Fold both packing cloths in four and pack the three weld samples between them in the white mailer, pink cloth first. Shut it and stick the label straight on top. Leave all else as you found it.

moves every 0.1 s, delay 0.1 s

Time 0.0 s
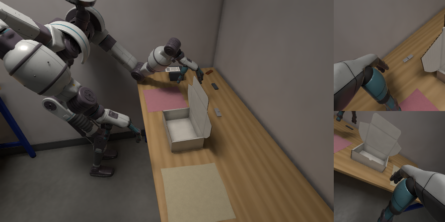C539 R453666410500600500600500502119t521487652i530630654m506630655e355525406 L540670538500600500400500497119t521514652i530370654m506370654e452688601

hold
R500497500 L500497500e499498496
R501490500e497493499 L500489500e496494491
R501482500500500499500e495486498 L501479500500500499500e493485487
R500475500e495479498 L500472500e493478486
R500470500500500499500e496474501 L500467500500500499500e494474486
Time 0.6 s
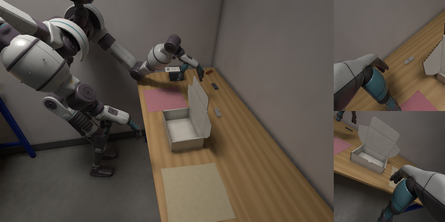C539 R454661410501600500600499503119t521487652i530630654m506630655e354522406 L541664538500600500400500497119t521513652i530370654m506370654e451685598

R500472500e497474501 L500470500e494474489
R500476500e497478498 L501475500e493475493
R501479500e497481495 L500479500e491476494
R500479500500500500500e497481495 L500478500500500499500e491475494
R499481500e498482494 L500480500e489475496
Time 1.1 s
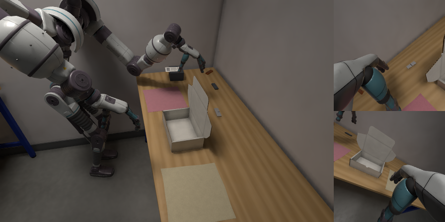C539 R454646410502600500600498502119t521487652i530630654m506630655e351507405 L541648538501600499400501498119t521514652i530370654m506370654e446668592

R499480500e498481494 L499480500e489474494
R500482500e499482493 L499483500e487475493
R500486500e501485491 L499490499500500501500e484477493
R499495500500500502500e503492490 L499501500e483484493
R499502500e504498494 L500507500501500501500e488495494
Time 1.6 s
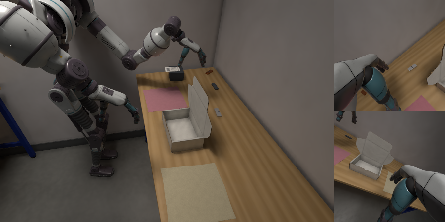C539 R454637410502600500600498502119t521487652i530630654m506630655e351499401 L540640538501600499400501498119t521514652i530370654m506370654e439656588

Re504501499
L500502500500500500500
hold
hold
hold
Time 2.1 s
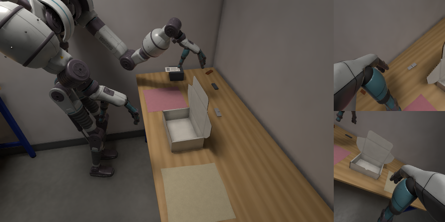C539 R454638410501600500600499502119t521487652i530630654m506630655e352499401 L540643538500600500400500498119t521514652i530370654m506370654e438657587

hold
L501499500 B500499500
L501499501 B500498500
L500499502 B500497501
L500498502 B500497501
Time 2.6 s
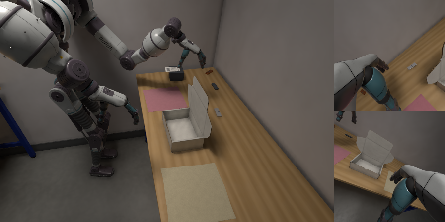C539 R454639409501600500600499502119t521487652i530630654m506630655e352500400 L540643538500600500400500498119t521514652i530370654m506370654e438657587

L500499502 B500497501
L500499503 B500496501
L500500504 B500495501
L500500504 B500495501
L500499504 B500494501
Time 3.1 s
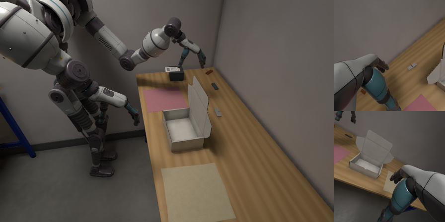C539 R454638408501600500600499503119t521487652i530630654m506630655e353500398 L540643538500600500400500497119t521514652i530370654m506370654e438657586

L500499505500501500500 B500494501
L500499505 B500493502
L500500505 B500493502
L500499506 B500492502
L500499506 B500491502
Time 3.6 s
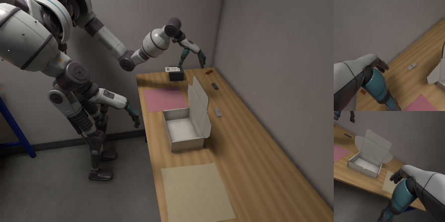C539 R455638404501600500600499503119t521487652i530630654m506630655e354500394 L540643538500600500400500497119t521514652i530370654m506370654e437658585

L500499506 B500490502
L499500506 B500490502
L499500506500501500500 B500490502
L500500508 B500490502
L500500509 B500489502
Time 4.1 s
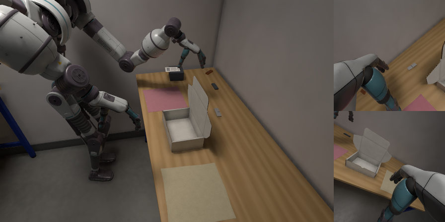C539 R456638400501600500600499504119t521487652i530630654m506630655e355499390 L540643538500600500400500498119t521514652i530370654m506370654e437658583

L500500509 B500488503
L500500508500501500500 B500488503
L500499508 B500488503
L500500509 B500487503
L499500510 B500486503
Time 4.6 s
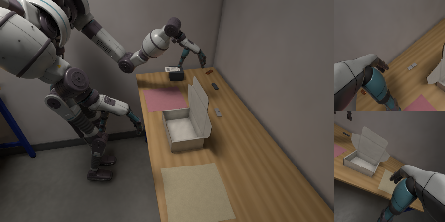C539 R458638394501600500600499505119t521487652i530630654m506630655e357499382 L540642538500600500400500497119t521514652i530370654m506370654e436659580

L499500510 B499486503
L500500509500501501500 B499486503
L500500510 B500486503
L500500511500501500500 B500485503
L500501511 B500484504
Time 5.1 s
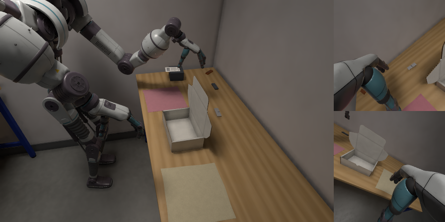C539 R460638389501600500600499506119t521487652i530630654m506630655e358499376 L540642538499600500400499497119t521514652i530370654m506370654e435659577

L499500511 B500484504
L499499511 B500484504
L500499511500501500500 B500484503
L500500512 B500484504
L500500512500501500500 B500484504
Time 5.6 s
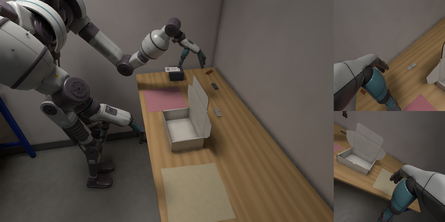C539 R462638381501600500600499508119t521487652i530630654m506630655e361499366 L540642538500600500400500497119t521514652i530370654m506370654e434660572

L500501512 B500483504
L500500512 B500483503
L500499512501501500500 B500482504
L499500512 B500482504
L499500513500501500500 B500482504
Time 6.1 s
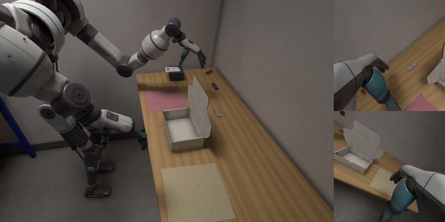C539 R465638373501600500600499509119t521487652i530630654m506630655e364499357 L540643538499600500400500497119t521514652i530370654m506370654e433661569

L500500513 B500483504
L500499513 B500482504
L500500513500501500500 B500482504
L499500513 B500482504
L499500513500501500500 B500482504
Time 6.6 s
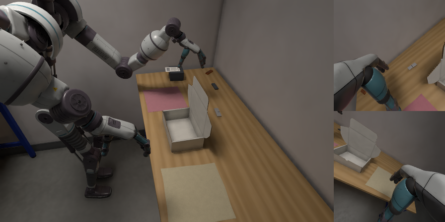C539 R468638366501600500599499511119t521487652i530630654m506630655e367499348 L540643538499600500400499498119t521514652i530370654m506370654e432661564

L500500513 B500482504
L500500513 B500482504
L500500513500501500500 B500482504
L499500513 B500482504
L499500513500501500500 B499482504
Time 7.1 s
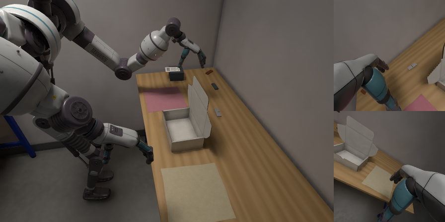C539 R471638358501600500599499512119t521487652i530630654m506630655e370499340 L540642538500600500400500498119t521514652i530370654m506370654e431661561

L499500512 B499482504
L499500512 B500482504
L500500513500501500500 B500482504
L501501513 B500482504
L500501513 B500482504
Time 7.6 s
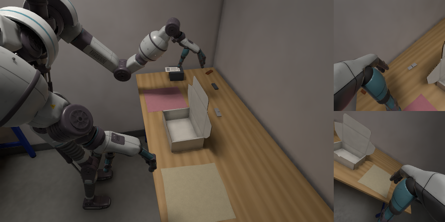C539 R474638350501600500599499514119t521487652i530630654m506630655e374499329 L540643538500600500400500497119t521514652i530370654m506370654e430661555

L499500512500501500500 B500483504
L499500512 B500483504
L499500512 B500483504
L500500512500501500500 B500483504
L500500511 B500484504
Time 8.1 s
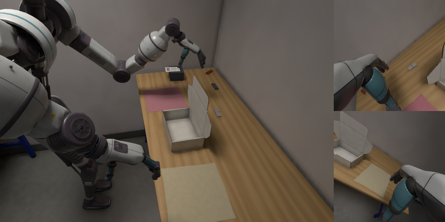C539 R477638343501600500599499515119t521487652i530630654m506630655e377499322 L540643538500600500400500497119t521514652i530370654m506370654e429661552

L500500511 B500484503
L500500512 B500484503
L500500512500501500500 B500484504
L499500511 B500485504
L499500510 B500485503
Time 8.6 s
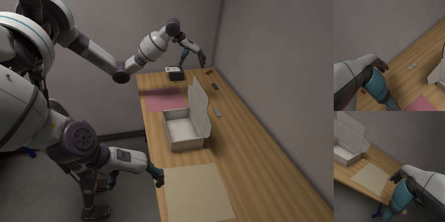C539 R480638336501600500599499516119t521487652i530630654m506630655e381499312 L540643539500600500400500498119t521514652i530370654m506370654e428660547

L500500510 B500485503
L500500510500501500500 B500486503
L500500510 B500487503
R500500500 L500500510 B500487503
L499500510 B500487503
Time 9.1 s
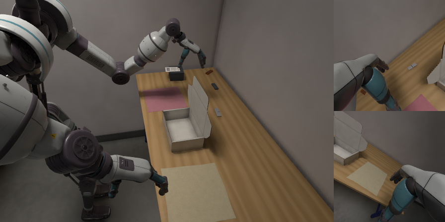C539 R482638330501600500598499518119t521487652i530630654m506630655e383499305 L540642538500600500400500497119t521514652i530370654m506370654e428659543

L499500509500501500500 B500487503
L500500508 B500488503
L500500508 B500488503
L500500508 B500489502
L499500508 B500489502
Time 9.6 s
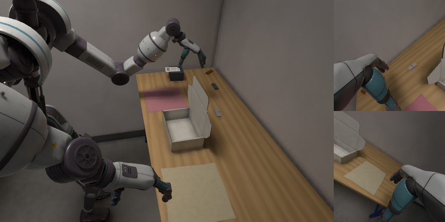C539 R485638325501600500598499519119t521487652i530630654m506630655e386499299 L540643538500600500400500497119t521514652i530370654m506370654e427659540

L500500507500501500500 B500490502
L500500507 B499491502
L500500507 B499491502
L499500507 B500491502
L499500506 B500492502
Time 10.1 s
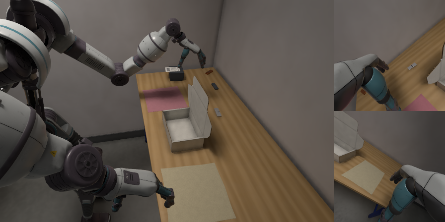C539 R486638321501600500598499519119t521487652i530630654m506630655e387499295 L540643538500600500400500498119t521514652i530370654m506370654e427658538

L500500504 B500493502
L500501504 B500493502
L500500505500501500500 B500493501
L500500504 B500494501
L500499503 B500495501
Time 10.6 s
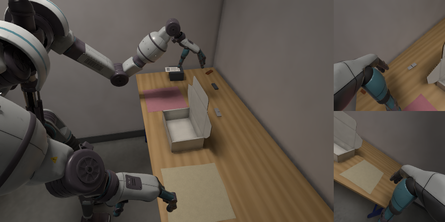C539 R488638318501600500598499520119t521487652i530630654m506630655e389499291 L540643538500600500400500498119t521514652i530370654m506370654e427658536

L500500504 B500496501
B500496501
L500500503 B500497501
L500500502 B500497501
hold
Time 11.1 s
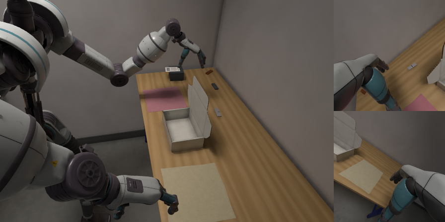C539 R489638316501600500598499520119t521487652i530630654m506630655e390499289 L540643538500600500400500497119t521514652i530370654m506370654e427658535

L500500501 B500498500
hold
hold
hold
hold
hold
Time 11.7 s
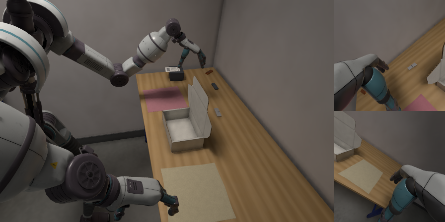C539 R489638316501600500598499520119t521487652i530630654m506630655e390499289 L540643538500600500400500497119t521514652i530370654m506370654e427658534

R500501501
R501502501
R501504502
R502505504501500500500
R502506506
R503507506501500499500
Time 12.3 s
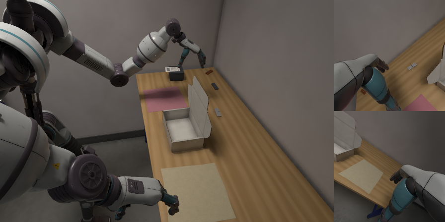C539 R489640317501600501598499520119t521487652i530630654m506630655e391501287 L540643538500600500400500497119t521514652i530370654m506370654e427658534

R504508507501500499500
R504510509502500499500
R505511511
R506512512502500499500
R507512514502500499500
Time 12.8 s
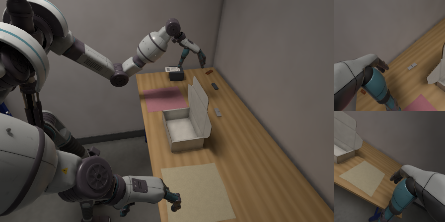C539 R492645322502600504598497520119t521487652i530630654m506630655e392512281 L540642538500600500400500497119t521514652i530370654m506370654e427658534

R507512515502500499500
R508513518502500499500
R509514520502500498500
R510514521502500498500
R510513523503500498500
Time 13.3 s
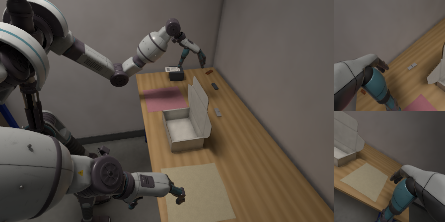C539 R496652332504600508598494520119t521487652i530630654m506630655e395528274 L540643538500600500400500497119t521514652i530370654m506370654e427658534

R511512526503500498500
R512512528503500498500
R513511530503500497500
R514510532503500497500
R515508534503500497500
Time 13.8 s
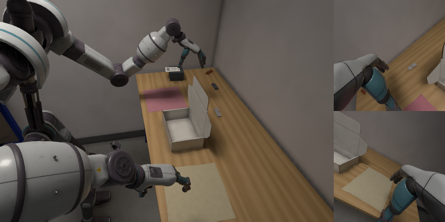C539 R502658346508599513598490519119t521487652i530630654m506630655e401548269 L540643538500600500400500497119t521514652i530370654m506370654e427658534

R515507536503500497500
R515505538504500496500
R515504540504500496500
R516502541504500496500
R516500543504500496500
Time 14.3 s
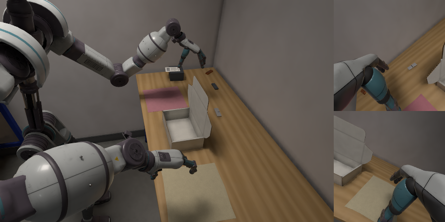C539 R510661366513597520597483518119t521487652i530630654m506630655e410570269 L540642538500600500400500497119t521514652i530370654m506370654e427658534

R515498544503500496500
R512498544502499495500e523542511
R509500544501498495500e524541514
R506500544499497495500e524541516
R503503543498496495500
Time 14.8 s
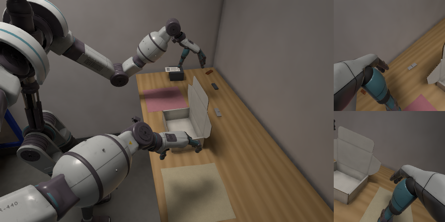C539 R517660390520595524595475519119t521487652i530630654m506630655e423593276 L540642538500600500400500497119t521514652i530370654m506370654e427658534

R502501542497496495500
R500501542497497495500
R499499542497497495500
R498497541497497495500e519539526
R498495539497497495500e518538527
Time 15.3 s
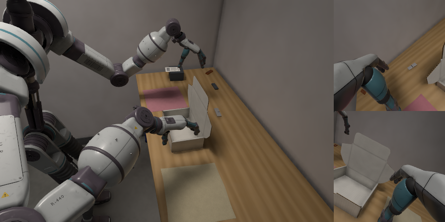C539 R518661410526594521591469526119t521487652i530630654m506630655e432610285 L540643538500600500400500497119t521514652i530370654m506370654e427658534

R497494538498498496500e517536528
R497492536498498496500e516534529
R496489535498498495500e515531530
R495490534498499495500e514530531
R494489533498499496500e513528532
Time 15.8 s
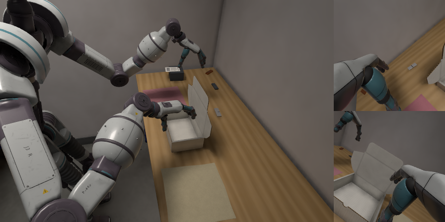C539 R516656431533593518587462531119t521486652i530630654m506630655e443632304 L540643538500600500400500497119t521514652i530370654m506370654e427658534

R494488531499499497500e511526532
R494488528499500497500e510525531
R494489526499500497500e510523531
R493488525499500497500e509520530
R493488523e508518529
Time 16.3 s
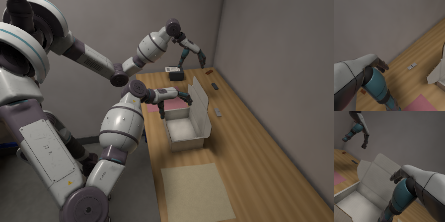C539 R513650445538591516585459533119t521486652i530630654m506630655e447642317 L540643538500600500400500497119t521514652i530370654m506370654e427658534

R491489521499501499500e508516529
R489493518499502501500
R486495516499503503500
R484499513499503505500e510507524
R484502510498503507500e511504521
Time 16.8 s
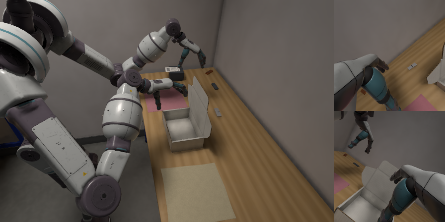C539 R507646456537592514587460530119t521486652i530630654m506630655e452651334 L540643538500600500400500497119t521514652i530370654m506370654e427658534

R485504507498504507500e510501517
R486504504498503506500e509500514
R487503503498503506500e508500512
R489503502498502505500e507500511
R491501501498502504500e506498508
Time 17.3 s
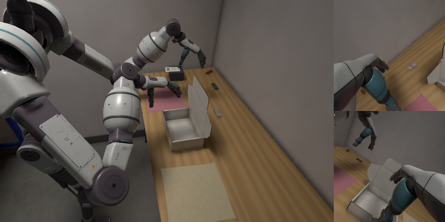C539 R499648459527596509592471526119t521486652i530630654m506630655e456651341 L540643538499600500400499497119t521514652i530370654m506370654e427658534

R493503500498502503500e504499506
R495501501499501502500e503499505
R497500501499500502500
hold
hold
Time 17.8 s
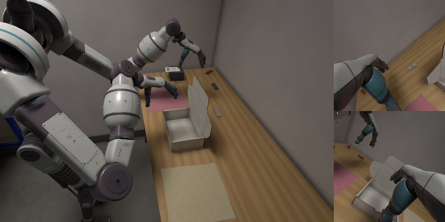C539 R496648459523597506594476525119t521486652i530630654m506630655e458651343 L540642538500600500400500497119t521514652i530370654m506370654e427658534

R503512519499501502500t500501500i500499500m500499500 L484514511500498500500t500499500i500501500m500501500
R506523539499501504500t500504501i500496501m500495500 L469527522500496500500t500496501i500504501m500505500
R506530550499501505500t500507501i500493501m500492500e507514546 L461537530500495500500t500493501i500507501m500508500
R507528551499500505500t500509501i500491501m500490500e507509545 L461533530500496500500t500491501i500509501m500510500
R508528548498500505500t500511500i500490500m500490500e504508545 L462533527500496500500t500489500i500510500m500510500
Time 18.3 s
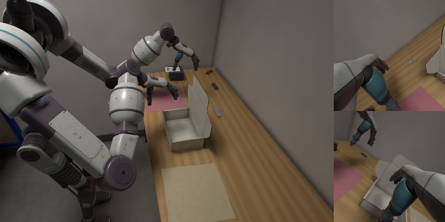C539 R497656471518598505595481524115t522490653i530625655m506626654e459655356 L530652545500600500400500493115t522510653i530375655m506374654e415665537

R508528546499501505500t500511500i500490500m500489500e502507545 L463533525500495500500t500489500i500510500m500511500
R507528546499501504500t500511500i500490500m500489500 L462534525500495501500t500489500i500510500m500511500
R507529547499501504500t500511500i500490500m500489500 L461534527500495501500t500489500i500510500m500511500
R508528549500501505500t500511500i500489500m500489500 L462533527500496500500t500489500i500511500m500511500
R507529548500500505500t500511500i500490500m500489500e499501543 L462534527500496500500t500489500i500511500m500511500
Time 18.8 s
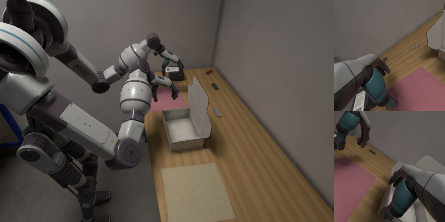C539 R501673499507600501597493523078t522509653i530607655m506607654e460659386 L507671561500600500401500483078t522491653i530393655m506393654e385676539

R507529547500500504500t500502500i500499500m500499500e499499542 L462533526500495501500t500498500i500501500m500501500
R507526543500501504500t500511499i500494499m500497499e498498540 L465531524500495501500t500489499i500506499m500504499
R505516528t500499500i500498500m500498500 L478520515t500501500i500502500m500502500
R502506511t500502500i500496500m500495500 L492507506t500498500i500504500m500505500
R501501500t500506500i500495500m500497500 Lt500494500i500505500
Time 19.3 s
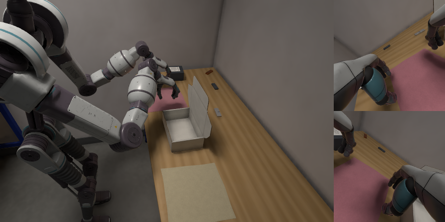C539 R504685519500600499598500522060t522519653i530598655m506599654e459658402 L491685572500600500403500477060t522481653i530402655m506401654e369679538

Rt501517498i500489499m500495499 Lt501483498i500511499m500505499
Rt500499500i500499500m499500500 Lt500501500i500501500m499500500
Rt499494500i500503500m500500501 Lt500506500i500496500m500499500
Rt499491501 Lt499509501
hold
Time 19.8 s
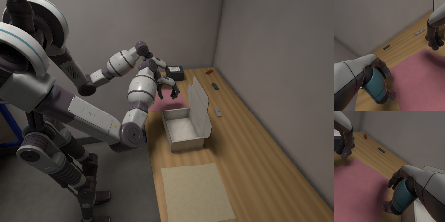C539 R504685519500600500597500522055t521521653i530595654m506597655e459659401 L491685572500600500403500477055t522479653i530405654m506404654e369679538

R501506500i500501500 L501506500
R502517500 L503517500
R503526500 L503526500e496505490
R503527501499500500500 L504528501e496505490
R503527501 L504527501e496503492
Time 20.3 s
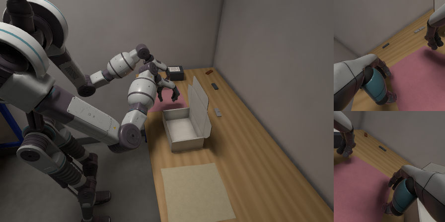C539 R505691519500600500597500522057t521519653i530596654m506596655e458660401 L492691572499600500403499477057t521481653i530403654m506403654e368680536

R502527501 L504527501500501499500e495503493
R502521500 L503521501
R501510499 L501510500
R501501500
hold
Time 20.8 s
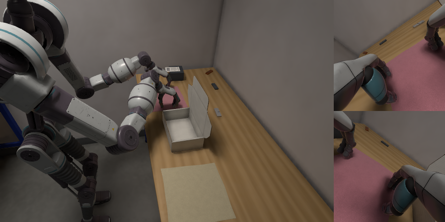C539 R506702519500600499597500522057t521519653i530596654m506596655e455662400 L494702572500600500402500478057t521481653i530403654m506403654e366681533

hold
L500501500
R500502500 L500502500
R500503500 L500503500
R500503500 L500503500
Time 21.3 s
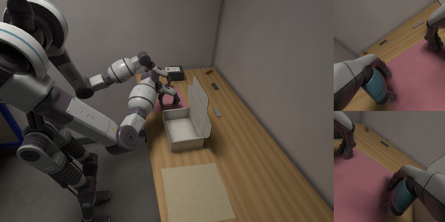C539 R506703519500600499597500522057t521519653i530596654m506596655e455662400 L494703572500600500402500478057t521481653i530403654m506403654e366681533

R500502500 L500503500
R500503500 L500503500
R500503500 L500502500
L500501500
Rm500501500
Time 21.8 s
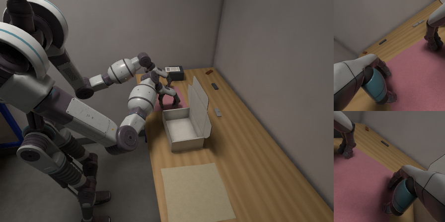C539 R506704519501600500597500522057t521519653i530596654m506596655e455663400 L494704572500600500402500478057t521481653i530403654m506403654e366681533

hold
R500502500500500501500
hold
Rm500501500
hold
L500502500
R499503499i501501501 L500503500
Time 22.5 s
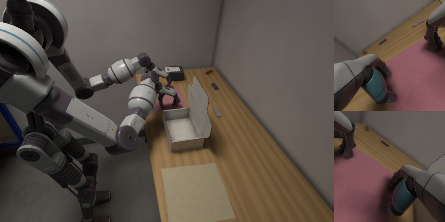C539 R506704519500600500597500522057t521519653i530596654m506597654e454663400 L494704572500600500402500478057t521481653i530403654m506403654e366681532

L500503500
R500503500 L501502501
R500503500
Ri500501500
L500501500
hold
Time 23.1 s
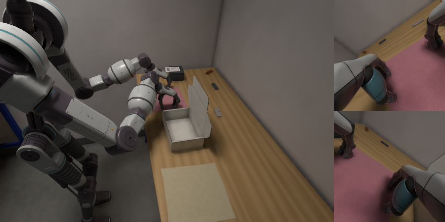C539 R506704519501600500598499522057t521519653i530597655m506597654e454663400 L494705572500600500402500478057t521481653i530403654m506403654e366681532

hold
Ri500501500 L501502500
Rm500499500
L500503501
L500503501
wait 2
Rt500504500i500496500m500497500 Lt500495500i500503500m500503500
Rt500505500i500495500m500495500 Lt500493500i500505500m500504500
Rt500505500i500495500m500495500 Lm500504500
Rt500504500i500494500m500495500 Li500505500m500504500
R500504500t500504500i500494500m500495500 Lt500495500i500504500m500504500
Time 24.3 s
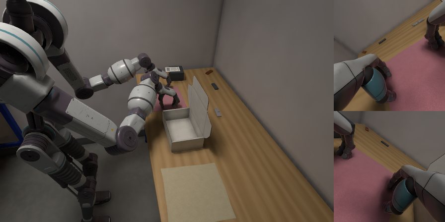C539 R506704519500600500597500522048t521524653i530593655m506591654e454663400 L494705572500600500402500478049t521477653i530408654m506408654e366681533

Rt500504500i500494500m500495500 Li500504500m500504500
R500503500t500504500i500494500m500495500 L501502500t500495500i500504500m500504500
Rt500504500i500494500m500495500 Li500504500m500504500
R500504500t500504500i500493500m500495500 L501503500t500495499i500504500m500504500
Rt500504500i500493500m500495500 Lt500494499i500504500m500504500
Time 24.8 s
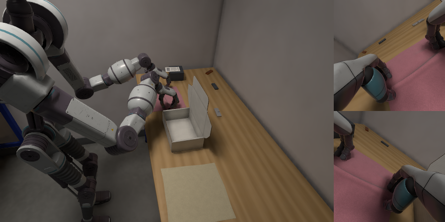C539 R506704519501600500598499522036t521529653i530587655m506584654e454663400 L494705572500600500402500478039t521473653i530414654m506414654e366681533

Rt500505500i500492499m500495500 Lt500495500i500504500m500504500
R499503499t500505500i500492499m500495500 Li500504500m500504500
Rt500505500i500492499m500495500 Lt501496500i500504500m500504500
R500503500t500505500i500495500m500495500 Lt501495500i500504500m500504500
Rt500505500i500495500m500495500 Lt501494500i500504500m500504500
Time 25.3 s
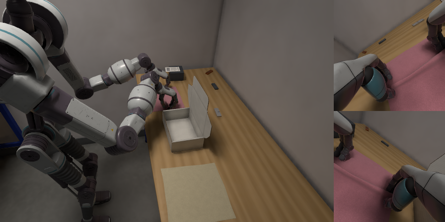C539 R506704519500600500597500522021t522535654i530577654m506576655e454663400 L494705572500600500402500478029t521469653i530420654m506420654e366681532

R501504500t500506500i500495500m500495500 L501503501i500505500m500504500
Rt500507500i500495500m500495500 Lt500494500i500505500m500504500
Rt500507499i500495500m500495500 Lt500494499i500505500m500504500
R502503500t500509499i500495500m500495500 Lt500494499i500505500m500504500
Rt500509499i500494500m500495500 Lt500494500i500505500m500504500
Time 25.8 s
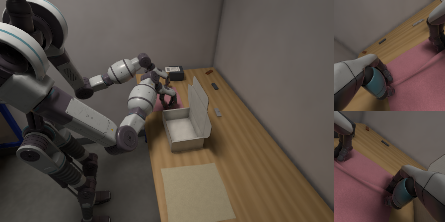C539 R506704519499600500597501522007t521541654i530570655m506568655e454663401 L494705572500600500402500478015t521462653i530428655m506426654e366681532

Ri500494500m500495500 Li500505500m500504500
R500503499t500505500i500494500m500495500 L500504500t500496500i500505500m500504500
Rt500505500i500494499m500495500 Lt500494500i500506500m500504501
Rt500506500 Lt500493499i500506499m500504500
R500504500t500507498i500493498m500498499 Lt500493500i500507499m500505500
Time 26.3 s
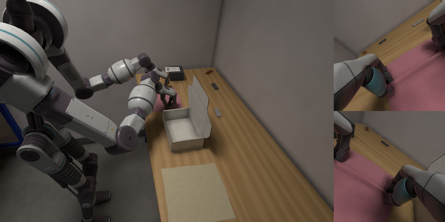C539 R506703519500600500597500522000t522547654i530566656m506562655e454663400 L494705572500600500402500478004t521457654i530435655m506432655e366681532

Rt501519493i499484494m500493496 Lt500493500m500506500
Rt503529488i499477491m501490494 Lt500493499
Rt503533486i498475489m501489494 Lt500491499m500504500
L501504501t501486496i500509497m500503498
L501503501t502476491i499516494m500506496
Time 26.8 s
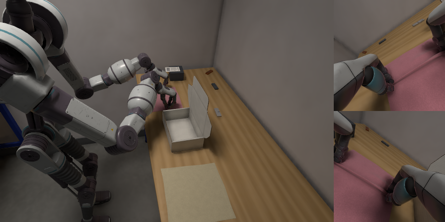C539 R506704519500600500597500522000t521548654i530564655m506561655e454663401 L494705572500600500402500478000t521454655i530437655m506438655e366681533

Lt504466485i498522490m501510494
Ri497477490 Li498522490
Lt504466486
Lm500508496
Rt504533486
hold
R501501499 L500500500
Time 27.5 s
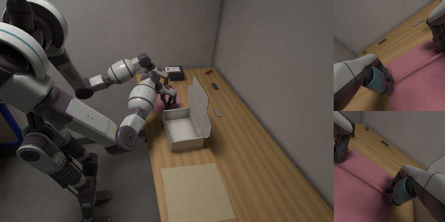C539 R506704519500600500597500522000t521547654i531563655m506561654e454663401 L494705572500600500402500478000t522453654i531437655m506440654e366681532

R501492499 L500491501
R503479500500500499500 L502478501501500500500
R507465501 L507464502
R511458502e515485507 L511458502
R515456503e518481509 L515456503
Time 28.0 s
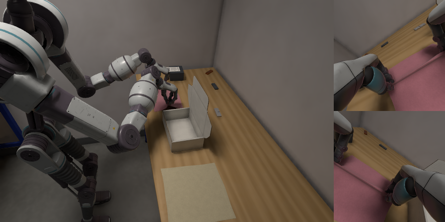C539 R508693519501600500597499522000t521547654i531563655m506561654e456661401 L496694573501600501402501478000t522452654i531437655m506440654e368680535

R518457504e518481511 L518457505
R520463505e517482512 L520462506
R523468505e516482512 L522468505
R525473505500501500500e515482511 L525473505
R525477505 L525477506
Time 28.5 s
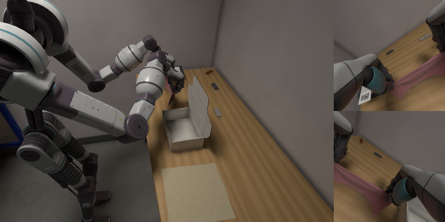C539 R518672522500600500597500522000t521547654i531563655m506561654e466651407 L506674575500600500402500478000t522452654i531437655m506440654e384674543

R521486504 L521486505
R514493503 L514493503
R501505500 L500505500500500500500
R488515497 L487515498
R480522495500500498500 L480522496500500498500
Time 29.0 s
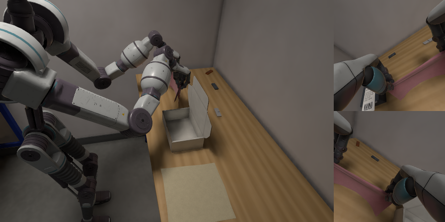C539 R524670523500600500598500522000t521547654i531563655m506561654e468648409 L511672576499600500402499478000t522452654i531437655m506440654e391671545

R477521495501500496500 L477521495501500496500
R474524494502500494500e486518482 L474523495502500493500e460518481
R472526494502499492500 L472526494502500491500
R471527493502500491500 L471527493502500491500
R470526494502500490500 L471526494502500491500
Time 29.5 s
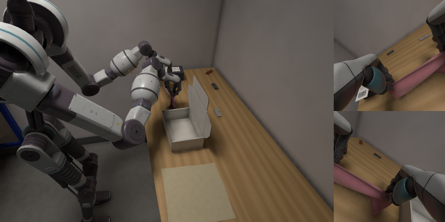C539 R511683520512599503597487522000t521547654i531563655m506561654e460658400 L498684573512599503403512478000t522452654i531437655m506440654e369680535

R470526494502500490500 L471526494502500491500
R470526494501500491500e483516484 L471527494502500490500
R471527494501500491500e483514485 L471527494502500490500
R472526494502500491500e482514486 L471526494502500491500
R473523494502500493500e483513488 L473523494502500493500
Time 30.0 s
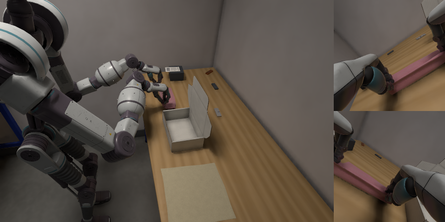C539 R497694517528596506593471521000t521547654i531563655m506561654e452665394 L485696570527596507406528479000t522452654i531437655m506440654e348684524

R474519494501500495500e485511490 L475520495501500495500
R478513495 L478514495
R482510496 L482510496
R489506498 L490506498
hold
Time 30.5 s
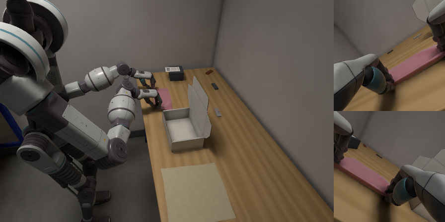C539 R486702514534594508592465520000t521547654i531563655m506561654e444671389 L474704568533594508408534479000t522452654i531437655m506440654e330683515

L500500500
hold
hold
R498499499t503525490i498486494m501497497 L498500500t503476490i498515493m500502497
R495499498t501500497i499509501m500513500 L495500499t501501498i499493500m499484501
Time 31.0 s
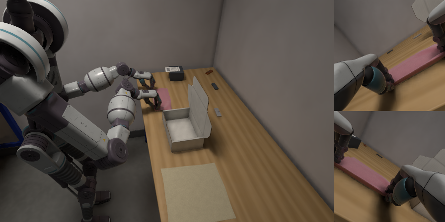C539 R485702514534594507592466520000t521547654i530563655m506561654e444671389 L473704568533594508408534479000t521451654i531436655m506439654e330683515

R492499498t501478500i500525501m500528502 L492499498t500523500i499476501m499470502
R491498498t501470500i500529500m500531502 L491498498t500532501i499470500m500466502
R486498497i500523499m500520500e498501498 L486498497t500529500i500474499m500478500
R479499496500500501500t499483500i500513499m500512499 L479499495
R480490496498500507500t500488500 L480491495498500506500t500511499
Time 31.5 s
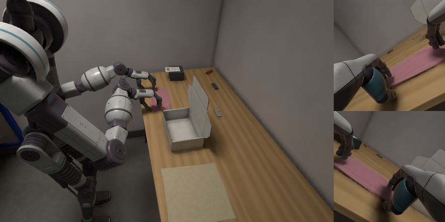C539 R479701513533594508592466520050t521523653i530594655m506593655e442672387 L467702566533594508408534479053t522478653i530405655m506404655e323681514

R487477498496499515500 L488477497497500515500e514500518
R498470504495494517500t500498500 L503469498497505518500t500502500e531498541
R505474510495487516500t500503500 L514474496497513517500t500498500e536491558
R505484513496479511500t500504500 L519484493498522512500t500496501e531485562
R504488515498472505500 L522489491500528505500e525481557
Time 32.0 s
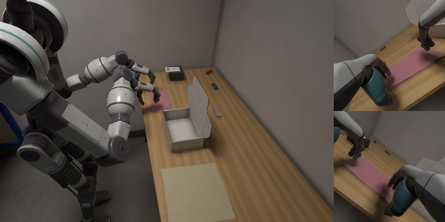C539 R476689515509600503592490539059t521518653i530597655m506597655e449668391 L467691563510600501401510495059t522483653i530403654m505403654e334678534

R502494515500468502500 L522494489500532502500e523480550
R502495516501467501500t500501500 L523495488499533500500e528481545
R503496517501467501500 L525496488499533500500e533481540
R504499518501467502500 L525498488499533500500e538483534
R505496518502467501500 L525495489499533500500e544483529
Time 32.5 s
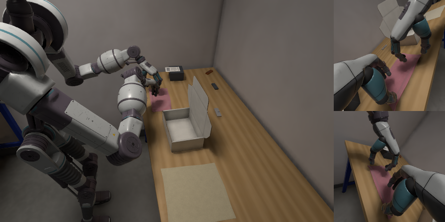C539 R476688523506600505560492580058t521519653i530597655m506597655e460659386 L478689557507600498412508546057t522481654i530403654m505403654e345670554

R503498517502468502500 L524497488499533501500
R503496517501468502500 L525497488499532500500
R504496518501467502500 L525496488499532500500
R504497519501467502500 L525497488499533500500
R504497519501468501500 L525497488499532500500e558485503
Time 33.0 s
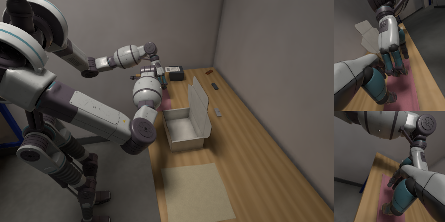C539 R477686533501600507504493600057t521519653i530597655m506597655e475643388 L491688551505600494453508588057t522481654i530403654m505403654e370661566

R504496513501477501500 L518497491499523501500e543490499
R502497506 L508498496500510501500
R500499500501498501500
R498498500
hold
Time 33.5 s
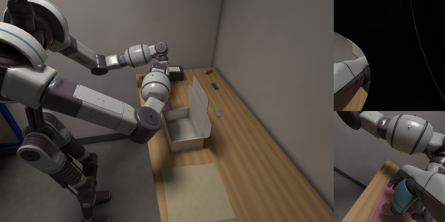C539 R478685537499600508478491597057t521519653i530597655m506597655e481635395 L496687548502600492478508597057t522481654i530403654m505403654e387657567

hold
hold
R501502500 L501501500
L500501500
hold
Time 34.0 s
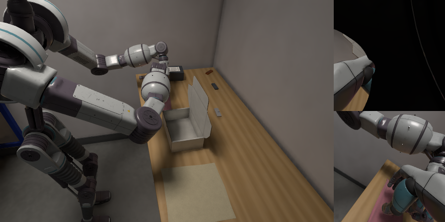C539 R478686537498600508478491597057t521519653i530597655m506597655e480635395 L497687548502600492478508597057t522481654i530403654m505403654e387657567

hold
hold
R501511503498501500500 L503511498501501500500
R502522506496502500500 L505522496503502500500
R502528508496502500500 L505528495504503501500
R503526508496502499500 L506526495504503501500
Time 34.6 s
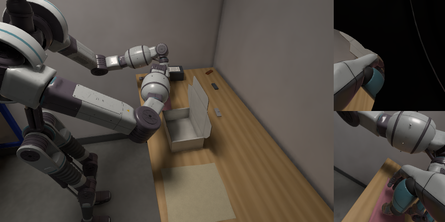C539 R479692539498600505480495598057t521519653i530597655m506597655e479637399 L498693547501600495479506598057t522481654i530403654m505403654e388658565

R502526508496502499500 L505526495504503501500
R502525507497503499500e495503514 L504524495504502500500
R501515504498502499500 L503515497
R501504502 L502504499501501500500
R500500500 L500500500
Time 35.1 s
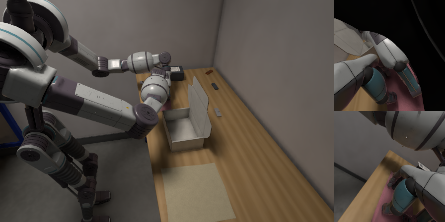C539 R480702542499600499483501599057t521519653i530597655m506597655e477638405 L500704545500600500483500599057t522481654i530403654m505403654e391658563

L499500500500500500500
hold
hold
R500499500 L500499500
R500498500 L500498500
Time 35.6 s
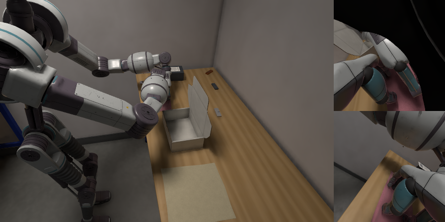C539 R480702542500600499483500599057t521519653i530597655m506597655e477638405 L500704545500600500483500599057t522481654i530403654m505403654e391659563

hold
hold
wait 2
R500501500 L500502500
R500502500 L500503499
R499503500 L500504499
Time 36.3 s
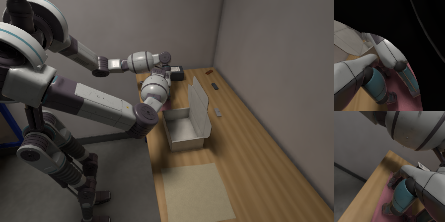C539 R480702542500600499483500599057t521519653i530597655m506597655e477638405 L500704545500600500483500599057t522481654i530403654m505403654e391659563

R499503500 L500504500
R500503500 L500504500
R501503500 L500504500
R500503500
hold
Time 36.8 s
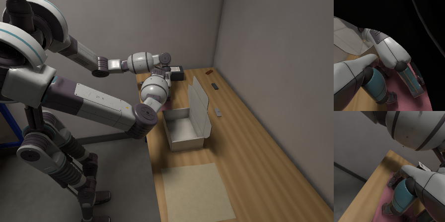C539 R479703542500600500483500599057t521519653i530597655m506597655e476639405 L500705545500600500483500599057t522481654i530403654m505403654e391659563

R501502500i500500499 Lt500500499
Rm500500499 Lm501500500
Rt500501500i500498500m500498500 Lt500499499i500501500m500501500
Rt500505500i500496500m500495500 Lt500495500i500504500m500504500
R501502500
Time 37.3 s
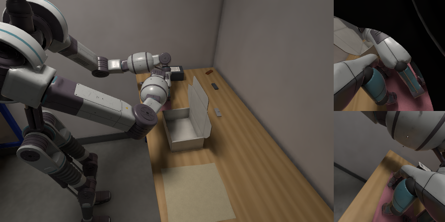C539 R479703542500600500483500599056t521519653i530596655m506596654e476639405 L500705545500600500483500599057t522481653i530403654m506404654e391659563

R501503500t500505500i500495500m500495500 Li500505500m500504500
Rt500504500i500496500m500495500 Lt500496500i500504500m500504500
Rt500504500i500496500m500495500 Li500504500m500504500
R501503499t500504500i500495500m500495500 Lt500496500i500504500m500504500
Rt500505500m500495500 L500503501i500504500m500504500
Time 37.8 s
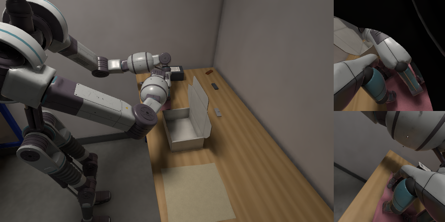C539 R479704542500600500483500599043t521526653i530589654m506588654e476639405 L500705545500600500483500599046t521476653i530409654m506411654e391659563

Rt500505500i500496500m500495500 Lt500496500i500504500m500504500
Rt500505500i500495500m500495500 Lt500496500i500504500m500504500
Rt500505500m500495500 Lt500496500i500504500m500504500
Rt500505500i500496500m500495500 Lt500496500i500504500m500504500
Rt500506500i500495500m500495500 L500504500t500496500i500504500m500504500
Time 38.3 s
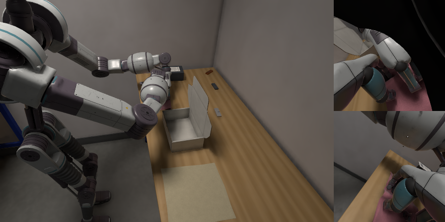C539 R479703542500600500483500599030t521532654i530583654m506580654e476639405 L500705545500600500483500599037t522472653i530414654m506417654e391659563

Rt500506500m500495500 Lt500496500i500504500m500504500
Rt500506500i500495500m500495500 Lt500496500i500504500m500504500
Rt500506499i500495500m500495500 Lt500495500i500504500m500504500
Rt500506499i500495500m500495500 Lt500495500i500504500m500504500
Rt500506500i500495500m500495500 Lt500495500i500504500m500504500
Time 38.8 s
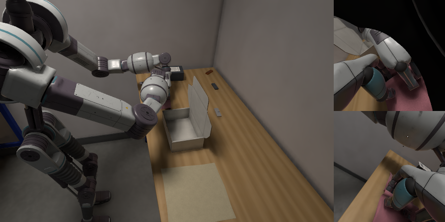C539 R479703542500600500483500599015t521540653i529576655m506573655e476639405 L500705545500600500483500599026t522468653i530420654m506422654e391659563

Ri500495500m500495500 L500503500t500495500i500504500m500504500
R501504499t500504500i500495500m500495500 Lt500495500i500504500m500504500
Rt500505500i500495500m500495500 L500504500t500495500i500504500m500504500
Rt500506500i500495500m500494500 Lt500495500i500504500m500504500
Rt500505500i500495500m500494500 Lt500494499i500504500m500504500
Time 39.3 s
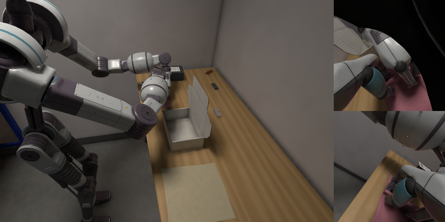C539 R479703542500600500483500599001t521546654i529569655m506566655e476639405 L500705545500600501483499599015t522462653i530426654m506428654e391659563

R500503500t500506500i500495500m500495500 Lt500494499i500504500m500504500
Ri500494499m500496499 Lt500495500i500504500m500504500
R501504499t500505499i500494499m500498499 Li500504500m500504500
Rt502515495i500491497m501494497 Lt500496500i500504500m500504500
Rt503526490i500484493m501490495 Lt500495500i500504500m500505500
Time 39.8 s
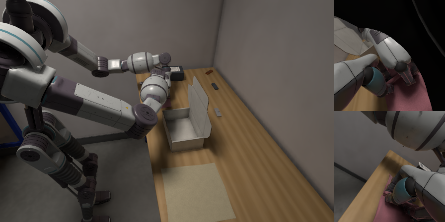C539 R479703542500600500483500599000t521547655i530566656m506563655e476639405 L500705545500600500483500599003t522456653i530432654m506434654e391659563

Rt504535485i499478490m501487493 Lt500495500i500504500m500505500
Lt500499500i500505500
Rm501488494 Li500506500
Ri497480491 L501505500t500492498i500504499
Rt505533486 Lt501480494i500510495m501506497
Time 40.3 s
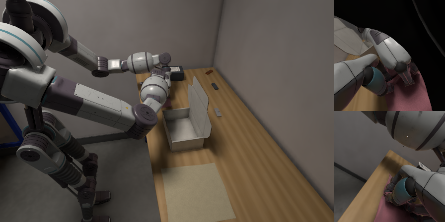C539 R480703542500600500483500599000t519548654i530565655m504562655e476639405 L500705545500600500483500599000t522456654i530436655m506438655e391659563

Lt503469489i499516492m501509495
L500504501t503466486i499520490m501511494
hold
hold
Lm501510495
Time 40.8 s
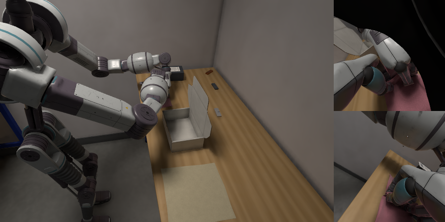C539 R480703542500600500483500599000t518548654i525566655m504562655e476639405 L499705545500600500483500599000t521453654i526434655m506439654e391659563

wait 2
R500495499 L502494500
R500484499 L502484500499500500500
R501470499501500500500 L503471500498500499500
R500463497503500499500 L501463499498500498500
R498459496503500498500 L500458498498500497500
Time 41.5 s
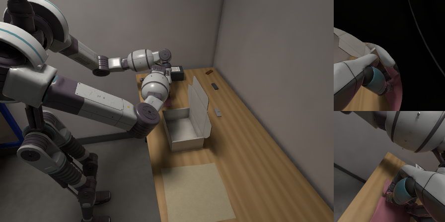C539 R480695542500600501483499599000t518548654i525566655m504563655e478637404 L500696545501600499484501599000t521453654i526434655m506439654e391658564

R498457496503500498500 L499456497497500497500
R500456496503500499500e512483490 L500455497497500497500
R501457494504500499500e512483488 L502457497497500497500
R504457490504500498500 L505458491496500497500
R507462482504499498500 L507460485497500497500
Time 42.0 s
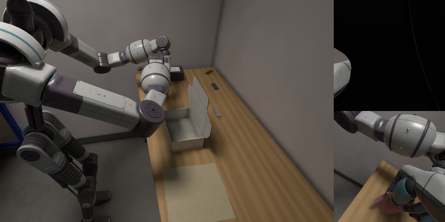C539 R481669538505600508483493598000t518548654i525566655m504563655e485627396 L501671542508599493484508598000t521453654i526434655m506439654e393653568

R511467474503499498500 L511466476497500496500
R515474468503499498500 L515472470497499496500
R517478465503498498500 L518478465497499496500e520505484
R518482463503498498500 L519481464498499496500e520506482
R519485461503498498500 L519484463498499496500
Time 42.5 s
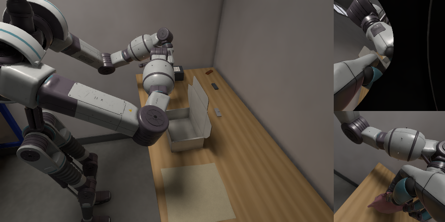C539 R489655522510598515480487597000t518548654i525566655m504563655e488622378 L509657526515598489483513598000t521453654i526434655m506439654e402654562

R518488461503498498500 L518488463498498496500
R517492463 L517492464
R515495465 L515495465499500497500
R514498467500500500500e496493469 L515498468
R514500468e495493470 L515500468500500498500
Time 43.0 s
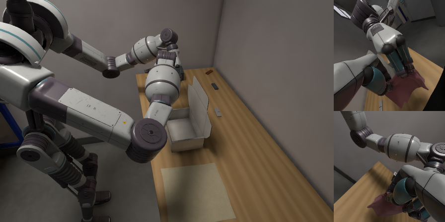C539 R498651503512598519477484596000t518548654i525566655m504563655e486619358 L518652507519597488483516597000t521453654i526434655m506439654e412656554

R515501467 L515502467500500498500
R514502466 L514502467500500498500
R513503466 L513503467500500498500
R514503467 L514503468e513504479
R514503467 L514503467500500498500e514504478
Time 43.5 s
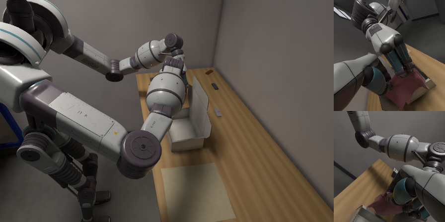C539 R506652486512598519477484596000t518548654i525566655m504563655e482617343 L526653490522597488483516597000t521453654i526434655m506439654e420657544

R513503469 L513502469
R507502480 L508502481
L503501494500500499500
hold
R499500502
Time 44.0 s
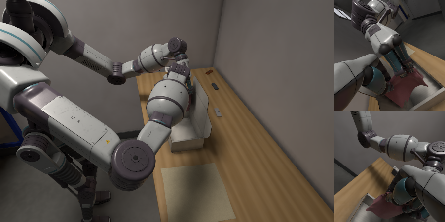C539 R510652477512598519477484596000t518548654i525566655m504563655e479617336 L530654481523597489483516597000t521453654i526434655m506439654e423658539

R500500501
R500511500 L501511501
R500526500 L501526501
R500536501 L500537502500499499500
R500537502e495513502 L500537503
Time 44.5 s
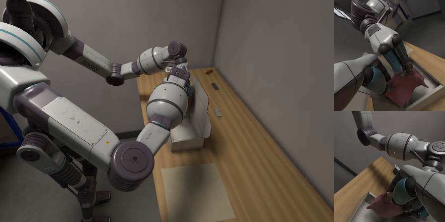C539 R510661477511598518477484596000t518548654i525566655m504563655e477621336 L530663482524597489483516597000t521453654i526434655m506439654e420661539

R500535501 L501535501
R500533498 L501533497
R500531492 L502530492
R501529488 L503529489
R502528483 L503528483
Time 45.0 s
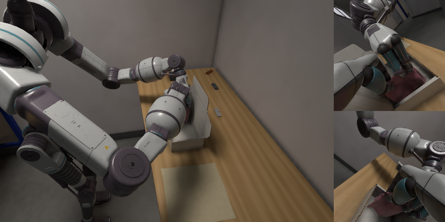C539 R511678474511598518477484596000t518548654i525566655m504563655e473627335 L531680479524596488483516597000t521453654i526434655m506439654e415665536

R503526478499500500500 L505525479e499508482
R504525475 L505524476
R504524475 L506523475
R504526475500500500500 L505525475
R504524476 L506524476
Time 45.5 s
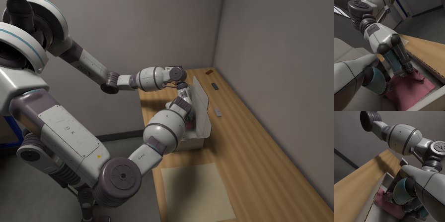C539 R513691462512598518477485596000t518548654i525566655m504563655e467630328 L533693467524596489483516597000t521453654i526434655m506439654e415669527

R503521477e491501487 L505521478
R503517479e492499488 L504516480e503501492
R502513482 L504512482e505496501
R502510484 L504509484e506495502
R502507489 L503507490
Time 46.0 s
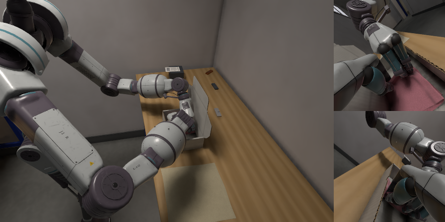C539 R515698453512598518477485596000t518548654i525566655m504563656e463630323 L535701457524596489483515597000t521453654i526434655m506439654e417669523

R500504495
hold
hold
R499501499498501500500 L501500499498501499500
R499501496496501499500t506527489i503483492m503492495 L501500496497501498500t503474490i503518493m501506496
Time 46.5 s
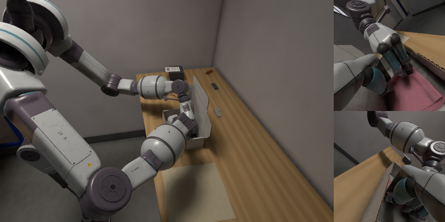C539 R516700450512598517477486596000t518548654i525566655m504563656e462630322 L536702455525596488483517597000t521453654i526434655m506439654e418669522

R499500495495501499500t504508496i503498498m501505498 L502499495496501498500t501492496i503503498m500493499
R499500494494501499500t503491499i503514501m501516499 L502499495495501498500t500508499i503486501m500489498
R501500492491501498500t502485500i503514500m501513499 L502499494493502498500t499513500i502489499m500482501e499499504
R502498490488502497500t502483501i502516500m501515500 L501500491491503497500t499516500i502483499m500482501e499498508
R502494489487502497500t501491500i501507499m501507500 L502499489487504496500t500509500i501492499m500489501e497501503
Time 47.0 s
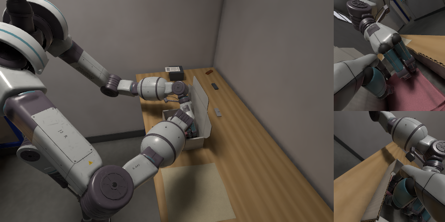C539 R516700445515599503479500598023t521536653i530580655m506578654e465626321 L537701451528593477487528595022t521464653i530422654m506421654e417669523

R503488489489502498500t500498500i500502500 L502496488486504495500t500502500i500496500m500497500e497502500
R502474494497501500500i500499500 L501480492494501498500e503496506
R501459499506499501500 L501462498504499501500
R500452498512498502500 L500452501510497503500i500501500
R501457491513498503500 L497455507511497504500
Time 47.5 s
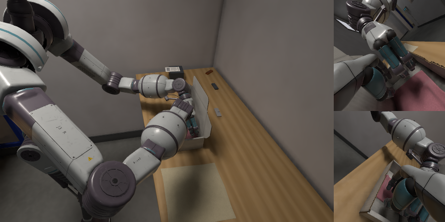C539 R517687443517599500480503598028t521534653i530582655m506582654e466620319 L538690447530591470490534593028t521466653i530417654m506418654e419667525

R505466475512498501500 L495461520510498504500
R509475459510499499500e476484465 L494469535509498504500
R512484450507502499500e474482464 L490479545507498504500
R515489448504506500500 L485486549506497503500
R519494449501511501500 L479493549503496503500
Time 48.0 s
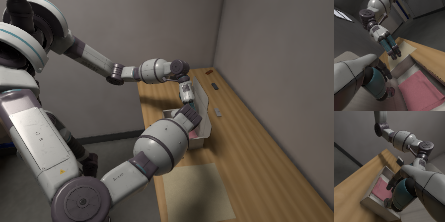C539 R522671423517597517482486597028t521534653i530582655m506582654e454611300 L532674466525596489482516597028t521466653i530418654m506418654e421658542

R520496454499513502500 L475496548501495502500
R513498471499509502500 L473499547500495502500
L472500547500495502500
L472500547500495502500
L473499547500494502500e463497527
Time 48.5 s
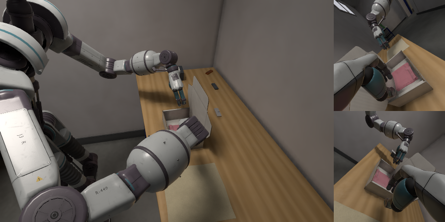C539 R528670410516597515494486599028t521534653i530582655m506582654e448607294 L519672488523597491474515595028t521466653i530418654m506418654e407657556

L472499546501494502500
L473499542501495502500
L484499527
L495500510500499501500
hold
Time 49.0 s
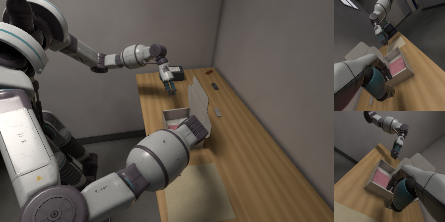C539 R527670410517598515494486599028t521534653i530582655m506582654e448607294 L507671508522597494466514593028t521466653i530418654m506418654e389654569

hold
hold
R500499500
R497498489500507501500t500496500i500503500m500503500
R492497468499519504500t500493500i500507500m500507500
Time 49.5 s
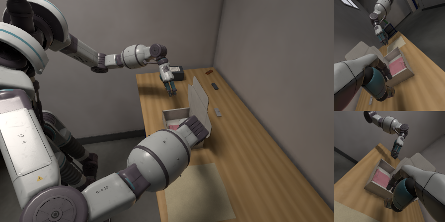C539 R527670408516598514498486599029t521533653i530583655m506583654e447606293 L508672508521597494466513593028t521466653i530418654m506418654e389654569

R488496452499528506500t500490500i500510500m500510500
R486495447500531506500t500489500i500511500m500511500
R486495447500531506500t500491500i500508500m500508500
R487495449499531506500
R488495450499531506500
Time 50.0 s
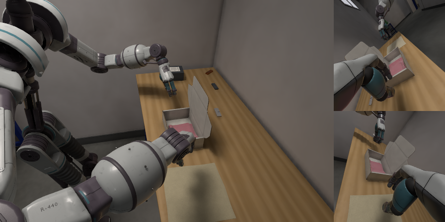C539 R521668381510599505551491585056t521520653i530596655m506596654e427589277 L507671508522597494466514593028t521466653i530418654m506418654e389654568

R487496449499531506500
R487496448499531506500
R487495447499531506500
R491496459499524505500
R496498481499512503500
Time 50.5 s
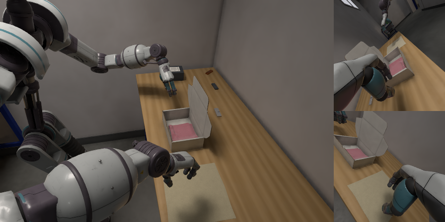C539 R515666356502600501587498550057t521519653i530596655m506597654e413574270 L507671508522597494466514593028t521466653i530418654m506418654e389654569

hold
hold
hold
B502502500
B508506500
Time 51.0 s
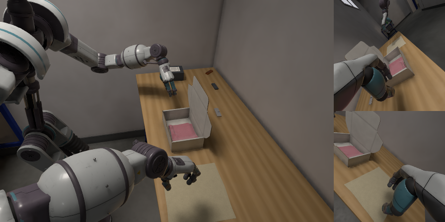C539 R514666354500600500589500545057t521519653i530596655m506597654e411572270 L508671508522597494466513593028t521466653i530418654m506418654e389654569

B517513499
B526521498
B534527498
B539531499
B542534498
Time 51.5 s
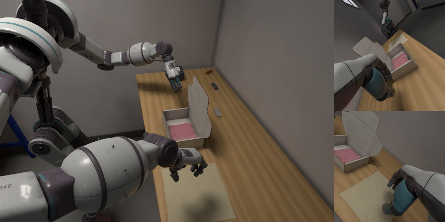C539 R524666365500600500590500544057t521519653i530596655m506597654e419572279 L518671519522597494466513593028t521466653i530418654m506418654e398654578

B543535498
B542533498
B538530498
R500500499 B533526498
B526521499
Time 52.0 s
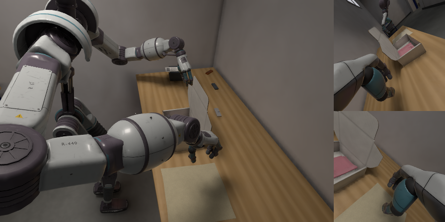C539 R542666386500600500590500544057t521519653i530596655m506597654e436572300 L537672540521598493467514593028t521466653i530418654m506418654e417654600

B518514499
B508507500
hold
hold
hold
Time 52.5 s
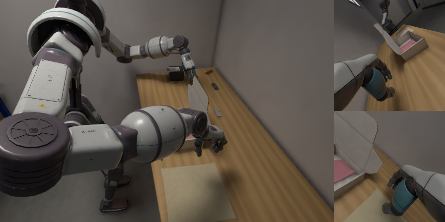C539 R546666392500600500590500544057t521519653i530596655m506597654e442572309 L542672546521597493467514593028t521466653i530418654m506418654e424654608

hold
hold
hold
hold
hold
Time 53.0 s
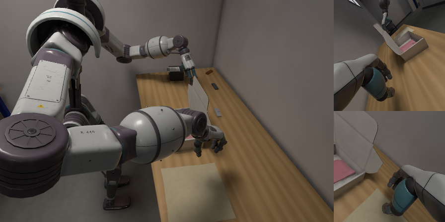C539 R546666392500600500590500544057t521519653i530596655m506597654e442572308 L542672545521597494467513593028t521466653i530418654m506418654e424654608

hold
hold
Li500499500
Lt500507502i499490503m500506496
Lt500523503i497477503m501521479
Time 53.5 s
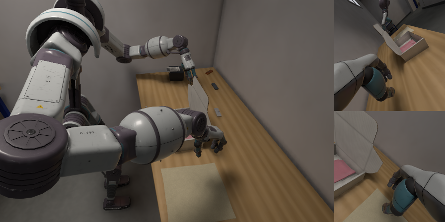C539 R546666392500600500590500544057t521519653i530596655m506597654e442572308 L542672545521597494467513593028t521466653i530418654m506418654e424654608

Lt500538501i494463500m502527458
Lt500539497i493465496m502518453
Lt500526496i495477496m501506463
Lt500512497i497489497m501500481
Li499496499m500500491
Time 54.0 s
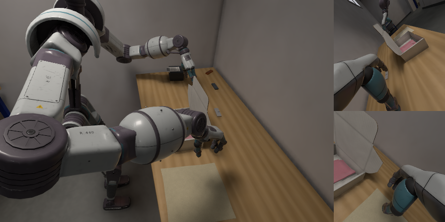C539 R546666392500600500590500544057t521519653i530596655m506597654e442572308 L542672545521597494467513593083t521512652i522372653m508445596e424654608

hold
L503501506500499500500t500494501i500502501
L514504524502494500500t500491501i500505501
L524507542503490500500t500489501i500508502
L528509550503488500500t500489500i500509501
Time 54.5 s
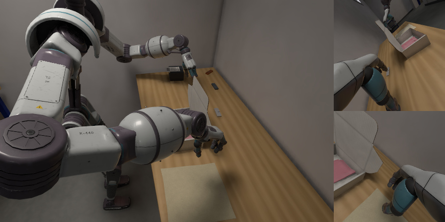C539 R546665391500600500590500544057t521519653i530596655m506597654e442572308 L547673555522598497460511591073t521504653i521376654m508445593e425653609

L528510551503488499500t500489500i500510500
L527509550504488499500t500489500i500511500
L528509549504488499500t500491499i500510500
L528509549504488499500t501490494i500510499
L528510549504488499500t502489486i500511493
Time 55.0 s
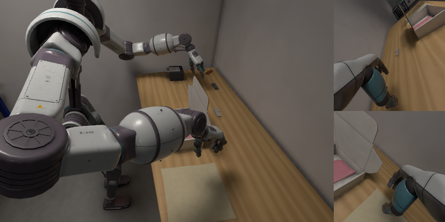C539 R546665392500600500590500544057t521519653i530596655m506597654e442572308 L560678579521598506443507582051t521490653i522391655m508445593e428650611

L527510547504489499500t502490483i501511487
L525511544504491499500t501495489i503510483
L523511542503493499500t501495492i502504491
L523511541503493500500i501503493
L523511540503493499500t501496497i500500501
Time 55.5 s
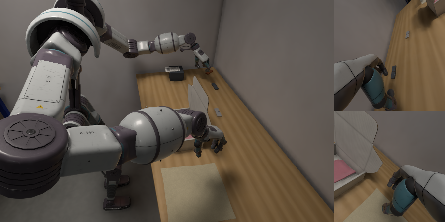C539 R546666392500600500590500544057t521519653i530596655m506597654e442572308 L573684604520597514430504571030t524476635i524407638m508445593e435646611

L523512539503493499500t500501501i500499500
L522513539503494499500t500501501i500499500
L523512539502494499500t500498501i501505497m500500498
L523512540502493500500t500492500i501510497m500501496
L523512540503493500500t500500499i500501499m500501500
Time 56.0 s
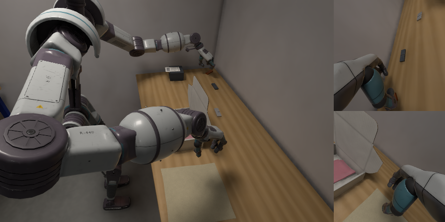C539 R546665392500600500590500544057t521519653i530596655m506597654e442572308 L586691628517597520421502562024t524473634i525411635m508445591e450639608

L523512539503494499500t500502499i500498500m500500502
L520510535503494499500
L512505520
hold
hold
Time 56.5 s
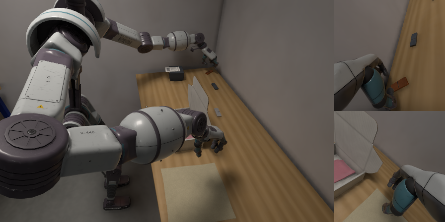C539 R546666392500600500590500544057t521519653i530596655m506597654e442572308 L593695641516596523417500556027t524475633i525410635m508445593e462632604

hold
L503511501
L506523501501501500500
L507527500
L505523501501501499500
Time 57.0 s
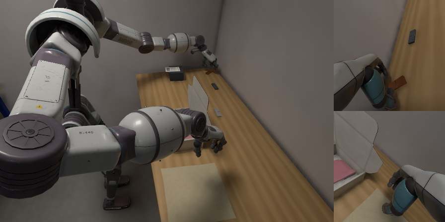C539 R546666392500600500590500544057t521519653i530596655m506597654e442572308 L594701642516596524417500556027t524475633i525409635m508445593e465632602

L503519501
L500517501
L500509499
L500504500
hold
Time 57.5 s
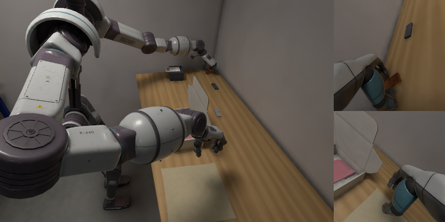C539 R546665392500600500590500544057t521519653i530596655m506597654e442572308 L595709642517595525418500557027t524475633i525409635m508445593e470630598

hold
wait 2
L500501501
L500502501
L501503500
L500503500
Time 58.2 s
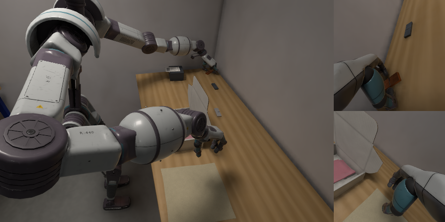C539 R546665392500600500590500544057t521519653i530596655m506597654e442572308 L596710642517595525418500557027t524475633i525410635m508445593e471630597

L500502500
hold
Li500499500
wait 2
Lt500496500i500503501
Lt500495500i500504501
hold
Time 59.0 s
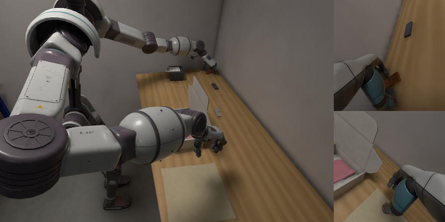C539 R546666392500600500590500544057t521519653i530596655m506597654e442572308 L596710642517595525418500557025t524473633i525410635m508445593e471629597

Lt500497500i501505500
Li501505500
Lt500498500i501505500
Lt499502500i500505501
Li500504501
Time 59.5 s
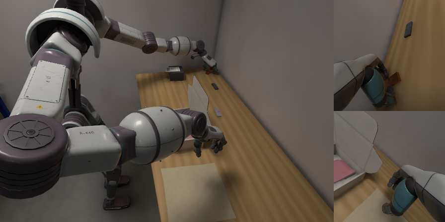C539 R546666392500600500590500544057t521519653i530596655m506597654e442572308 L596710642517595525418500557017t525469634i526417635m508445593e471629597

Lt500503500i501505501
Li500505500
Li500505500
Li500505500
Lt500498499i500501499
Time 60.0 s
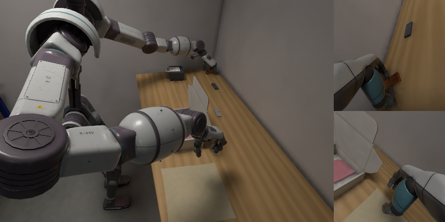C539 R546666391500600500590500544057t521519653i530596655m506597654e442572308 L596710642517595525418500557017t524472633i526423635m508445593e471629597

Lt500493498i501505497m500500497
Lt501487496i502510495m500501496
Lt502484495i503515493
L500502501t501486495m500500496
Lt500484494i503519491m500500496
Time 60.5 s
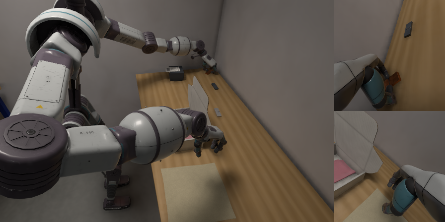C539 R546665392500600500590500544057t521519653i530596655m506597654e442572308 L596710642517595525418500557011t525466633i527423635m508446589e471629597

Lt500485494m500500496
L500503500i504518491m500500496
L500503500
Li504518490m501500496
L500503499
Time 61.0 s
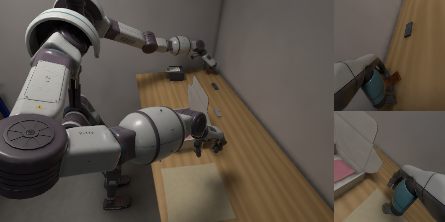C539 R546665392500600500590500544057t521519653i530596655m506597654e442572308 L596710642518595525418500557011t526466634i528424636m508446583e471629597

Li502519490m500499497
hold
L499503499
Li496517490m500499499
L499504500
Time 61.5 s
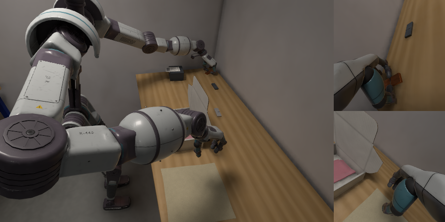C539 R546666391500600500590500544057t521519653i530596655m506597654e442572308 L596709642518595525418501557011t524466634i536425636m509445580e471630597

Lt502485492i495517490
hold
hold
L500495500
L500487500t504486493
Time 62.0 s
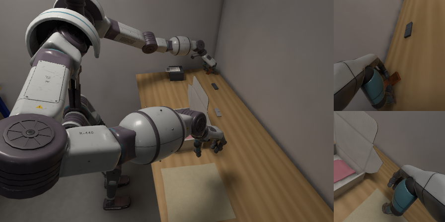C539 R546665392500600500590500544057t521519653i530596655m506597654e442572308 L596710642517595525418500557011t524465634i526423636m509444579e470630598

L500473500t503487494i504517491m500500499
L498462496500500500500t501490494i503515492
L488465480499500500500t500487493i503516491
L478476465498500501500t500485492i502518489
L471486454496500501500t500486493i502517491
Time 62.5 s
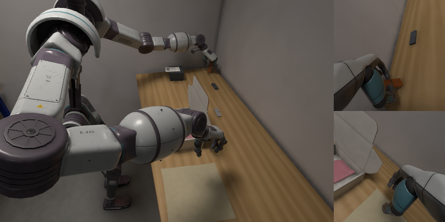C539 R546665392500600500590500544057t521519653i530596655m506597654e442571308 L594696639517595525418500557012t527466634i527424636m509444578e462633603

L470487449496501500500t500485492i503518490
L468491446496501501500
L467492445495500501500
L467491445495500501500
L467491446495501501500
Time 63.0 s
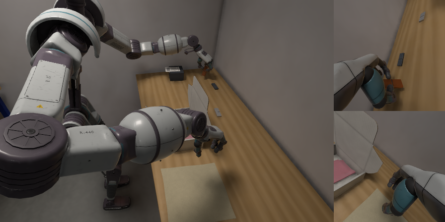C539 R546665392500600500590500544057t521519653i530596655m506597654e442572308 L576689609516597519418503557011t527466635i531425636m509444578e435649608

L468491446496501501500
L468491446496500501500
L468491445495500501500
L468491446495501501500
L468491446496501501500
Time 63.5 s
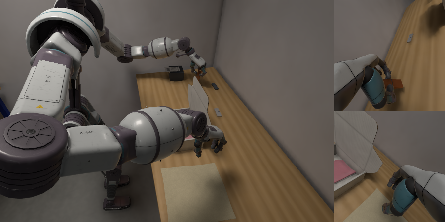C539 R546665392500600500590500544057t521519653i530596655m506597654e442572308 L559684580516598513418506557011t526466634i532425636m509444578e422656607

L468491446496500502500
L468491445496500502500
L468491445496501501500
L468491446496501501500
L467492447496501501500
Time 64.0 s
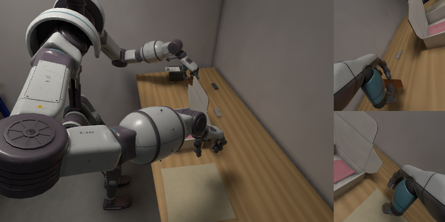C539 R546665392500600500590500544057t521519653i530596655m506597654e442572308 L542679551515599507418508557011t526466634i532425636m509444578e414662602

L465493447497505501500e491514485
L463495448499510502500t502485492i499518489e494510488
L462497449500515502500
L462498450500518502500
L466501448501519502500
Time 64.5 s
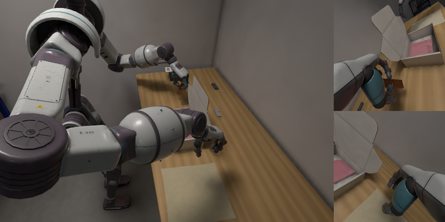C539 R546665392500600500590500544057t521519653i530596655m506597654e442572308 L525676526514599503426509567010t527466634i535426636m509444578e411667597

L474502445501520502500
L490502443502519500500e529509476
L506504443503516499500
L519504443503513498500
L525504446503513497500t503484492i494518488
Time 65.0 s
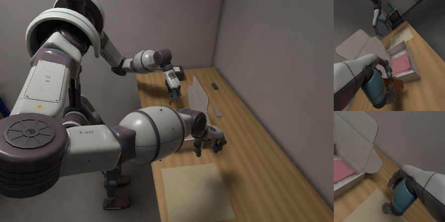C539 R546665392500600500590500544057t521519653i530596655m506597654e442572308 L516677497515599502452505587010t526465635i536427636m509444578e422670587

L527504447503513497500
L528504448503512496500
L528504448503512496500e541497460
L528504449503512497500
L519503465502508498500t503484491
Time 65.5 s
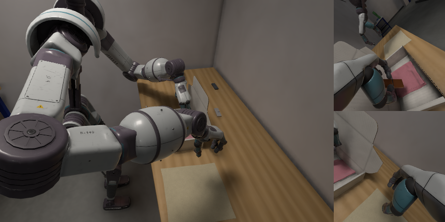C539 R546666392500600500590500544057t521519653i530596655m506597654e442572308 L532680466522597505475500597011t527466635i534426636m509444578e450669564

L508500486
L501500499
L499498502499500499500
L499500501
L495510498
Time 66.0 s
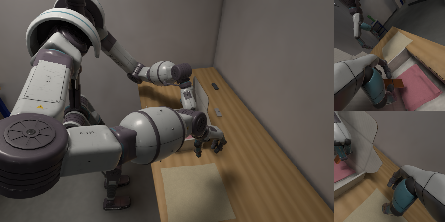C539 R546665392500600500590500544057t521519653i530596655m506597654e442572308 L535680460524597506479499598011t528466635i534426636m509444578e453669561

L490522496
L486528496
L485527497t504484491i497518488
L488523498
L494519499i498517489
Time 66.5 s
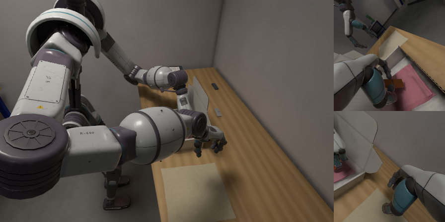C539 R546665392500600500590500544057t521519653i530596655m506597654e442572308 L530692458523597506479499598011t530466635i528425636m509444578e444673562

L501514499t500483491i503515492
L505511500
L508509501
L509508502t494484493i503515493
L509509502t495492498i502508498
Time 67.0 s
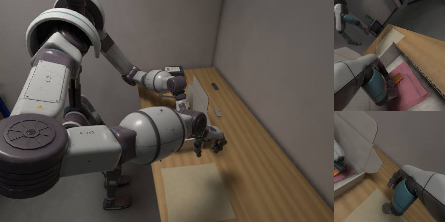C539 R546666392500600500590500544057t521519653i530596655m506597654e442572308 L531699458523597506479499598000t532454629i529437630m509444578e443673562

L498498499t493506504i498495506m500502515
Lt495502503i499497505
Lt496498502
L500501501t499495501
Lt500495501
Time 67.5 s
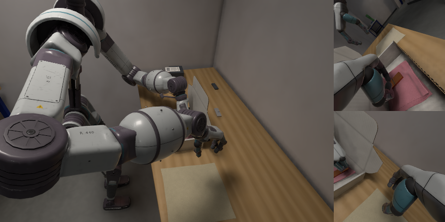C539 R546665392500600500590500544057t521519653i530596655m506597654e442572308 L531699458524597506479499598000t524454633i528435636m509446593e444673562

L501496500t500499500i499496499
L500476500t500504500i499492500
L499455502t500508500i499490500
L494449513499497501500t500511500i498489500
L487458527498494502500t500511501i498489500
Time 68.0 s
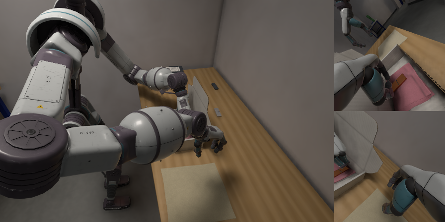C539 R546665392500600500590500544057t521519653i530596655m506597654e442572308 L531687459524597505479500598001t524457633i527426636m509446593e448670563

L481474543497491503500t500511501i498489500
L476488555496488504500t501510500i499489500e463503537
L473496560496487504500t500509500e452503540
L473498561496487504500e450500541
L477497561496486504500t500503500
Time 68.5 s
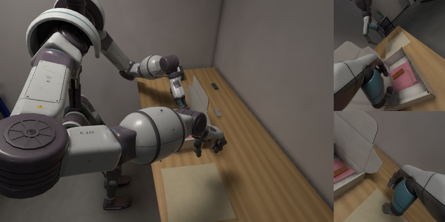C539 R546665392500600500590500544057t521519653i530596655m506597654e442571308 L519676484518598502461505592025t524473634i525410636m509446593e428671582

L483499562496485505500
L498499563496480504500
L514500562495475504500
L527500558495472503500e479500506
L537501554496471502500e490504496
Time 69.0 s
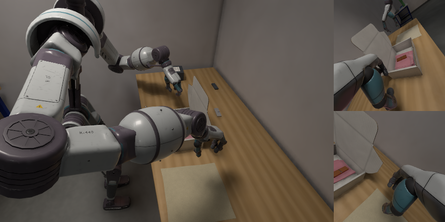C539 R546665392500600500590500544057t521519653i530596655m506597654e442572308 L516675513512599498434509575027t524475634i525410636m509446593e411667596

L542504550496472502500e500505491
L545505548497474502500e509505490
L546509545499479502500e517504490
L547511542501483502500
L549513539501485501500
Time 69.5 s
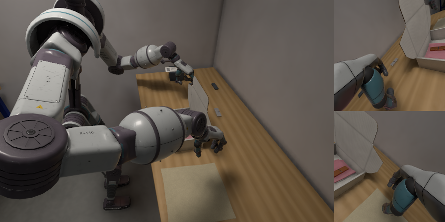C539 R546666392500600500590500544057t521519653i530596655m506597654e442572308 L537677539508600495407509536027t524475634i525410636m509446593e413669592

L550515537501486501500
L550516537502487501500
L550515536502487501500
L550516536501487501500
L550516536501487502500
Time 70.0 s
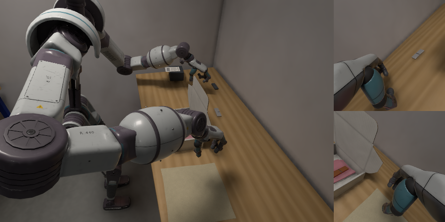C539 R546665392500600500590500544057t521519653i530596655m506597654e442572308 L565685561504600498401504510027t524475634i525410636m509446593e433667587

L550516537502486502500
L550515536502486501500
L550516536502487501500
L547515534501488501500
L530509521501492500500
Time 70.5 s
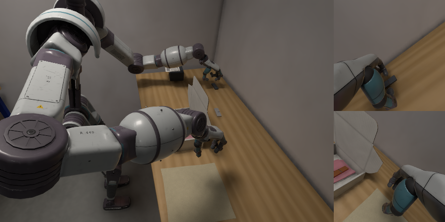C539 R546665392500600500590500544057t521519653i530596655m506597654e442572308 L590694581499600499401499486027t524475634i525410636m509446593e455658581

L510504508
hold
L499500500
L500502500
L501512500501499499500
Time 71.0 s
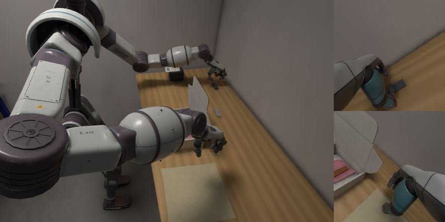C539 R546665392500600500590500544057t521519653i530596655m506597654e442572308 L595695585500600499402500482027t524475634i525410636m509446593e457657580

L502523501
L501526501501499500500
L501522502
L500520501
L500517500501500499500
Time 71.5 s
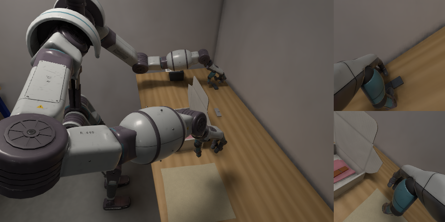C539 R546665392500600500590500544057t521519653i530596655m506597654e442572308 L596705585500600500402500480027t524475634i525410636m509446593e456659578

L500510500
hold
hold
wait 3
L500501500
hold
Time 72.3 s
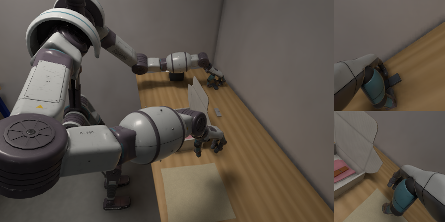C539 R546665392500600500590500544057t521519653i530596655m506597654e442572308 L596710585501600501402501480027t524475634i525410636m509446593e456660577

L500502500
L500502500
L500502500
L500502500
L500502500
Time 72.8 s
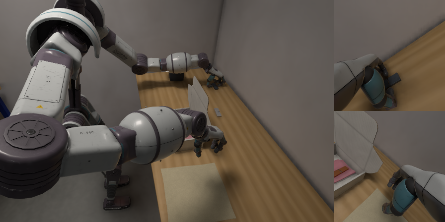C539 R546665392500600500590500544057t521519653i530596655m506597654e442572308 L596711585501600501402501480027t524475634i525410635m509446593e456660577

Li500499500
hold
Li499499500
hold
Lt500496499i500503500
Lt500495500i501505501
Lt500495500i501505500
Lt500497500i501505500
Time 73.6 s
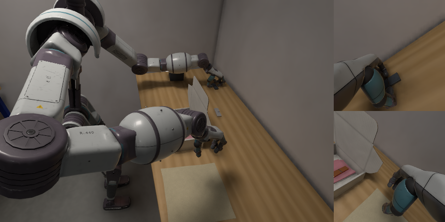C539 R546666392500600500590500544057t521519653i530596655m506597654e442572308 L596711585501600501402501480020t524470633i525413635m509446593e456660577

Lt500498500i500505500
Lt500498500
Lt500498500i500504501
Lt500497500i501504501
Lt500497500i501505500
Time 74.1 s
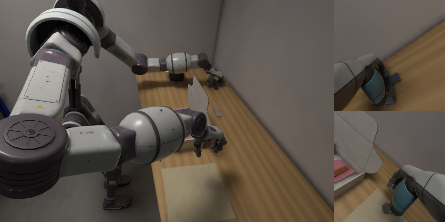C539 R546665392500600500590500544057t521519653i530596655m506597654e442572308 L596711585501600501402501480014t524467633i526420635m509446593e456660577

Lt500502500i501505500
L500502500t500498499i500503499m500500499
Lt501491496i501508496m500500497
Lt501483494i502512494m500501496
Lt502483493i503514493m500500496
Lt501483493i503516493m500500496
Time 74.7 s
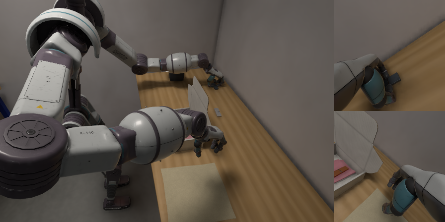C539 R546666392500600500590500544057t521519653i530596655m506597654e442572308 L596711585501600501402501480011t525465633i526422635m509446590e456660577

L500497500m500500496
L500491500m500500496
L500479500m500500496
L499464499
L489459491500503500500m500500496
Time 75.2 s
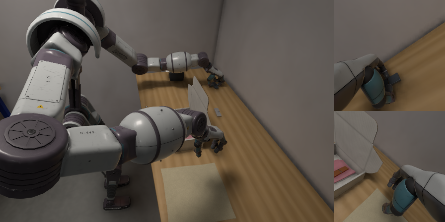C539 R546665392500600500590500544057t521519653i530596655m506597654e442572308 L596705585501600501402501480010t524465633i527422635m509446584e456659578

L473465479499508500500
L458476469499511499500
L452481465499513498500m500499498
L450484463499514499500
L449485463499514499500
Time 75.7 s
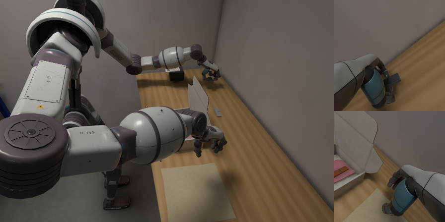C539 R546665392500600500590500544057t521519653i530596655m506597654e442572308 L578690572505600501400505497011t524465633i527422635m509446580e438666585

L449485461499514499500
L449485462499514499500
L449485462498514500500
L449485462498514500500
L450486461498514499500
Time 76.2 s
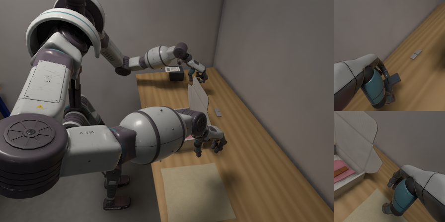C539 R546665392500600500590500544057t521519653i530596655m506597654e442572308 L554682554508600499402508519011t524465633i527422636m509445579e422669589

L451487460499514499500
L452490458500517499500
L454492455502522499500
L456496452503526500500
L459498450504528500500
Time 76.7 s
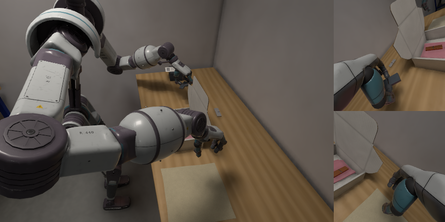C539 R546665392500600500590500544057t521519653i530596655m506597654e442572308 L527676529511599498415510552011t524465633i527422636m509445579e408668595

L464500446504528500500
L470501443504528500500e519502492
L481502441503524500500e529507480
L494503440502518502500t503484493i503517491m500499500e538510470
L505505440501514504500e544510463
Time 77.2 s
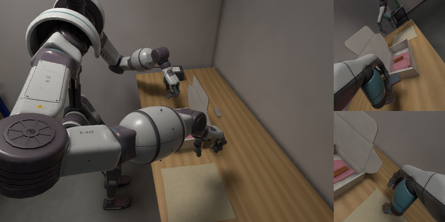C539 R546665392500600500590500544057t521519653i530596655m506597654e442572308 L512676503512599501445506583011t524465633i527422636m509445579e415669592

L512505440501512504500e545507459
L514505441501511503500e544505457
L514505441501511503500e542502456
L513511447500510503500e533502461
L511521457500508502500e520502468
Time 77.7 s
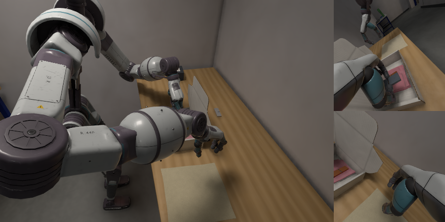C539 R546666392500600500590500544057t521519653i530596655m506597654e442572308 L517680472506600502465500594011t525465633i526422635m509444579e439672571

L506534472500505501500
L503540487
L500534498
L499518502499500499500
hold
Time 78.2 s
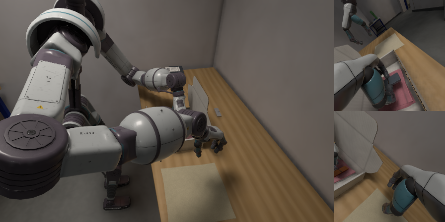C539 R546666392500600500590500544057t521519653i530596655m506597654e442572308 L520696458504600502473499596011t525465633i526422635m509444579e442674561

hold
hold
L501509501
L501518502
L500523503
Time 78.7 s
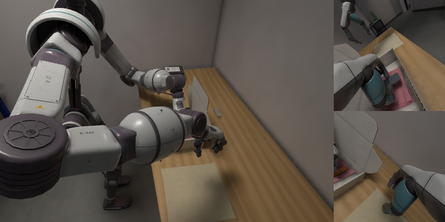C539 R546666391500600500590500544057t521519653i530596655m506597654e442572308 L521699459505600502473500596011t525465633i526422635m509444579e439675562

L500520502
L499513501
hold
hold
hold
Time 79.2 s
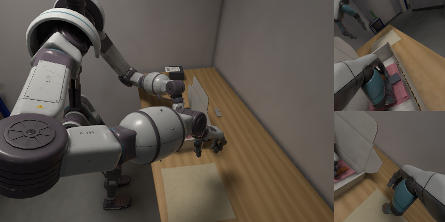C539 R546665392500600500590500544057t521519653i530596655m506597654e442572308 L520706459505600502473500596011t525465633i526422635m509444579e437676562

hold
L501501501
L501504501
L500505500
L500499500
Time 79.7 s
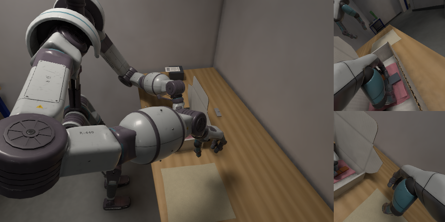C539 R546665392500600500590500544057t521519653i530596655m506597654e442572308 L521707459505600501473500596011t526465633i526422635m509444579e437676563

hold
hold
hold
hold
hold
L500500500t500490496i502510495
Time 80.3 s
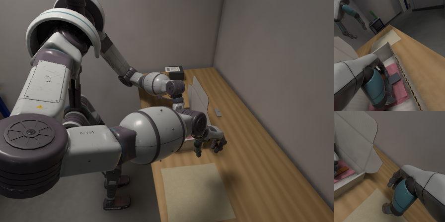C539 R546665392500600500590500544057t521519653i530596655m506597654e442572308 L521707460505600502473500596011t526465633i526422635m509444579e437676563

Lt500498499i500502499
Lt500501500i500499500
hold
Lt500501500i500499500
Lt500502500
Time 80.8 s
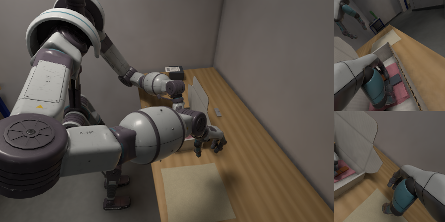C539 R546665392500600500590500544057t521519653i530596655m506597654e442572308 L521706460505600502473500596013t525466633i526421635m509444579e437676563

Lt500505500i499495500
Lt500507501i499490500m500501506
Lt499504500i498489500m500502509
Lt499501500i499491500m500502509
Lm500500507
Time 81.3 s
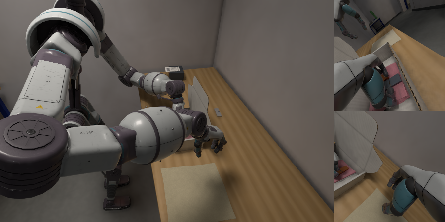C539 R546665392500600500590500544057t521519653i530596655m506597654e442572308 L521706460505600502473500596023t525472634i525411635m509446586e437676563

Lm500499505
hold
Li500501501m500500502
hold
Li500502501
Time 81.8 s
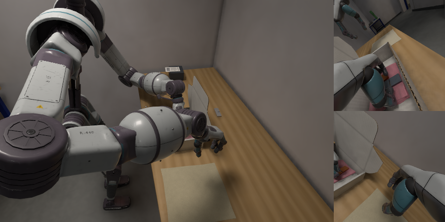C539 R546665392500600500590500544057t521519653i530596655m506597654e442572308 L521706460505600501473500596024t524472634i525409635m509446592e437676563

Lt500501500i500499500
L500495500t500503500
L500486500
L500471500
L500456500i500501500
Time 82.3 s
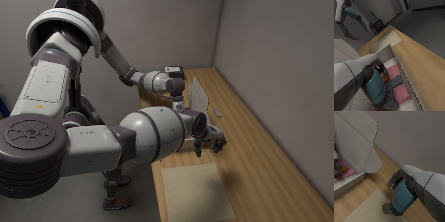C539 R546665392500600500590500544057t521519653i530596655m506597654e442572308 L521700460505600502473500596027t524474634i525408635m509446593e439675563

L499448504500499500500
L497448511500498500500
L493460528499495500500
L488477547499491498500e476499533
L484491559498489498500e459501541
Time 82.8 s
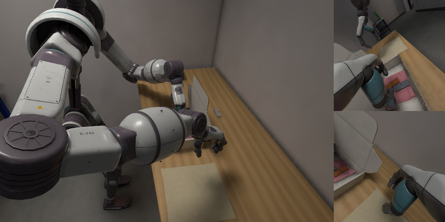C539 R546666391500600500590500544057t521519653i530596655m506597654e442572308 L519678468506600501467501595027t524474634i525409635m509446593e444671567

L483495562498488498500
L486496562499488497500
L490499562499488497500
L499501562498485499500e456490536
L510502561497480502500e464492525
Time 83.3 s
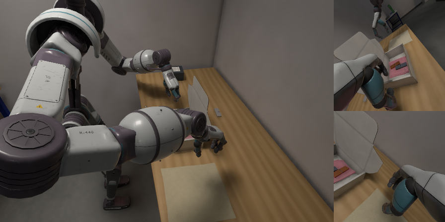C539 R546665392500600500590500544057t521519653i530596655m506597654e442572308 L512676503512599499445507583027t524474634i525409635m509446593e415668594

L521503559496477504500e477494515
L531504556496476505500e488497507
L540507548495475506500
L548508538495475506500
L554510524496477506500
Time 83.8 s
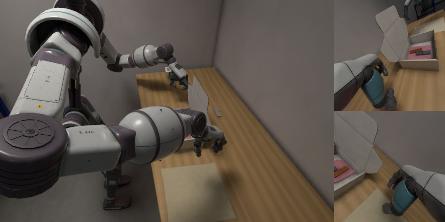C539 R546665392500600500590500544057t521519653i530596655m506597654e442572308 L529678530503600492414507551027t524474634i525409635m509446593e412667596

L557511509497479505500
L558512496497480505500
L557514488497480505500
L555514481498483503500
L552516473500487500500
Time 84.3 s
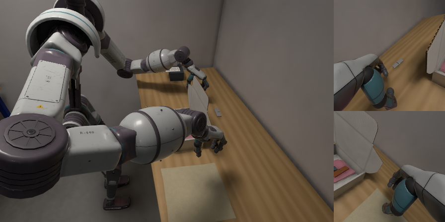C539 R546666392500600500590500544057t521519653i530596655m506597654e442572308 L558685529497599485402499518027t524474634i525409635m509446593e434671578

L549517465502489499500
L546517460502490499500
L543517457502491499500e536493467
L542518457502491498500e540481488
L532513469502493498500e532480500
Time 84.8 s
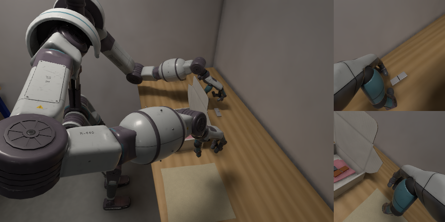C539 R546666391500600500590500544057t521519653i530596655m506597654e442572308 L580693512498599487400498502027t524474634i525409635m509446593e450670562

L515506486e515489502
Le502498501
L499500499
hold
hold
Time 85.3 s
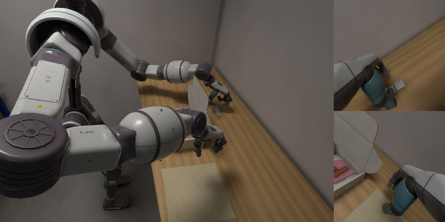C539 R546665392500600500590500544057t521519653i530596655m506597654e442572308 L586696506500599488400500497027t524474634i525409635m509446593e458664562

L501501499
L501501499
L501501499
L500501499
hold
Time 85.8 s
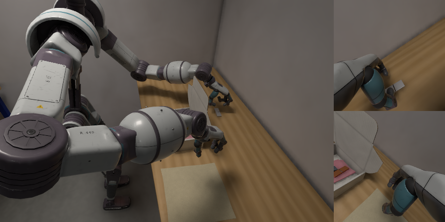C539 R546666392500600500590500544057t521519653i530596655m506597654e442572308 L586696506500599488400500497027t524474634i525409635m509446593e458664562

hold
L501511499500499500500
L502522499501498500500
L501526499
L501521499501499500500
L501519500
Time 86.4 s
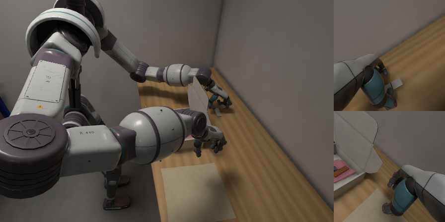C539 R546666392500600500590500544057t521519653i530596655m506597654e442572308 L587704505500599489400500495027t524474634i525409635m509446593e457666559

L500517500
L500510500500500499500
hold
hold
hold
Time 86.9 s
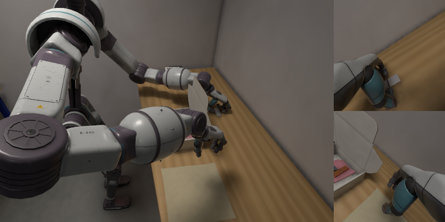C539 R546665392500600500590500544057t521519653i530596655m506597654e442572308 L587710505500599489400500495027t524474634i525409635m509446593e456667558

hold
L500500500
hold
L499499501
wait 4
L500501500
hold
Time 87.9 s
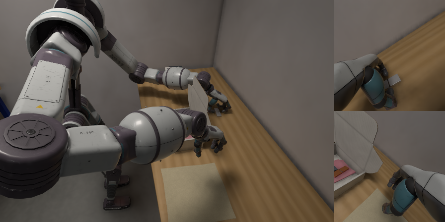C539 R546666392500600500590500544057t521519653i530596655m506597654e442572308 L586710505501599489400500495027t524474634i525409635m509446593e456667559

L500501500
L500501500
hold
L500501500
hold
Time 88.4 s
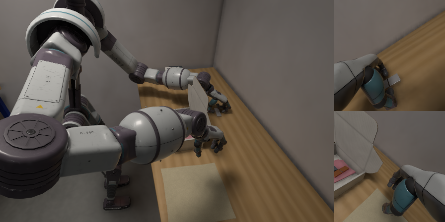C539 R546665392500600500590500544057t521519653i530596655m506597654e442572308 L586710506501599489400500495027t524474634i525409635m509446593e456667558

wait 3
L500501500
hold
L500501499
L500501499
hold
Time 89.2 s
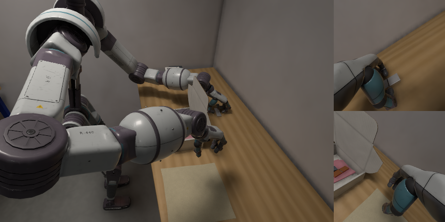C539 R546666392500600500590500544057t521519653i530596655m506597654e442572308 L586711505501599489400500495027t524474633i525409635m509446593e456667558

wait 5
Li500499500
hold
hold
L501501500t499501499
hold
Lt499501500
L500501500t500500501
hold
hold
Lt501497500i500503500
Lt500495500i500505500
hold
Lt500496500i500504500
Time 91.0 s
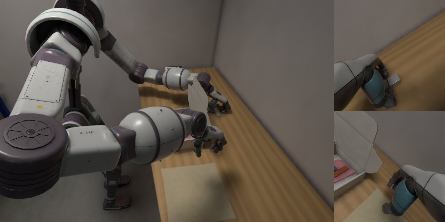C539 R546666392500600500590500544057t521519653i530596655m506597654e442572308 L587711505501599489400500495021t524471633i525413635m509446593e456667558

L500500500i500504500
Li500504500
Lt500498500i500504500
Lt500497500i500504500
Lt500497500i500504500
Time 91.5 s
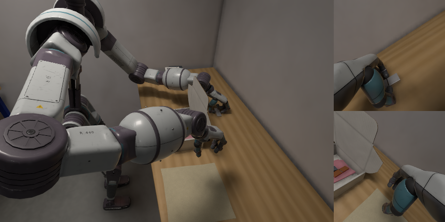C539 R546665392500600500590500544057t521519653i530596655m506597654e442572308 L586711505501599489400500495015t524467633i526419635m509446593e456667558

L500501500t500497500i500504500
Lt500501500i500500501
Lt501495498i501505498m500500498
Lt501489496i502511495m500501496
Lt502484494i503515493
Lm500500496
L500497500t502484494i503516493m500500496
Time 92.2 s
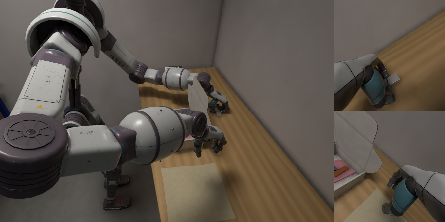C539 R546665392500600500590500544057t521519653i530596655m506597654e442572308 L586711505501599489400500495010t524465633i527422635m509447589e456667558

L500490500m500500496
L500478501m500500496e507493510
L499464502m500500496e509489514
L490460510500502500500e502491521
L476466523499506501500i502516492m500500497
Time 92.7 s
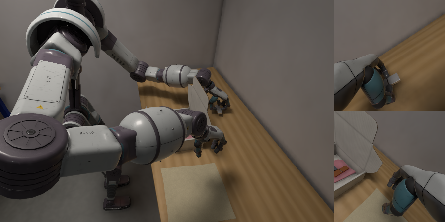C539 R546665392500600500590500544057t521519653i530596655m506597654e442571308 L586700506501599489400501495010t524464633i527422635m509446583e457664564

L464476534499509501500
L459480540498510501500t502484493m500499498
L456482540498511502500
L454483538498511502500
L449485531499513500500m500499499
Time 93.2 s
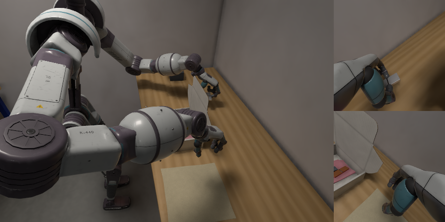C539 R546665392500600500590500544057t521519653i530596655m506597654e442572308 L566687524499599488401501512011t524464633i526422635m509445580e441663588

L443486524501517498500
L438486515503520496500
L435486508504521495500
L436489493505523495500
L441491476505525496500
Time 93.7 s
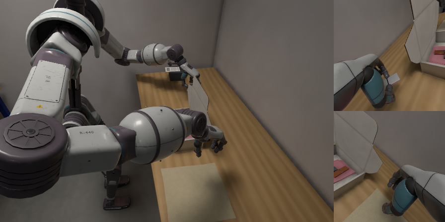C539 R546665392500600500590500544057t521519653i530596655m506597654e442572308 L535679532504600493410507543011t525464633i526422635m509444579e416655610

L449494460505527496500
L459496449506527496500
L472498442506526496500
L486499439505526497500
L502502440504524499500
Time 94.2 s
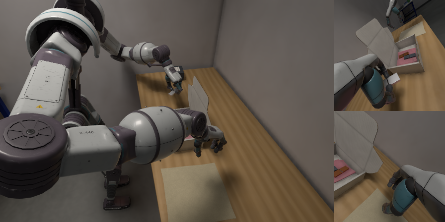C539 R546665392500600500590500544057t521519653i530596655m506597654e442572308 L514676509512599501440507580011t525464633i526422635m509444579e422655608

L517505442503521500500
L527506444503519501500
L531506446503518501500
L529512451502516500500
L523523460501513499500
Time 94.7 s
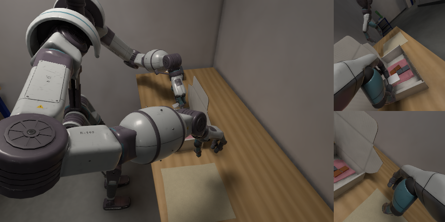C539 R546665392500600500590500544057t521519653i530596655m506597654e442572308 L526679479513599503473501596011t525464633i526422635m509444579e451657586

L515534474501508499500
L507541489
L501536498
L499519501499500500500
hold
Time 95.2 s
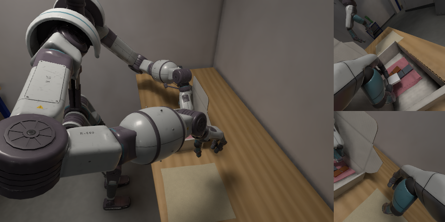C539 R546666392500600500590500544057t521519653i530596655m506597654e442572308 L531696470513599503483499598011t525464633i526422635m509444579e452661579

hold
hold
hold
L499510501500499499500
L499519501500497498500
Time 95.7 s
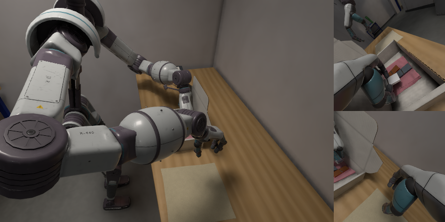C539 R546665392500600500590500544057t521519653i530596655m506597654e442572308 L531697470514599503483500598011t525464633i526422635m509444579e451661579

L499524500500496499500
L500520500500497498500
L499514500500498499500
hold
hold
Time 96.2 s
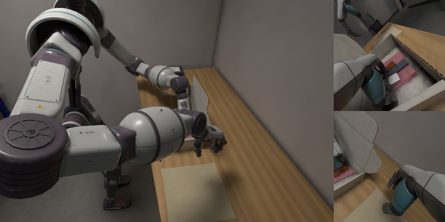C539 R546666392500600500590500544057t521519653i530596655m506597654e442572308 L531706470515599503478500597011t525464633i526422635m509444579e447664579

hold
hold
L500502500
L501504500
L500506500
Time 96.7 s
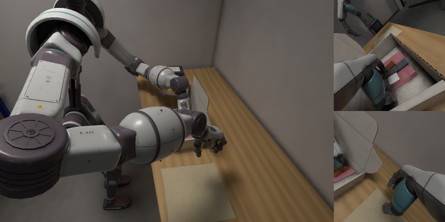C539 R546665392500600500590500544057t521519653i530596655m506597654e442572308 L531707470515599503478500597011t525464633i526422635m509444579e447665578

L500506500
L500506500
L500499500
hold
hold
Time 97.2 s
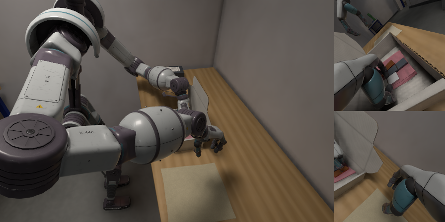C539 R546666392500600500590500544057t521519653i530596655m506597654e442572308 L531707470515599503478501597011t525464633i526422635m509444579e447665578

hold
hold
hold
L500501501t500492497i502509496
Lt500501500i500501500
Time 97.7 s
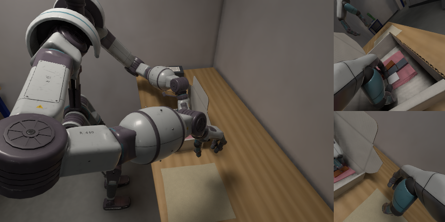C539 R546665392500600500590500544057t521519653i530596655m506597654e442572308 L531707470515599503478500597011t525464633i526422635m509444579e447665578

Li500499500
Lt500501500
Lt500501500i500499500
Li500499500
Lt500506501i499495499m500500501
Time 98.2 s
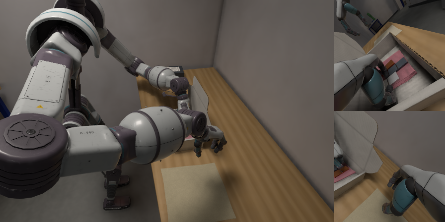C539 R546665392500600500590500544057t521519653i530596655m506597654e442572308 L531708470515599503478500597014t525467634i526420635m509444579e447665579

Lt500508500i499491499m500501506
Lt500505500i499490500m500500507
Lt500500499i499492500m500500507
Li500498500m500500507
Li500501500m500501506
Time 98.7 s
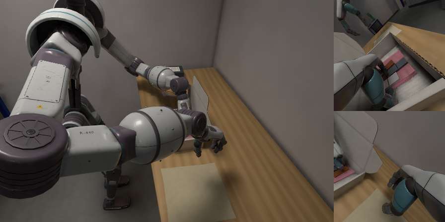C539 R546665392500600500590500544057t521519653i530596655m506597654e442572308 L531708470516599503478500597025t525472633i525409635m509445587e447665579

Li500503501m500501505
hold
hold
L500491500i500501500
L500481500
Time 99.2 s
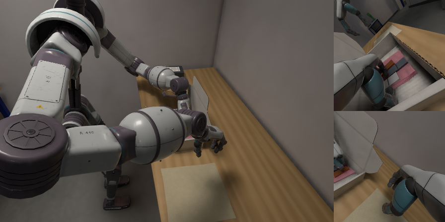C539 R546665392500600500590500544057t521519653i530596655m506597654e442572308 L531708470516599503478500597022t525471633i525412636m509446592e447665579

L500466500
L499457499500499500500
L497456497499494500500
L494462495498488501500
L492470493496480501500
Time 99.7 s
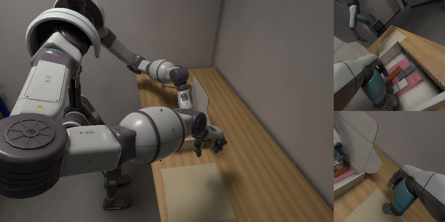C539 R546666392500600500590500544057t521519653i530596655m506597654e442572308 L530688469516599503472501596022t525471633i525412636m509446593e451662579

L492475492495474501500
L490480491495471501500
L490480490495471500500
L489481490495471500500
L490481490496472500500
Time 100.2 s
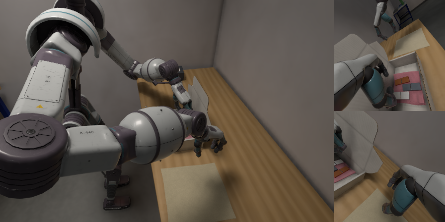C539 R546665392500600500590500544057t521519653i530596655m506597654e442572308 L526677466513599501434508575022t525471633i525412636m509446593e444670571

L493488493498482500500
hold
hold
hold
hold
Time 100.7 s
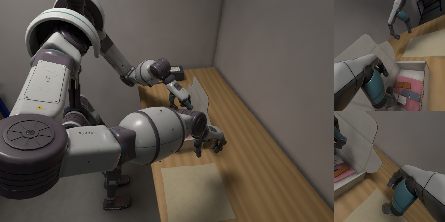C539 R546665392500600500590500544057t521519653i530596655m506597654e442572308 L523671463512599500417510555022t525471633i525412636m509446593e440675561

hold
hold
L499501499
L500501499
hold
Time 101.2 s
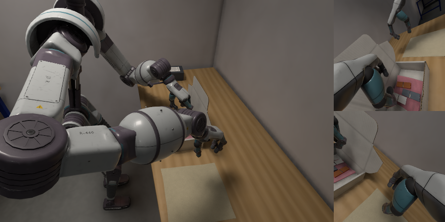C539 R546665392500600500590500544057t521519653i530596655m506597654e442572308 L523672463512599500417510555022t525471633i525412636m509446593e440675561

hold
hold
B499499500
B495495500
B490488501
B485482501
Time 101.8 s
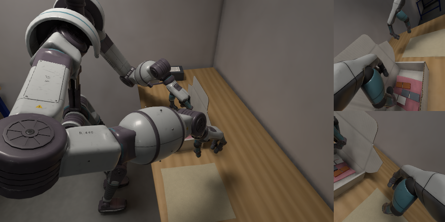C539 R545665390500600500590501544057t521519653i530596655m506597654e441572306 L522672461512599500417510555022t525471633i525412636m509446593e439675559

B480477501
L498499497 B476472501
B472468502
B470466502
B469465502
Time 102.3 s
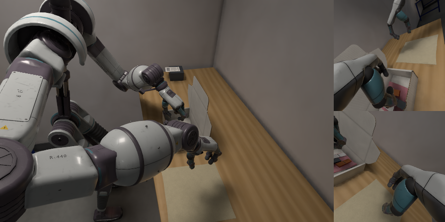C539 R535666373500600500590500544057t521519653i530596655m506597654e432572289 L512672444512599500417510555022t525471633i525412636m509446593e428675542

B469464502
B469464502
B470466502
B472468502
B476472501
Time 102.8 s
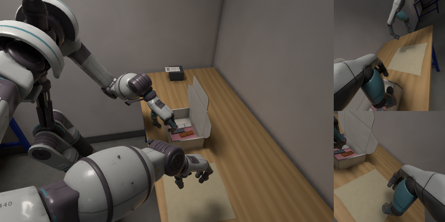C539 R524666352500600500589500545057t521519653i530596655m506597654e421572268 L499672423512599501416510554022t525471633i525412636m509446593e415675521

B480477501
B484482501
B489487501
B495493500
hold
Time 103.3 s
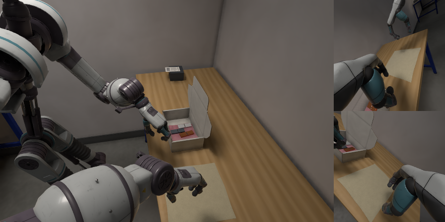C539 R518665343500600500589500545057t521519653i530596655m506597654e416572259 L494672413513599501416510554022t525471633i525412636m509446593e410675511

hold
hold
hold
hold
hold
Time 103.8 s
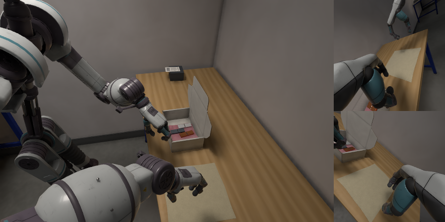C539 R519665343500600500589500545057t521519653i530596655m506597654e416572258 L494672414512599501416510554022t525471633i525412636m509446593e410675511

hold
hold
hold
Lt500501502i500498503m500500502
Lt500508511i499489513m499498516
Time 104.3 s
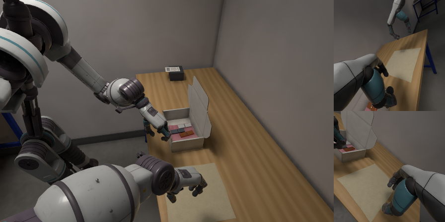C539 R519665343500600500589500545057t521519653i530596655m506597654e416572258 L494672414512599501416510554022t525471633i525412636m509446593e410675511

Lt501520519i501473518m497479544
Lt500531517i503465513m497451556
Lt500534508i506471505m498437543
Lt497523501m500450518
Lt497511499m500472502
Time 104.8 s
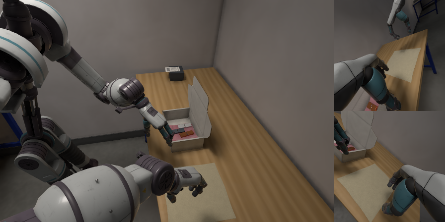C539 R519665343500600500589500545057t521519653i530596655m506597654e416572258 L494672414512599501416510554112t524511653i529371653m506386655e410675511

Lt497503499m500484499
hold
R506506500500503500500 L509504496500496501500t499495501i500508501m500506500
R519519500500508500500 L526511488499486502500t500492501i500511501m500512500
R530530499500513500500 L541517481499479504500t500489501i500513501m500512500
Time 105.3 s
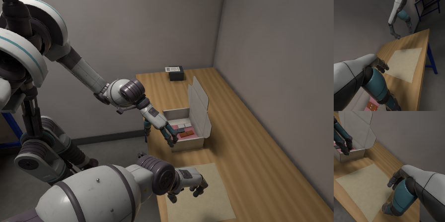C539 R522668343500600500592500540057t521519653i530596655m506597654e418575259 L498673412511599501412509546110t522509653i530378654m506379654e411676505

R535535499500515500500 L547520477500476504500t500489500i500511500m500509500
R536533499500515499500 L548519477500476503500t500489500i500511500m500509500
R534532500499515499500 L546518478499476502500t500490500i500511500m500510500e520494452
R527525501499512499500 L545518479498476502500t500490500i500511500m500511500e531484466
R514513501499506499500 L545518480498476502500t500489500i500511500m500511500e543474480
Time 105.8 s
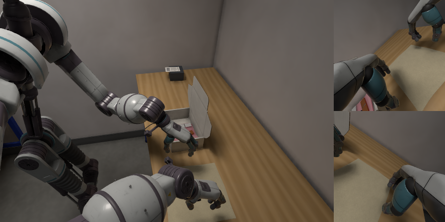C539 R539685343499600501599501516057t521519653i530596655m506597654e431593266 L522684400502600501400501504077t522492653i530396654m506394654e424673480

L538515484498481501500t500489500i500505500m500505500e540474488
R500501500 L520507492499490500500t500497500i500504500m500505500e521486495
L504502498t500497500
Lt500501500i500501500m500501500
Lt500495500i500504500m500501500
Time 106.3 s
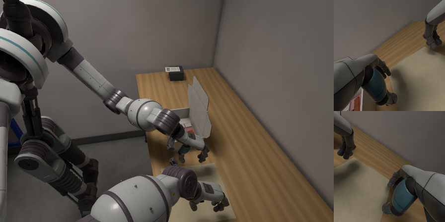C539 R540686343500600500599500514057t521519653i530596655m506597654e432595266 L532688396500600500401500487061t522484653i530403654m506402654e434666477

Lt499500500i500501500m500501500
Lt500499500m500501500
Lt500499500
hold
hold
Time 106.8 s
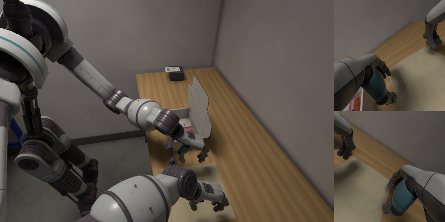C539 R540686343500600500599500514057t521519653i530596655m506597654e432595266 L532688396500600500401500487058t522481653i530404654m506403654e434666477

hold
hold
L501500500
L501500501
L501500501
hold
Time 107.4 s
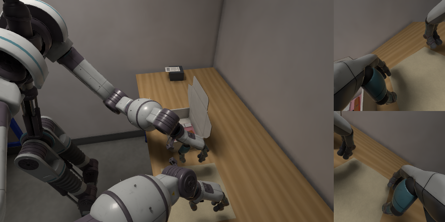C539 R540686343500600500599500514057t521519653i530596655m506597654e432595266 L533688396500600500401500487058t522481653i530404654m506403654e434666477

hold
R500511500 L500510499e504497507
R500521499500501500500 L501521499e506495513
R500528499 L501528501e502499510
R502525499 L501526501e496503504
R501526500 L500526499499499500500e494505500
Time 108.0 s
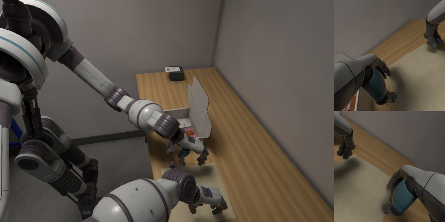C539 R540695343500600500599500513057t521519653i530596655m506597654e433599268 L533697396500600500401500487058t522481653i530404654m506403654e435666481

R500523499 L500523499
R500515500 L500515500500500500500
R500505501 L500505500
hold
hold
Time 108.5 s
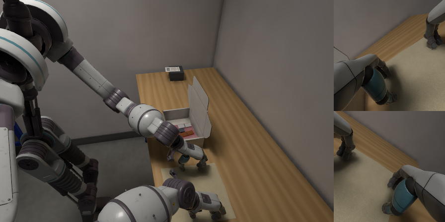C539 R541703343500600500599500513057t521519653i530596655m506597654e434603269 L533704396500600500401500486058t522481653i530404654m506403654e433667480

hold
hold
R500501499
R500502500 L500501500
R500502500 L500502500
R500503500 L500502500
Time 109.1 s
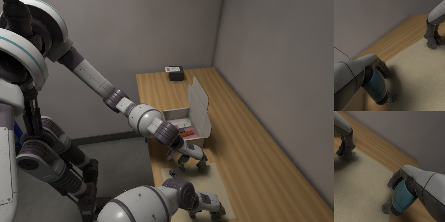C539 R540703343500600500599500513057t521519653i530596655m506597654e434603270 L533705396500600500401500486058t522481653i530404654m506403654e433667481

R500503499
R500503500 L500501500
R500504500
hold
Ri500501500
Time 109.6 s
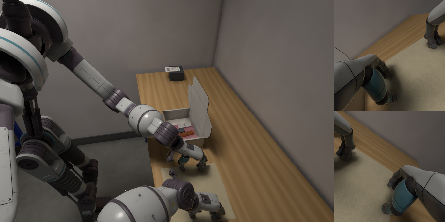C539 R540704343501600500599499513057t521519653i530596654m506596654e434603270 L533705396500600500401500486057t522481653i530404654m506403654e433667480

L501501500
hold
R500503499t501501500m499501501 Lt499500500m500501500
L501502500
hold
Rm500501501
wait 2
R500502499t500504500i500497500m500497500 Lt500496500i500503500m500503500
Rt500505500i500495500m500495500 Lt500495500i500505500m500505500
R500503500t500505500
Rt500504500i500495500m500495500 Lt500495500i500505500m500505500
Rt500504500i500496500m500495500 Li500504500m500505500
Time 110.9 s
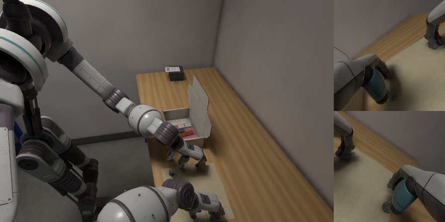C539 R540704343500600500599500513048t521523653i530592654m506591654e434603270 L533705396500600500401500486049t521478653i530409654m506408654e433667480

Rt500504500i500496500 Lt500495500i500504500
Rt500504500i500496500m500495500 Lt500495500i500504500m500505500
Rt500505500i500496500m500496500 Lt500494500i500504500m500505500
Rt500505500i500496500m500496500 Li500504500
Rt500506500i500496500m500496500 Lt500494499i500504500m500505500
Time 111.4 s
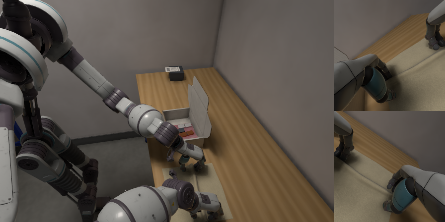C539 R540704343500600500599500513038t521527654i530586654m506585654e434603270 L533705396500600500401500486038t521473654i530415654m506416654e433667480

R501503499t500506499i500496500m500496500 Lt500493499i500504500m500505500
Rt500506499i500496500m500496500 Li500504500
Rt500506500i500496500m500495500 L500503500t500496500i500504500m500505500
Ri500496500 Lt500497500i500504500m500505500
Rt500503500i500495500m500495500 Lt500496500i500504500m500505500
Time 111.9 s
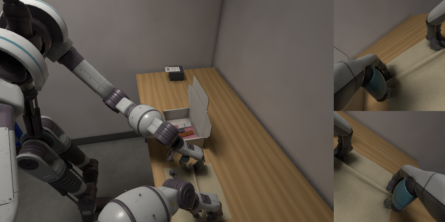C539 R541704343500600500599500513026t521534653i530581655m506579654e434603270 L533705396500600500401500486026t521467653i530420654m506422654e433667480

R499504499500500500500t500505500i500495500m500495500 Lt500496500i500504500m500505500
R500503499t500505500i500495500m500495500 L501502500t500496500i500505500m500505500
Ri500495500m500495500 Lt500495500i500505500m500505500
Rt500506500i500495500m500495500 Lt500495500i500505500m500505500
Rt500507499i500495500m500495500 L501503500t500495500i500505500m500505500
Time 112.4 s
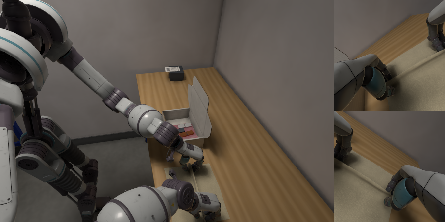C539 R540704343500600500599500513014t521538654i530573655m506571654e434603270 L533705396500600500401500486013t521462653i530428655m506430654e433667480

Rt500507499i500495500m500495500 Lt500494500i500505500m500505500
Rt500507499i500495500m500495500 L501503501t500494500i500505500m500505500
Rt500505500i500495500m500495500 Lt500493500i500505500m500505500
Rt500504500i500494500m500495500 Lt500493500i500505500m500505500
Rt500504500i500494500m500496500 Lt500492500i500506500
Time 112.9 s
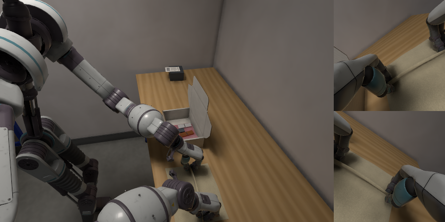C539 R540704343500600500599499513000t521546653i530566655m506563655e434603270 L533705396500600500401500486000t521457654i530435655m506438655e433667480

Rt500505500i500494499m500497500 Lt500491499
Rt500506500 Lt500490499
Rt501510497i500490497m500496498 Lt500490497i500505498
Rt502522492i499483493m501493496 L501503501t502479493i499512495m500505497
Rt504532486i498476490m501489494 Lt503468488i499519492m501509495
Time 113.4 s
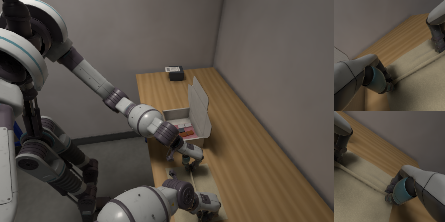C539 R540704343500600500599500513000t521547654i531564655m506561654e434603270 L532705396500600500401500486000t521456655i530438654m506439655e433667480

L501502500t504463485i499521491m501510495
L501502501m501508495
hold
hold
R501501499 L501500501
R501492499 L502491501
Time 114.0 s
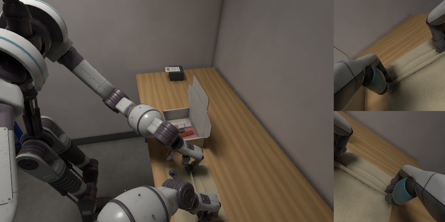C539 R540704343500600500599500513000t522548654i531563655m505559654e434603270 L533705396500600500401500486000t521455655i528438654m505442653e433667480

R502480499 L503479501e508493503
R507466500 L507465501e523481510
R511458501 L511459503e528476510
R516455502 L515456504e525478503
R518456502 L517458503e527475503
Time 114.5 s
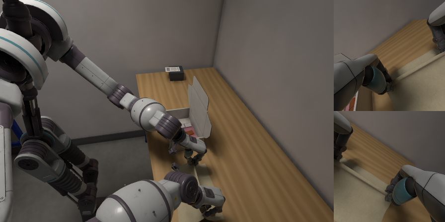C539 R543691343501600500599499513000t522547654i531563655m505559654e433598268 L536692396501600500401501486000t521455655i528438654m505442653e440661483

R521462502 L520462502e531470506
R524466502 L523467503e528471505
R526472503 L525473504e527469506
R526476503 L526477504e525470505
R523484502 L523483504e518477502
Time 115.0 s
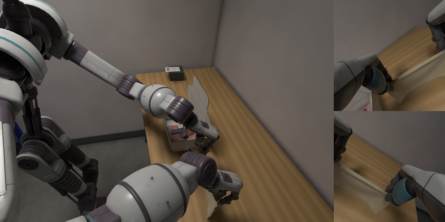C539 R555670344500600500599500513000t522547654i531563655m505559654e440596271 L548671398500600500401500486000t521455655i528438654m505442653e457643486

R515492501499500500500 L515493503e512483504
R501504500 L501505500e507490510
R489514498 L489515499e499501511
R480522497500500498500 L480522499500500498500e490513510
R477521497501500496500 L477522498500500496500e486517509
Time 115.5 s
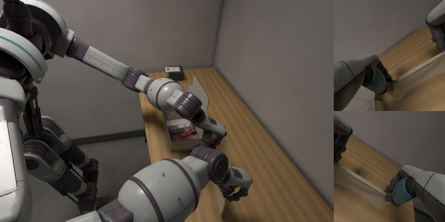C539 R558671345500600500599500513000t522547654i531563655m505559654e440597271 L550672398500600500401500486000t521455655i528438654m505442653e459641490

R474523495501500494500 L474523497501500494500
R471526495501500492500 L471527497501500492500
R470527495501500490500 L470528497501500491500
R469526496501500490500 L470526497501500491500
R469527495501500490500 L471526497502500491500e481518509
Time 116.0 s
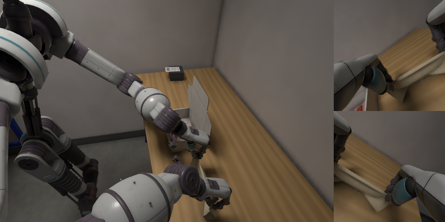C539 R544683343514599501598486513000t522547654i531563655m505559654e429594265 L536685396514599501402514486000t521455655i528438654m505442653e448652495

R469527495501500490500 L471527497502500491500e481516508
R469527495501499490500 L471528497502500490500e480517507
R470526496502499491500 L471527497501500490500e480517506
R471524496501500493500 L472524497501500493500
R473519496501500495500 L475518497501500495500
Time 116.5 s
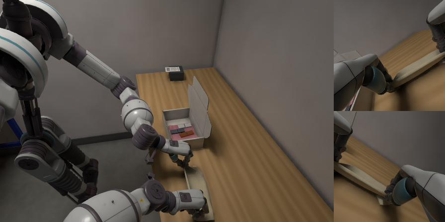C539 R529697341530595504594469513000t522548654i531563655m505559654e420594262 L522698394531595504406531487000t521455655i528438654m505442653e438661498

R476514497 L478514498
R480511497500500499500 L480512498
R488505498 L489505500e496502501
R495502499 L496502500
hold
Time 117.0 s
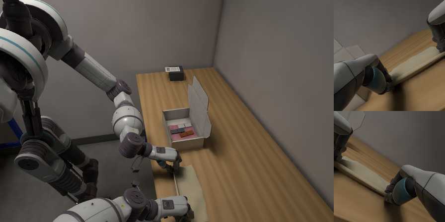C539 R520702340534594504593465512000t522548654i531563655m505559654e417593261 L512703393534594505407534487000t521455655i528438654m505442653e434664498

hold
L499501501
R496500499t503525489i498484493m501497497 L496500500t504470489i500515494m501502498
R493500498t501503497i499505500m500513501 L494500500t502494496i501494500m500487501
R491499498t500479500i499523501m500536504 L493500500t501518499i502475502m500467502
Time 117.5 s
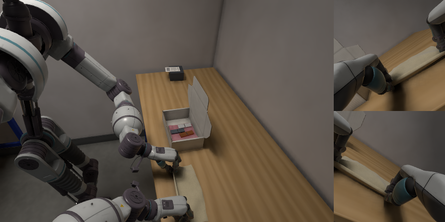C539 R519702340534594504593466512000t522548654i531563655m505559654e417593261 L512703393534594505407534487000t520455655i528438654m506441653e433664498

R490499498t500473500i498532499m500529501 L491500499t501525500i502470501m500471502
R483499498t499471501i499529499m501518499 L484499498t500530500i501474499m501481500
R478497498500499502500t499482500i499515499m501510498 L478498497i500485498m500488499e495504501
R482489498500500508500t499486500 L481491497500500506500t500517499e500501500
R492478498499500514500t500490500 L489482497499500512500t499514499i500497500e505497497
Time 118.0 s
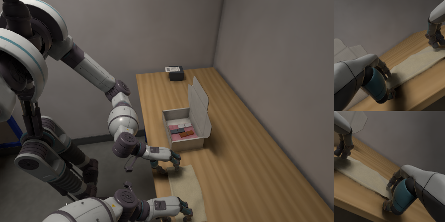C539 R512701338533594504593466513050t521523653i530597655m506592654e416587259 L505702393534594504407534487047t522475653i530406655m506409654e431666499

R501473502497497516500t500498500i500499500 L498476497499502514500t500504500e510493496
R506478507496492515500t500503500 L503479495499507513500t500497500e513490499
R510483510496488513500 L506482494499511513500t500494501e516488501
R513486511496483510500t500503500 L507484492500515509500
R513492514496479508500 L507490491500520504500
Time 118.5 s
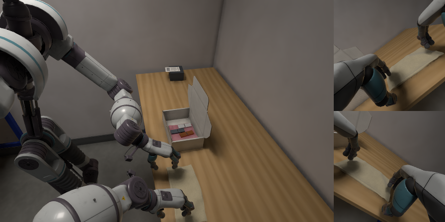C539 R512690340508600499596493526059t521518653i530597655m506597655e417579259 L502692390511599501401511498059t521482653i530403655m505403654e438661499

R514496515496477506500 L506495490500523501500
R515497515496476505500 L506496490499524500500e514483519
R515497516496476505500 L506497489499525500500e515480519
R515498517496475505500 L507498488499526501500
R516497517499473504500 L508497486499528501500
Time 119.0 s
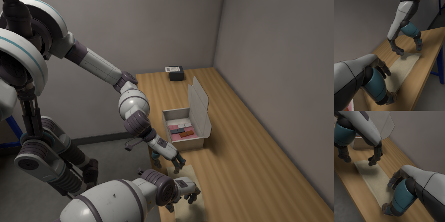C539 R518688347499600493580505560058t521519653i530597655m506597655e422588261 L505690385509600498407509535058t521481653i530403655m505403654e444654506

R516498517502471503500 L508498486499530501500
R516498517505470501500 L508498486499531501500e523469510
R516498517507470500500 L508498485498531501500e526465506
R518498517507469500500 L509497485498532501500e527464500
R518499518508468500500 L509497484499533501500
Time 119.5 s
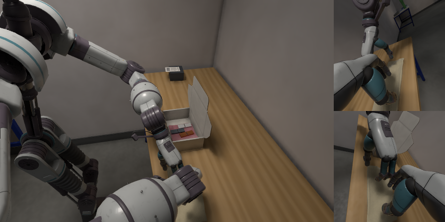C539 R527686358500600497533502594058t521519653i530597655m506597655e436603271 L509688376505600494443508582058t521481653i530403655m505403654e458635510

R518498518508468500500e532528528 L510497484499532501500
R517498517507471500500 L510497485499530501500
R511499511504481500500 L507498490499520501500
hold
hold
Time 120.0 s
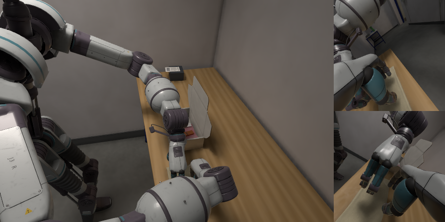C539 R535686366499600509487491599058t521519653i530597655m506597655e447614282 L513687369502600492486508599058t521481653i530403655m505403654e467624503

hold
hold
R501501500
R501502500
R501502499 L501501500
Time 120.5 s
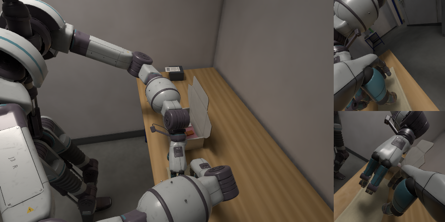C539 R535685366499600509487491599058t521519653i530597655m506597655e448614282 L513687369501600492487508599058t521481653i530403655m505403654e467624503

hold
R500500500
hold
hold
R499511502498499500500 L499511498501500500500
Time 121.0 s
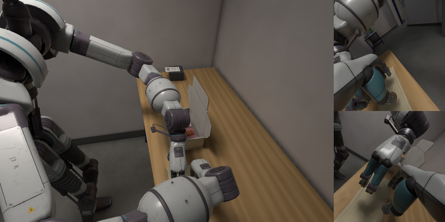C539 R535686366499600509487491599058t521519653i530597655m506597655e448614282 L513687369501600492486508599058t521481653i530403655m505403654e467624503

R498521505497499500500 L499522495503500500500
R497528507496500500500 L498528494504500500500
R498526506496500499500 L500524494504500500500
R497526506496500499500 L500525495504500500500
R497524506496500500500 L498524495503500500500
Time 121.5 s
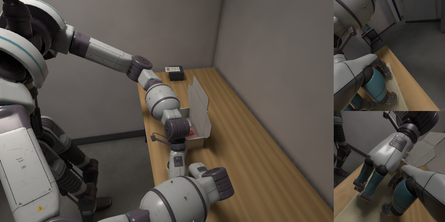C539 R533699368499600502486498599058t521519653i530597655m506597655e449619286 L513700367500600498487502599058t521481653i530403655m505403654e466628496

R498514504 L498515497502500500500
L500505499
R500500500500500499500 Le502496500
R499501500
hold
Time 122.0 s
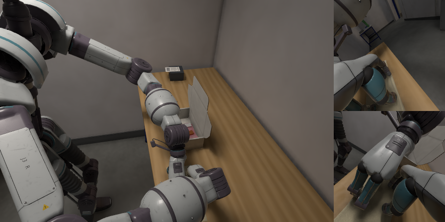C539 R533703369500600500486500599058t521519653i530597655m506597655e450621287 L512704366500600500486500599058t521481653i530403655m505403654e466629494

hold
hold
R499500500
R499499500 L499499500
hold
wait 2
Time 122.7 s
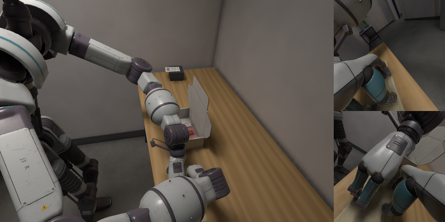C539 R533702369500600500486500599058t521519653i530597655m506597655e449621287 L512704366500600500487500599058t521481653i530403655m505403654e466629494

hold
R500501500 L500501500
R500502500 L500503500
R500503500 L500504500
R500503500 L500503500
R500502500 L500503500
R500502500 L500504500
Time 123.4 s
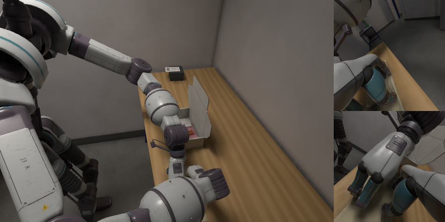C539 R533703369500600500486500599058t521519653i530597655m506597655e449621287 L512705366500600500487500599058t521481653i530403655m505403654e466630493

R500502500
hold
Lt500499500
hold
Rt500502500i500498500m500498500 Li500502500m500501500
Rt500505500i500495500m500495500 Lt500495500i500505500m500504500
R500502500i500495500 L501503501
Rt500504500i500495500m500495500 Li500505500m500504500
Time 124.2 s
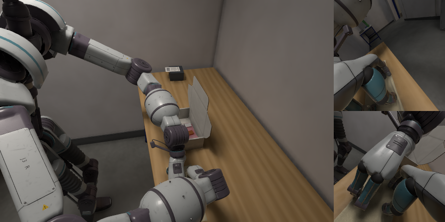C539 R533704369500600500486500599055t521520653i529595655m506595654e449622287 L512705366500600500486500599057t521481653i530404655m505404654e466630493

Rt500504500i500494500m500495500 Lt500496500i500505500m500504500
Rt500504500i500494500m500495500 Lt500496500i500505500m500504500
R500503499t500504500i500494500m500495500 Lt500496500i500505500m500504500
Rt500504500i500494500m500495500 Lt500495500i500505500m500504500
Rt500504500i500494500m500495500 Lt500495500i500505500m500504500
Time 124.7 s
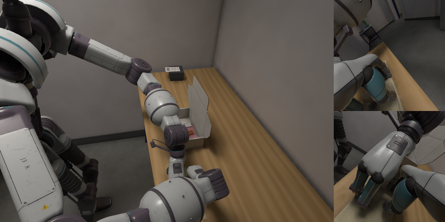C539 R533704370500600501486499599040t521526653i529587655m506587654e449622287 L512705366500600500487500599044t521476653i530412655m506411654e466630493

R501502499t500504500i500494500m500495500 Lt500495500i500505500m500504500
Rt500504500i500494500m500495500 Lt501495500i500505500m500504500
R501503499t500505500i501493500m500495500 Lt501495500i500505500m500504501
Rt500505500i500493500m500495500 Lt500494500i500506500m500504501
R500503499t500505500i500493500m500495500 L500503500t500494500i500506500m500505500
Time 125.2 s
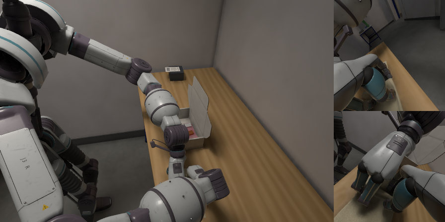C539 R533704370500600500486499599027t522532653i530579655m506579654e449622287 L512705366500600500487500599033t521471653i530419655m506418655e466630493

Rt500505500i500493499m500495500 Lt500494500i500506500m500506500
Rt500505500i500493499m500495500 Lt500494500i500506500m500506500
Rt500505500i500493500m500495500 Lt501494500i500506500m500505500
Rt500506500i500495500m500495500 L501504501t501494500i500506500m500506500
R500502500t500506500i500494500m500495500 Lt500494500i500506500m500506500
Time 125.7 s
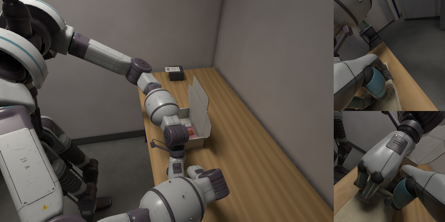C539 R533704369500600500486500599013t522538653i530570655m506572654e449622287 L512705366500600500487500599018t521464654i529427655m506425655e466630493

Rt500506500i500493500m500495500 Lt500494500i500507500m500506500
Rt500506500m499495500 Lt500493500i500507500m500506500
R501503499t500506500i500495499m499495500 Lt500493500i500507499m500506500
Rt500507499m500495500 L500503500t500493500m500506500
Rt500509497i500493498m500498499 Lt500496499m500502499
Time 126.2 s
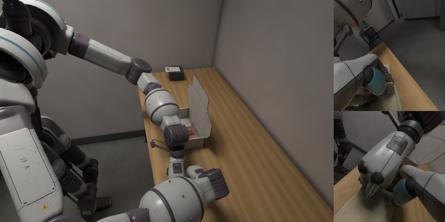C539 R533704369500600500486500599000t522544654i530564655m505564655e449621287 L512705366500600500487500599002t521457654i530435655m506434655e466630493

Rt501521493i499485494m501494497 L501504500t502485495i500511496m501505497
Rt503531488i498478491m501491495 Lt503473490i499518492m501509495
R500503500t503533487i498477490m501491495 Lt504466486i498523489m501512494
Li498523490
Lm501510495
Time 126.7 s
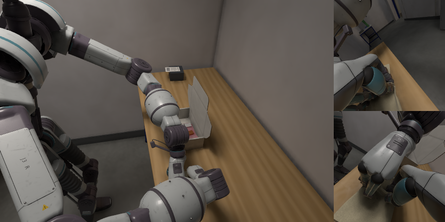C539 R533704369500600500486500599000t522545654i532563655m506560653e449621287 L512705366501600500487500599000t521454654i531436655m506437654e466630493

hold
R501495499 L500496501
R502486499 L500486502500500501500
R503473500501501499500 L500473502499500500500
R501463501502501499500 L499464502498500499500
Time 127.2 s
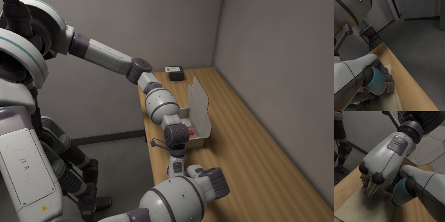C539 R533700369500600500486500599000t522545654i531563655m506560653e449619285 L512701366500600500487500599000t521455654i531438655m506438654e467627495

R500457502504500498500 L498460503498500498500e506483515
R500455503504500498500 L498457504497500498500e507481516
R501455503504500498500 L498456504497500498500
R501455504504500498500 L499456506497500497500
R502456509504499498500e501486494 L499458510497500497500
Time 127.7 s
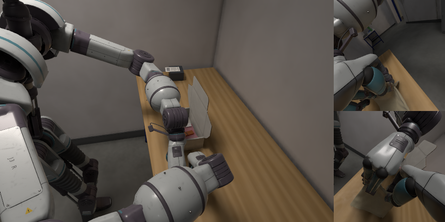C539 R532680371503600505487495599000t522545654i531563655m506560653e447613281 L512681368504600495487505599000t521455654i531438655m506437654e469620502

R502458516504499498500e505489499 L500461517497500497500
R504464526504498497500e509496505 L501466526498499497500
R506471534504497497500e514502511 L503471533498498497500
R506477539504497497500 L504478538497498497500
R507480541504497497500 L505482540497497497500
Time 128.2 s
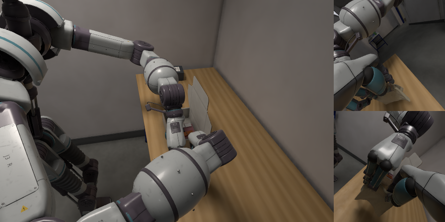C539 R533659383508599513483489598000t522546654i531563655m506560653e452609283 L513660380512599490486511598000t521455654i531438655m506437655e467612520

R507483543504496497500 L504484542498497497500
R506486543504497497500 L503487543498498497500e483492540
R505490541503498497500 L503491541499498498500e484492537
R505493539501499497500 L503494538500499499500e485493531
R505497538 L502498536e484495527
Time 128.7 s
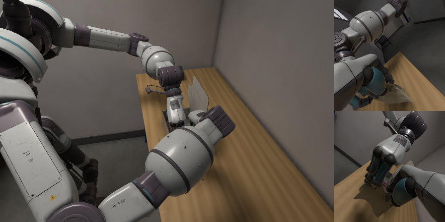C539 R536651405511598518478484596000t522546654i531563655m506560653e462615294 L516652402518598487482516597000t520455654i531438655m506437655e458608539

R504499537501500498500 L502500535e483495526
R504501537501500497500 L501503536e482497526
R503502537 L501504536e482498525
R503502537501500498500 L501503536e481497524
R504502537501500497500 L501503536e481497524
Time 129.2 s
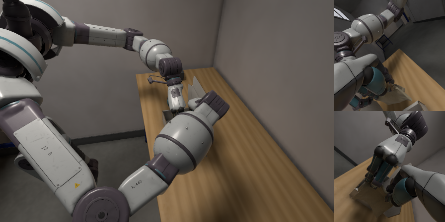C539 R537651424514597519477485596000t522546654i531563655m506560653e470619306 L517653421518598488482516597000t520455654i531438655m506437655e449606553

R503502537 L501503536e480497523
R503503536500500498500 L501504535e481498521
R504500525 L501501524
L499502510
R502500501501500499500
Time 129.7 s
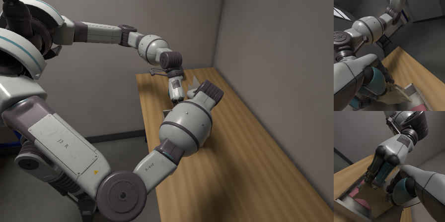C539 R538652441516597519477485596000t522546654i531563655m506560653e476622316 L518653437518598487483516597000t520455654i531438655m506437655e441605561

R502499498 L499501498
hold
R502507501 L499508501
R502521502500500499500 L498521502
R501533503 L498533502
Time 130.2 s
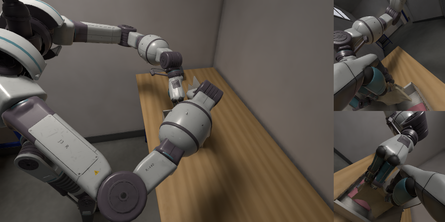C539 R538653441516597520477484596000t522546654i531563655m506560653e475622315 L518654436518598488483515597000t520455654i531438655m506437655e441605561

R501536502501500498500e493513501 L498537501
R502533503 L498535502
R501531504 L497532504
R500529508 L496530508e492510502
R500527513 L496529513e490507505
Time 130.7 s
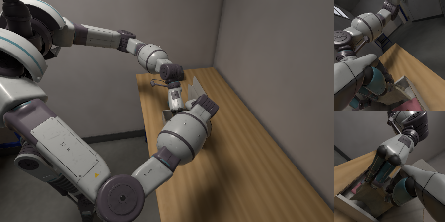C539 R537672443517596520477484596000t522546654i531563655m506560653e472630318 L517673438518598488483515597000t520455654i531438655m506437655e437615560

R499526517 L495528517
R498525521 L494526521
R497523523 L494524523
R497523524 L493525524
R497524524 L493525524
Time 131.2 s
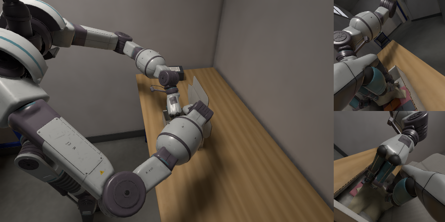C539 R536683452517596520477484596000t522546654i531563655m506560653e472636325 L515684447518598488483516597000t520455654i531438655m506437655e431618564

R497523524 L494525525
R498520523 L494522523
R498516520 L495518520
R498513517e503504513 L495514518e490499507
R499510516 L495512516
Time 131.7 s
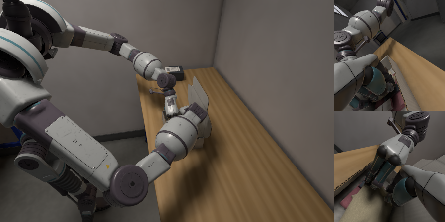C539 R533695465517596520477484596000t522546654i531563655m506560653e472642336 L513696460518598487483516597000t520455654i531438655m506437655e422621569

R500507513 L496509513
hold
R502501501 L499502502
R503500499500500499500 L499501500
R502500499
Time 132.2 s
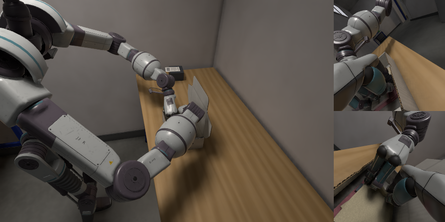C539 R532697469518596520477484596000t522546654i531563655m506560653e473643339 L512699464518598488483516597000t520455654i531438655m506437655e420621570

hold
R503500501501500499500t503530488i498481492m500495497 L499501501501499500500t504470488i497518492m500508495
R502500503503499499500t501515494i499497498m500505499 L499501503503499500500t503484494i498502499m500498498
R502500504505499500500t500497498i501511500m500513500 L498502505504499501500t502503499i497487501m500487500
R502500505505499500500t501488499i503516500m500519501 L497502505505499501500t503513500i496480500m501483500
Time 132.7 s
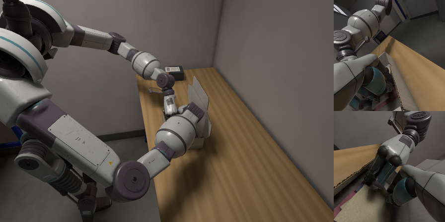C539 R532697470518596522476483595000t520546654i526565655m505561653e472643339 L512699465518598490482514597000t518452653i535440654m505435655e420620570

R500501508507498500500t500484501i501518500m500517502 L498501506506499501500t504517501i498481500m500484500
R498499511511497500500t500488501i500511499 L499500508508499501500t501512501i499487499m500491500
R497496512513497501500t500496500i500503499 L499500510510498502500t500504500i499496500m500498500
R498490511511498501500 L497499511514497503500
R499477508t500501500 L498490510512498502500
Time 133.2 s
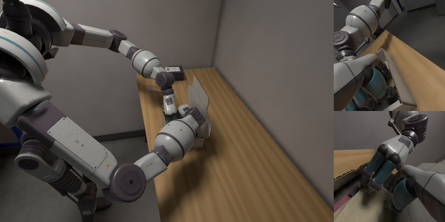C539 R531696475515591539472466590029t521533653i530583654m506582655e468650341 L510699470515599505479498598029t522467653i530417655m506417654e423615570

R500462503496501500500 L499474506503500501500
R502454493489503499500e525465487 L499462504494501499500e491484513
R505456479486503499500 L499456504488502498500e484485516
R507467465488502500500 L498459513487502497500e476488519
R509478454491502501500 L495468529489502496500e465489524
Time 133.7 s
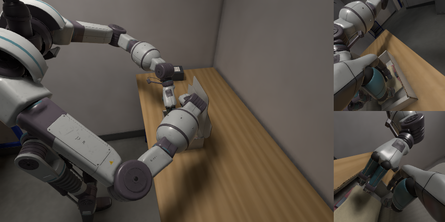C539 R533676471518594528475477594028t521534653i530582654m506582655e477635334 L509682473516599501480502598028t521466653i529418655m506418654e418607577

R507487446494503501500 L493478543492500495500e458489525
R502492443496504501500 L494485550494497496500e458488523
R495495443498505502500 L497490553496492499500
R492498443499505502500 L499495554499488502500
R492498443499506502500 L501496544500488502500
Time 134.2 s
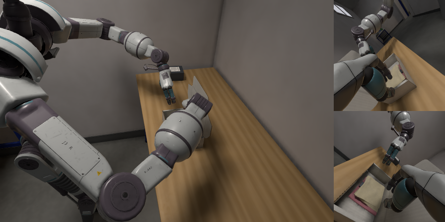C539 R533671442518597518482485597028t521534653i530582654m506582655e469628311 L507673497522597491474515595028t521466653i529418655m506418654e397601588

R492499443499506502500 L501499523500493502500
R492500442499506502500
R492499442499506502500e470478458 L501501499501500500500
R493499453499505501500e476479467
R496499476 L500499500
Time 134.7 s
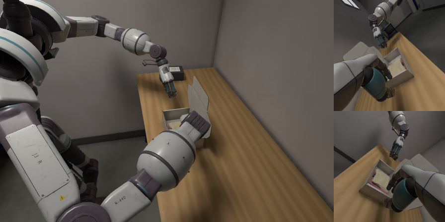C539 R529670411518597515493486599028t521534653i530582654m506582655e454618289 L507672505521597494465514593028t521466653i529418655m506418654e394600589

R499501495
hold
hold
hold
hold
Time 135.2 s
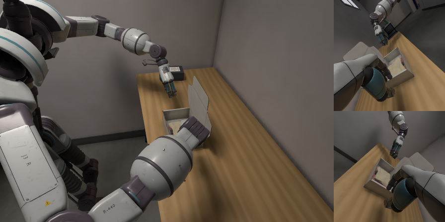C539 R529670408518597514494486599028t521534653i530582654m506582655e453618288 L507672506521597494465514593028t521466653i529418655m506418654e394600589

R499500499 L499499498
R499500499
hold
hold
hold
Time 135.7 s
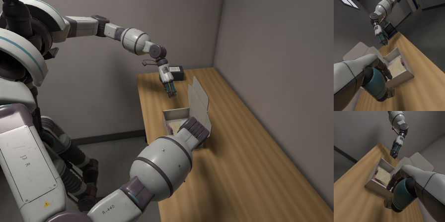C539 R529670408518597514494486599028t521534653i530582654m506582655e453618288 L507672505521597494465514593028t521466653i529418655m506418654e394600589

R510484492499488500500t500498500i500502500m500502500 L508493515502512500500t500502500i500498500m500498500
R520468485497475499500t500494500i500505500m500505500 L515486529503524500500t500505500i500494500m500494500
R527459483497469498500t500492500i500508500m500508500 L521481535503530500500t500508500i500492500m500492500
R525462484497469499500 L521484534503531500500e535497488
R525461483497469499500 L522481528504531500500
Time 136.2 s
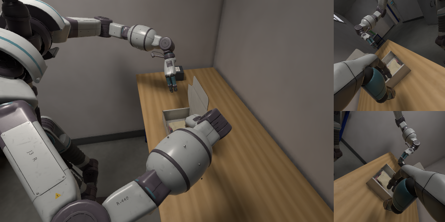C539 R537656401514597518456490589042t521527653i530589654m506589655e463614295 L514665518520598490504510599042t521473653i529411655m506411655e404600586

R525462485496469499500 L522478520505531500500
R525473494496469498500 L524477509504530499500
R527485505496469498500e541485547 L528477501504530499500
R528499519496469498500 L530477493504531499500
R527508530497471497500 L530477486504529498500e554484465
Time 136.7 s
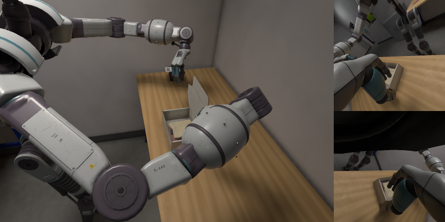C539 R551644400508598520415496552044t521526653i530590654m506591655e483607317 L527653522516598485556504583044t521474653i529410655m506410655e430597573

R519516536497478497500e529493552 L525487478504522498500e544487468
R509516536498487498500e520490537 L519496472503514499500e534494472
R500516535498494498500e512495526 L512507467502507500500e524503477
R495516532e507503519 L508511467e516506483
R494515527e503507514 L505514473
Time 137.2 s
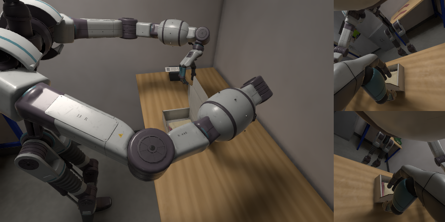C539 R555652417506598519405500531044t521526653i530590654m506591655e492605335 L536652509513598484574501567044t521474653i529410655m506410655e445594561

R496514519500500500500 L504513481
R498507511 L503507490
R499503504
hold
hold
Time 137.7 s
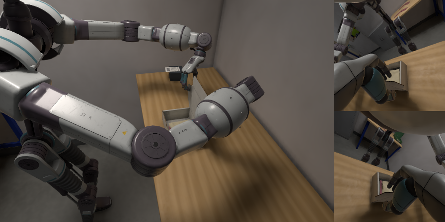C539 R553657424506598519405500531044t521526653i530590654m506591655e493607340 L537656503514598485574500567044t521474653i529410655m506410655e448597557

hold
hold
R501500500 L501501501
L500501501
hold
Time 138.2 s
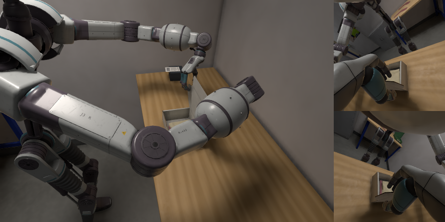C539 R554657424506598519405500531044t521526653i530590654m506591655e493607340 L537657503514598485574500567044t521474653i529410655m506410655e448597557

R500500501
hold
R500500500t500502500i500499500m500498500 Lt500498500i500502500m500502500
R499500499t500505500i500496500m500495500 L499500500t500495500i500505500m500505500
R498500499m500495500 L498500499500501500500i500505500m500505500
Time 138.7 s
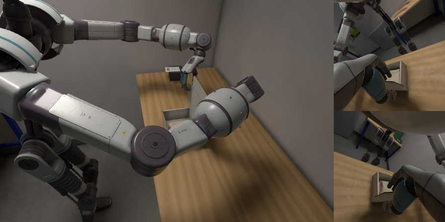C539 R553657424506598519405500531041t521528653i530589654m506589655e493607340 L537657503514598485574500567041t522473653i529412655m506412655e448597558

R497500500t500504500i500496500m500495500 L497500499t500496500i500505500m500505500
R496499500501500500500t500503500i500496500m500495500 L497499498t500497500i500505500m500505500
R496499500t500503500i500496500m500495500 L497499499t500497500i500505500m500505500
R497500499t500503500i500496500m500495500 L497500499t500497500i500506500m500505500
R497501500t500503500i500496500m500495500 L497500499t500497500i500506500m500505500
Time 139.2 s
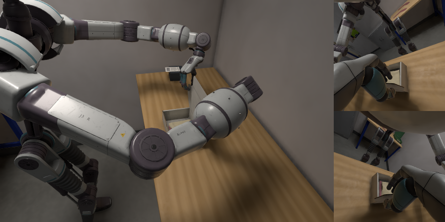C539 R552656424506598520405500531028t522533653i530583654m506581655e492608338 L535657502514598485575500567027t522467653i529420655m506420655e447597558

R497501500t500504500i500496500m500495500 L497500499t500497500i500506500m500505500
R497500501i500496500m500495500 L497500499t500497500i500506500m500505500
R497500501t500504500i500496500m500494500 L497500498t500496500i500506500m500505500
R496500500t500504500i500496500m500494500 L498500498t500496500i500506500m500505500
R496500500t500504500i500496500m500494500 L498500498t499496500i500506500m500505500
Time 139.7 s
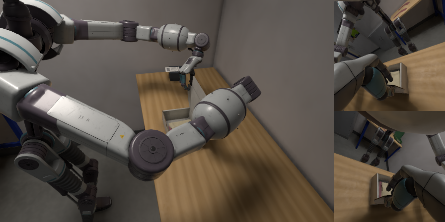C539 R550656424506598520405500531016t522538653i530577654m506572655e492609337 L534657501514598485575500567014t522463653i529429655m506427655e446598559

R497500500t500499500i500496500m500494500 L497500498t499496500i500506500m500505500
R496500501500501500500i500496500m500499499 L497500498500499500500t500498499i500502499m500501499
R493500502500509500500i500495500 L495500495500491500500t501494498i500503498m500501499
R490500504500517500500i500495500 L492500492500482500500t501490497i500504497m500501498
R488500505500524500500i500495500e486506473 L490499490500475500500e475502522
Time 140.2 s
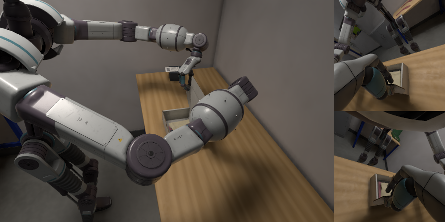C539 R547657425509598518410500543014t521535654i530570655m506570654e489611332 L532657500515598487565500576007t522460652i529436653m506429654e442599563

R488499507501528500500i500495500 L491499488499471499500t501491498i500503499m500504499e473501523
R489499508501530500500t500505499i500499499 L493498487499469499500e473501522
R489500509501531500500t501511498i500498499m500499500 L495499487499469499500e474501520
R491501511501532500500t502516497i500497498m500498499 L497499487499469499500t501491498i500501500e476499517
R492500513501533499500t502516496i500496498m500498499 L498498487498468499500i500501500e479497515
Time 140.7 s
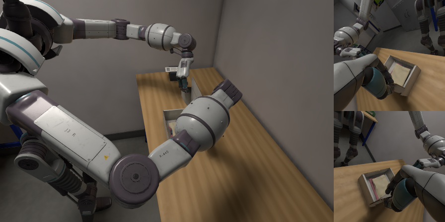C539 R543657428517598511440501580013t521534654i530566654m506570654e483613320 L529657494520598497521498598004t522459652i529439652m506431654e431599572

R493500514501533499500t501514497i500496499m500497499 L499499486498468499500t500491498i500502500m500503499
R494500514502532499500 L499501487499469499500
R495500513502530498500 L499502487500470498500i500504499m500502499
R493502512503528495500t500509498i500499500m500498500 L497504488500473495500t500492498
R485506507505520488500i500498500m500498500 L488508490500481487500m500502500
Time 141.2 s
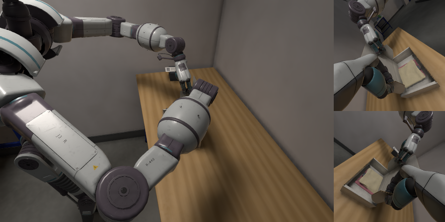C539 R540657434522598500494501600001t521542652i530562653m506566653e477614312 L529657488520598509465499594000t522457652i530439653m506434653e424597577

R477511501506511481500t502508498i500497499 L478513492502490480500
R472516498505504478500t504508498i500496498m500499500 L472517493504496477500t502492498i500504498
R473519496505501477500 L473520493505499476500i500505498
R477522496505500477500t506509498i500497499 L477522494505501477500m500501499
R480524496504499478500 L480523496505502478500t503492498
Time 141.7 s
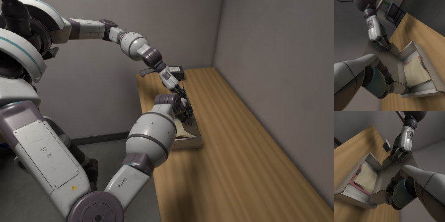C539 R528663434558582506506488599000t519543652i530561653m506565653e459624297 L518663484555582518454511588000t521457652i530438653m506435653e404608583

R482524496504499479500 L482523497505501479500e463535499
R485525496503499480500e461529490 L485524498505501480500e467532497
R487526496503499480500e461530494 L487523498506502480500e471529495
R489526496502499481500e457534498 L489524499507502481500e471530493
R490526497501498482500t506508498i499496498 L490523499507502481500e468534489
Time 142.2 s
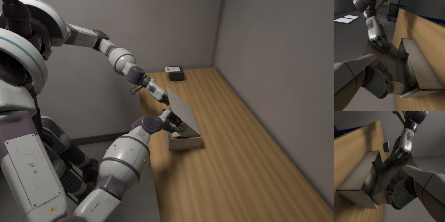C539 R520673432582556512498481598000t519544652i530562653m506566654e439639292 L510674482580557522462518591000t522457653i530438653m506436653e388624582

R492526497501498481500 L491523500507502482500e465538485
R493528497501498481500e446542511 L492524500507502482500e463542481
R494527497500499483500e449538514 L493523501507501484500e465540479
R497517498500500489500e467523511 L497514501505500489500e477525485
R500509499t507508498e485510506 Le491509493
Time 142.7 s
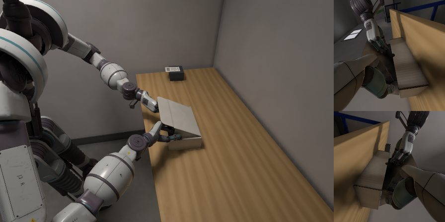C539 R517682430594530516490481598000t520544652i529562653m506566654e416655296 L506683482592531523470518594000t523457653i530438653m506436653e372641574

Re495504503 L501501501t500491498i499507498
hold
hold
hold
L501500500i500506497
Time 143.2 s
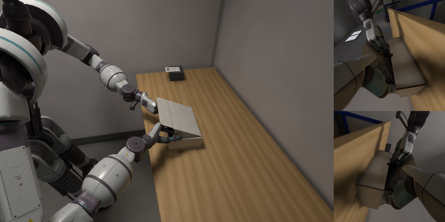C539 R517682430594529516490481598000t521544652i529562653m506566654e415656297 L506683483592530524470518594000t523458653i529439654m506436653e371641573

hold
R501503500499500501500t503504499i500498499 L501500501501501500500t500495499i500503499
R501502500498501501500t500501500i500499500m500499500 L500499504502503501500t500499500i499500500
R501502501497501501500t500499500i500501500m500501500 L501499506502504502500t500501500m500499500
R500502501497502501500 L501499507502504502500i500499500
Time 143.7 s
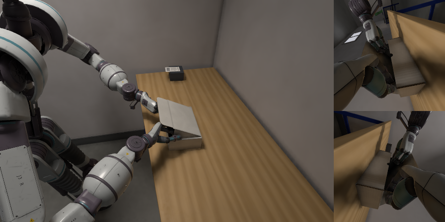C539 R517682431594530514490484598002t520543653i529562653m506567654e418654296 L507683484593530522473516595002t523459654i529438654m506436653e371639575

R500501501497502502500t501499500i500501500m500501500 L500499507503504502500t500501499m500498500
R500499501497501502500t501499500i500502500m500502500 L500500507503504502500i500498500m500498500
R499498500497501501500t501496500i500505500m500505500 L500500507502505502500t500504500i500495500m500495500
R497498500497502501500t501491500i500514501m500512500 L500500507502505502500t500507500i500486501m500489501
R490495500497501501500t501488500i500517501m500514500 L495496505502504501500t499509500i500484501m500486501
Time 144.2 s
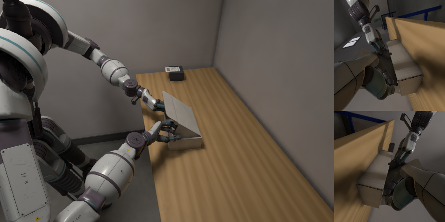C539 R516682431594533510494489599012t521538653i529568653m506572654e423652295 L507683487593532515480511597012t523463653i529432654m506430653e372632579

R480489498t500490500i500516501m500513500 L484489502t499510500i500483501m500485502
R471486495499500500500m500508501 L475484500501501501500t499506500i500489500
R467484494t500499501i501505501 L471481499t500502500
R471486487500500501500t500501501 L472483506t500499500
R479491474501501502500t500502500 L476490522498499501500t500498500m500499500
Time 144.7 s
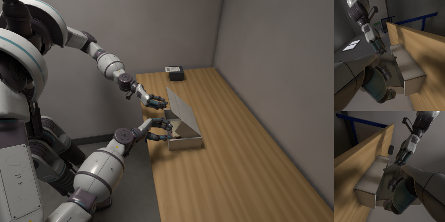C539 R503675427594534509494491599036t521529653i530585655m506586655e418647289 L495675488593533514482509598036t522472653i529415654m506415655e365622585

R486495462502502503500 L480495535497498502500e467474512
R491498455503502504500t500501500 L483498542496498503500t500499500
R496499461503502503500 L488500536496498503500
R499500479 L494501519
L499502505500499500500
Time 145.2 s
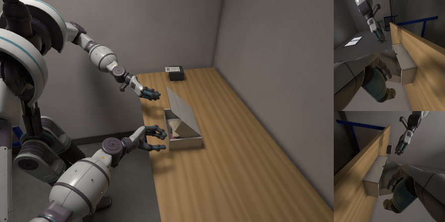C539 R498674409592539508497486599035t521530653i530585655m506586655e408633275 L486673505591538514479514597035t522470653i529415654m506414655e351611589

R502501500 L502501501
R501501500500501500500
R500500500
hold
hold
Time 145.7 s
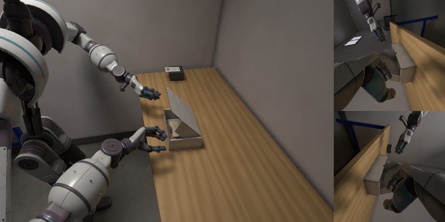C539 R498674409592538507498486599035t521530653i530585655m506586655e408634275 L487674505591538515478513597035t522470653i529415654m506414655e351611589

R518497501500499506500t500502500i500498500m500498500e519493501 L500490486491495499500t500501500i500498500m500499500
R536492502500499512500t500505500i500495500m500495500e538486502 L499479472483490499500
R545488502500499514500t500505500i500494500m500494500e547481503 L500474465480488499500
R543490503500498515500t500505500i500494500m500494500e546480504 L501475465480488499500
R543490503500498515500t500505500i500494500m500494500e544480506 L501475464480488499500
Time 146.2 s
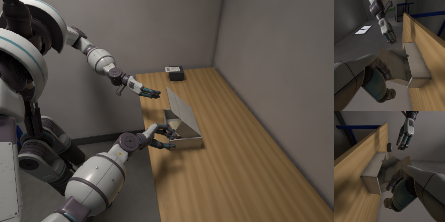C539 R514671411583555509498486599024t521535653i530579655m506580655e425628277 L487664492589541519464539585038t522471653i529413654m506413655e353622585

R542488503500498515500t500504500i500494500m500494500e542481509 L502475463480488499500
R543488503500498515500t500505500i500494500m500494500e539484511 L504477462479488499500
R544489503501499516500t500505500i500494500m500494500e538488514 L505480461479488499500e517554464
R546489503501499516500t500505500i500494500m500494500e536494519 L507480459479488499500e521556456
R547489504500498517500t500505500i500494500m500494500e534502525 L508481458478488500500e529554452
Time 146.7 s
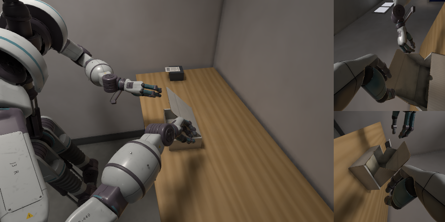C539 R537666412566575511499486599007t522543653i530570655m506571655e445621284 L489653472585548522448566554038t522471653i529413654m506413655e361649568

R547490507500498518500t500505500i500494500m500494500e536509533 L509480458477487500500e532552445
R547494516500497521500t500505500e544509543 L512479461476487502500e532551437
R545498526499497523500t500505499 L516479466476487505500e532548430
R533506539497496524500t500503499i499497499m500498499 L522479476475488511500e537537433
R519515550494495524500t501511496i499492496m500496497 L526483485476490514500e541525442
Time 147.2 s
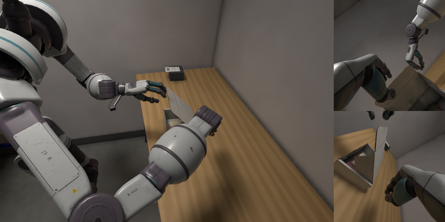C539 R558666423532594512498488599000t521549653i530565655m506564655e469625309 L497643453575564516434575507038t522471653i529413654m506413655e379674535

R507519555493494522500t502520492i499485493m501493496 L525493493482494511500
R500522555493495520500t504527488i499481491m501492495 L522506498490497507500
R498522554494495519500t504526489m501493497 L520514502
R498522553494495518500i498482492m500494497 L517516502
R496527544495496515500 L510513502500500500500
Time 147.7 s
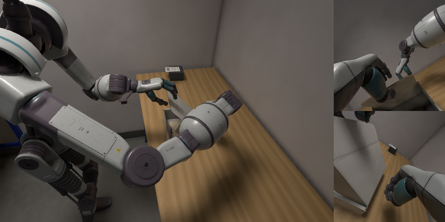C539 R558677451493600502490497599000t521553652i533563654m507560652e487626348 L508646451566574509426567490038t522471653i529413654m506413655e388677524

R494530532496497511500i496483492
R493531515e502505526
R492529504499500501500e497508507
R491522497i502481491
R490515498
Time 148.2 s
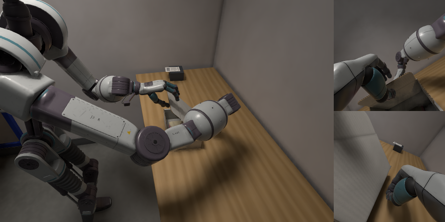C539 R554691460482598498487500599000t519553652i526565654m506560652e489628362 L509647451566575509426567490038t522471653i529413654m506413655e388677524

R494506499
R498502500
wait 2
Lt500498500i500501500m500502500
Lt500495500i500505500m500505500
Lm500505500
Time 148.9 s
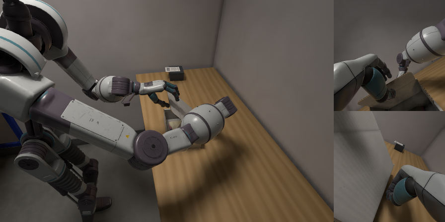C539 R552694460483599498487500599000t519553652i526565654m506560652e487630360 L509647451566575509426567490037t522471653i529413654m506414655e388678524

Lt500496500i500505500m500505500
Lt500496500i500505500m500505500
Li500505500m500505500
Lt499496500i500505500m500505500
Lt499496500i500505500m500505500
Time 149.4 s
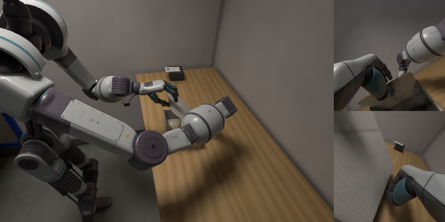C539 R552694460483599498487500599000t519553652i526565654m506560652e487630360 L509647451566575509426567490023t522464653i529421655m506422655e388678524

Lt500496500i500505500m500505500
Lt500496500i500505500m500505500
Lt500496500i500505500m500506500
Lt500495500i500505500m500506500
Lt500495500i500505500m500506500
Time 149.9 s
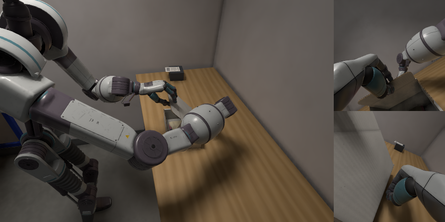C539 R552694460483599498487500599000t519553652i526565654m506560652e487630360 L509647451566575509426567490009t521459653i529428655m506430655e388678524

Lt500495500i500506500
Lt500498500
Lt501494498i500503498m500502498
Lt501488496i500506497m500504497
Lt502484494i500509496m501506497
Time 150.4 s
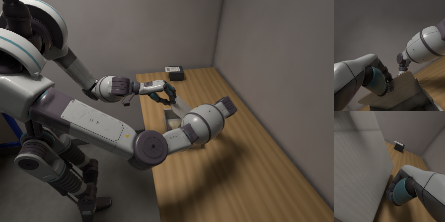C539 R552694460483599498487500599000t519553652i526565654m506560652e487630360 L509647451566575509426567490000t521454653i529434654m506434655e388678524

hold
Lm501507497
hold
L500499499t501485495
hold
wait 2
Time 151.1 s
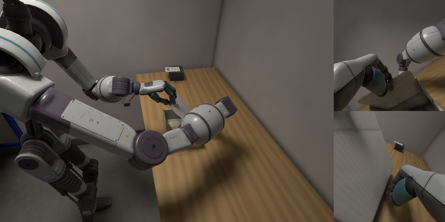C539 R552694460483599498487500599000t519553652i526565654m506560652e487630360 L509647451566574509426567490000t522453653i530435654m506435655e388678524

L496503500501500487500e478502506
L492506500503500475500e457504508
L489511499504500471500e453504506
L492512499504500471500e468499509
L493514499503500473500e480497509
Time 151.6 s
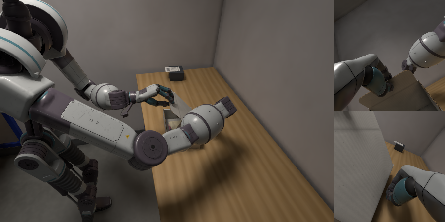C539 R551694460483599498487500599000t519553652i526565654m506560652e487630360 L507648451589544512456590494000t522453653i530434654m506434655e372678527

L494516499503501475500e490498507
L496518499503500476500e500498506
L498520499503500476500
L500518499503500481500t502487496i499511496m500509496
L501520499502501488500
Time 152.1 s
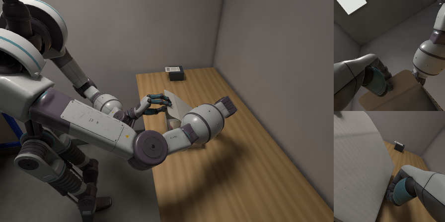C539 R552694460483599498487500599000t519553652i526565654m506560652e487630360 L504655451599505513495600499000t521452652i530433655m506433655e372677530

L502520500501500492500
Ri503480492 L504522501501500494500
L508523502501500496500t502487495i500512495m501508496
L513522503
L518521503
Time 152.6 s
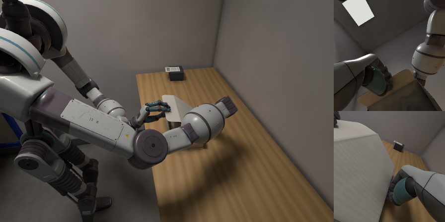C539 R553694460483599498488500599000t520553652i528565655m506560652e487630360 L505664451599494512506600501000t522451652i530433655m506432655e376677528

L520518503
L515513502t501485495i499509496m500507497
Ri500480491 Li499511496m500510497
hold
hold
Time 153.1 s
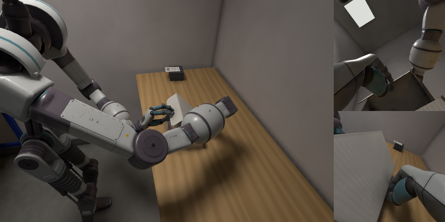C539 R553694460483599498488500599000t521554651i533563655m506560652e487630360 L508668451599491513509600502006t521457654i529432655m505429656e379678526

Ri496483492
hold
hold
Ri494486493
hold
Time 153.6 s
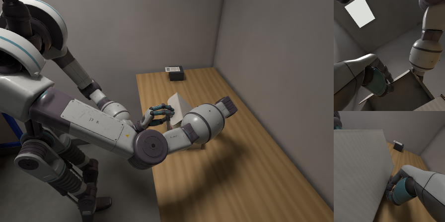C539 R553694460484599498488500599000t521555651i535560654m506560652e487630360 L508668451599491513509600502007t521457654i529432655m505428657e380678526

hold
Ri497484492
L507507502498500507500t501488496i500508497m501508497
L510510503497500513500t500498500i500501500m500501500
L511512503497501519500t500500499i500499500m500501500
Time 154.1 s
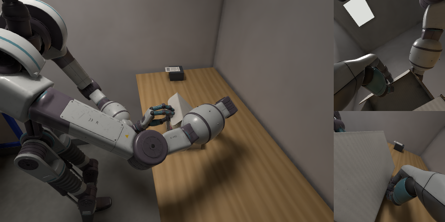C539 R552694459483599498488500599000t520555651i532561654m506561652e487630360 L509668451599494513506600501010t521459654i530431655m505427657e379678526

L507511503496501524500t500498499m500502499
L503509503496500526500t500496499i500501499
L501505501496500527500t500501500m500502499
L501502500497501526500t500504500i500496500m500497500e484503494
L503500500497501524500t500506500i500492500m500492499
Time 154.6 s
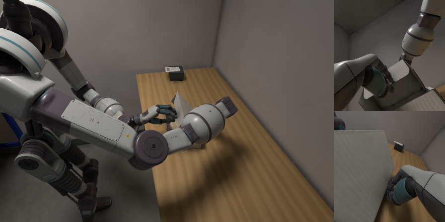C539 R552694460483599498488500599000t520555651i532561654m506561652e487630360 L511675452591540512460592494012t521460654i530429655m505426656e368680524

L504500501497500521500t500508500i500489500m501489499
L504499501497500518500t500508500i500488500m501487498e510499500
L501497500498500514500t501504500i500490500m501490498
L496492499499500509500i500492499
L489487499500500505500i500495500m500501500
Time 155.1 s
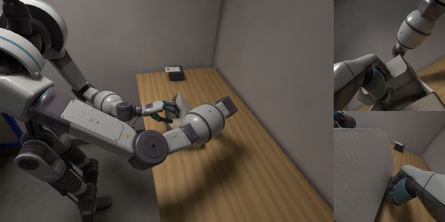C539 R552694460483599498487500599000t520555651i532561654m506561652e487630360 L511674452576564509437577491034t521469654i530416654m506412654e370680524

L483477498500500503500t500499500m500505501
L482476498500500502500
L489485499
Li500502500
Li500503500m499501500
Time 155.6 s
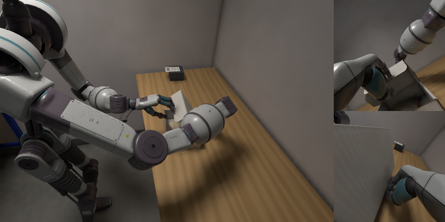C539 R552694460483599498487500599000t520555651i532561654m506561652e487630360 L504665451574567509434574491033t521468654i530413654m506415654e369680525

Li500503500
Li500502500
L499497500500500501500t500502499i500499500m500498500e504499503
L492484499500501505500t500504499i500496500m500496500e509498504
L487470498500501508500t500504500m500495500e516498503
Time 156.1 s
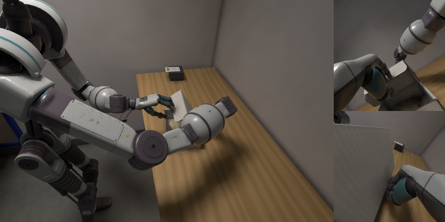C539 R552694460483599498487500599000t520555651i532561654m506561652e487630360 L504664451573568509433574491033t521468653i530415654m505415654e370679525

L492463499499501510500e528498497
L501464500499500512500m500499500e539498492
L511468501499500512500e547497488
L514475500499500511500e544495487
L509487500499500507500
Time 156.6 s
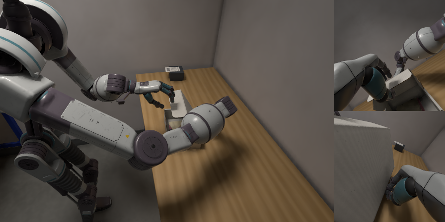C539 R552694459483598498487500599000t520555651i532561654m506561652e487631360 L504646451557582507419558490040t521472653i530412654m505411654e390678522

L502494500500500503500
hold
hold
hold
hold
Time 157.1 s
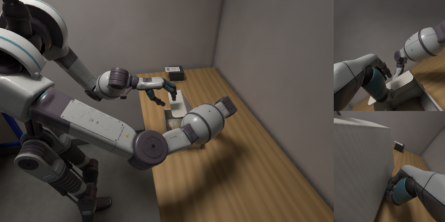C539 R552694460483599498487500599000t520555651i533561654m506561652e487630360 L504645451555583507417556490040t521472653i530412654m505411654e393677521

L501501500
hold
hold
L503501501500500501500
L516500503499500505500
L531498504498501510500
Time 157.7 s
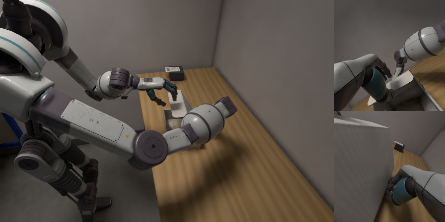C539 R552694460483599498487500599000t520555651i533561654m506561652e487630360 L506645451554584507417554490040t521472653i530412654m505411654e393677521

L539499504498501513500e544487491
L539503504499500512500e541487491
L528511503499500510500e525492493
L515519501499500508500e509498496
L507520502500500505500
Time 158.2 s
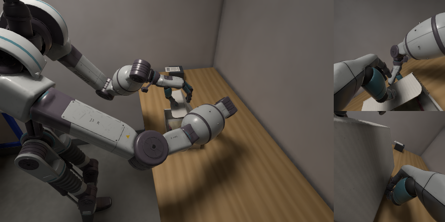C539 R552694459483599498487500599000t520555651i533561654m506561652e487630360 L523650453535594504407535490040t521472653i530412654m505412654e412672517

L505519501500500503500
L503523500499500503500
L500526500499500503500
L494525500500500499500
L490522499501500494500
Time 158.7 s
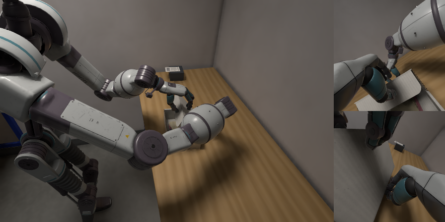C539 R552694459483599498487500599000t520555651i533561654m506561652e487630360 L522661453530595503405530489041t521473653i530412654m505412654e407674516

L489521499501500491500
L489520499501500490500e468508510
L488519499501500491500
L489519499501500492500t500498499
L491519499501500493500i500501500m501501500
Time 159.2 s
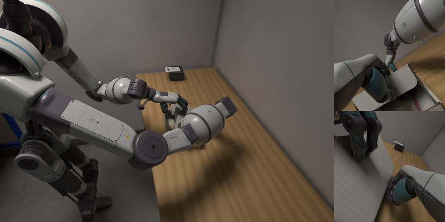C539 R552694460483599498487500599000t520555651i533561654m506561652e487631360 L517670452543590505410543490042t521473653i530411654m505411654e394678519

L492519499500500494500
L492519499500500495500m501500500
L492518499501500496500t501494500i500502500m500501500
L492516499t501492500i500503500
L493513499500500499500t501492499
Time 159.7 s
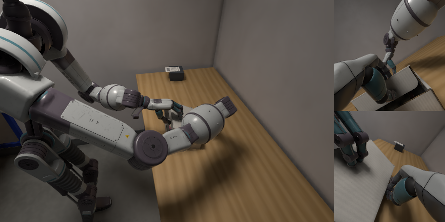C539 R552694459483599498487500599000t520555651i533561654m506561652e487630360 L512678452551586506415551490043t521474653i530411655m506410655e380681520

L496508500m500503499
L498504500
Li500504499
Lt500495499m500504499
L499502500500500501500t500496499i500503499m500503499
L495505499499500506500t500499500i500501500m500501500e505498503
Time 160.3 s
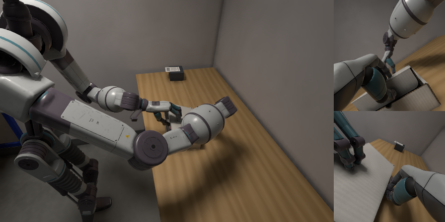C539 R552694459483599498487500599000t520555651i533561654m506561652e487630360 L511680452552586506415552490042t521473653i530411655m506410654e378681520

L490509499499501512500t500499500i500499500m500499500
L488514498499501512500t501500500
L488519498499500509500t500501500i500499500m500501500
L490523498500500506500m500502499
L494524499500500503500t500514502i500498500m500501499
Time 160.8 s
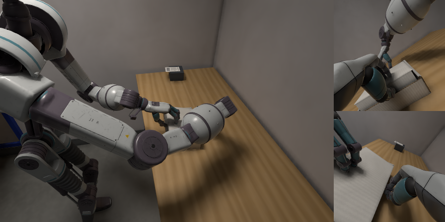C539 R551694460483599498487500599000t520555651i533561654m506561652e487630360 L506684451539592504408539490036t521462650i530408655m506404655e379680521

L498522500t500526504i500493500m500498499
Lt501536505i500491500m500495500
Lt501543505m500495499
Lt501549505i500498500m500497500
Lt502554504i500501500m500501500
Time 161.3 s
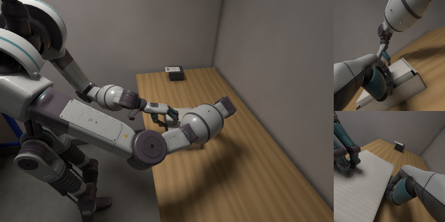C539 R551694460483599498487500599000t520555651i533561654m506561652e487631360 L505686451537593503408538490038t522457648i530399655m506399654e378680521

Lt502557502
R504499500 Lt503559500
R505498501 Lt503556497
R506498501 Lt501530499i500502500m500500501
Lt500505500i500502500m500501500
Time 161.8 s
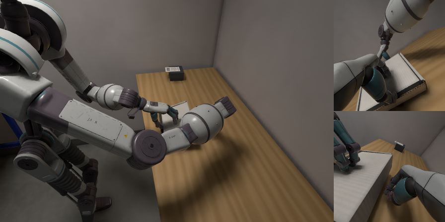C539 R551694459483599498487500599000t520555651i533561654m506561652e487630360 L504684451537593503408537490058t522481654i530404654m506402654e379680521

Lt500499499
Lt500499500i500504500
Lt500504501i500507500m500505500
Lt500512502i500504500m500502500
R503501500 Lm500501500
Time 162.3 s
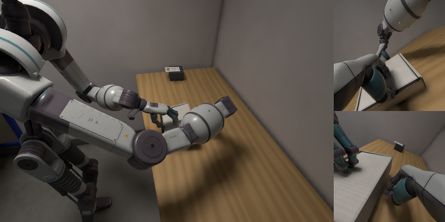C539 R551693460483599498487500599000t520555651i533561654m506561652e487630360 L504686450536593503407536490043t522467651i529404655m506404654e379681521

hold
L504515501502500500500
L505511501501500501500
L508508501501500503500t500515502i500501500
L510506502501500505500t500516502m500499500
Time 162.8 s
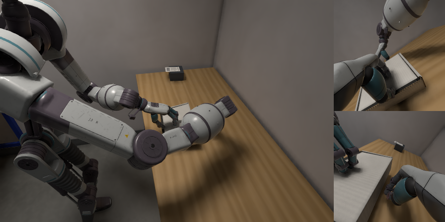C539 R552693460483599498487500599000t520555651i533561654m506561652e487630360 L505686451534594503406534490043t522468651i529405654m506404654e381680520

L511505501500500507500i500498500
L511504501500500509500t499514502e521496497
L510505502500500509500t499509502i500497500m500498501e522495497
L510505502499499509500t499511501e520496496
R500500500 L499500500500500499500t499511501i500497500m500498500e498500500
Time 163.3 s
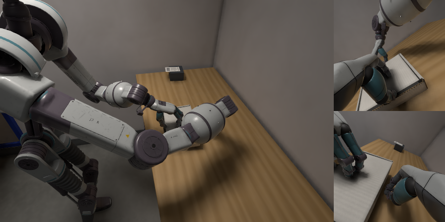C539 R552693460483599498487500599000t520555651i533561654m506561652e487630360 L510686451519598502402519490052t522475652i530403654m506402654e393678518

Lt499513501
Lt499513501m500499500
Lt499511500
Lt499508500
hold
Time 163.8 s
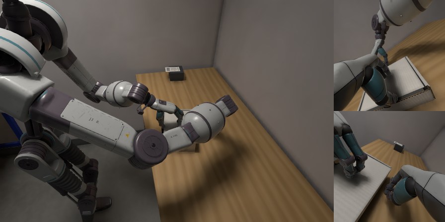C539 R552692460483599498487500599000t520555651i533561654m506561652e487630360 L509685451521598502403521490065t521486653i530401654m506401655e391679519

hold
L495499501500501497500t500504500
L489496501501501494500t500503500
L481497502501501491500t500502500
L477501501501502489500t500501500
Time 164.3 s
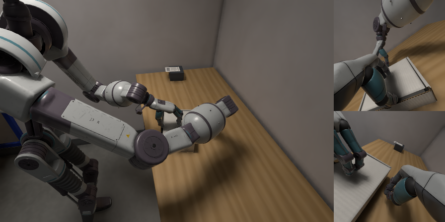C539 R553693460483599498487500599000t520555651i533561654m506561652e487630360 L507683451526596503404526491066t521487653i530401654m506401655e385679521

L482512501501502488500t500501500
L491522501501502488500
L501522500
L509519500500501497500t499513501e496500503
L514516501t499520502
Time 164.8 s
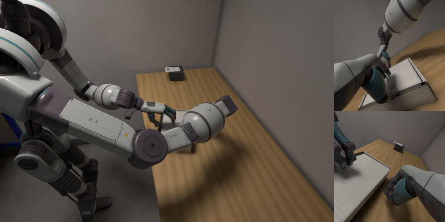C539 R552692459483599498487500599000t520555651i533561654m506561652e487630360 L502685451541591502409541494051t521472652i530401654m506401655e375679524

L516516502t500520502
L518517503t501520501
L519518503t501518501
L520519503t502516501
L520520503
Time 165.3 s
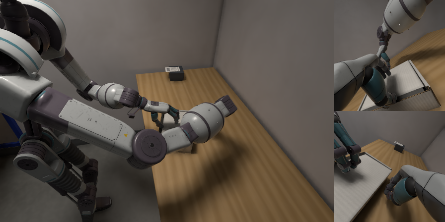C539 R551692459483599498487500599000t520555651i533561654m506561652e487630360 L506684451539592502408539494063t519484652i530401654m506401655e380679524

L517522503t504509502
Lt505505502
L510522504501499494500t506504502
L509522504t506503502
Lt506503502
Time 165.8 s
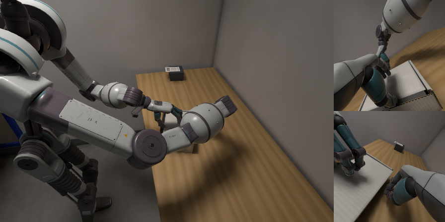C539 R551693459483599498487500599000t520555651i533561654m506561652e487630360 L509683451537593502407537495067t519488653i530401654m506401655e384679523

Lt506504502
Lt507504501
hold
hold
Lt507506501
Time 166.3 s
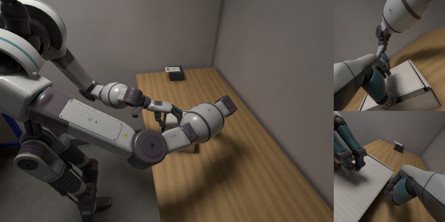C539 R551692460483599498487500599000t520555651i533561654m506561652e487630360 L509684451538593502408538495062t520483654i530401654m506401655e383679523

hold
hold
hold
L507520502t506509501
hold
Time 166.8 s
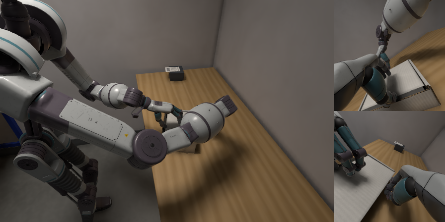C539 R552692460483599498487500599000t520555651i533561654m506561652e487630360 L510684451538592502408538495060t521481654i530401654m506401655e383679523

Lt506511501
hold
Lt506513500
hold
Lt503510501i500501500m500501500
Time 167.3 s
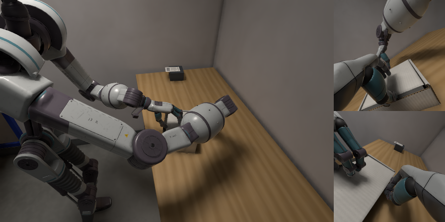C539 R552692460483599498487500599000t520555651i533561654m506561652e487630360 L510684452539592502408539495059t522480653i530401654m506401655e383679523

L503511500500500499500t500505501i500504500m500505500
L499502498500500501500t499503501i500508500m500508500e501499501
L498490498500500501500i500510500m500510500
L496480500500500499500i500511500m500511500
L483481508500504493500i500511500m500511500
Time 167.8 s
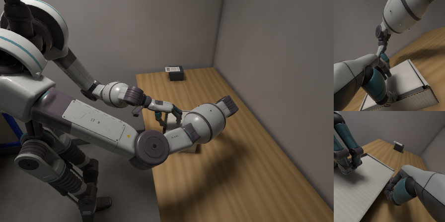C539 R553692460483599498487500599000t520555651i533561654m506561652e488630360 L509680451536593502407536495050t522482653i529411654m506412655e385678524

L468489516500508487500i500511500m500511500
L459501521499509483500i500511500m500507500
L459507522499508481500t500491499i500502499m500501499e424482538
L464514519499505481500t500497500i500501500m500501500e427483526
L470518515498502482500t500495500i500502500m500504500e430490505
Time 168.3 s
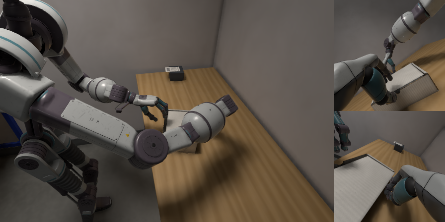C539 R552692460483599498487500599000t520555651i533561654m506561652e488630360 L492679461561579496421561506036t522478653i530422654m506421654e354671541

L475522513498501483500t500495500e430498483
L483528510499500487500t500491500e440505466
L493534507500500490500t500489500e454511454
L501536505500500492500t500489500e467515448
L503534503500500495500t500489500e476515450
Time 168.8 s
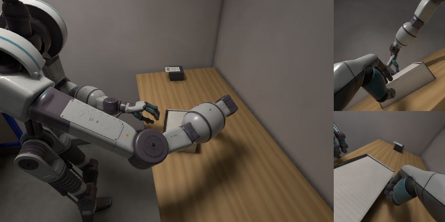C539 R552692460483599498487500599000t520555651i533561654m506561652e487629360 L486692465577563494437578506021t522467653i529425654m506426654e327674525

L503521501t500492498i500506499m500503499e487509468
L501507500t501484495i500512496m500506497e496503488
Lt500499500i500499500m500499500e499500498
Lt500500501i500498501m500499501
Lt500497499i500501500m500501500
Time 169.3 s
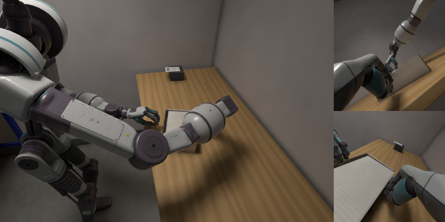C539 R552693460483599498487500599000t520555651i533561654m506561652e487630360 L487697466579562494439579505008t522456652i529429654m506427654e324676516

Lt499502501i500497501m500498501
L501501499
L503501499m500497501
L505501500t500502501
L506501500
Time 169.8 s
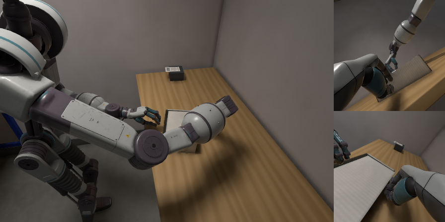C539 R552693460483599498487500599000t520555651i533561654m506561652e487630360 L488697465579562494439579505012t521458653i530426654m506426655e325676516

L506500499
L506500499499500500500
L505501499
L505501499
L505500499
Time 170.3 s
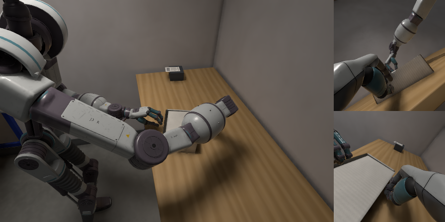C539 R552693460483599498487500599000t520555651i533561654m506561652e487630360 L491697465579561493439579505013t521459653i530426655m506426655e327677516

L506500499
L506500500
L506501500
L506501499
L506501499
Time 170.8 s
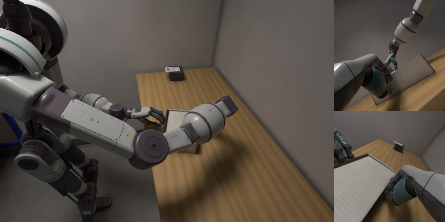C539 R552693460483599498487500599000t520555651i532561654m506561652e487630360 L494696465579561494439579505012t521459653i530426655m506427654e331679516

L507501499
L507502499m500498501
L507502499e510501505
R500500500 L500500500500500500500m500497501
L498501500
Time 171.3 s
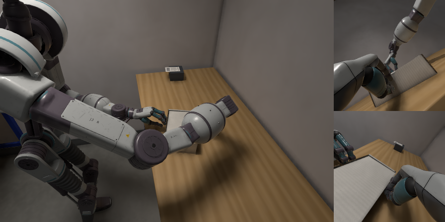C539 R553693459483599498487500599000t520555651i533561654m506561652e487630360 L496696465579561494439579504012t521459653i530426655m506426654e333679516

hold
Lm500501500
Lm500501500
hold
L499501501500500501500t500501500i500499500m500499500
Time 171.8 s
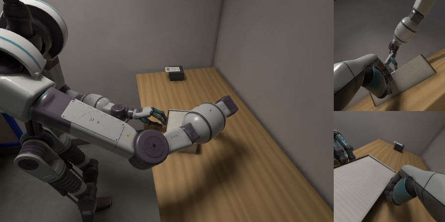C539 R553693460483599498487500599000t520555651i533561654m506561652e488630360 L496697464579561494439579505013t521459653i530426655m506425655e333679516

R501499494500503500500 L492499504500500502500t500504500i500495500m500496500
R503498487500508500500 L484496510500501503500t500508500i500492500m500492500
R504497482500510500500 L480494519501501504500t500510500i500489500m500490500
R503496483500510500500 L483492529501500504500t500511500i500489500m500489500
R503494484500510500500 L490491542500498504500t500511500i500489500m500489500
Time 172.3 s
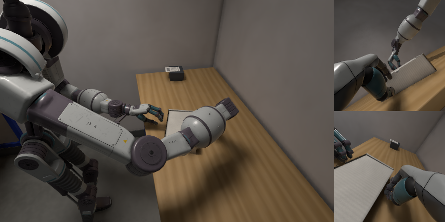C539 R554691453483599500500500600000t520556651i533561654m506561652e486631352 L488694472575565494435576506034t521469653i530415654m506415655e329672530

R504490484500510501500 L497490553500496504500i500492500e499472547
R504476488500507500500 L500489558500495504500t500505500
R503462493 L501488559500496505500
R493461484500500496500e498485471 L500489559500496505500e501464544
R481472467500500493500e486489449 L500489559501495504500e501463540
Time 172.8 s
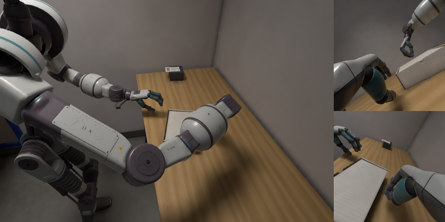C539 R555677447485599501510500600000t520556651i533561654m506561652e485626340 L487689503570571498429570500050t521477653i530407655m506407655e328655554

R471483453499500490500 L500489557501495504500e500463537
R469488449499499489500 L500488557501495504500e500462535
R478494464500499493500 L500488558501495505500e500460533
R491499486500500498500 L501489559500494505500e501459530
R500501500 L502491561500494504500e501458528
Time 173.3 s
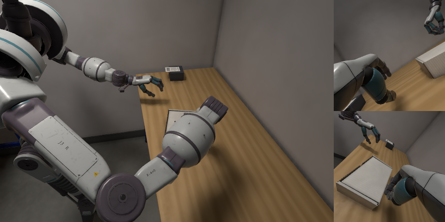C539 R544671427501600501510499599000t520556651i533561654m506561652e474623314 L486682533564577504424564494050t521477653i530407655m506407655e328634572

L502491562500495504500e502458526
L500491559500495505500e502458524
L500487557500495505500e503457522
L500486557500495504500e504458519
L500489559500495504500e505460517
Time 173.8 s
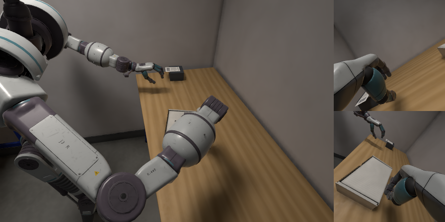C539 R544671428500600500510500599000t520556651i533561654m506561652e474623315 L487677562558581508420559488050t521477653i530407655m506407655e328616583

L501490560500495505500e506462515
L501490560500495505500e508461514
L501488559500495504500e508463512
L500489558500495504500e510464511
L500489558500495505500e512466510
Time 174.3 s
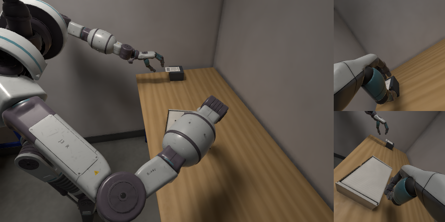C539 R544672428500600500510500600000t520556651i533561654m506561652e474623315 L486672594551585511417552480050t521477653i530407655m506407655e331596590

L501488557500495505500e512471508
L501493539e509481505
L501497516500498501500
hold
L499500499
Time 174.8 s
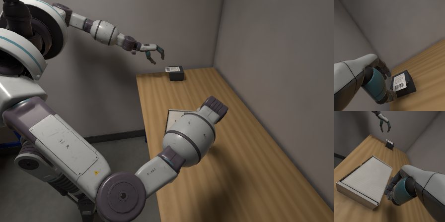C539 R544672428500600500510500600000t520556651i533561654m506561652e474623315 L486668614546588513416548475050t521477653i530407655m506407655e336584593

hold
hold
hold
R498501500 L499500501
hold
hold
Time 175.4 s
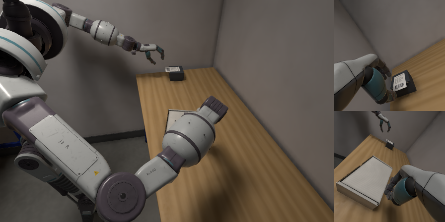C539 R544672428500600500510500600000t520556651i533561654m506561652e474623315 L486668614546588513416548475050t521477653i530407655m506407655e336584593

L500500500
hold
hold
Lt500503500i499496501m500504498
Lt500514502i497484502m500520486
Lt501525501i495474501m501534466
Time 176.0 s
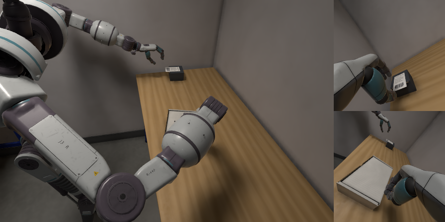C539 R544672428500600500510500600000t520556651i533561654m506561652e474623315 L486668614546588513416548475051t521478653i529404655m506410653e336585593

Lt501528499i494474498m502530453
Lt501522497i495480496m502517459
Lt500514497i497489497m501506473
Lm501501488
Lm500501494
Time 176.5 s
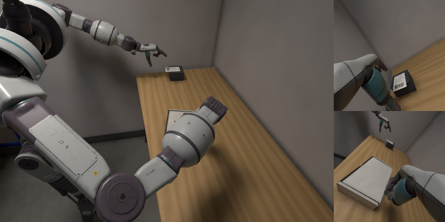C539 R544672428500600500510500600000t520556651i533561654m506561652e474623315 L486668614546588513416548475083t522512652i522371653m508446597e336585593

Lm500500498
hold
hold
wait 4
L501505501501501498500t500491502i500503501e497509498
L501510503501502495500t500488502i500506502e495524495
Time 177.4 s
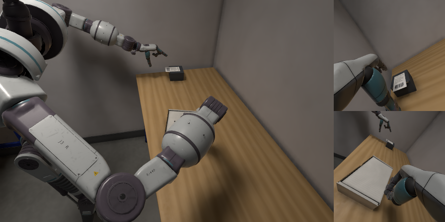C539 R544672428500600500510500600000t520556651i533561654m506561652e474623315 L486668614546588514416548476085t521513652i522371653m508446593e336585593

L501514503501503493500t500486501i500509501
R500500501 L502515502501504492500t500488500i500510501
L503517502501504492500t500490500i500510500
L503517502501504492500t500490500i500510500
L503517502502504491500t500490500i500510500
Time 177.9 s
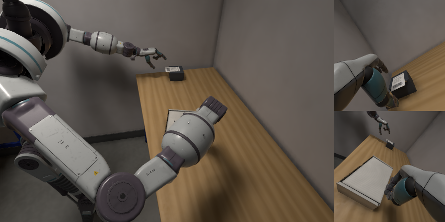C539 R544672428500600500510500600000t520556651i533561654m506561652e474624315 L487676615557581512421559482058t522494653i522385655m508446593e330607587

L503517502502504491500t500489500i500511500
L503517502501504491500t500490500i500511500
L503516503501504491500t500491500i500511500
L504518503501504491500t500492500i500511500
L505517504502504491500t500492500i500511500
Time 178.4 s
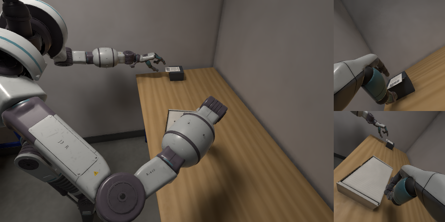C539 R544672428500600500510500600000t520556651i533561654m506561652e474623315 L490685616571570509431572490033t522478653i522404655m508446593e333648563

L507514503501503493500t500491500i501511500
L510509502501501496500t500501500i500502500
L513504502t500492498i501510498m500500498
L513501502500500500500t500499500i500503500m500500499
L513500501t500496500i500503500
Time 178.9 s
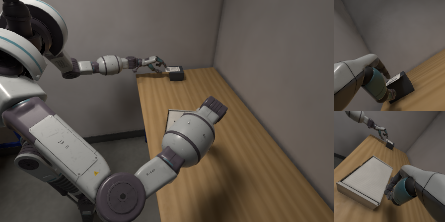C539 R544672428500600500510500600000t520556651i533561654m506561652e474623315 L495690617576564508436577494019t522470653i523416654m508446592e342658556

L513499502m500500501
L513500501t501488497i502512497m500500498
L513499501t500499500i500501500m500500501
L511500501t500495499i500504499m500500499
L506500501t499505502i498494502m500500502
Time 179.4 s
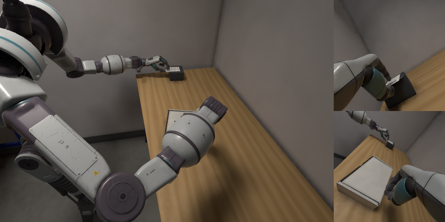C539 R544672428500600500510500600000t520556651i533561654m506561652e474623315 L502689618576564508436576493010t522464652i524421654m508446592e348657558

Li499496501
hold
Lt500501500
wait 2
L501500500
hold
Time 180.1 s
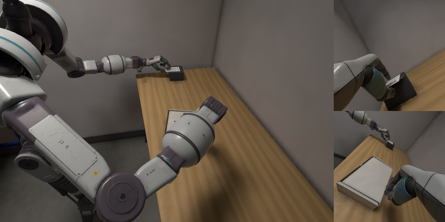C539 R544672428500600500510500600000t520556651i533561654m506561652e474623315 L503689618576565508436576493016t521467653i523416655m508446593e350657558

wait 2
Lt500497500i500503500
Lt500494500i501505500
Li501505500
Lt500495500i501505500
Lt500496500i500505500
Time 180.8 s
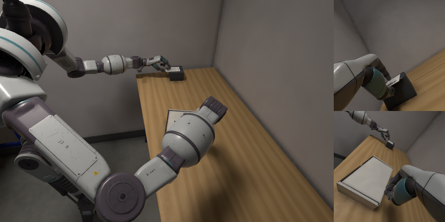C539 R544672428500600500510500600000t520556651i533561654m506561652e474623315 L503689618576565508436576493010t521463653i523420655m508446593e350657558

Lt500496500i500505500
Lt500496500i500505500
Lt500495500i501505500
Lt500495500i501505500
Lt500495500i501506500
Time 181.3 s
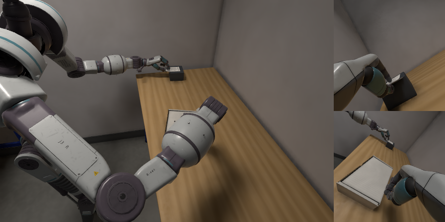C539 R544672428500600500510500600000t520556651i533561654m506561652e474623315 L503689618576565508436576493000t522456653i524428655m508446593e350657558

Lt500495500i501505500
Lt500495500i500500499
Lt500498499i500504499
Lt500498498i500506498m500500497
R500500500 Lt500499499m500501496
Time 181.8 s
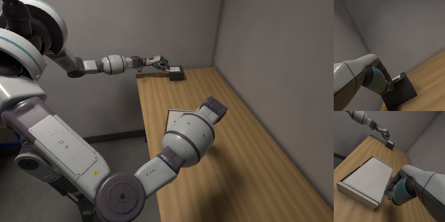C539 R544672428500600500510500600000t520556651i533561654m506561652e474623315 L503689618576564508436576493000t522451654i524430656m508446593e350657558

Li501506498
Lm500500496
L499499500t500497499
L499496500m500499497
L499492500
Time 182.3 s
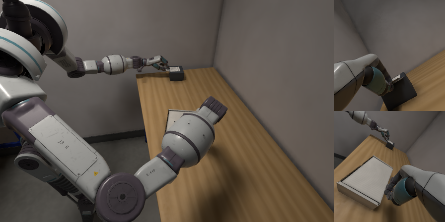C539 R544672428500600500510500600000t520556651i533561654m506561652e474624315 L503689618576564508436577493000t521452653i524431655m508446587e350657558

L498489500
L497483500
L497474499
L498466500i500502500
L498464500
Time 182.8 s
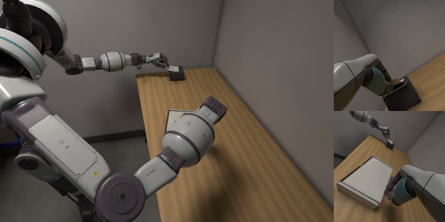C539 R544672428500600500510500600000t520556651i533561654m506561652e474623315 L502679618576564508436577493000t521451653i525434655m508446586e344650564

L498464497e487479516
L499465493e487479515
L500469484499500499500e487479514
L502478469499501499500e487482510
L504488457499501500500e488488505
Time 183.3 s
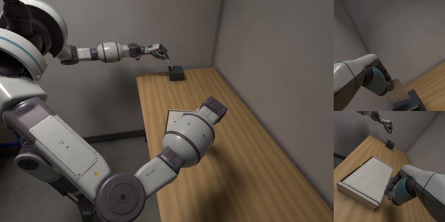C539 R544672428500600500510500600000t520556651i533561654m506561652e474624315 L501663615576564508436577493000t521452653i525434655m508446586e339640571

L506495451498501500500e492493503
L506499450
L506501450498501499500
L506501450
L506501450498501500500
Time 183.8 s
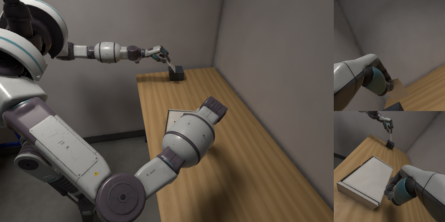C539 R544672428500600500510500600000t520556651i533561654m506561652e474624315 L504660590576564505436577491000t521452653i525434655m508446586e334636574

L506500450498501500500
L506500450498501500500
L506501450
L507500450498501500500e513500503
L506501450
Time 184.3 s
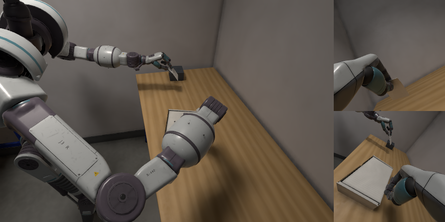C539 R544672428500600500510500600000t520556651i533561654m506561652e474624315 L508660563577564503436576490000t521452653i525434655m508446586e337635574

L506500450498501500500
L506501450
L506500450499502500500e518513494
L506500450499501500500e519515492
L506500450498501500500e519519488
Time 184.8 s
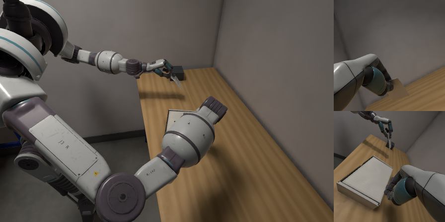C539 R544672428500600500510500600000t520556651i533561654m506561652e474624315 L512660534577564500436576489000t521452653i525434655m508446586e348642572

L506500450498501500500e520522485
L506501450498501500500e520523483
L506501450t501497499e521524480
L506499450498501500500e521525477
L506501450e521526475
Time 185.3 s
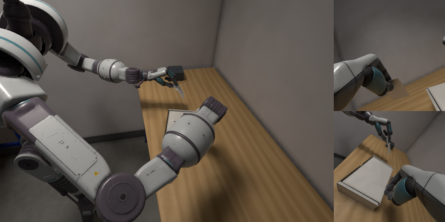C539 R544672428500600500510500600000t520556651i533561654m506561652e474623315 L515660507577564498436576487000t521451653i525434655m508446586e359655562

L506501450498501500500e521526472
L506499450e521525470
L506500451498501500500e521524468
L506501450e521523467
L506501450498501500500e520522465
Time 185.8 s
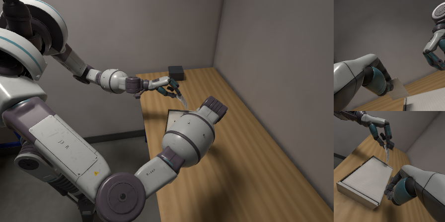C539 R544672428500600500510500600000t520556651i533561654m506561652e474624315 L519661481576564495436575485000t521451653i525434655m508446586e370668545

L506499450e520521463
L505501450498501500500e519520462
L505501458e516516467
L503500477e509508482
hold
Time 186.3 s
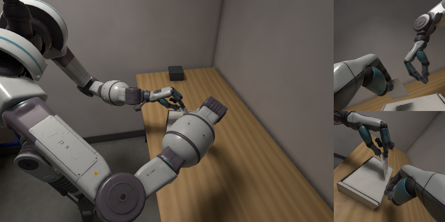C539 R544672428500600500510500600000t520556651i533561654m506561652e474624315 L522661456577564493436575484000t521451653i525434655m508446586e379677528

hold
hold
hold
L502508499
L503517499500501501500
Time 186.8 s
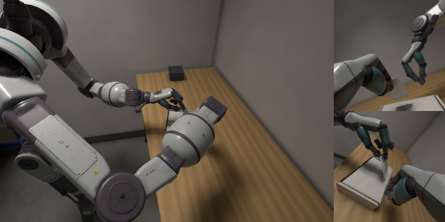C539 R544672428500600500510500600000t520556651i533561654m506561652e474624315 L522661456577564492436575484000t521451653i525434655m508446586e378677528

L501520500
L499518501500501499500
L495517501499501498500e487502499
L492516501e484502499
L491513501500500498500e483503496
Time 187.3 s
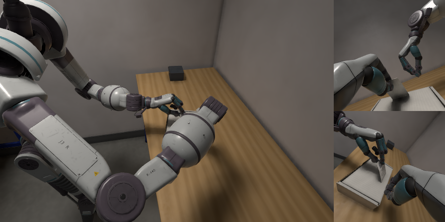C539 R544672428500600500510500600000t520556651i533561654m506561652e474624315 L522670456577563491436575484000t521451653i525434655m508446586e374678527

L490513501500500497500e481504494
L490515501500500496500e479505492
L491515501499500495500e478506488
L492514501499500494500e478506486
L492514501499500494500
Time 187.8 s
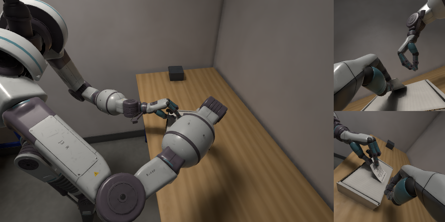C539 R544672428500600500510500600000t520556651i533561654m506561652e474624315 L516678456581558490441579484000t521451653i525434655m508446586e362681522

L492513501499500494500
L493511500499500494500
L496508500
L499503500500500498500
hold
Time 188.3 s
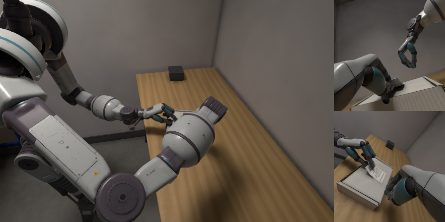C539 R544672428500600500510500600000t520556651i533561654m506561652e474624315 L513683456586551489448584483000t521451653i525434655m508446586e355683517

hold
R495502513
R491504527
R489505534
R490504534
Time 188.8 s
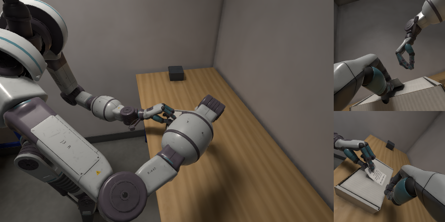C539 R541673435499600500510500600000t520556651i533561654m506561652e476626320 L513683456586550490449584483000t521451653i525434655m508446586e355683517

R489504533
R489505531500499499500
R490508527
R492510523
R494513516
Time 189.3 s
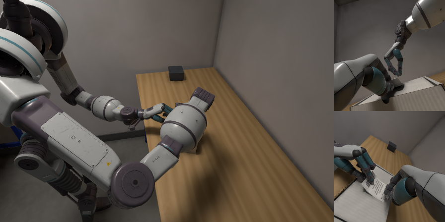C539 R536676451500600500509500600000t520556651i533561654m506561652e478630330 L514683457586550490449584483000t521451653i525434655m508446586e355683517

R496514511
R496515508
R496514507
R498508504
R500503501
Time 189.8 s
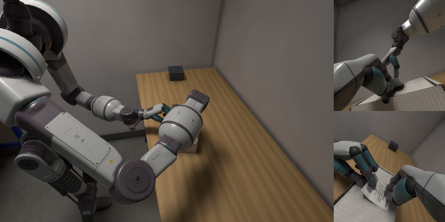C539 R533684456500600500509500600000t520556651i533561654m506561652e478634333 L514683457586550490449584483000t521451653i525434655m508446586e355683517

hold
hold
hold
hold
hold
R500502500
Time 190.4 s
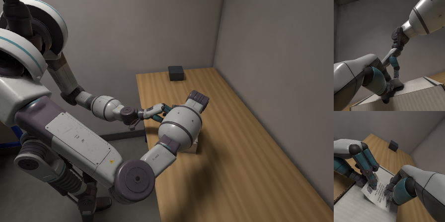C539 R534684456500600500509500600000t520556651i533561654m506561652e477634333 L514683457586550490449584483000t522451653i525434655m508446586e355683517

hold
hold
R500502500
hold
R500503500
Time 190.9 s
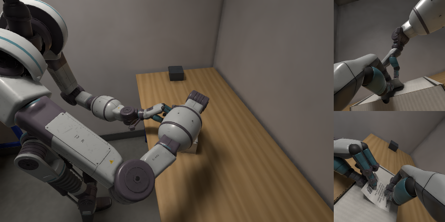C539 R534684456500600500509500600000t520556651i532561654m506561652e477634333 L513683457586550490449584483000t522451653i525434655m508446586e355683517

hold
hold
L500499500t501499500
L500498500t501500500i500501500
L500497500t500501500i500499500
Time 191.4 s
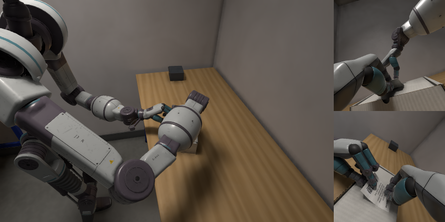C539 R534684456500600500509500600000t520555651i532561654m506561653e477634333 L513683457586550490449584483000t521452653i525434655m508446586e355683517

L500496500
L500496500t500501500i500498500
L500496500i499498500
Lt500504500i499494500
Lt501510500i499490500m500500503
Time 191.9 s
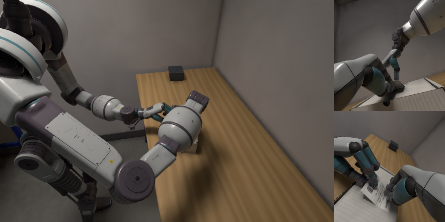C539 R534684456500600500509500600000t520556651i532561654m506561653e477634333 L514682457586550490449584483000t521455653i525432655m508446586e355683517

Lt501511499m500500505
Lt501509499m500500503
Lt502505499m500500503
Ri496485493 L494497500500500502500m500500502
L488495501501500505500t501500500m500500502
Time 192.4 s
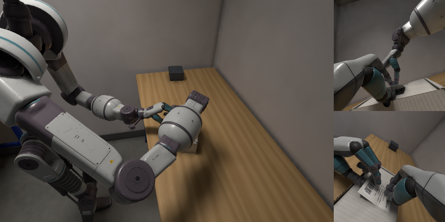C539 R533684456500600500509500600000t520556651i533561654m506561653e477634333 L514681457586550490449584483013t521467653i524423655m508446590e355683517

L482494502501500507500t501499500m500500502
Ri501482492 L479495502501500507500t501498501
L473496502501500506500t501497501
R500504499 L466496503501500504500t500497500
L466502507502501502500t500497500e472488516
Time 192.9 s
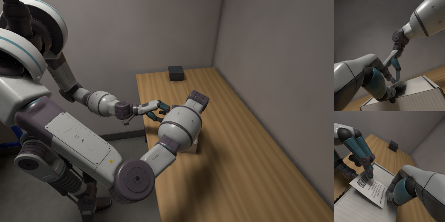C539 R534684457500600500509500600000t517555651i527563654m505562653e477634333 L502679458580559491440579485012t522466653i524422655m508446593e347679525

L472512511504502500500t499498500e472487517
L481522514506503497500e475488514
L488529515507505495500
L492533516508506494500
L494533516508506494500
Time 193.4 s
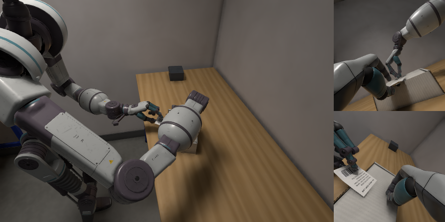C539 R533684456500600500509500600000t517555651i526563654m505562653e477634333 L490688464582557492443582496009t522463653i524422655m508446593e334673531

L500526512506504496500
L509516506504502498500
L515509501
L515505499
L510502499
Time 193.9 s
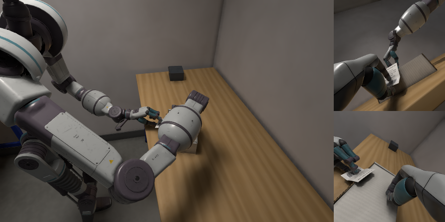C539 R533684456500600500509500600000t517555651i526563654m505562653e477634333 L493698468585553492448585505009t521463653i524422655m508446593e339673534

L504501500
hold
hold
hold
R500493499 L501499500i500501500
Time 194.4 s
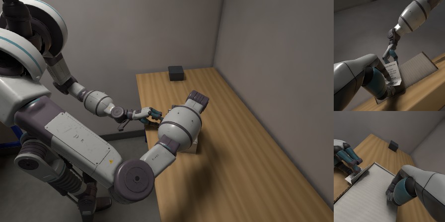C539 R533684456500600500509500600000t517555651i526563654m505562653e477634333 L495698468584553492447585505009t522463653i524423655m508446593e340673534

R501484498t506516494i502486494m501495498 L500497500i500504500
R505479490t506510497i503489496m501497499 L500495500i500505500
R507483479t505507498i502492497m501498499 L499496500t500499500i501505500
R510488470t504504499i501494498m500499500 L499497500i501505500
R513492465t503502499i499495498 L500497499i501505500
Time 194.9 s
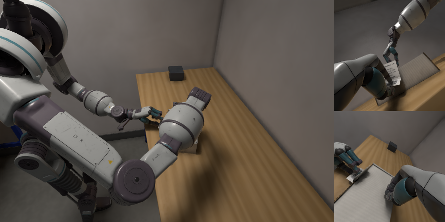C539 R535677452501600500509500600000t519555651i530563655m506562653e478631329 L495697468584553492447585505006t521463653i524428655m508446593e339673533

R514494464500501501500t503501500i500496498m501500500 L500496499i500505500
R514494463t503500500m501500500 L500496500t500498500i500503500
R514494464t503500500i500497499 L499497500t500495499i500503499m500500498
R512495466t502499500i499497499e495489481 L499497500m500500496
R508497478499500500500m500501500 L499497500t500494499i500503499
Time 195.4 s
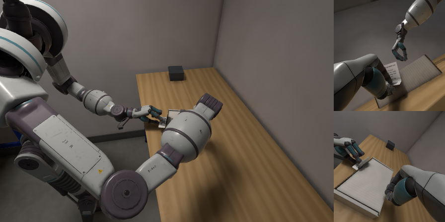C539 R543673431500600500510500599000t520554651i531564654m506562654e474625316 L495695468584553492447585505000t522460653i525434655m508446592e338673533

Rt502499501i499498499 L500497500m500500496
Lm500500496
L500499500
Li500502500
hold
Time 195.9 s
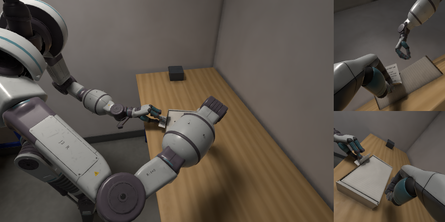C539 R544672428500600499510501600000t519554652i530564655m506563654e474624315 L495694468584553492447585505000t522456653i525436654m509446586e338673533

Lt500498500
Li500502499
L499497500499500500500t500497499i500502499
L497491499498499501500t500497499
L496486498498498502500e495500497
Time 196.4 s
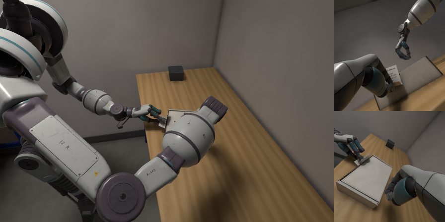C539 R544672428500600499510501599000t519554652i530564655m506563654e474624315 L494692468584553492447585504000t522455653i525437654m509446586e337673533

L496485497498498503500i500502500
L496484498498498502500t500498500
L496484498497498502500i500503499
L496480497497498503500
L497474496497497503500
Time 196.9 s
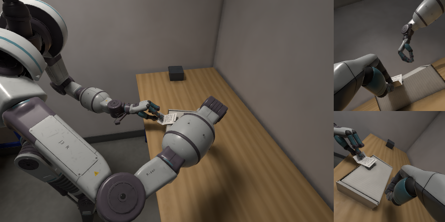C539 R544672428500600499510501599000t519554652i530564655m506563654e474624315 L492684466582556492443582498000t522455653i525437654m509446586e336673532

L497471495497497503500e508499507
L497471494496497503500e511499508
L500472494496497503500
L505472494496497503500
L514476493497498503500
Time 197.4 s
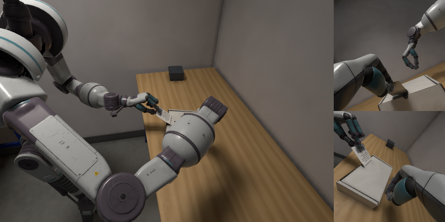C539 R544672428500600499510501599000t519554652i530564655m506563654e474624315 L491669464579561493439579490000t522455653i525437654m509446586e342673535

L524483491498499502500
L532489491499499501500e539509492
L534493492499499501500e540507492
L535495493499499501500
L534495492499499501500
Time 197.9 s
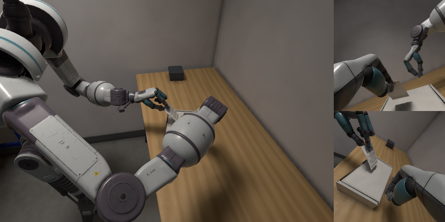C539 R544672428500600499510501599000t519554652i530564655m506563654e474624315 L506662459577563493437576486000t522455653i525437654m509446586e362677530

L534495492499499501500
L534494492499500501500e537502490
L527495494499500501500e529500494
L513497498e514499497
L502500500e503500500
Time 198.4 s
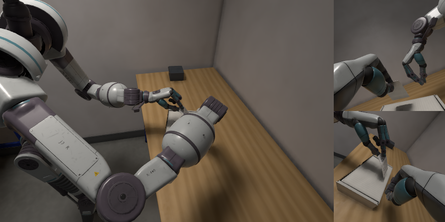C539 R544672428500600499510501599000t519554652i530564655m506563654e474624315 L522660456576564492435575484000t522455653i525437654m509446586e377679525

hold
hold
hold
L501509499500501500500
L501518498500502500500
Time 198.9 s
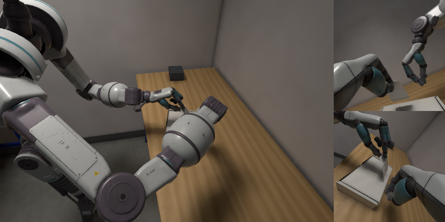C539 R544672428500600499510501599000t519554652i530564655m506563654e474624315 L522660456576564492436575484000t522455653i525437654m509446586e376679525

L498521498
L496518500500501499500
L493516500500501498500e484502497
L491516501499500498500e482502496
L490515501499500498500
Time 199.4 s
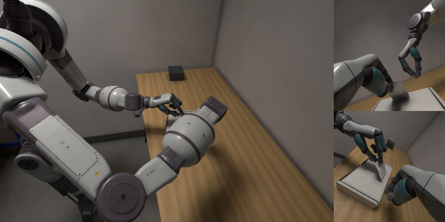C539 R544672428500600499510501599000t519554652i530564655m506563654e474624315 L520670455577563490436576485000t522455653i525437654m509446586e369680523

L490515501500500497500
L490515501500500496500
L491515501499500495500
L491515501499500495500
L491515501499500494500e477505482
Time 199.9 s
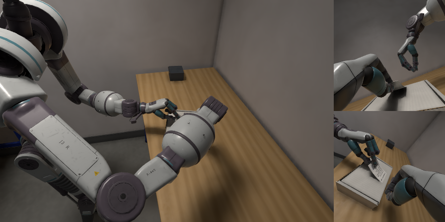C539 R544672428500600499510501599000t519554652i530564655m506563654e474624315 L515678456581558490442580484000t521455653i525437654m509446586e357683516

L493514501499499493500t501497499i500501500
L494513500499500494500
L496508500500500496500e488503486
Li501503499
hold
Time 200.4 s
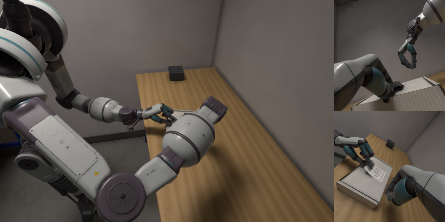C539 R544672428500600499510501599000t519554652i530564655m506563654e474624315 L512683456586550489449585484000t522454653i525437655m509446586e349685509

hold
R494502513t502500500i500496499m500499500
R489504527t503509497i499490497m500497499
R486505534t505518492i499484493m500494497
R487503534t505523490i499481491m500492496
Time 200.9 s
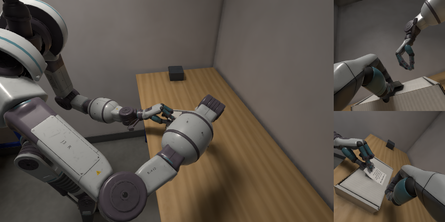C539 R541673435500600499510501599000t519554651i530564655m506562654e475627320 L512683456586550490449585484000t522454653i526437655m509446586e349685509

R487504533
R487505532501500500500m501493496
R488507528
R490510523
R492513517
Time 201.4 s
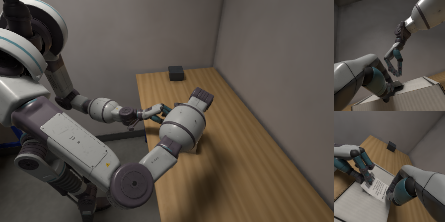C539 R535676451500600500510500599000t517555651i526564654m505562654e478631329 L512683456586550490449585484000t522454653i526437655m509446586e349685509

R494515511
R496515508e499504505
R497514507
R498509504
hold
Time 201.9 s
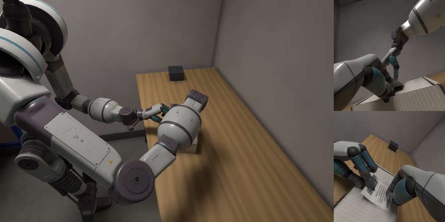C539 R532683457500600500510500599000t517555651i526564654m505562654e477634333 L512683456586550490449585484000t522454653i526437655m509446586e349685509

hold
hold
hold
R500503500
R500505500
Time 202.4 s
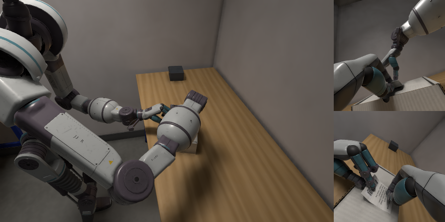C539 R532684457500600500510500599000t517555651i526564654m505562654e477634332 L512683456586550490449585484000t522454653i526437655m509446586e349685509

R500506499
hold
R500507499
hold
hold
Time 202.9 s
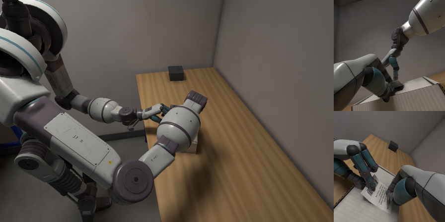C539 R532684457500600501510499599000t517554651i526564654m505562654e477634332 L512683456586550490449585484000t522454653i526437655m509446586e349685509

hold
hold
L501498500t501499500i500502500
L502496500t499500500i500501500
L502495501t500501500i500499500
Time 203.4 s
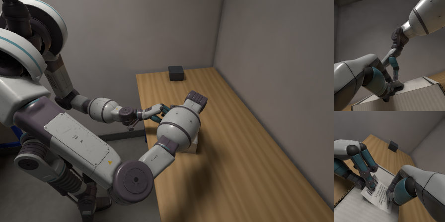C539 R532684457500600501510499599000t517554651i526564654m505562654e477634332 L512683456586550490449585484000t522454653i526437655m509446586e349685509

L502496501
L502496501t500501500i500498500
L502496501t500502500i500498500
L500497501t500505500i499494500
L496498501t499510500i498487500m500500503
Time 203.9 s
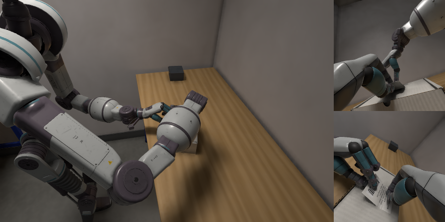C539 R532684457500600501510499599000t517554651i526564654m505562654e477634332 L512681456586550490449585484000t522457653i526435655m509446586e350685509

L494498501t499510499m500500505
L493498501t500508499m500500506
Lt500504499m500500503
Lm500500502
Lt501500500
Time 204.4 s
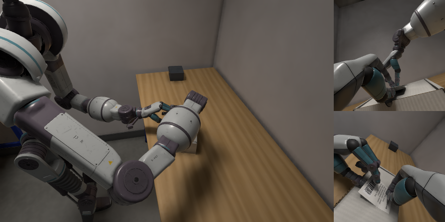C539 R532684457500600501510499599000t517554651i526563654m505562653e477634332 L511680457586549490450585484016t520470653i524422655m509446592e348684509

Lt501498500m500500501
Lt501497500
Lt501497500
L500500500500500504500t501497500e505498511
L502499500501500510500t501497500e516494525
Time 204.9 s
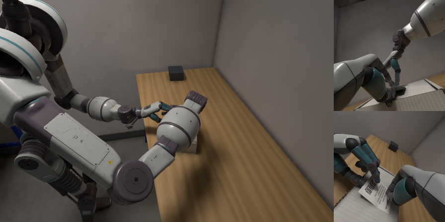C539 R532684457500600501510499599000t517554651i526563654m505562653e477634332 L510680457586550490449584483014t521468653i524422655m509446592e349684511

L503499500501500515500
L504499499501500517500t501498500
L503501499502501517500
L504500499502501517500
L504501499502500517500
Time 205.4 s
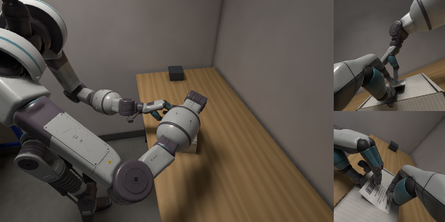C539 R532684457500600501510499599000t517554651i526563654m505562653e477634332 L511681457570571491429569485011t522465653i524422655m509446593e364679526

L505500499502500517500t499500500
L503501500501500513500t499499500e528493512
Lt499498500
L501500500500501502500
Lt500498500
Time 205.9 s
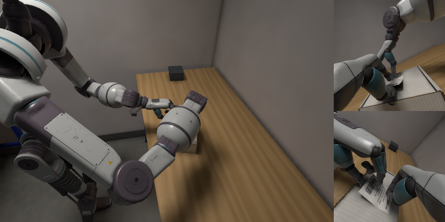C539 R532684457500600501510499599000t517554651i526563654m505562653e477634332 L511682456555583492417553486009t521464653i524422655m509446593e374677531

hold
L501502500
hold
hold
L501502501
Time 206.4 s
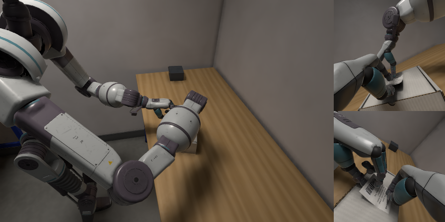C539 R532684457500600501510499599000t517554651i526563654m505562653e477634332 L512681456554584492416553487008t521462653i524422655m509446593e374677531

hold
hold
hold
L498500500
L494499500
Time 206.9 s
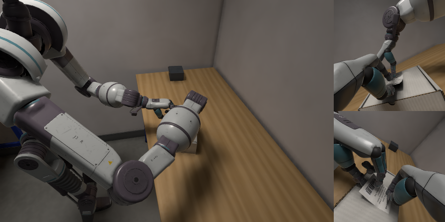C539 R532684457500600501510499599000t517554651i526563654m505562653e477634332 L512682457554583492416553487008t521462653i524422655m509446593e374677531

L492499501
L491499502
L488497502
L484496502
L481495502
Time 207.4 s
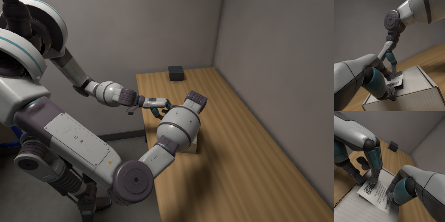C539 R532684457500600501510499599000t517554651i526563654m505562653e477634332 L506680457554583492416553487008t521462653i524422655m509446593e368676533

L481494502
L489497501
hold
L501501500
hold
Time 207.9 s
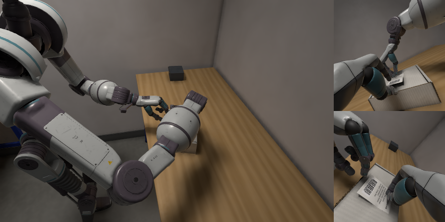C539 R532684457500600501510499599000t517554651i526563654m505562653e477634332 L499678458555583492416553487008t521462653i524422655m509446593e364676534

hold
hold
hold
L501500500
hold
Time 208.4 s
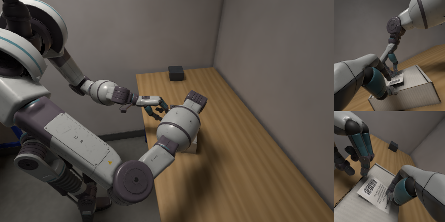C539 R532684457500600501510499599000t517554651i526564654m505562653e477634332 L499678458554583492416553487008t521462653i524422655m509446593e364676534

hold
hold
L491508507504504498500e490489518
L481515514508509496500
L477521517509511495500
L480523515508510494500
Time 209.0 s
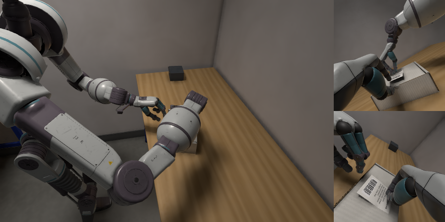C539 R532684457500600501510499599000t517554651i526563654m505562653e477634332 L494681461557582494418557498008t521462653i524422655m509446593e359671541

L489528510505506493500
L497531504501502493500e472505488
L505528500500501494500e483510482
L511519499500500496500e495510484
L515510499
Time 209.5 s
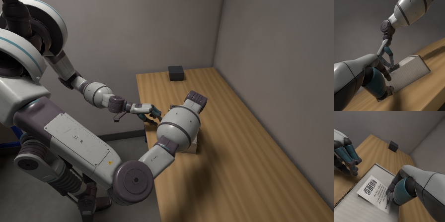C539 R532684457500600501510499599000t517554651i526564654m505562653e477634332 L492695465566575494425566508008t521462653i524422655m509446593e346670541

L515505499
L509502499
hold
L501500500i499498500
hold
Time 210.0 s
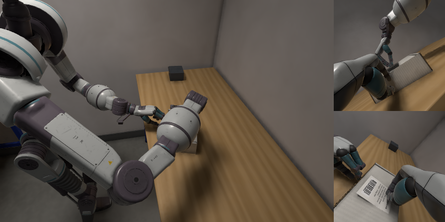C539 R532684457500600501510499599000t517554651i526564654m505562653e477634332 L495697464566575494426566507007t521462653i524423654m509446593e348671539

hold
R499506500 Li500498501
R494506500
R489505500
R486505501 Li499497501
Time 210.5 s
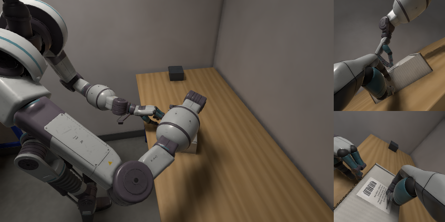C539 R530684457500600501510499599000t517554651i526564654m505562653e476635331 L496696464566575494426566507007t521462653i524423655m509446593e348671539

R486505501
R486505501 Li499496501
R487505501
R487504502
R487504501
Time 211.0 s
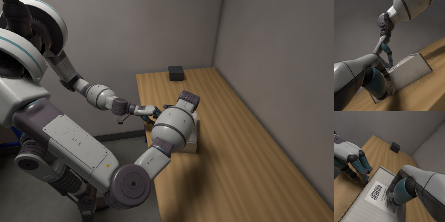C539 R523684457500600500510500599000t517554651i526564654m505562653e474636330 L495696464566575494426566507007t521462653i523423655m509446593e348671539

R486504501 Li499495500
R487504501
R487504501 Li499495501
R487504501
R487504501 Li499495501
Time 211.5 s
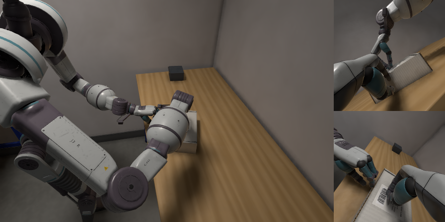C539 R517684458500600500510500599000t517554651i526564654m505562653e473637328 L495697464566575494426566507008t521462653i523423655m509446593e348671539

R488504501
Li499494501
hold
hold
R499492499t507520491i503483492m501495496 L489498502499500500500t500504500i498490501
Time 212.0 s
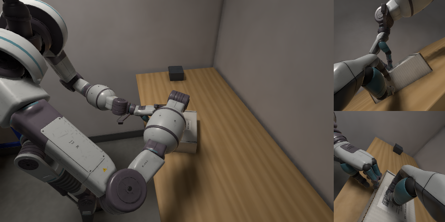C539 R514684458500600500510500599000t517554651i526564654m505562653e472638327 L495697464566575494426566507008t521462653i523422655m509446593e348671539

R499480497t505502498i503498498m500508500 L479494505499501500500t500507500i498486501
R497473487501503500500t504477502i501521501m499525502 L478489517500504501500t500510500i499489499
R492477474502507500500t502464503i500530501m499530502 L486484529501506502500t500511500e499464549
R489486461503510499500t502469503i500524501m501523501 L496481541501508504500t500511500i499494499
R488492454503511499500t500482501i500516500m501513500 L504479547501509506500t500509500
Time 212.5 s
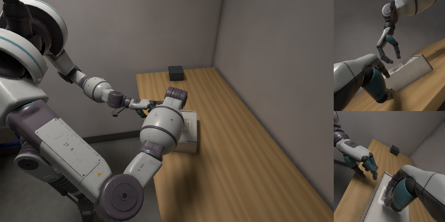C539 R511674448501600503519497598044t521526653i530589655m505591655e468634316 L487690475563577490425564513029t521475653i522407654m509446593e344657558

R487494450504512499500t500494500 L508477550502510507500t500505500
R487495450504512499500 L508477550502511507500i500499500
R486495450504512499500 L507477550502511506500
R487495452503512499500 L506478549501510506500
R488495458503510499500 L506481543501508505500
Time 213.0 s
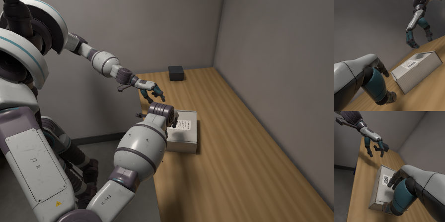C539 R504670422505599509540489591056t521520653i529596655m506596655e448625288 L491678501552583481422555530035t521480653i521404654m509446593e353620586

R490496465503508500500 L505484537501507505500
R491497467502508500500 L505487532501506504500
R491496462502510499500 L504490521501504503500
R489495457503511499500 L501497508
R491496469503507499500
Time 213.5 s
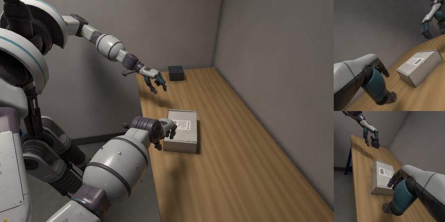C539 R500668402509599513555484582056t521520653i529596655m506596655e431609270 L492672515545587478422550537035t521480653i521404654m509446593e357599594

R495499488
R500501499
hold
hold
hold
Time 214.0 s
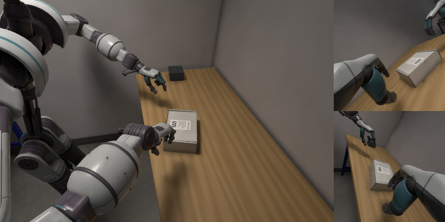C539 R499668399510598514556483581056t521520653i529596655m506596655e429605268 L492672515545587478422550537035t521480653i521404654m509446593e357599594

L498499499e497503499
R499501499 L498499499
L499500499
hold
hold
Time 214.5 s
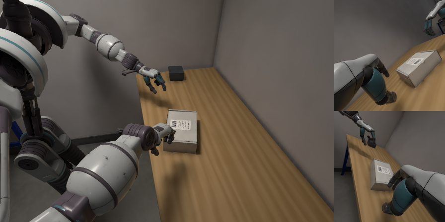C539 R498668399510598514556483581056t521520653i529596655m506596655e428605268 L492672514545587478422550537035t521480653i521404654m509446593e356600593

hold
hold
hold
hold
hold
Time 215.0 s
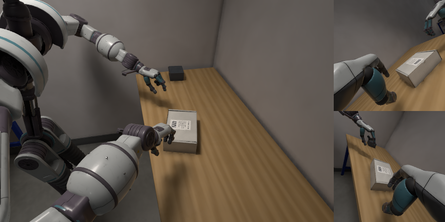C539 R498668399510598514556483581056t521520653i529596655m506596655e428605268 L492672514545587478422550537035t521480653i521404654m509446593e356600593

hold
hold
hold
hold
hold
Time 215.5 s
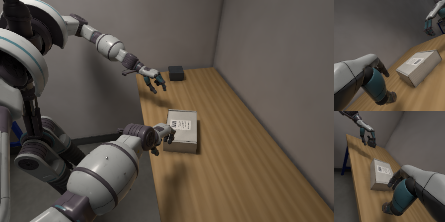C539 R498668399510598514556483581056t521520653i529596655m506596655e428605268 L492672514545587478422550537035t521480653i521404654m509446593e356600593

done
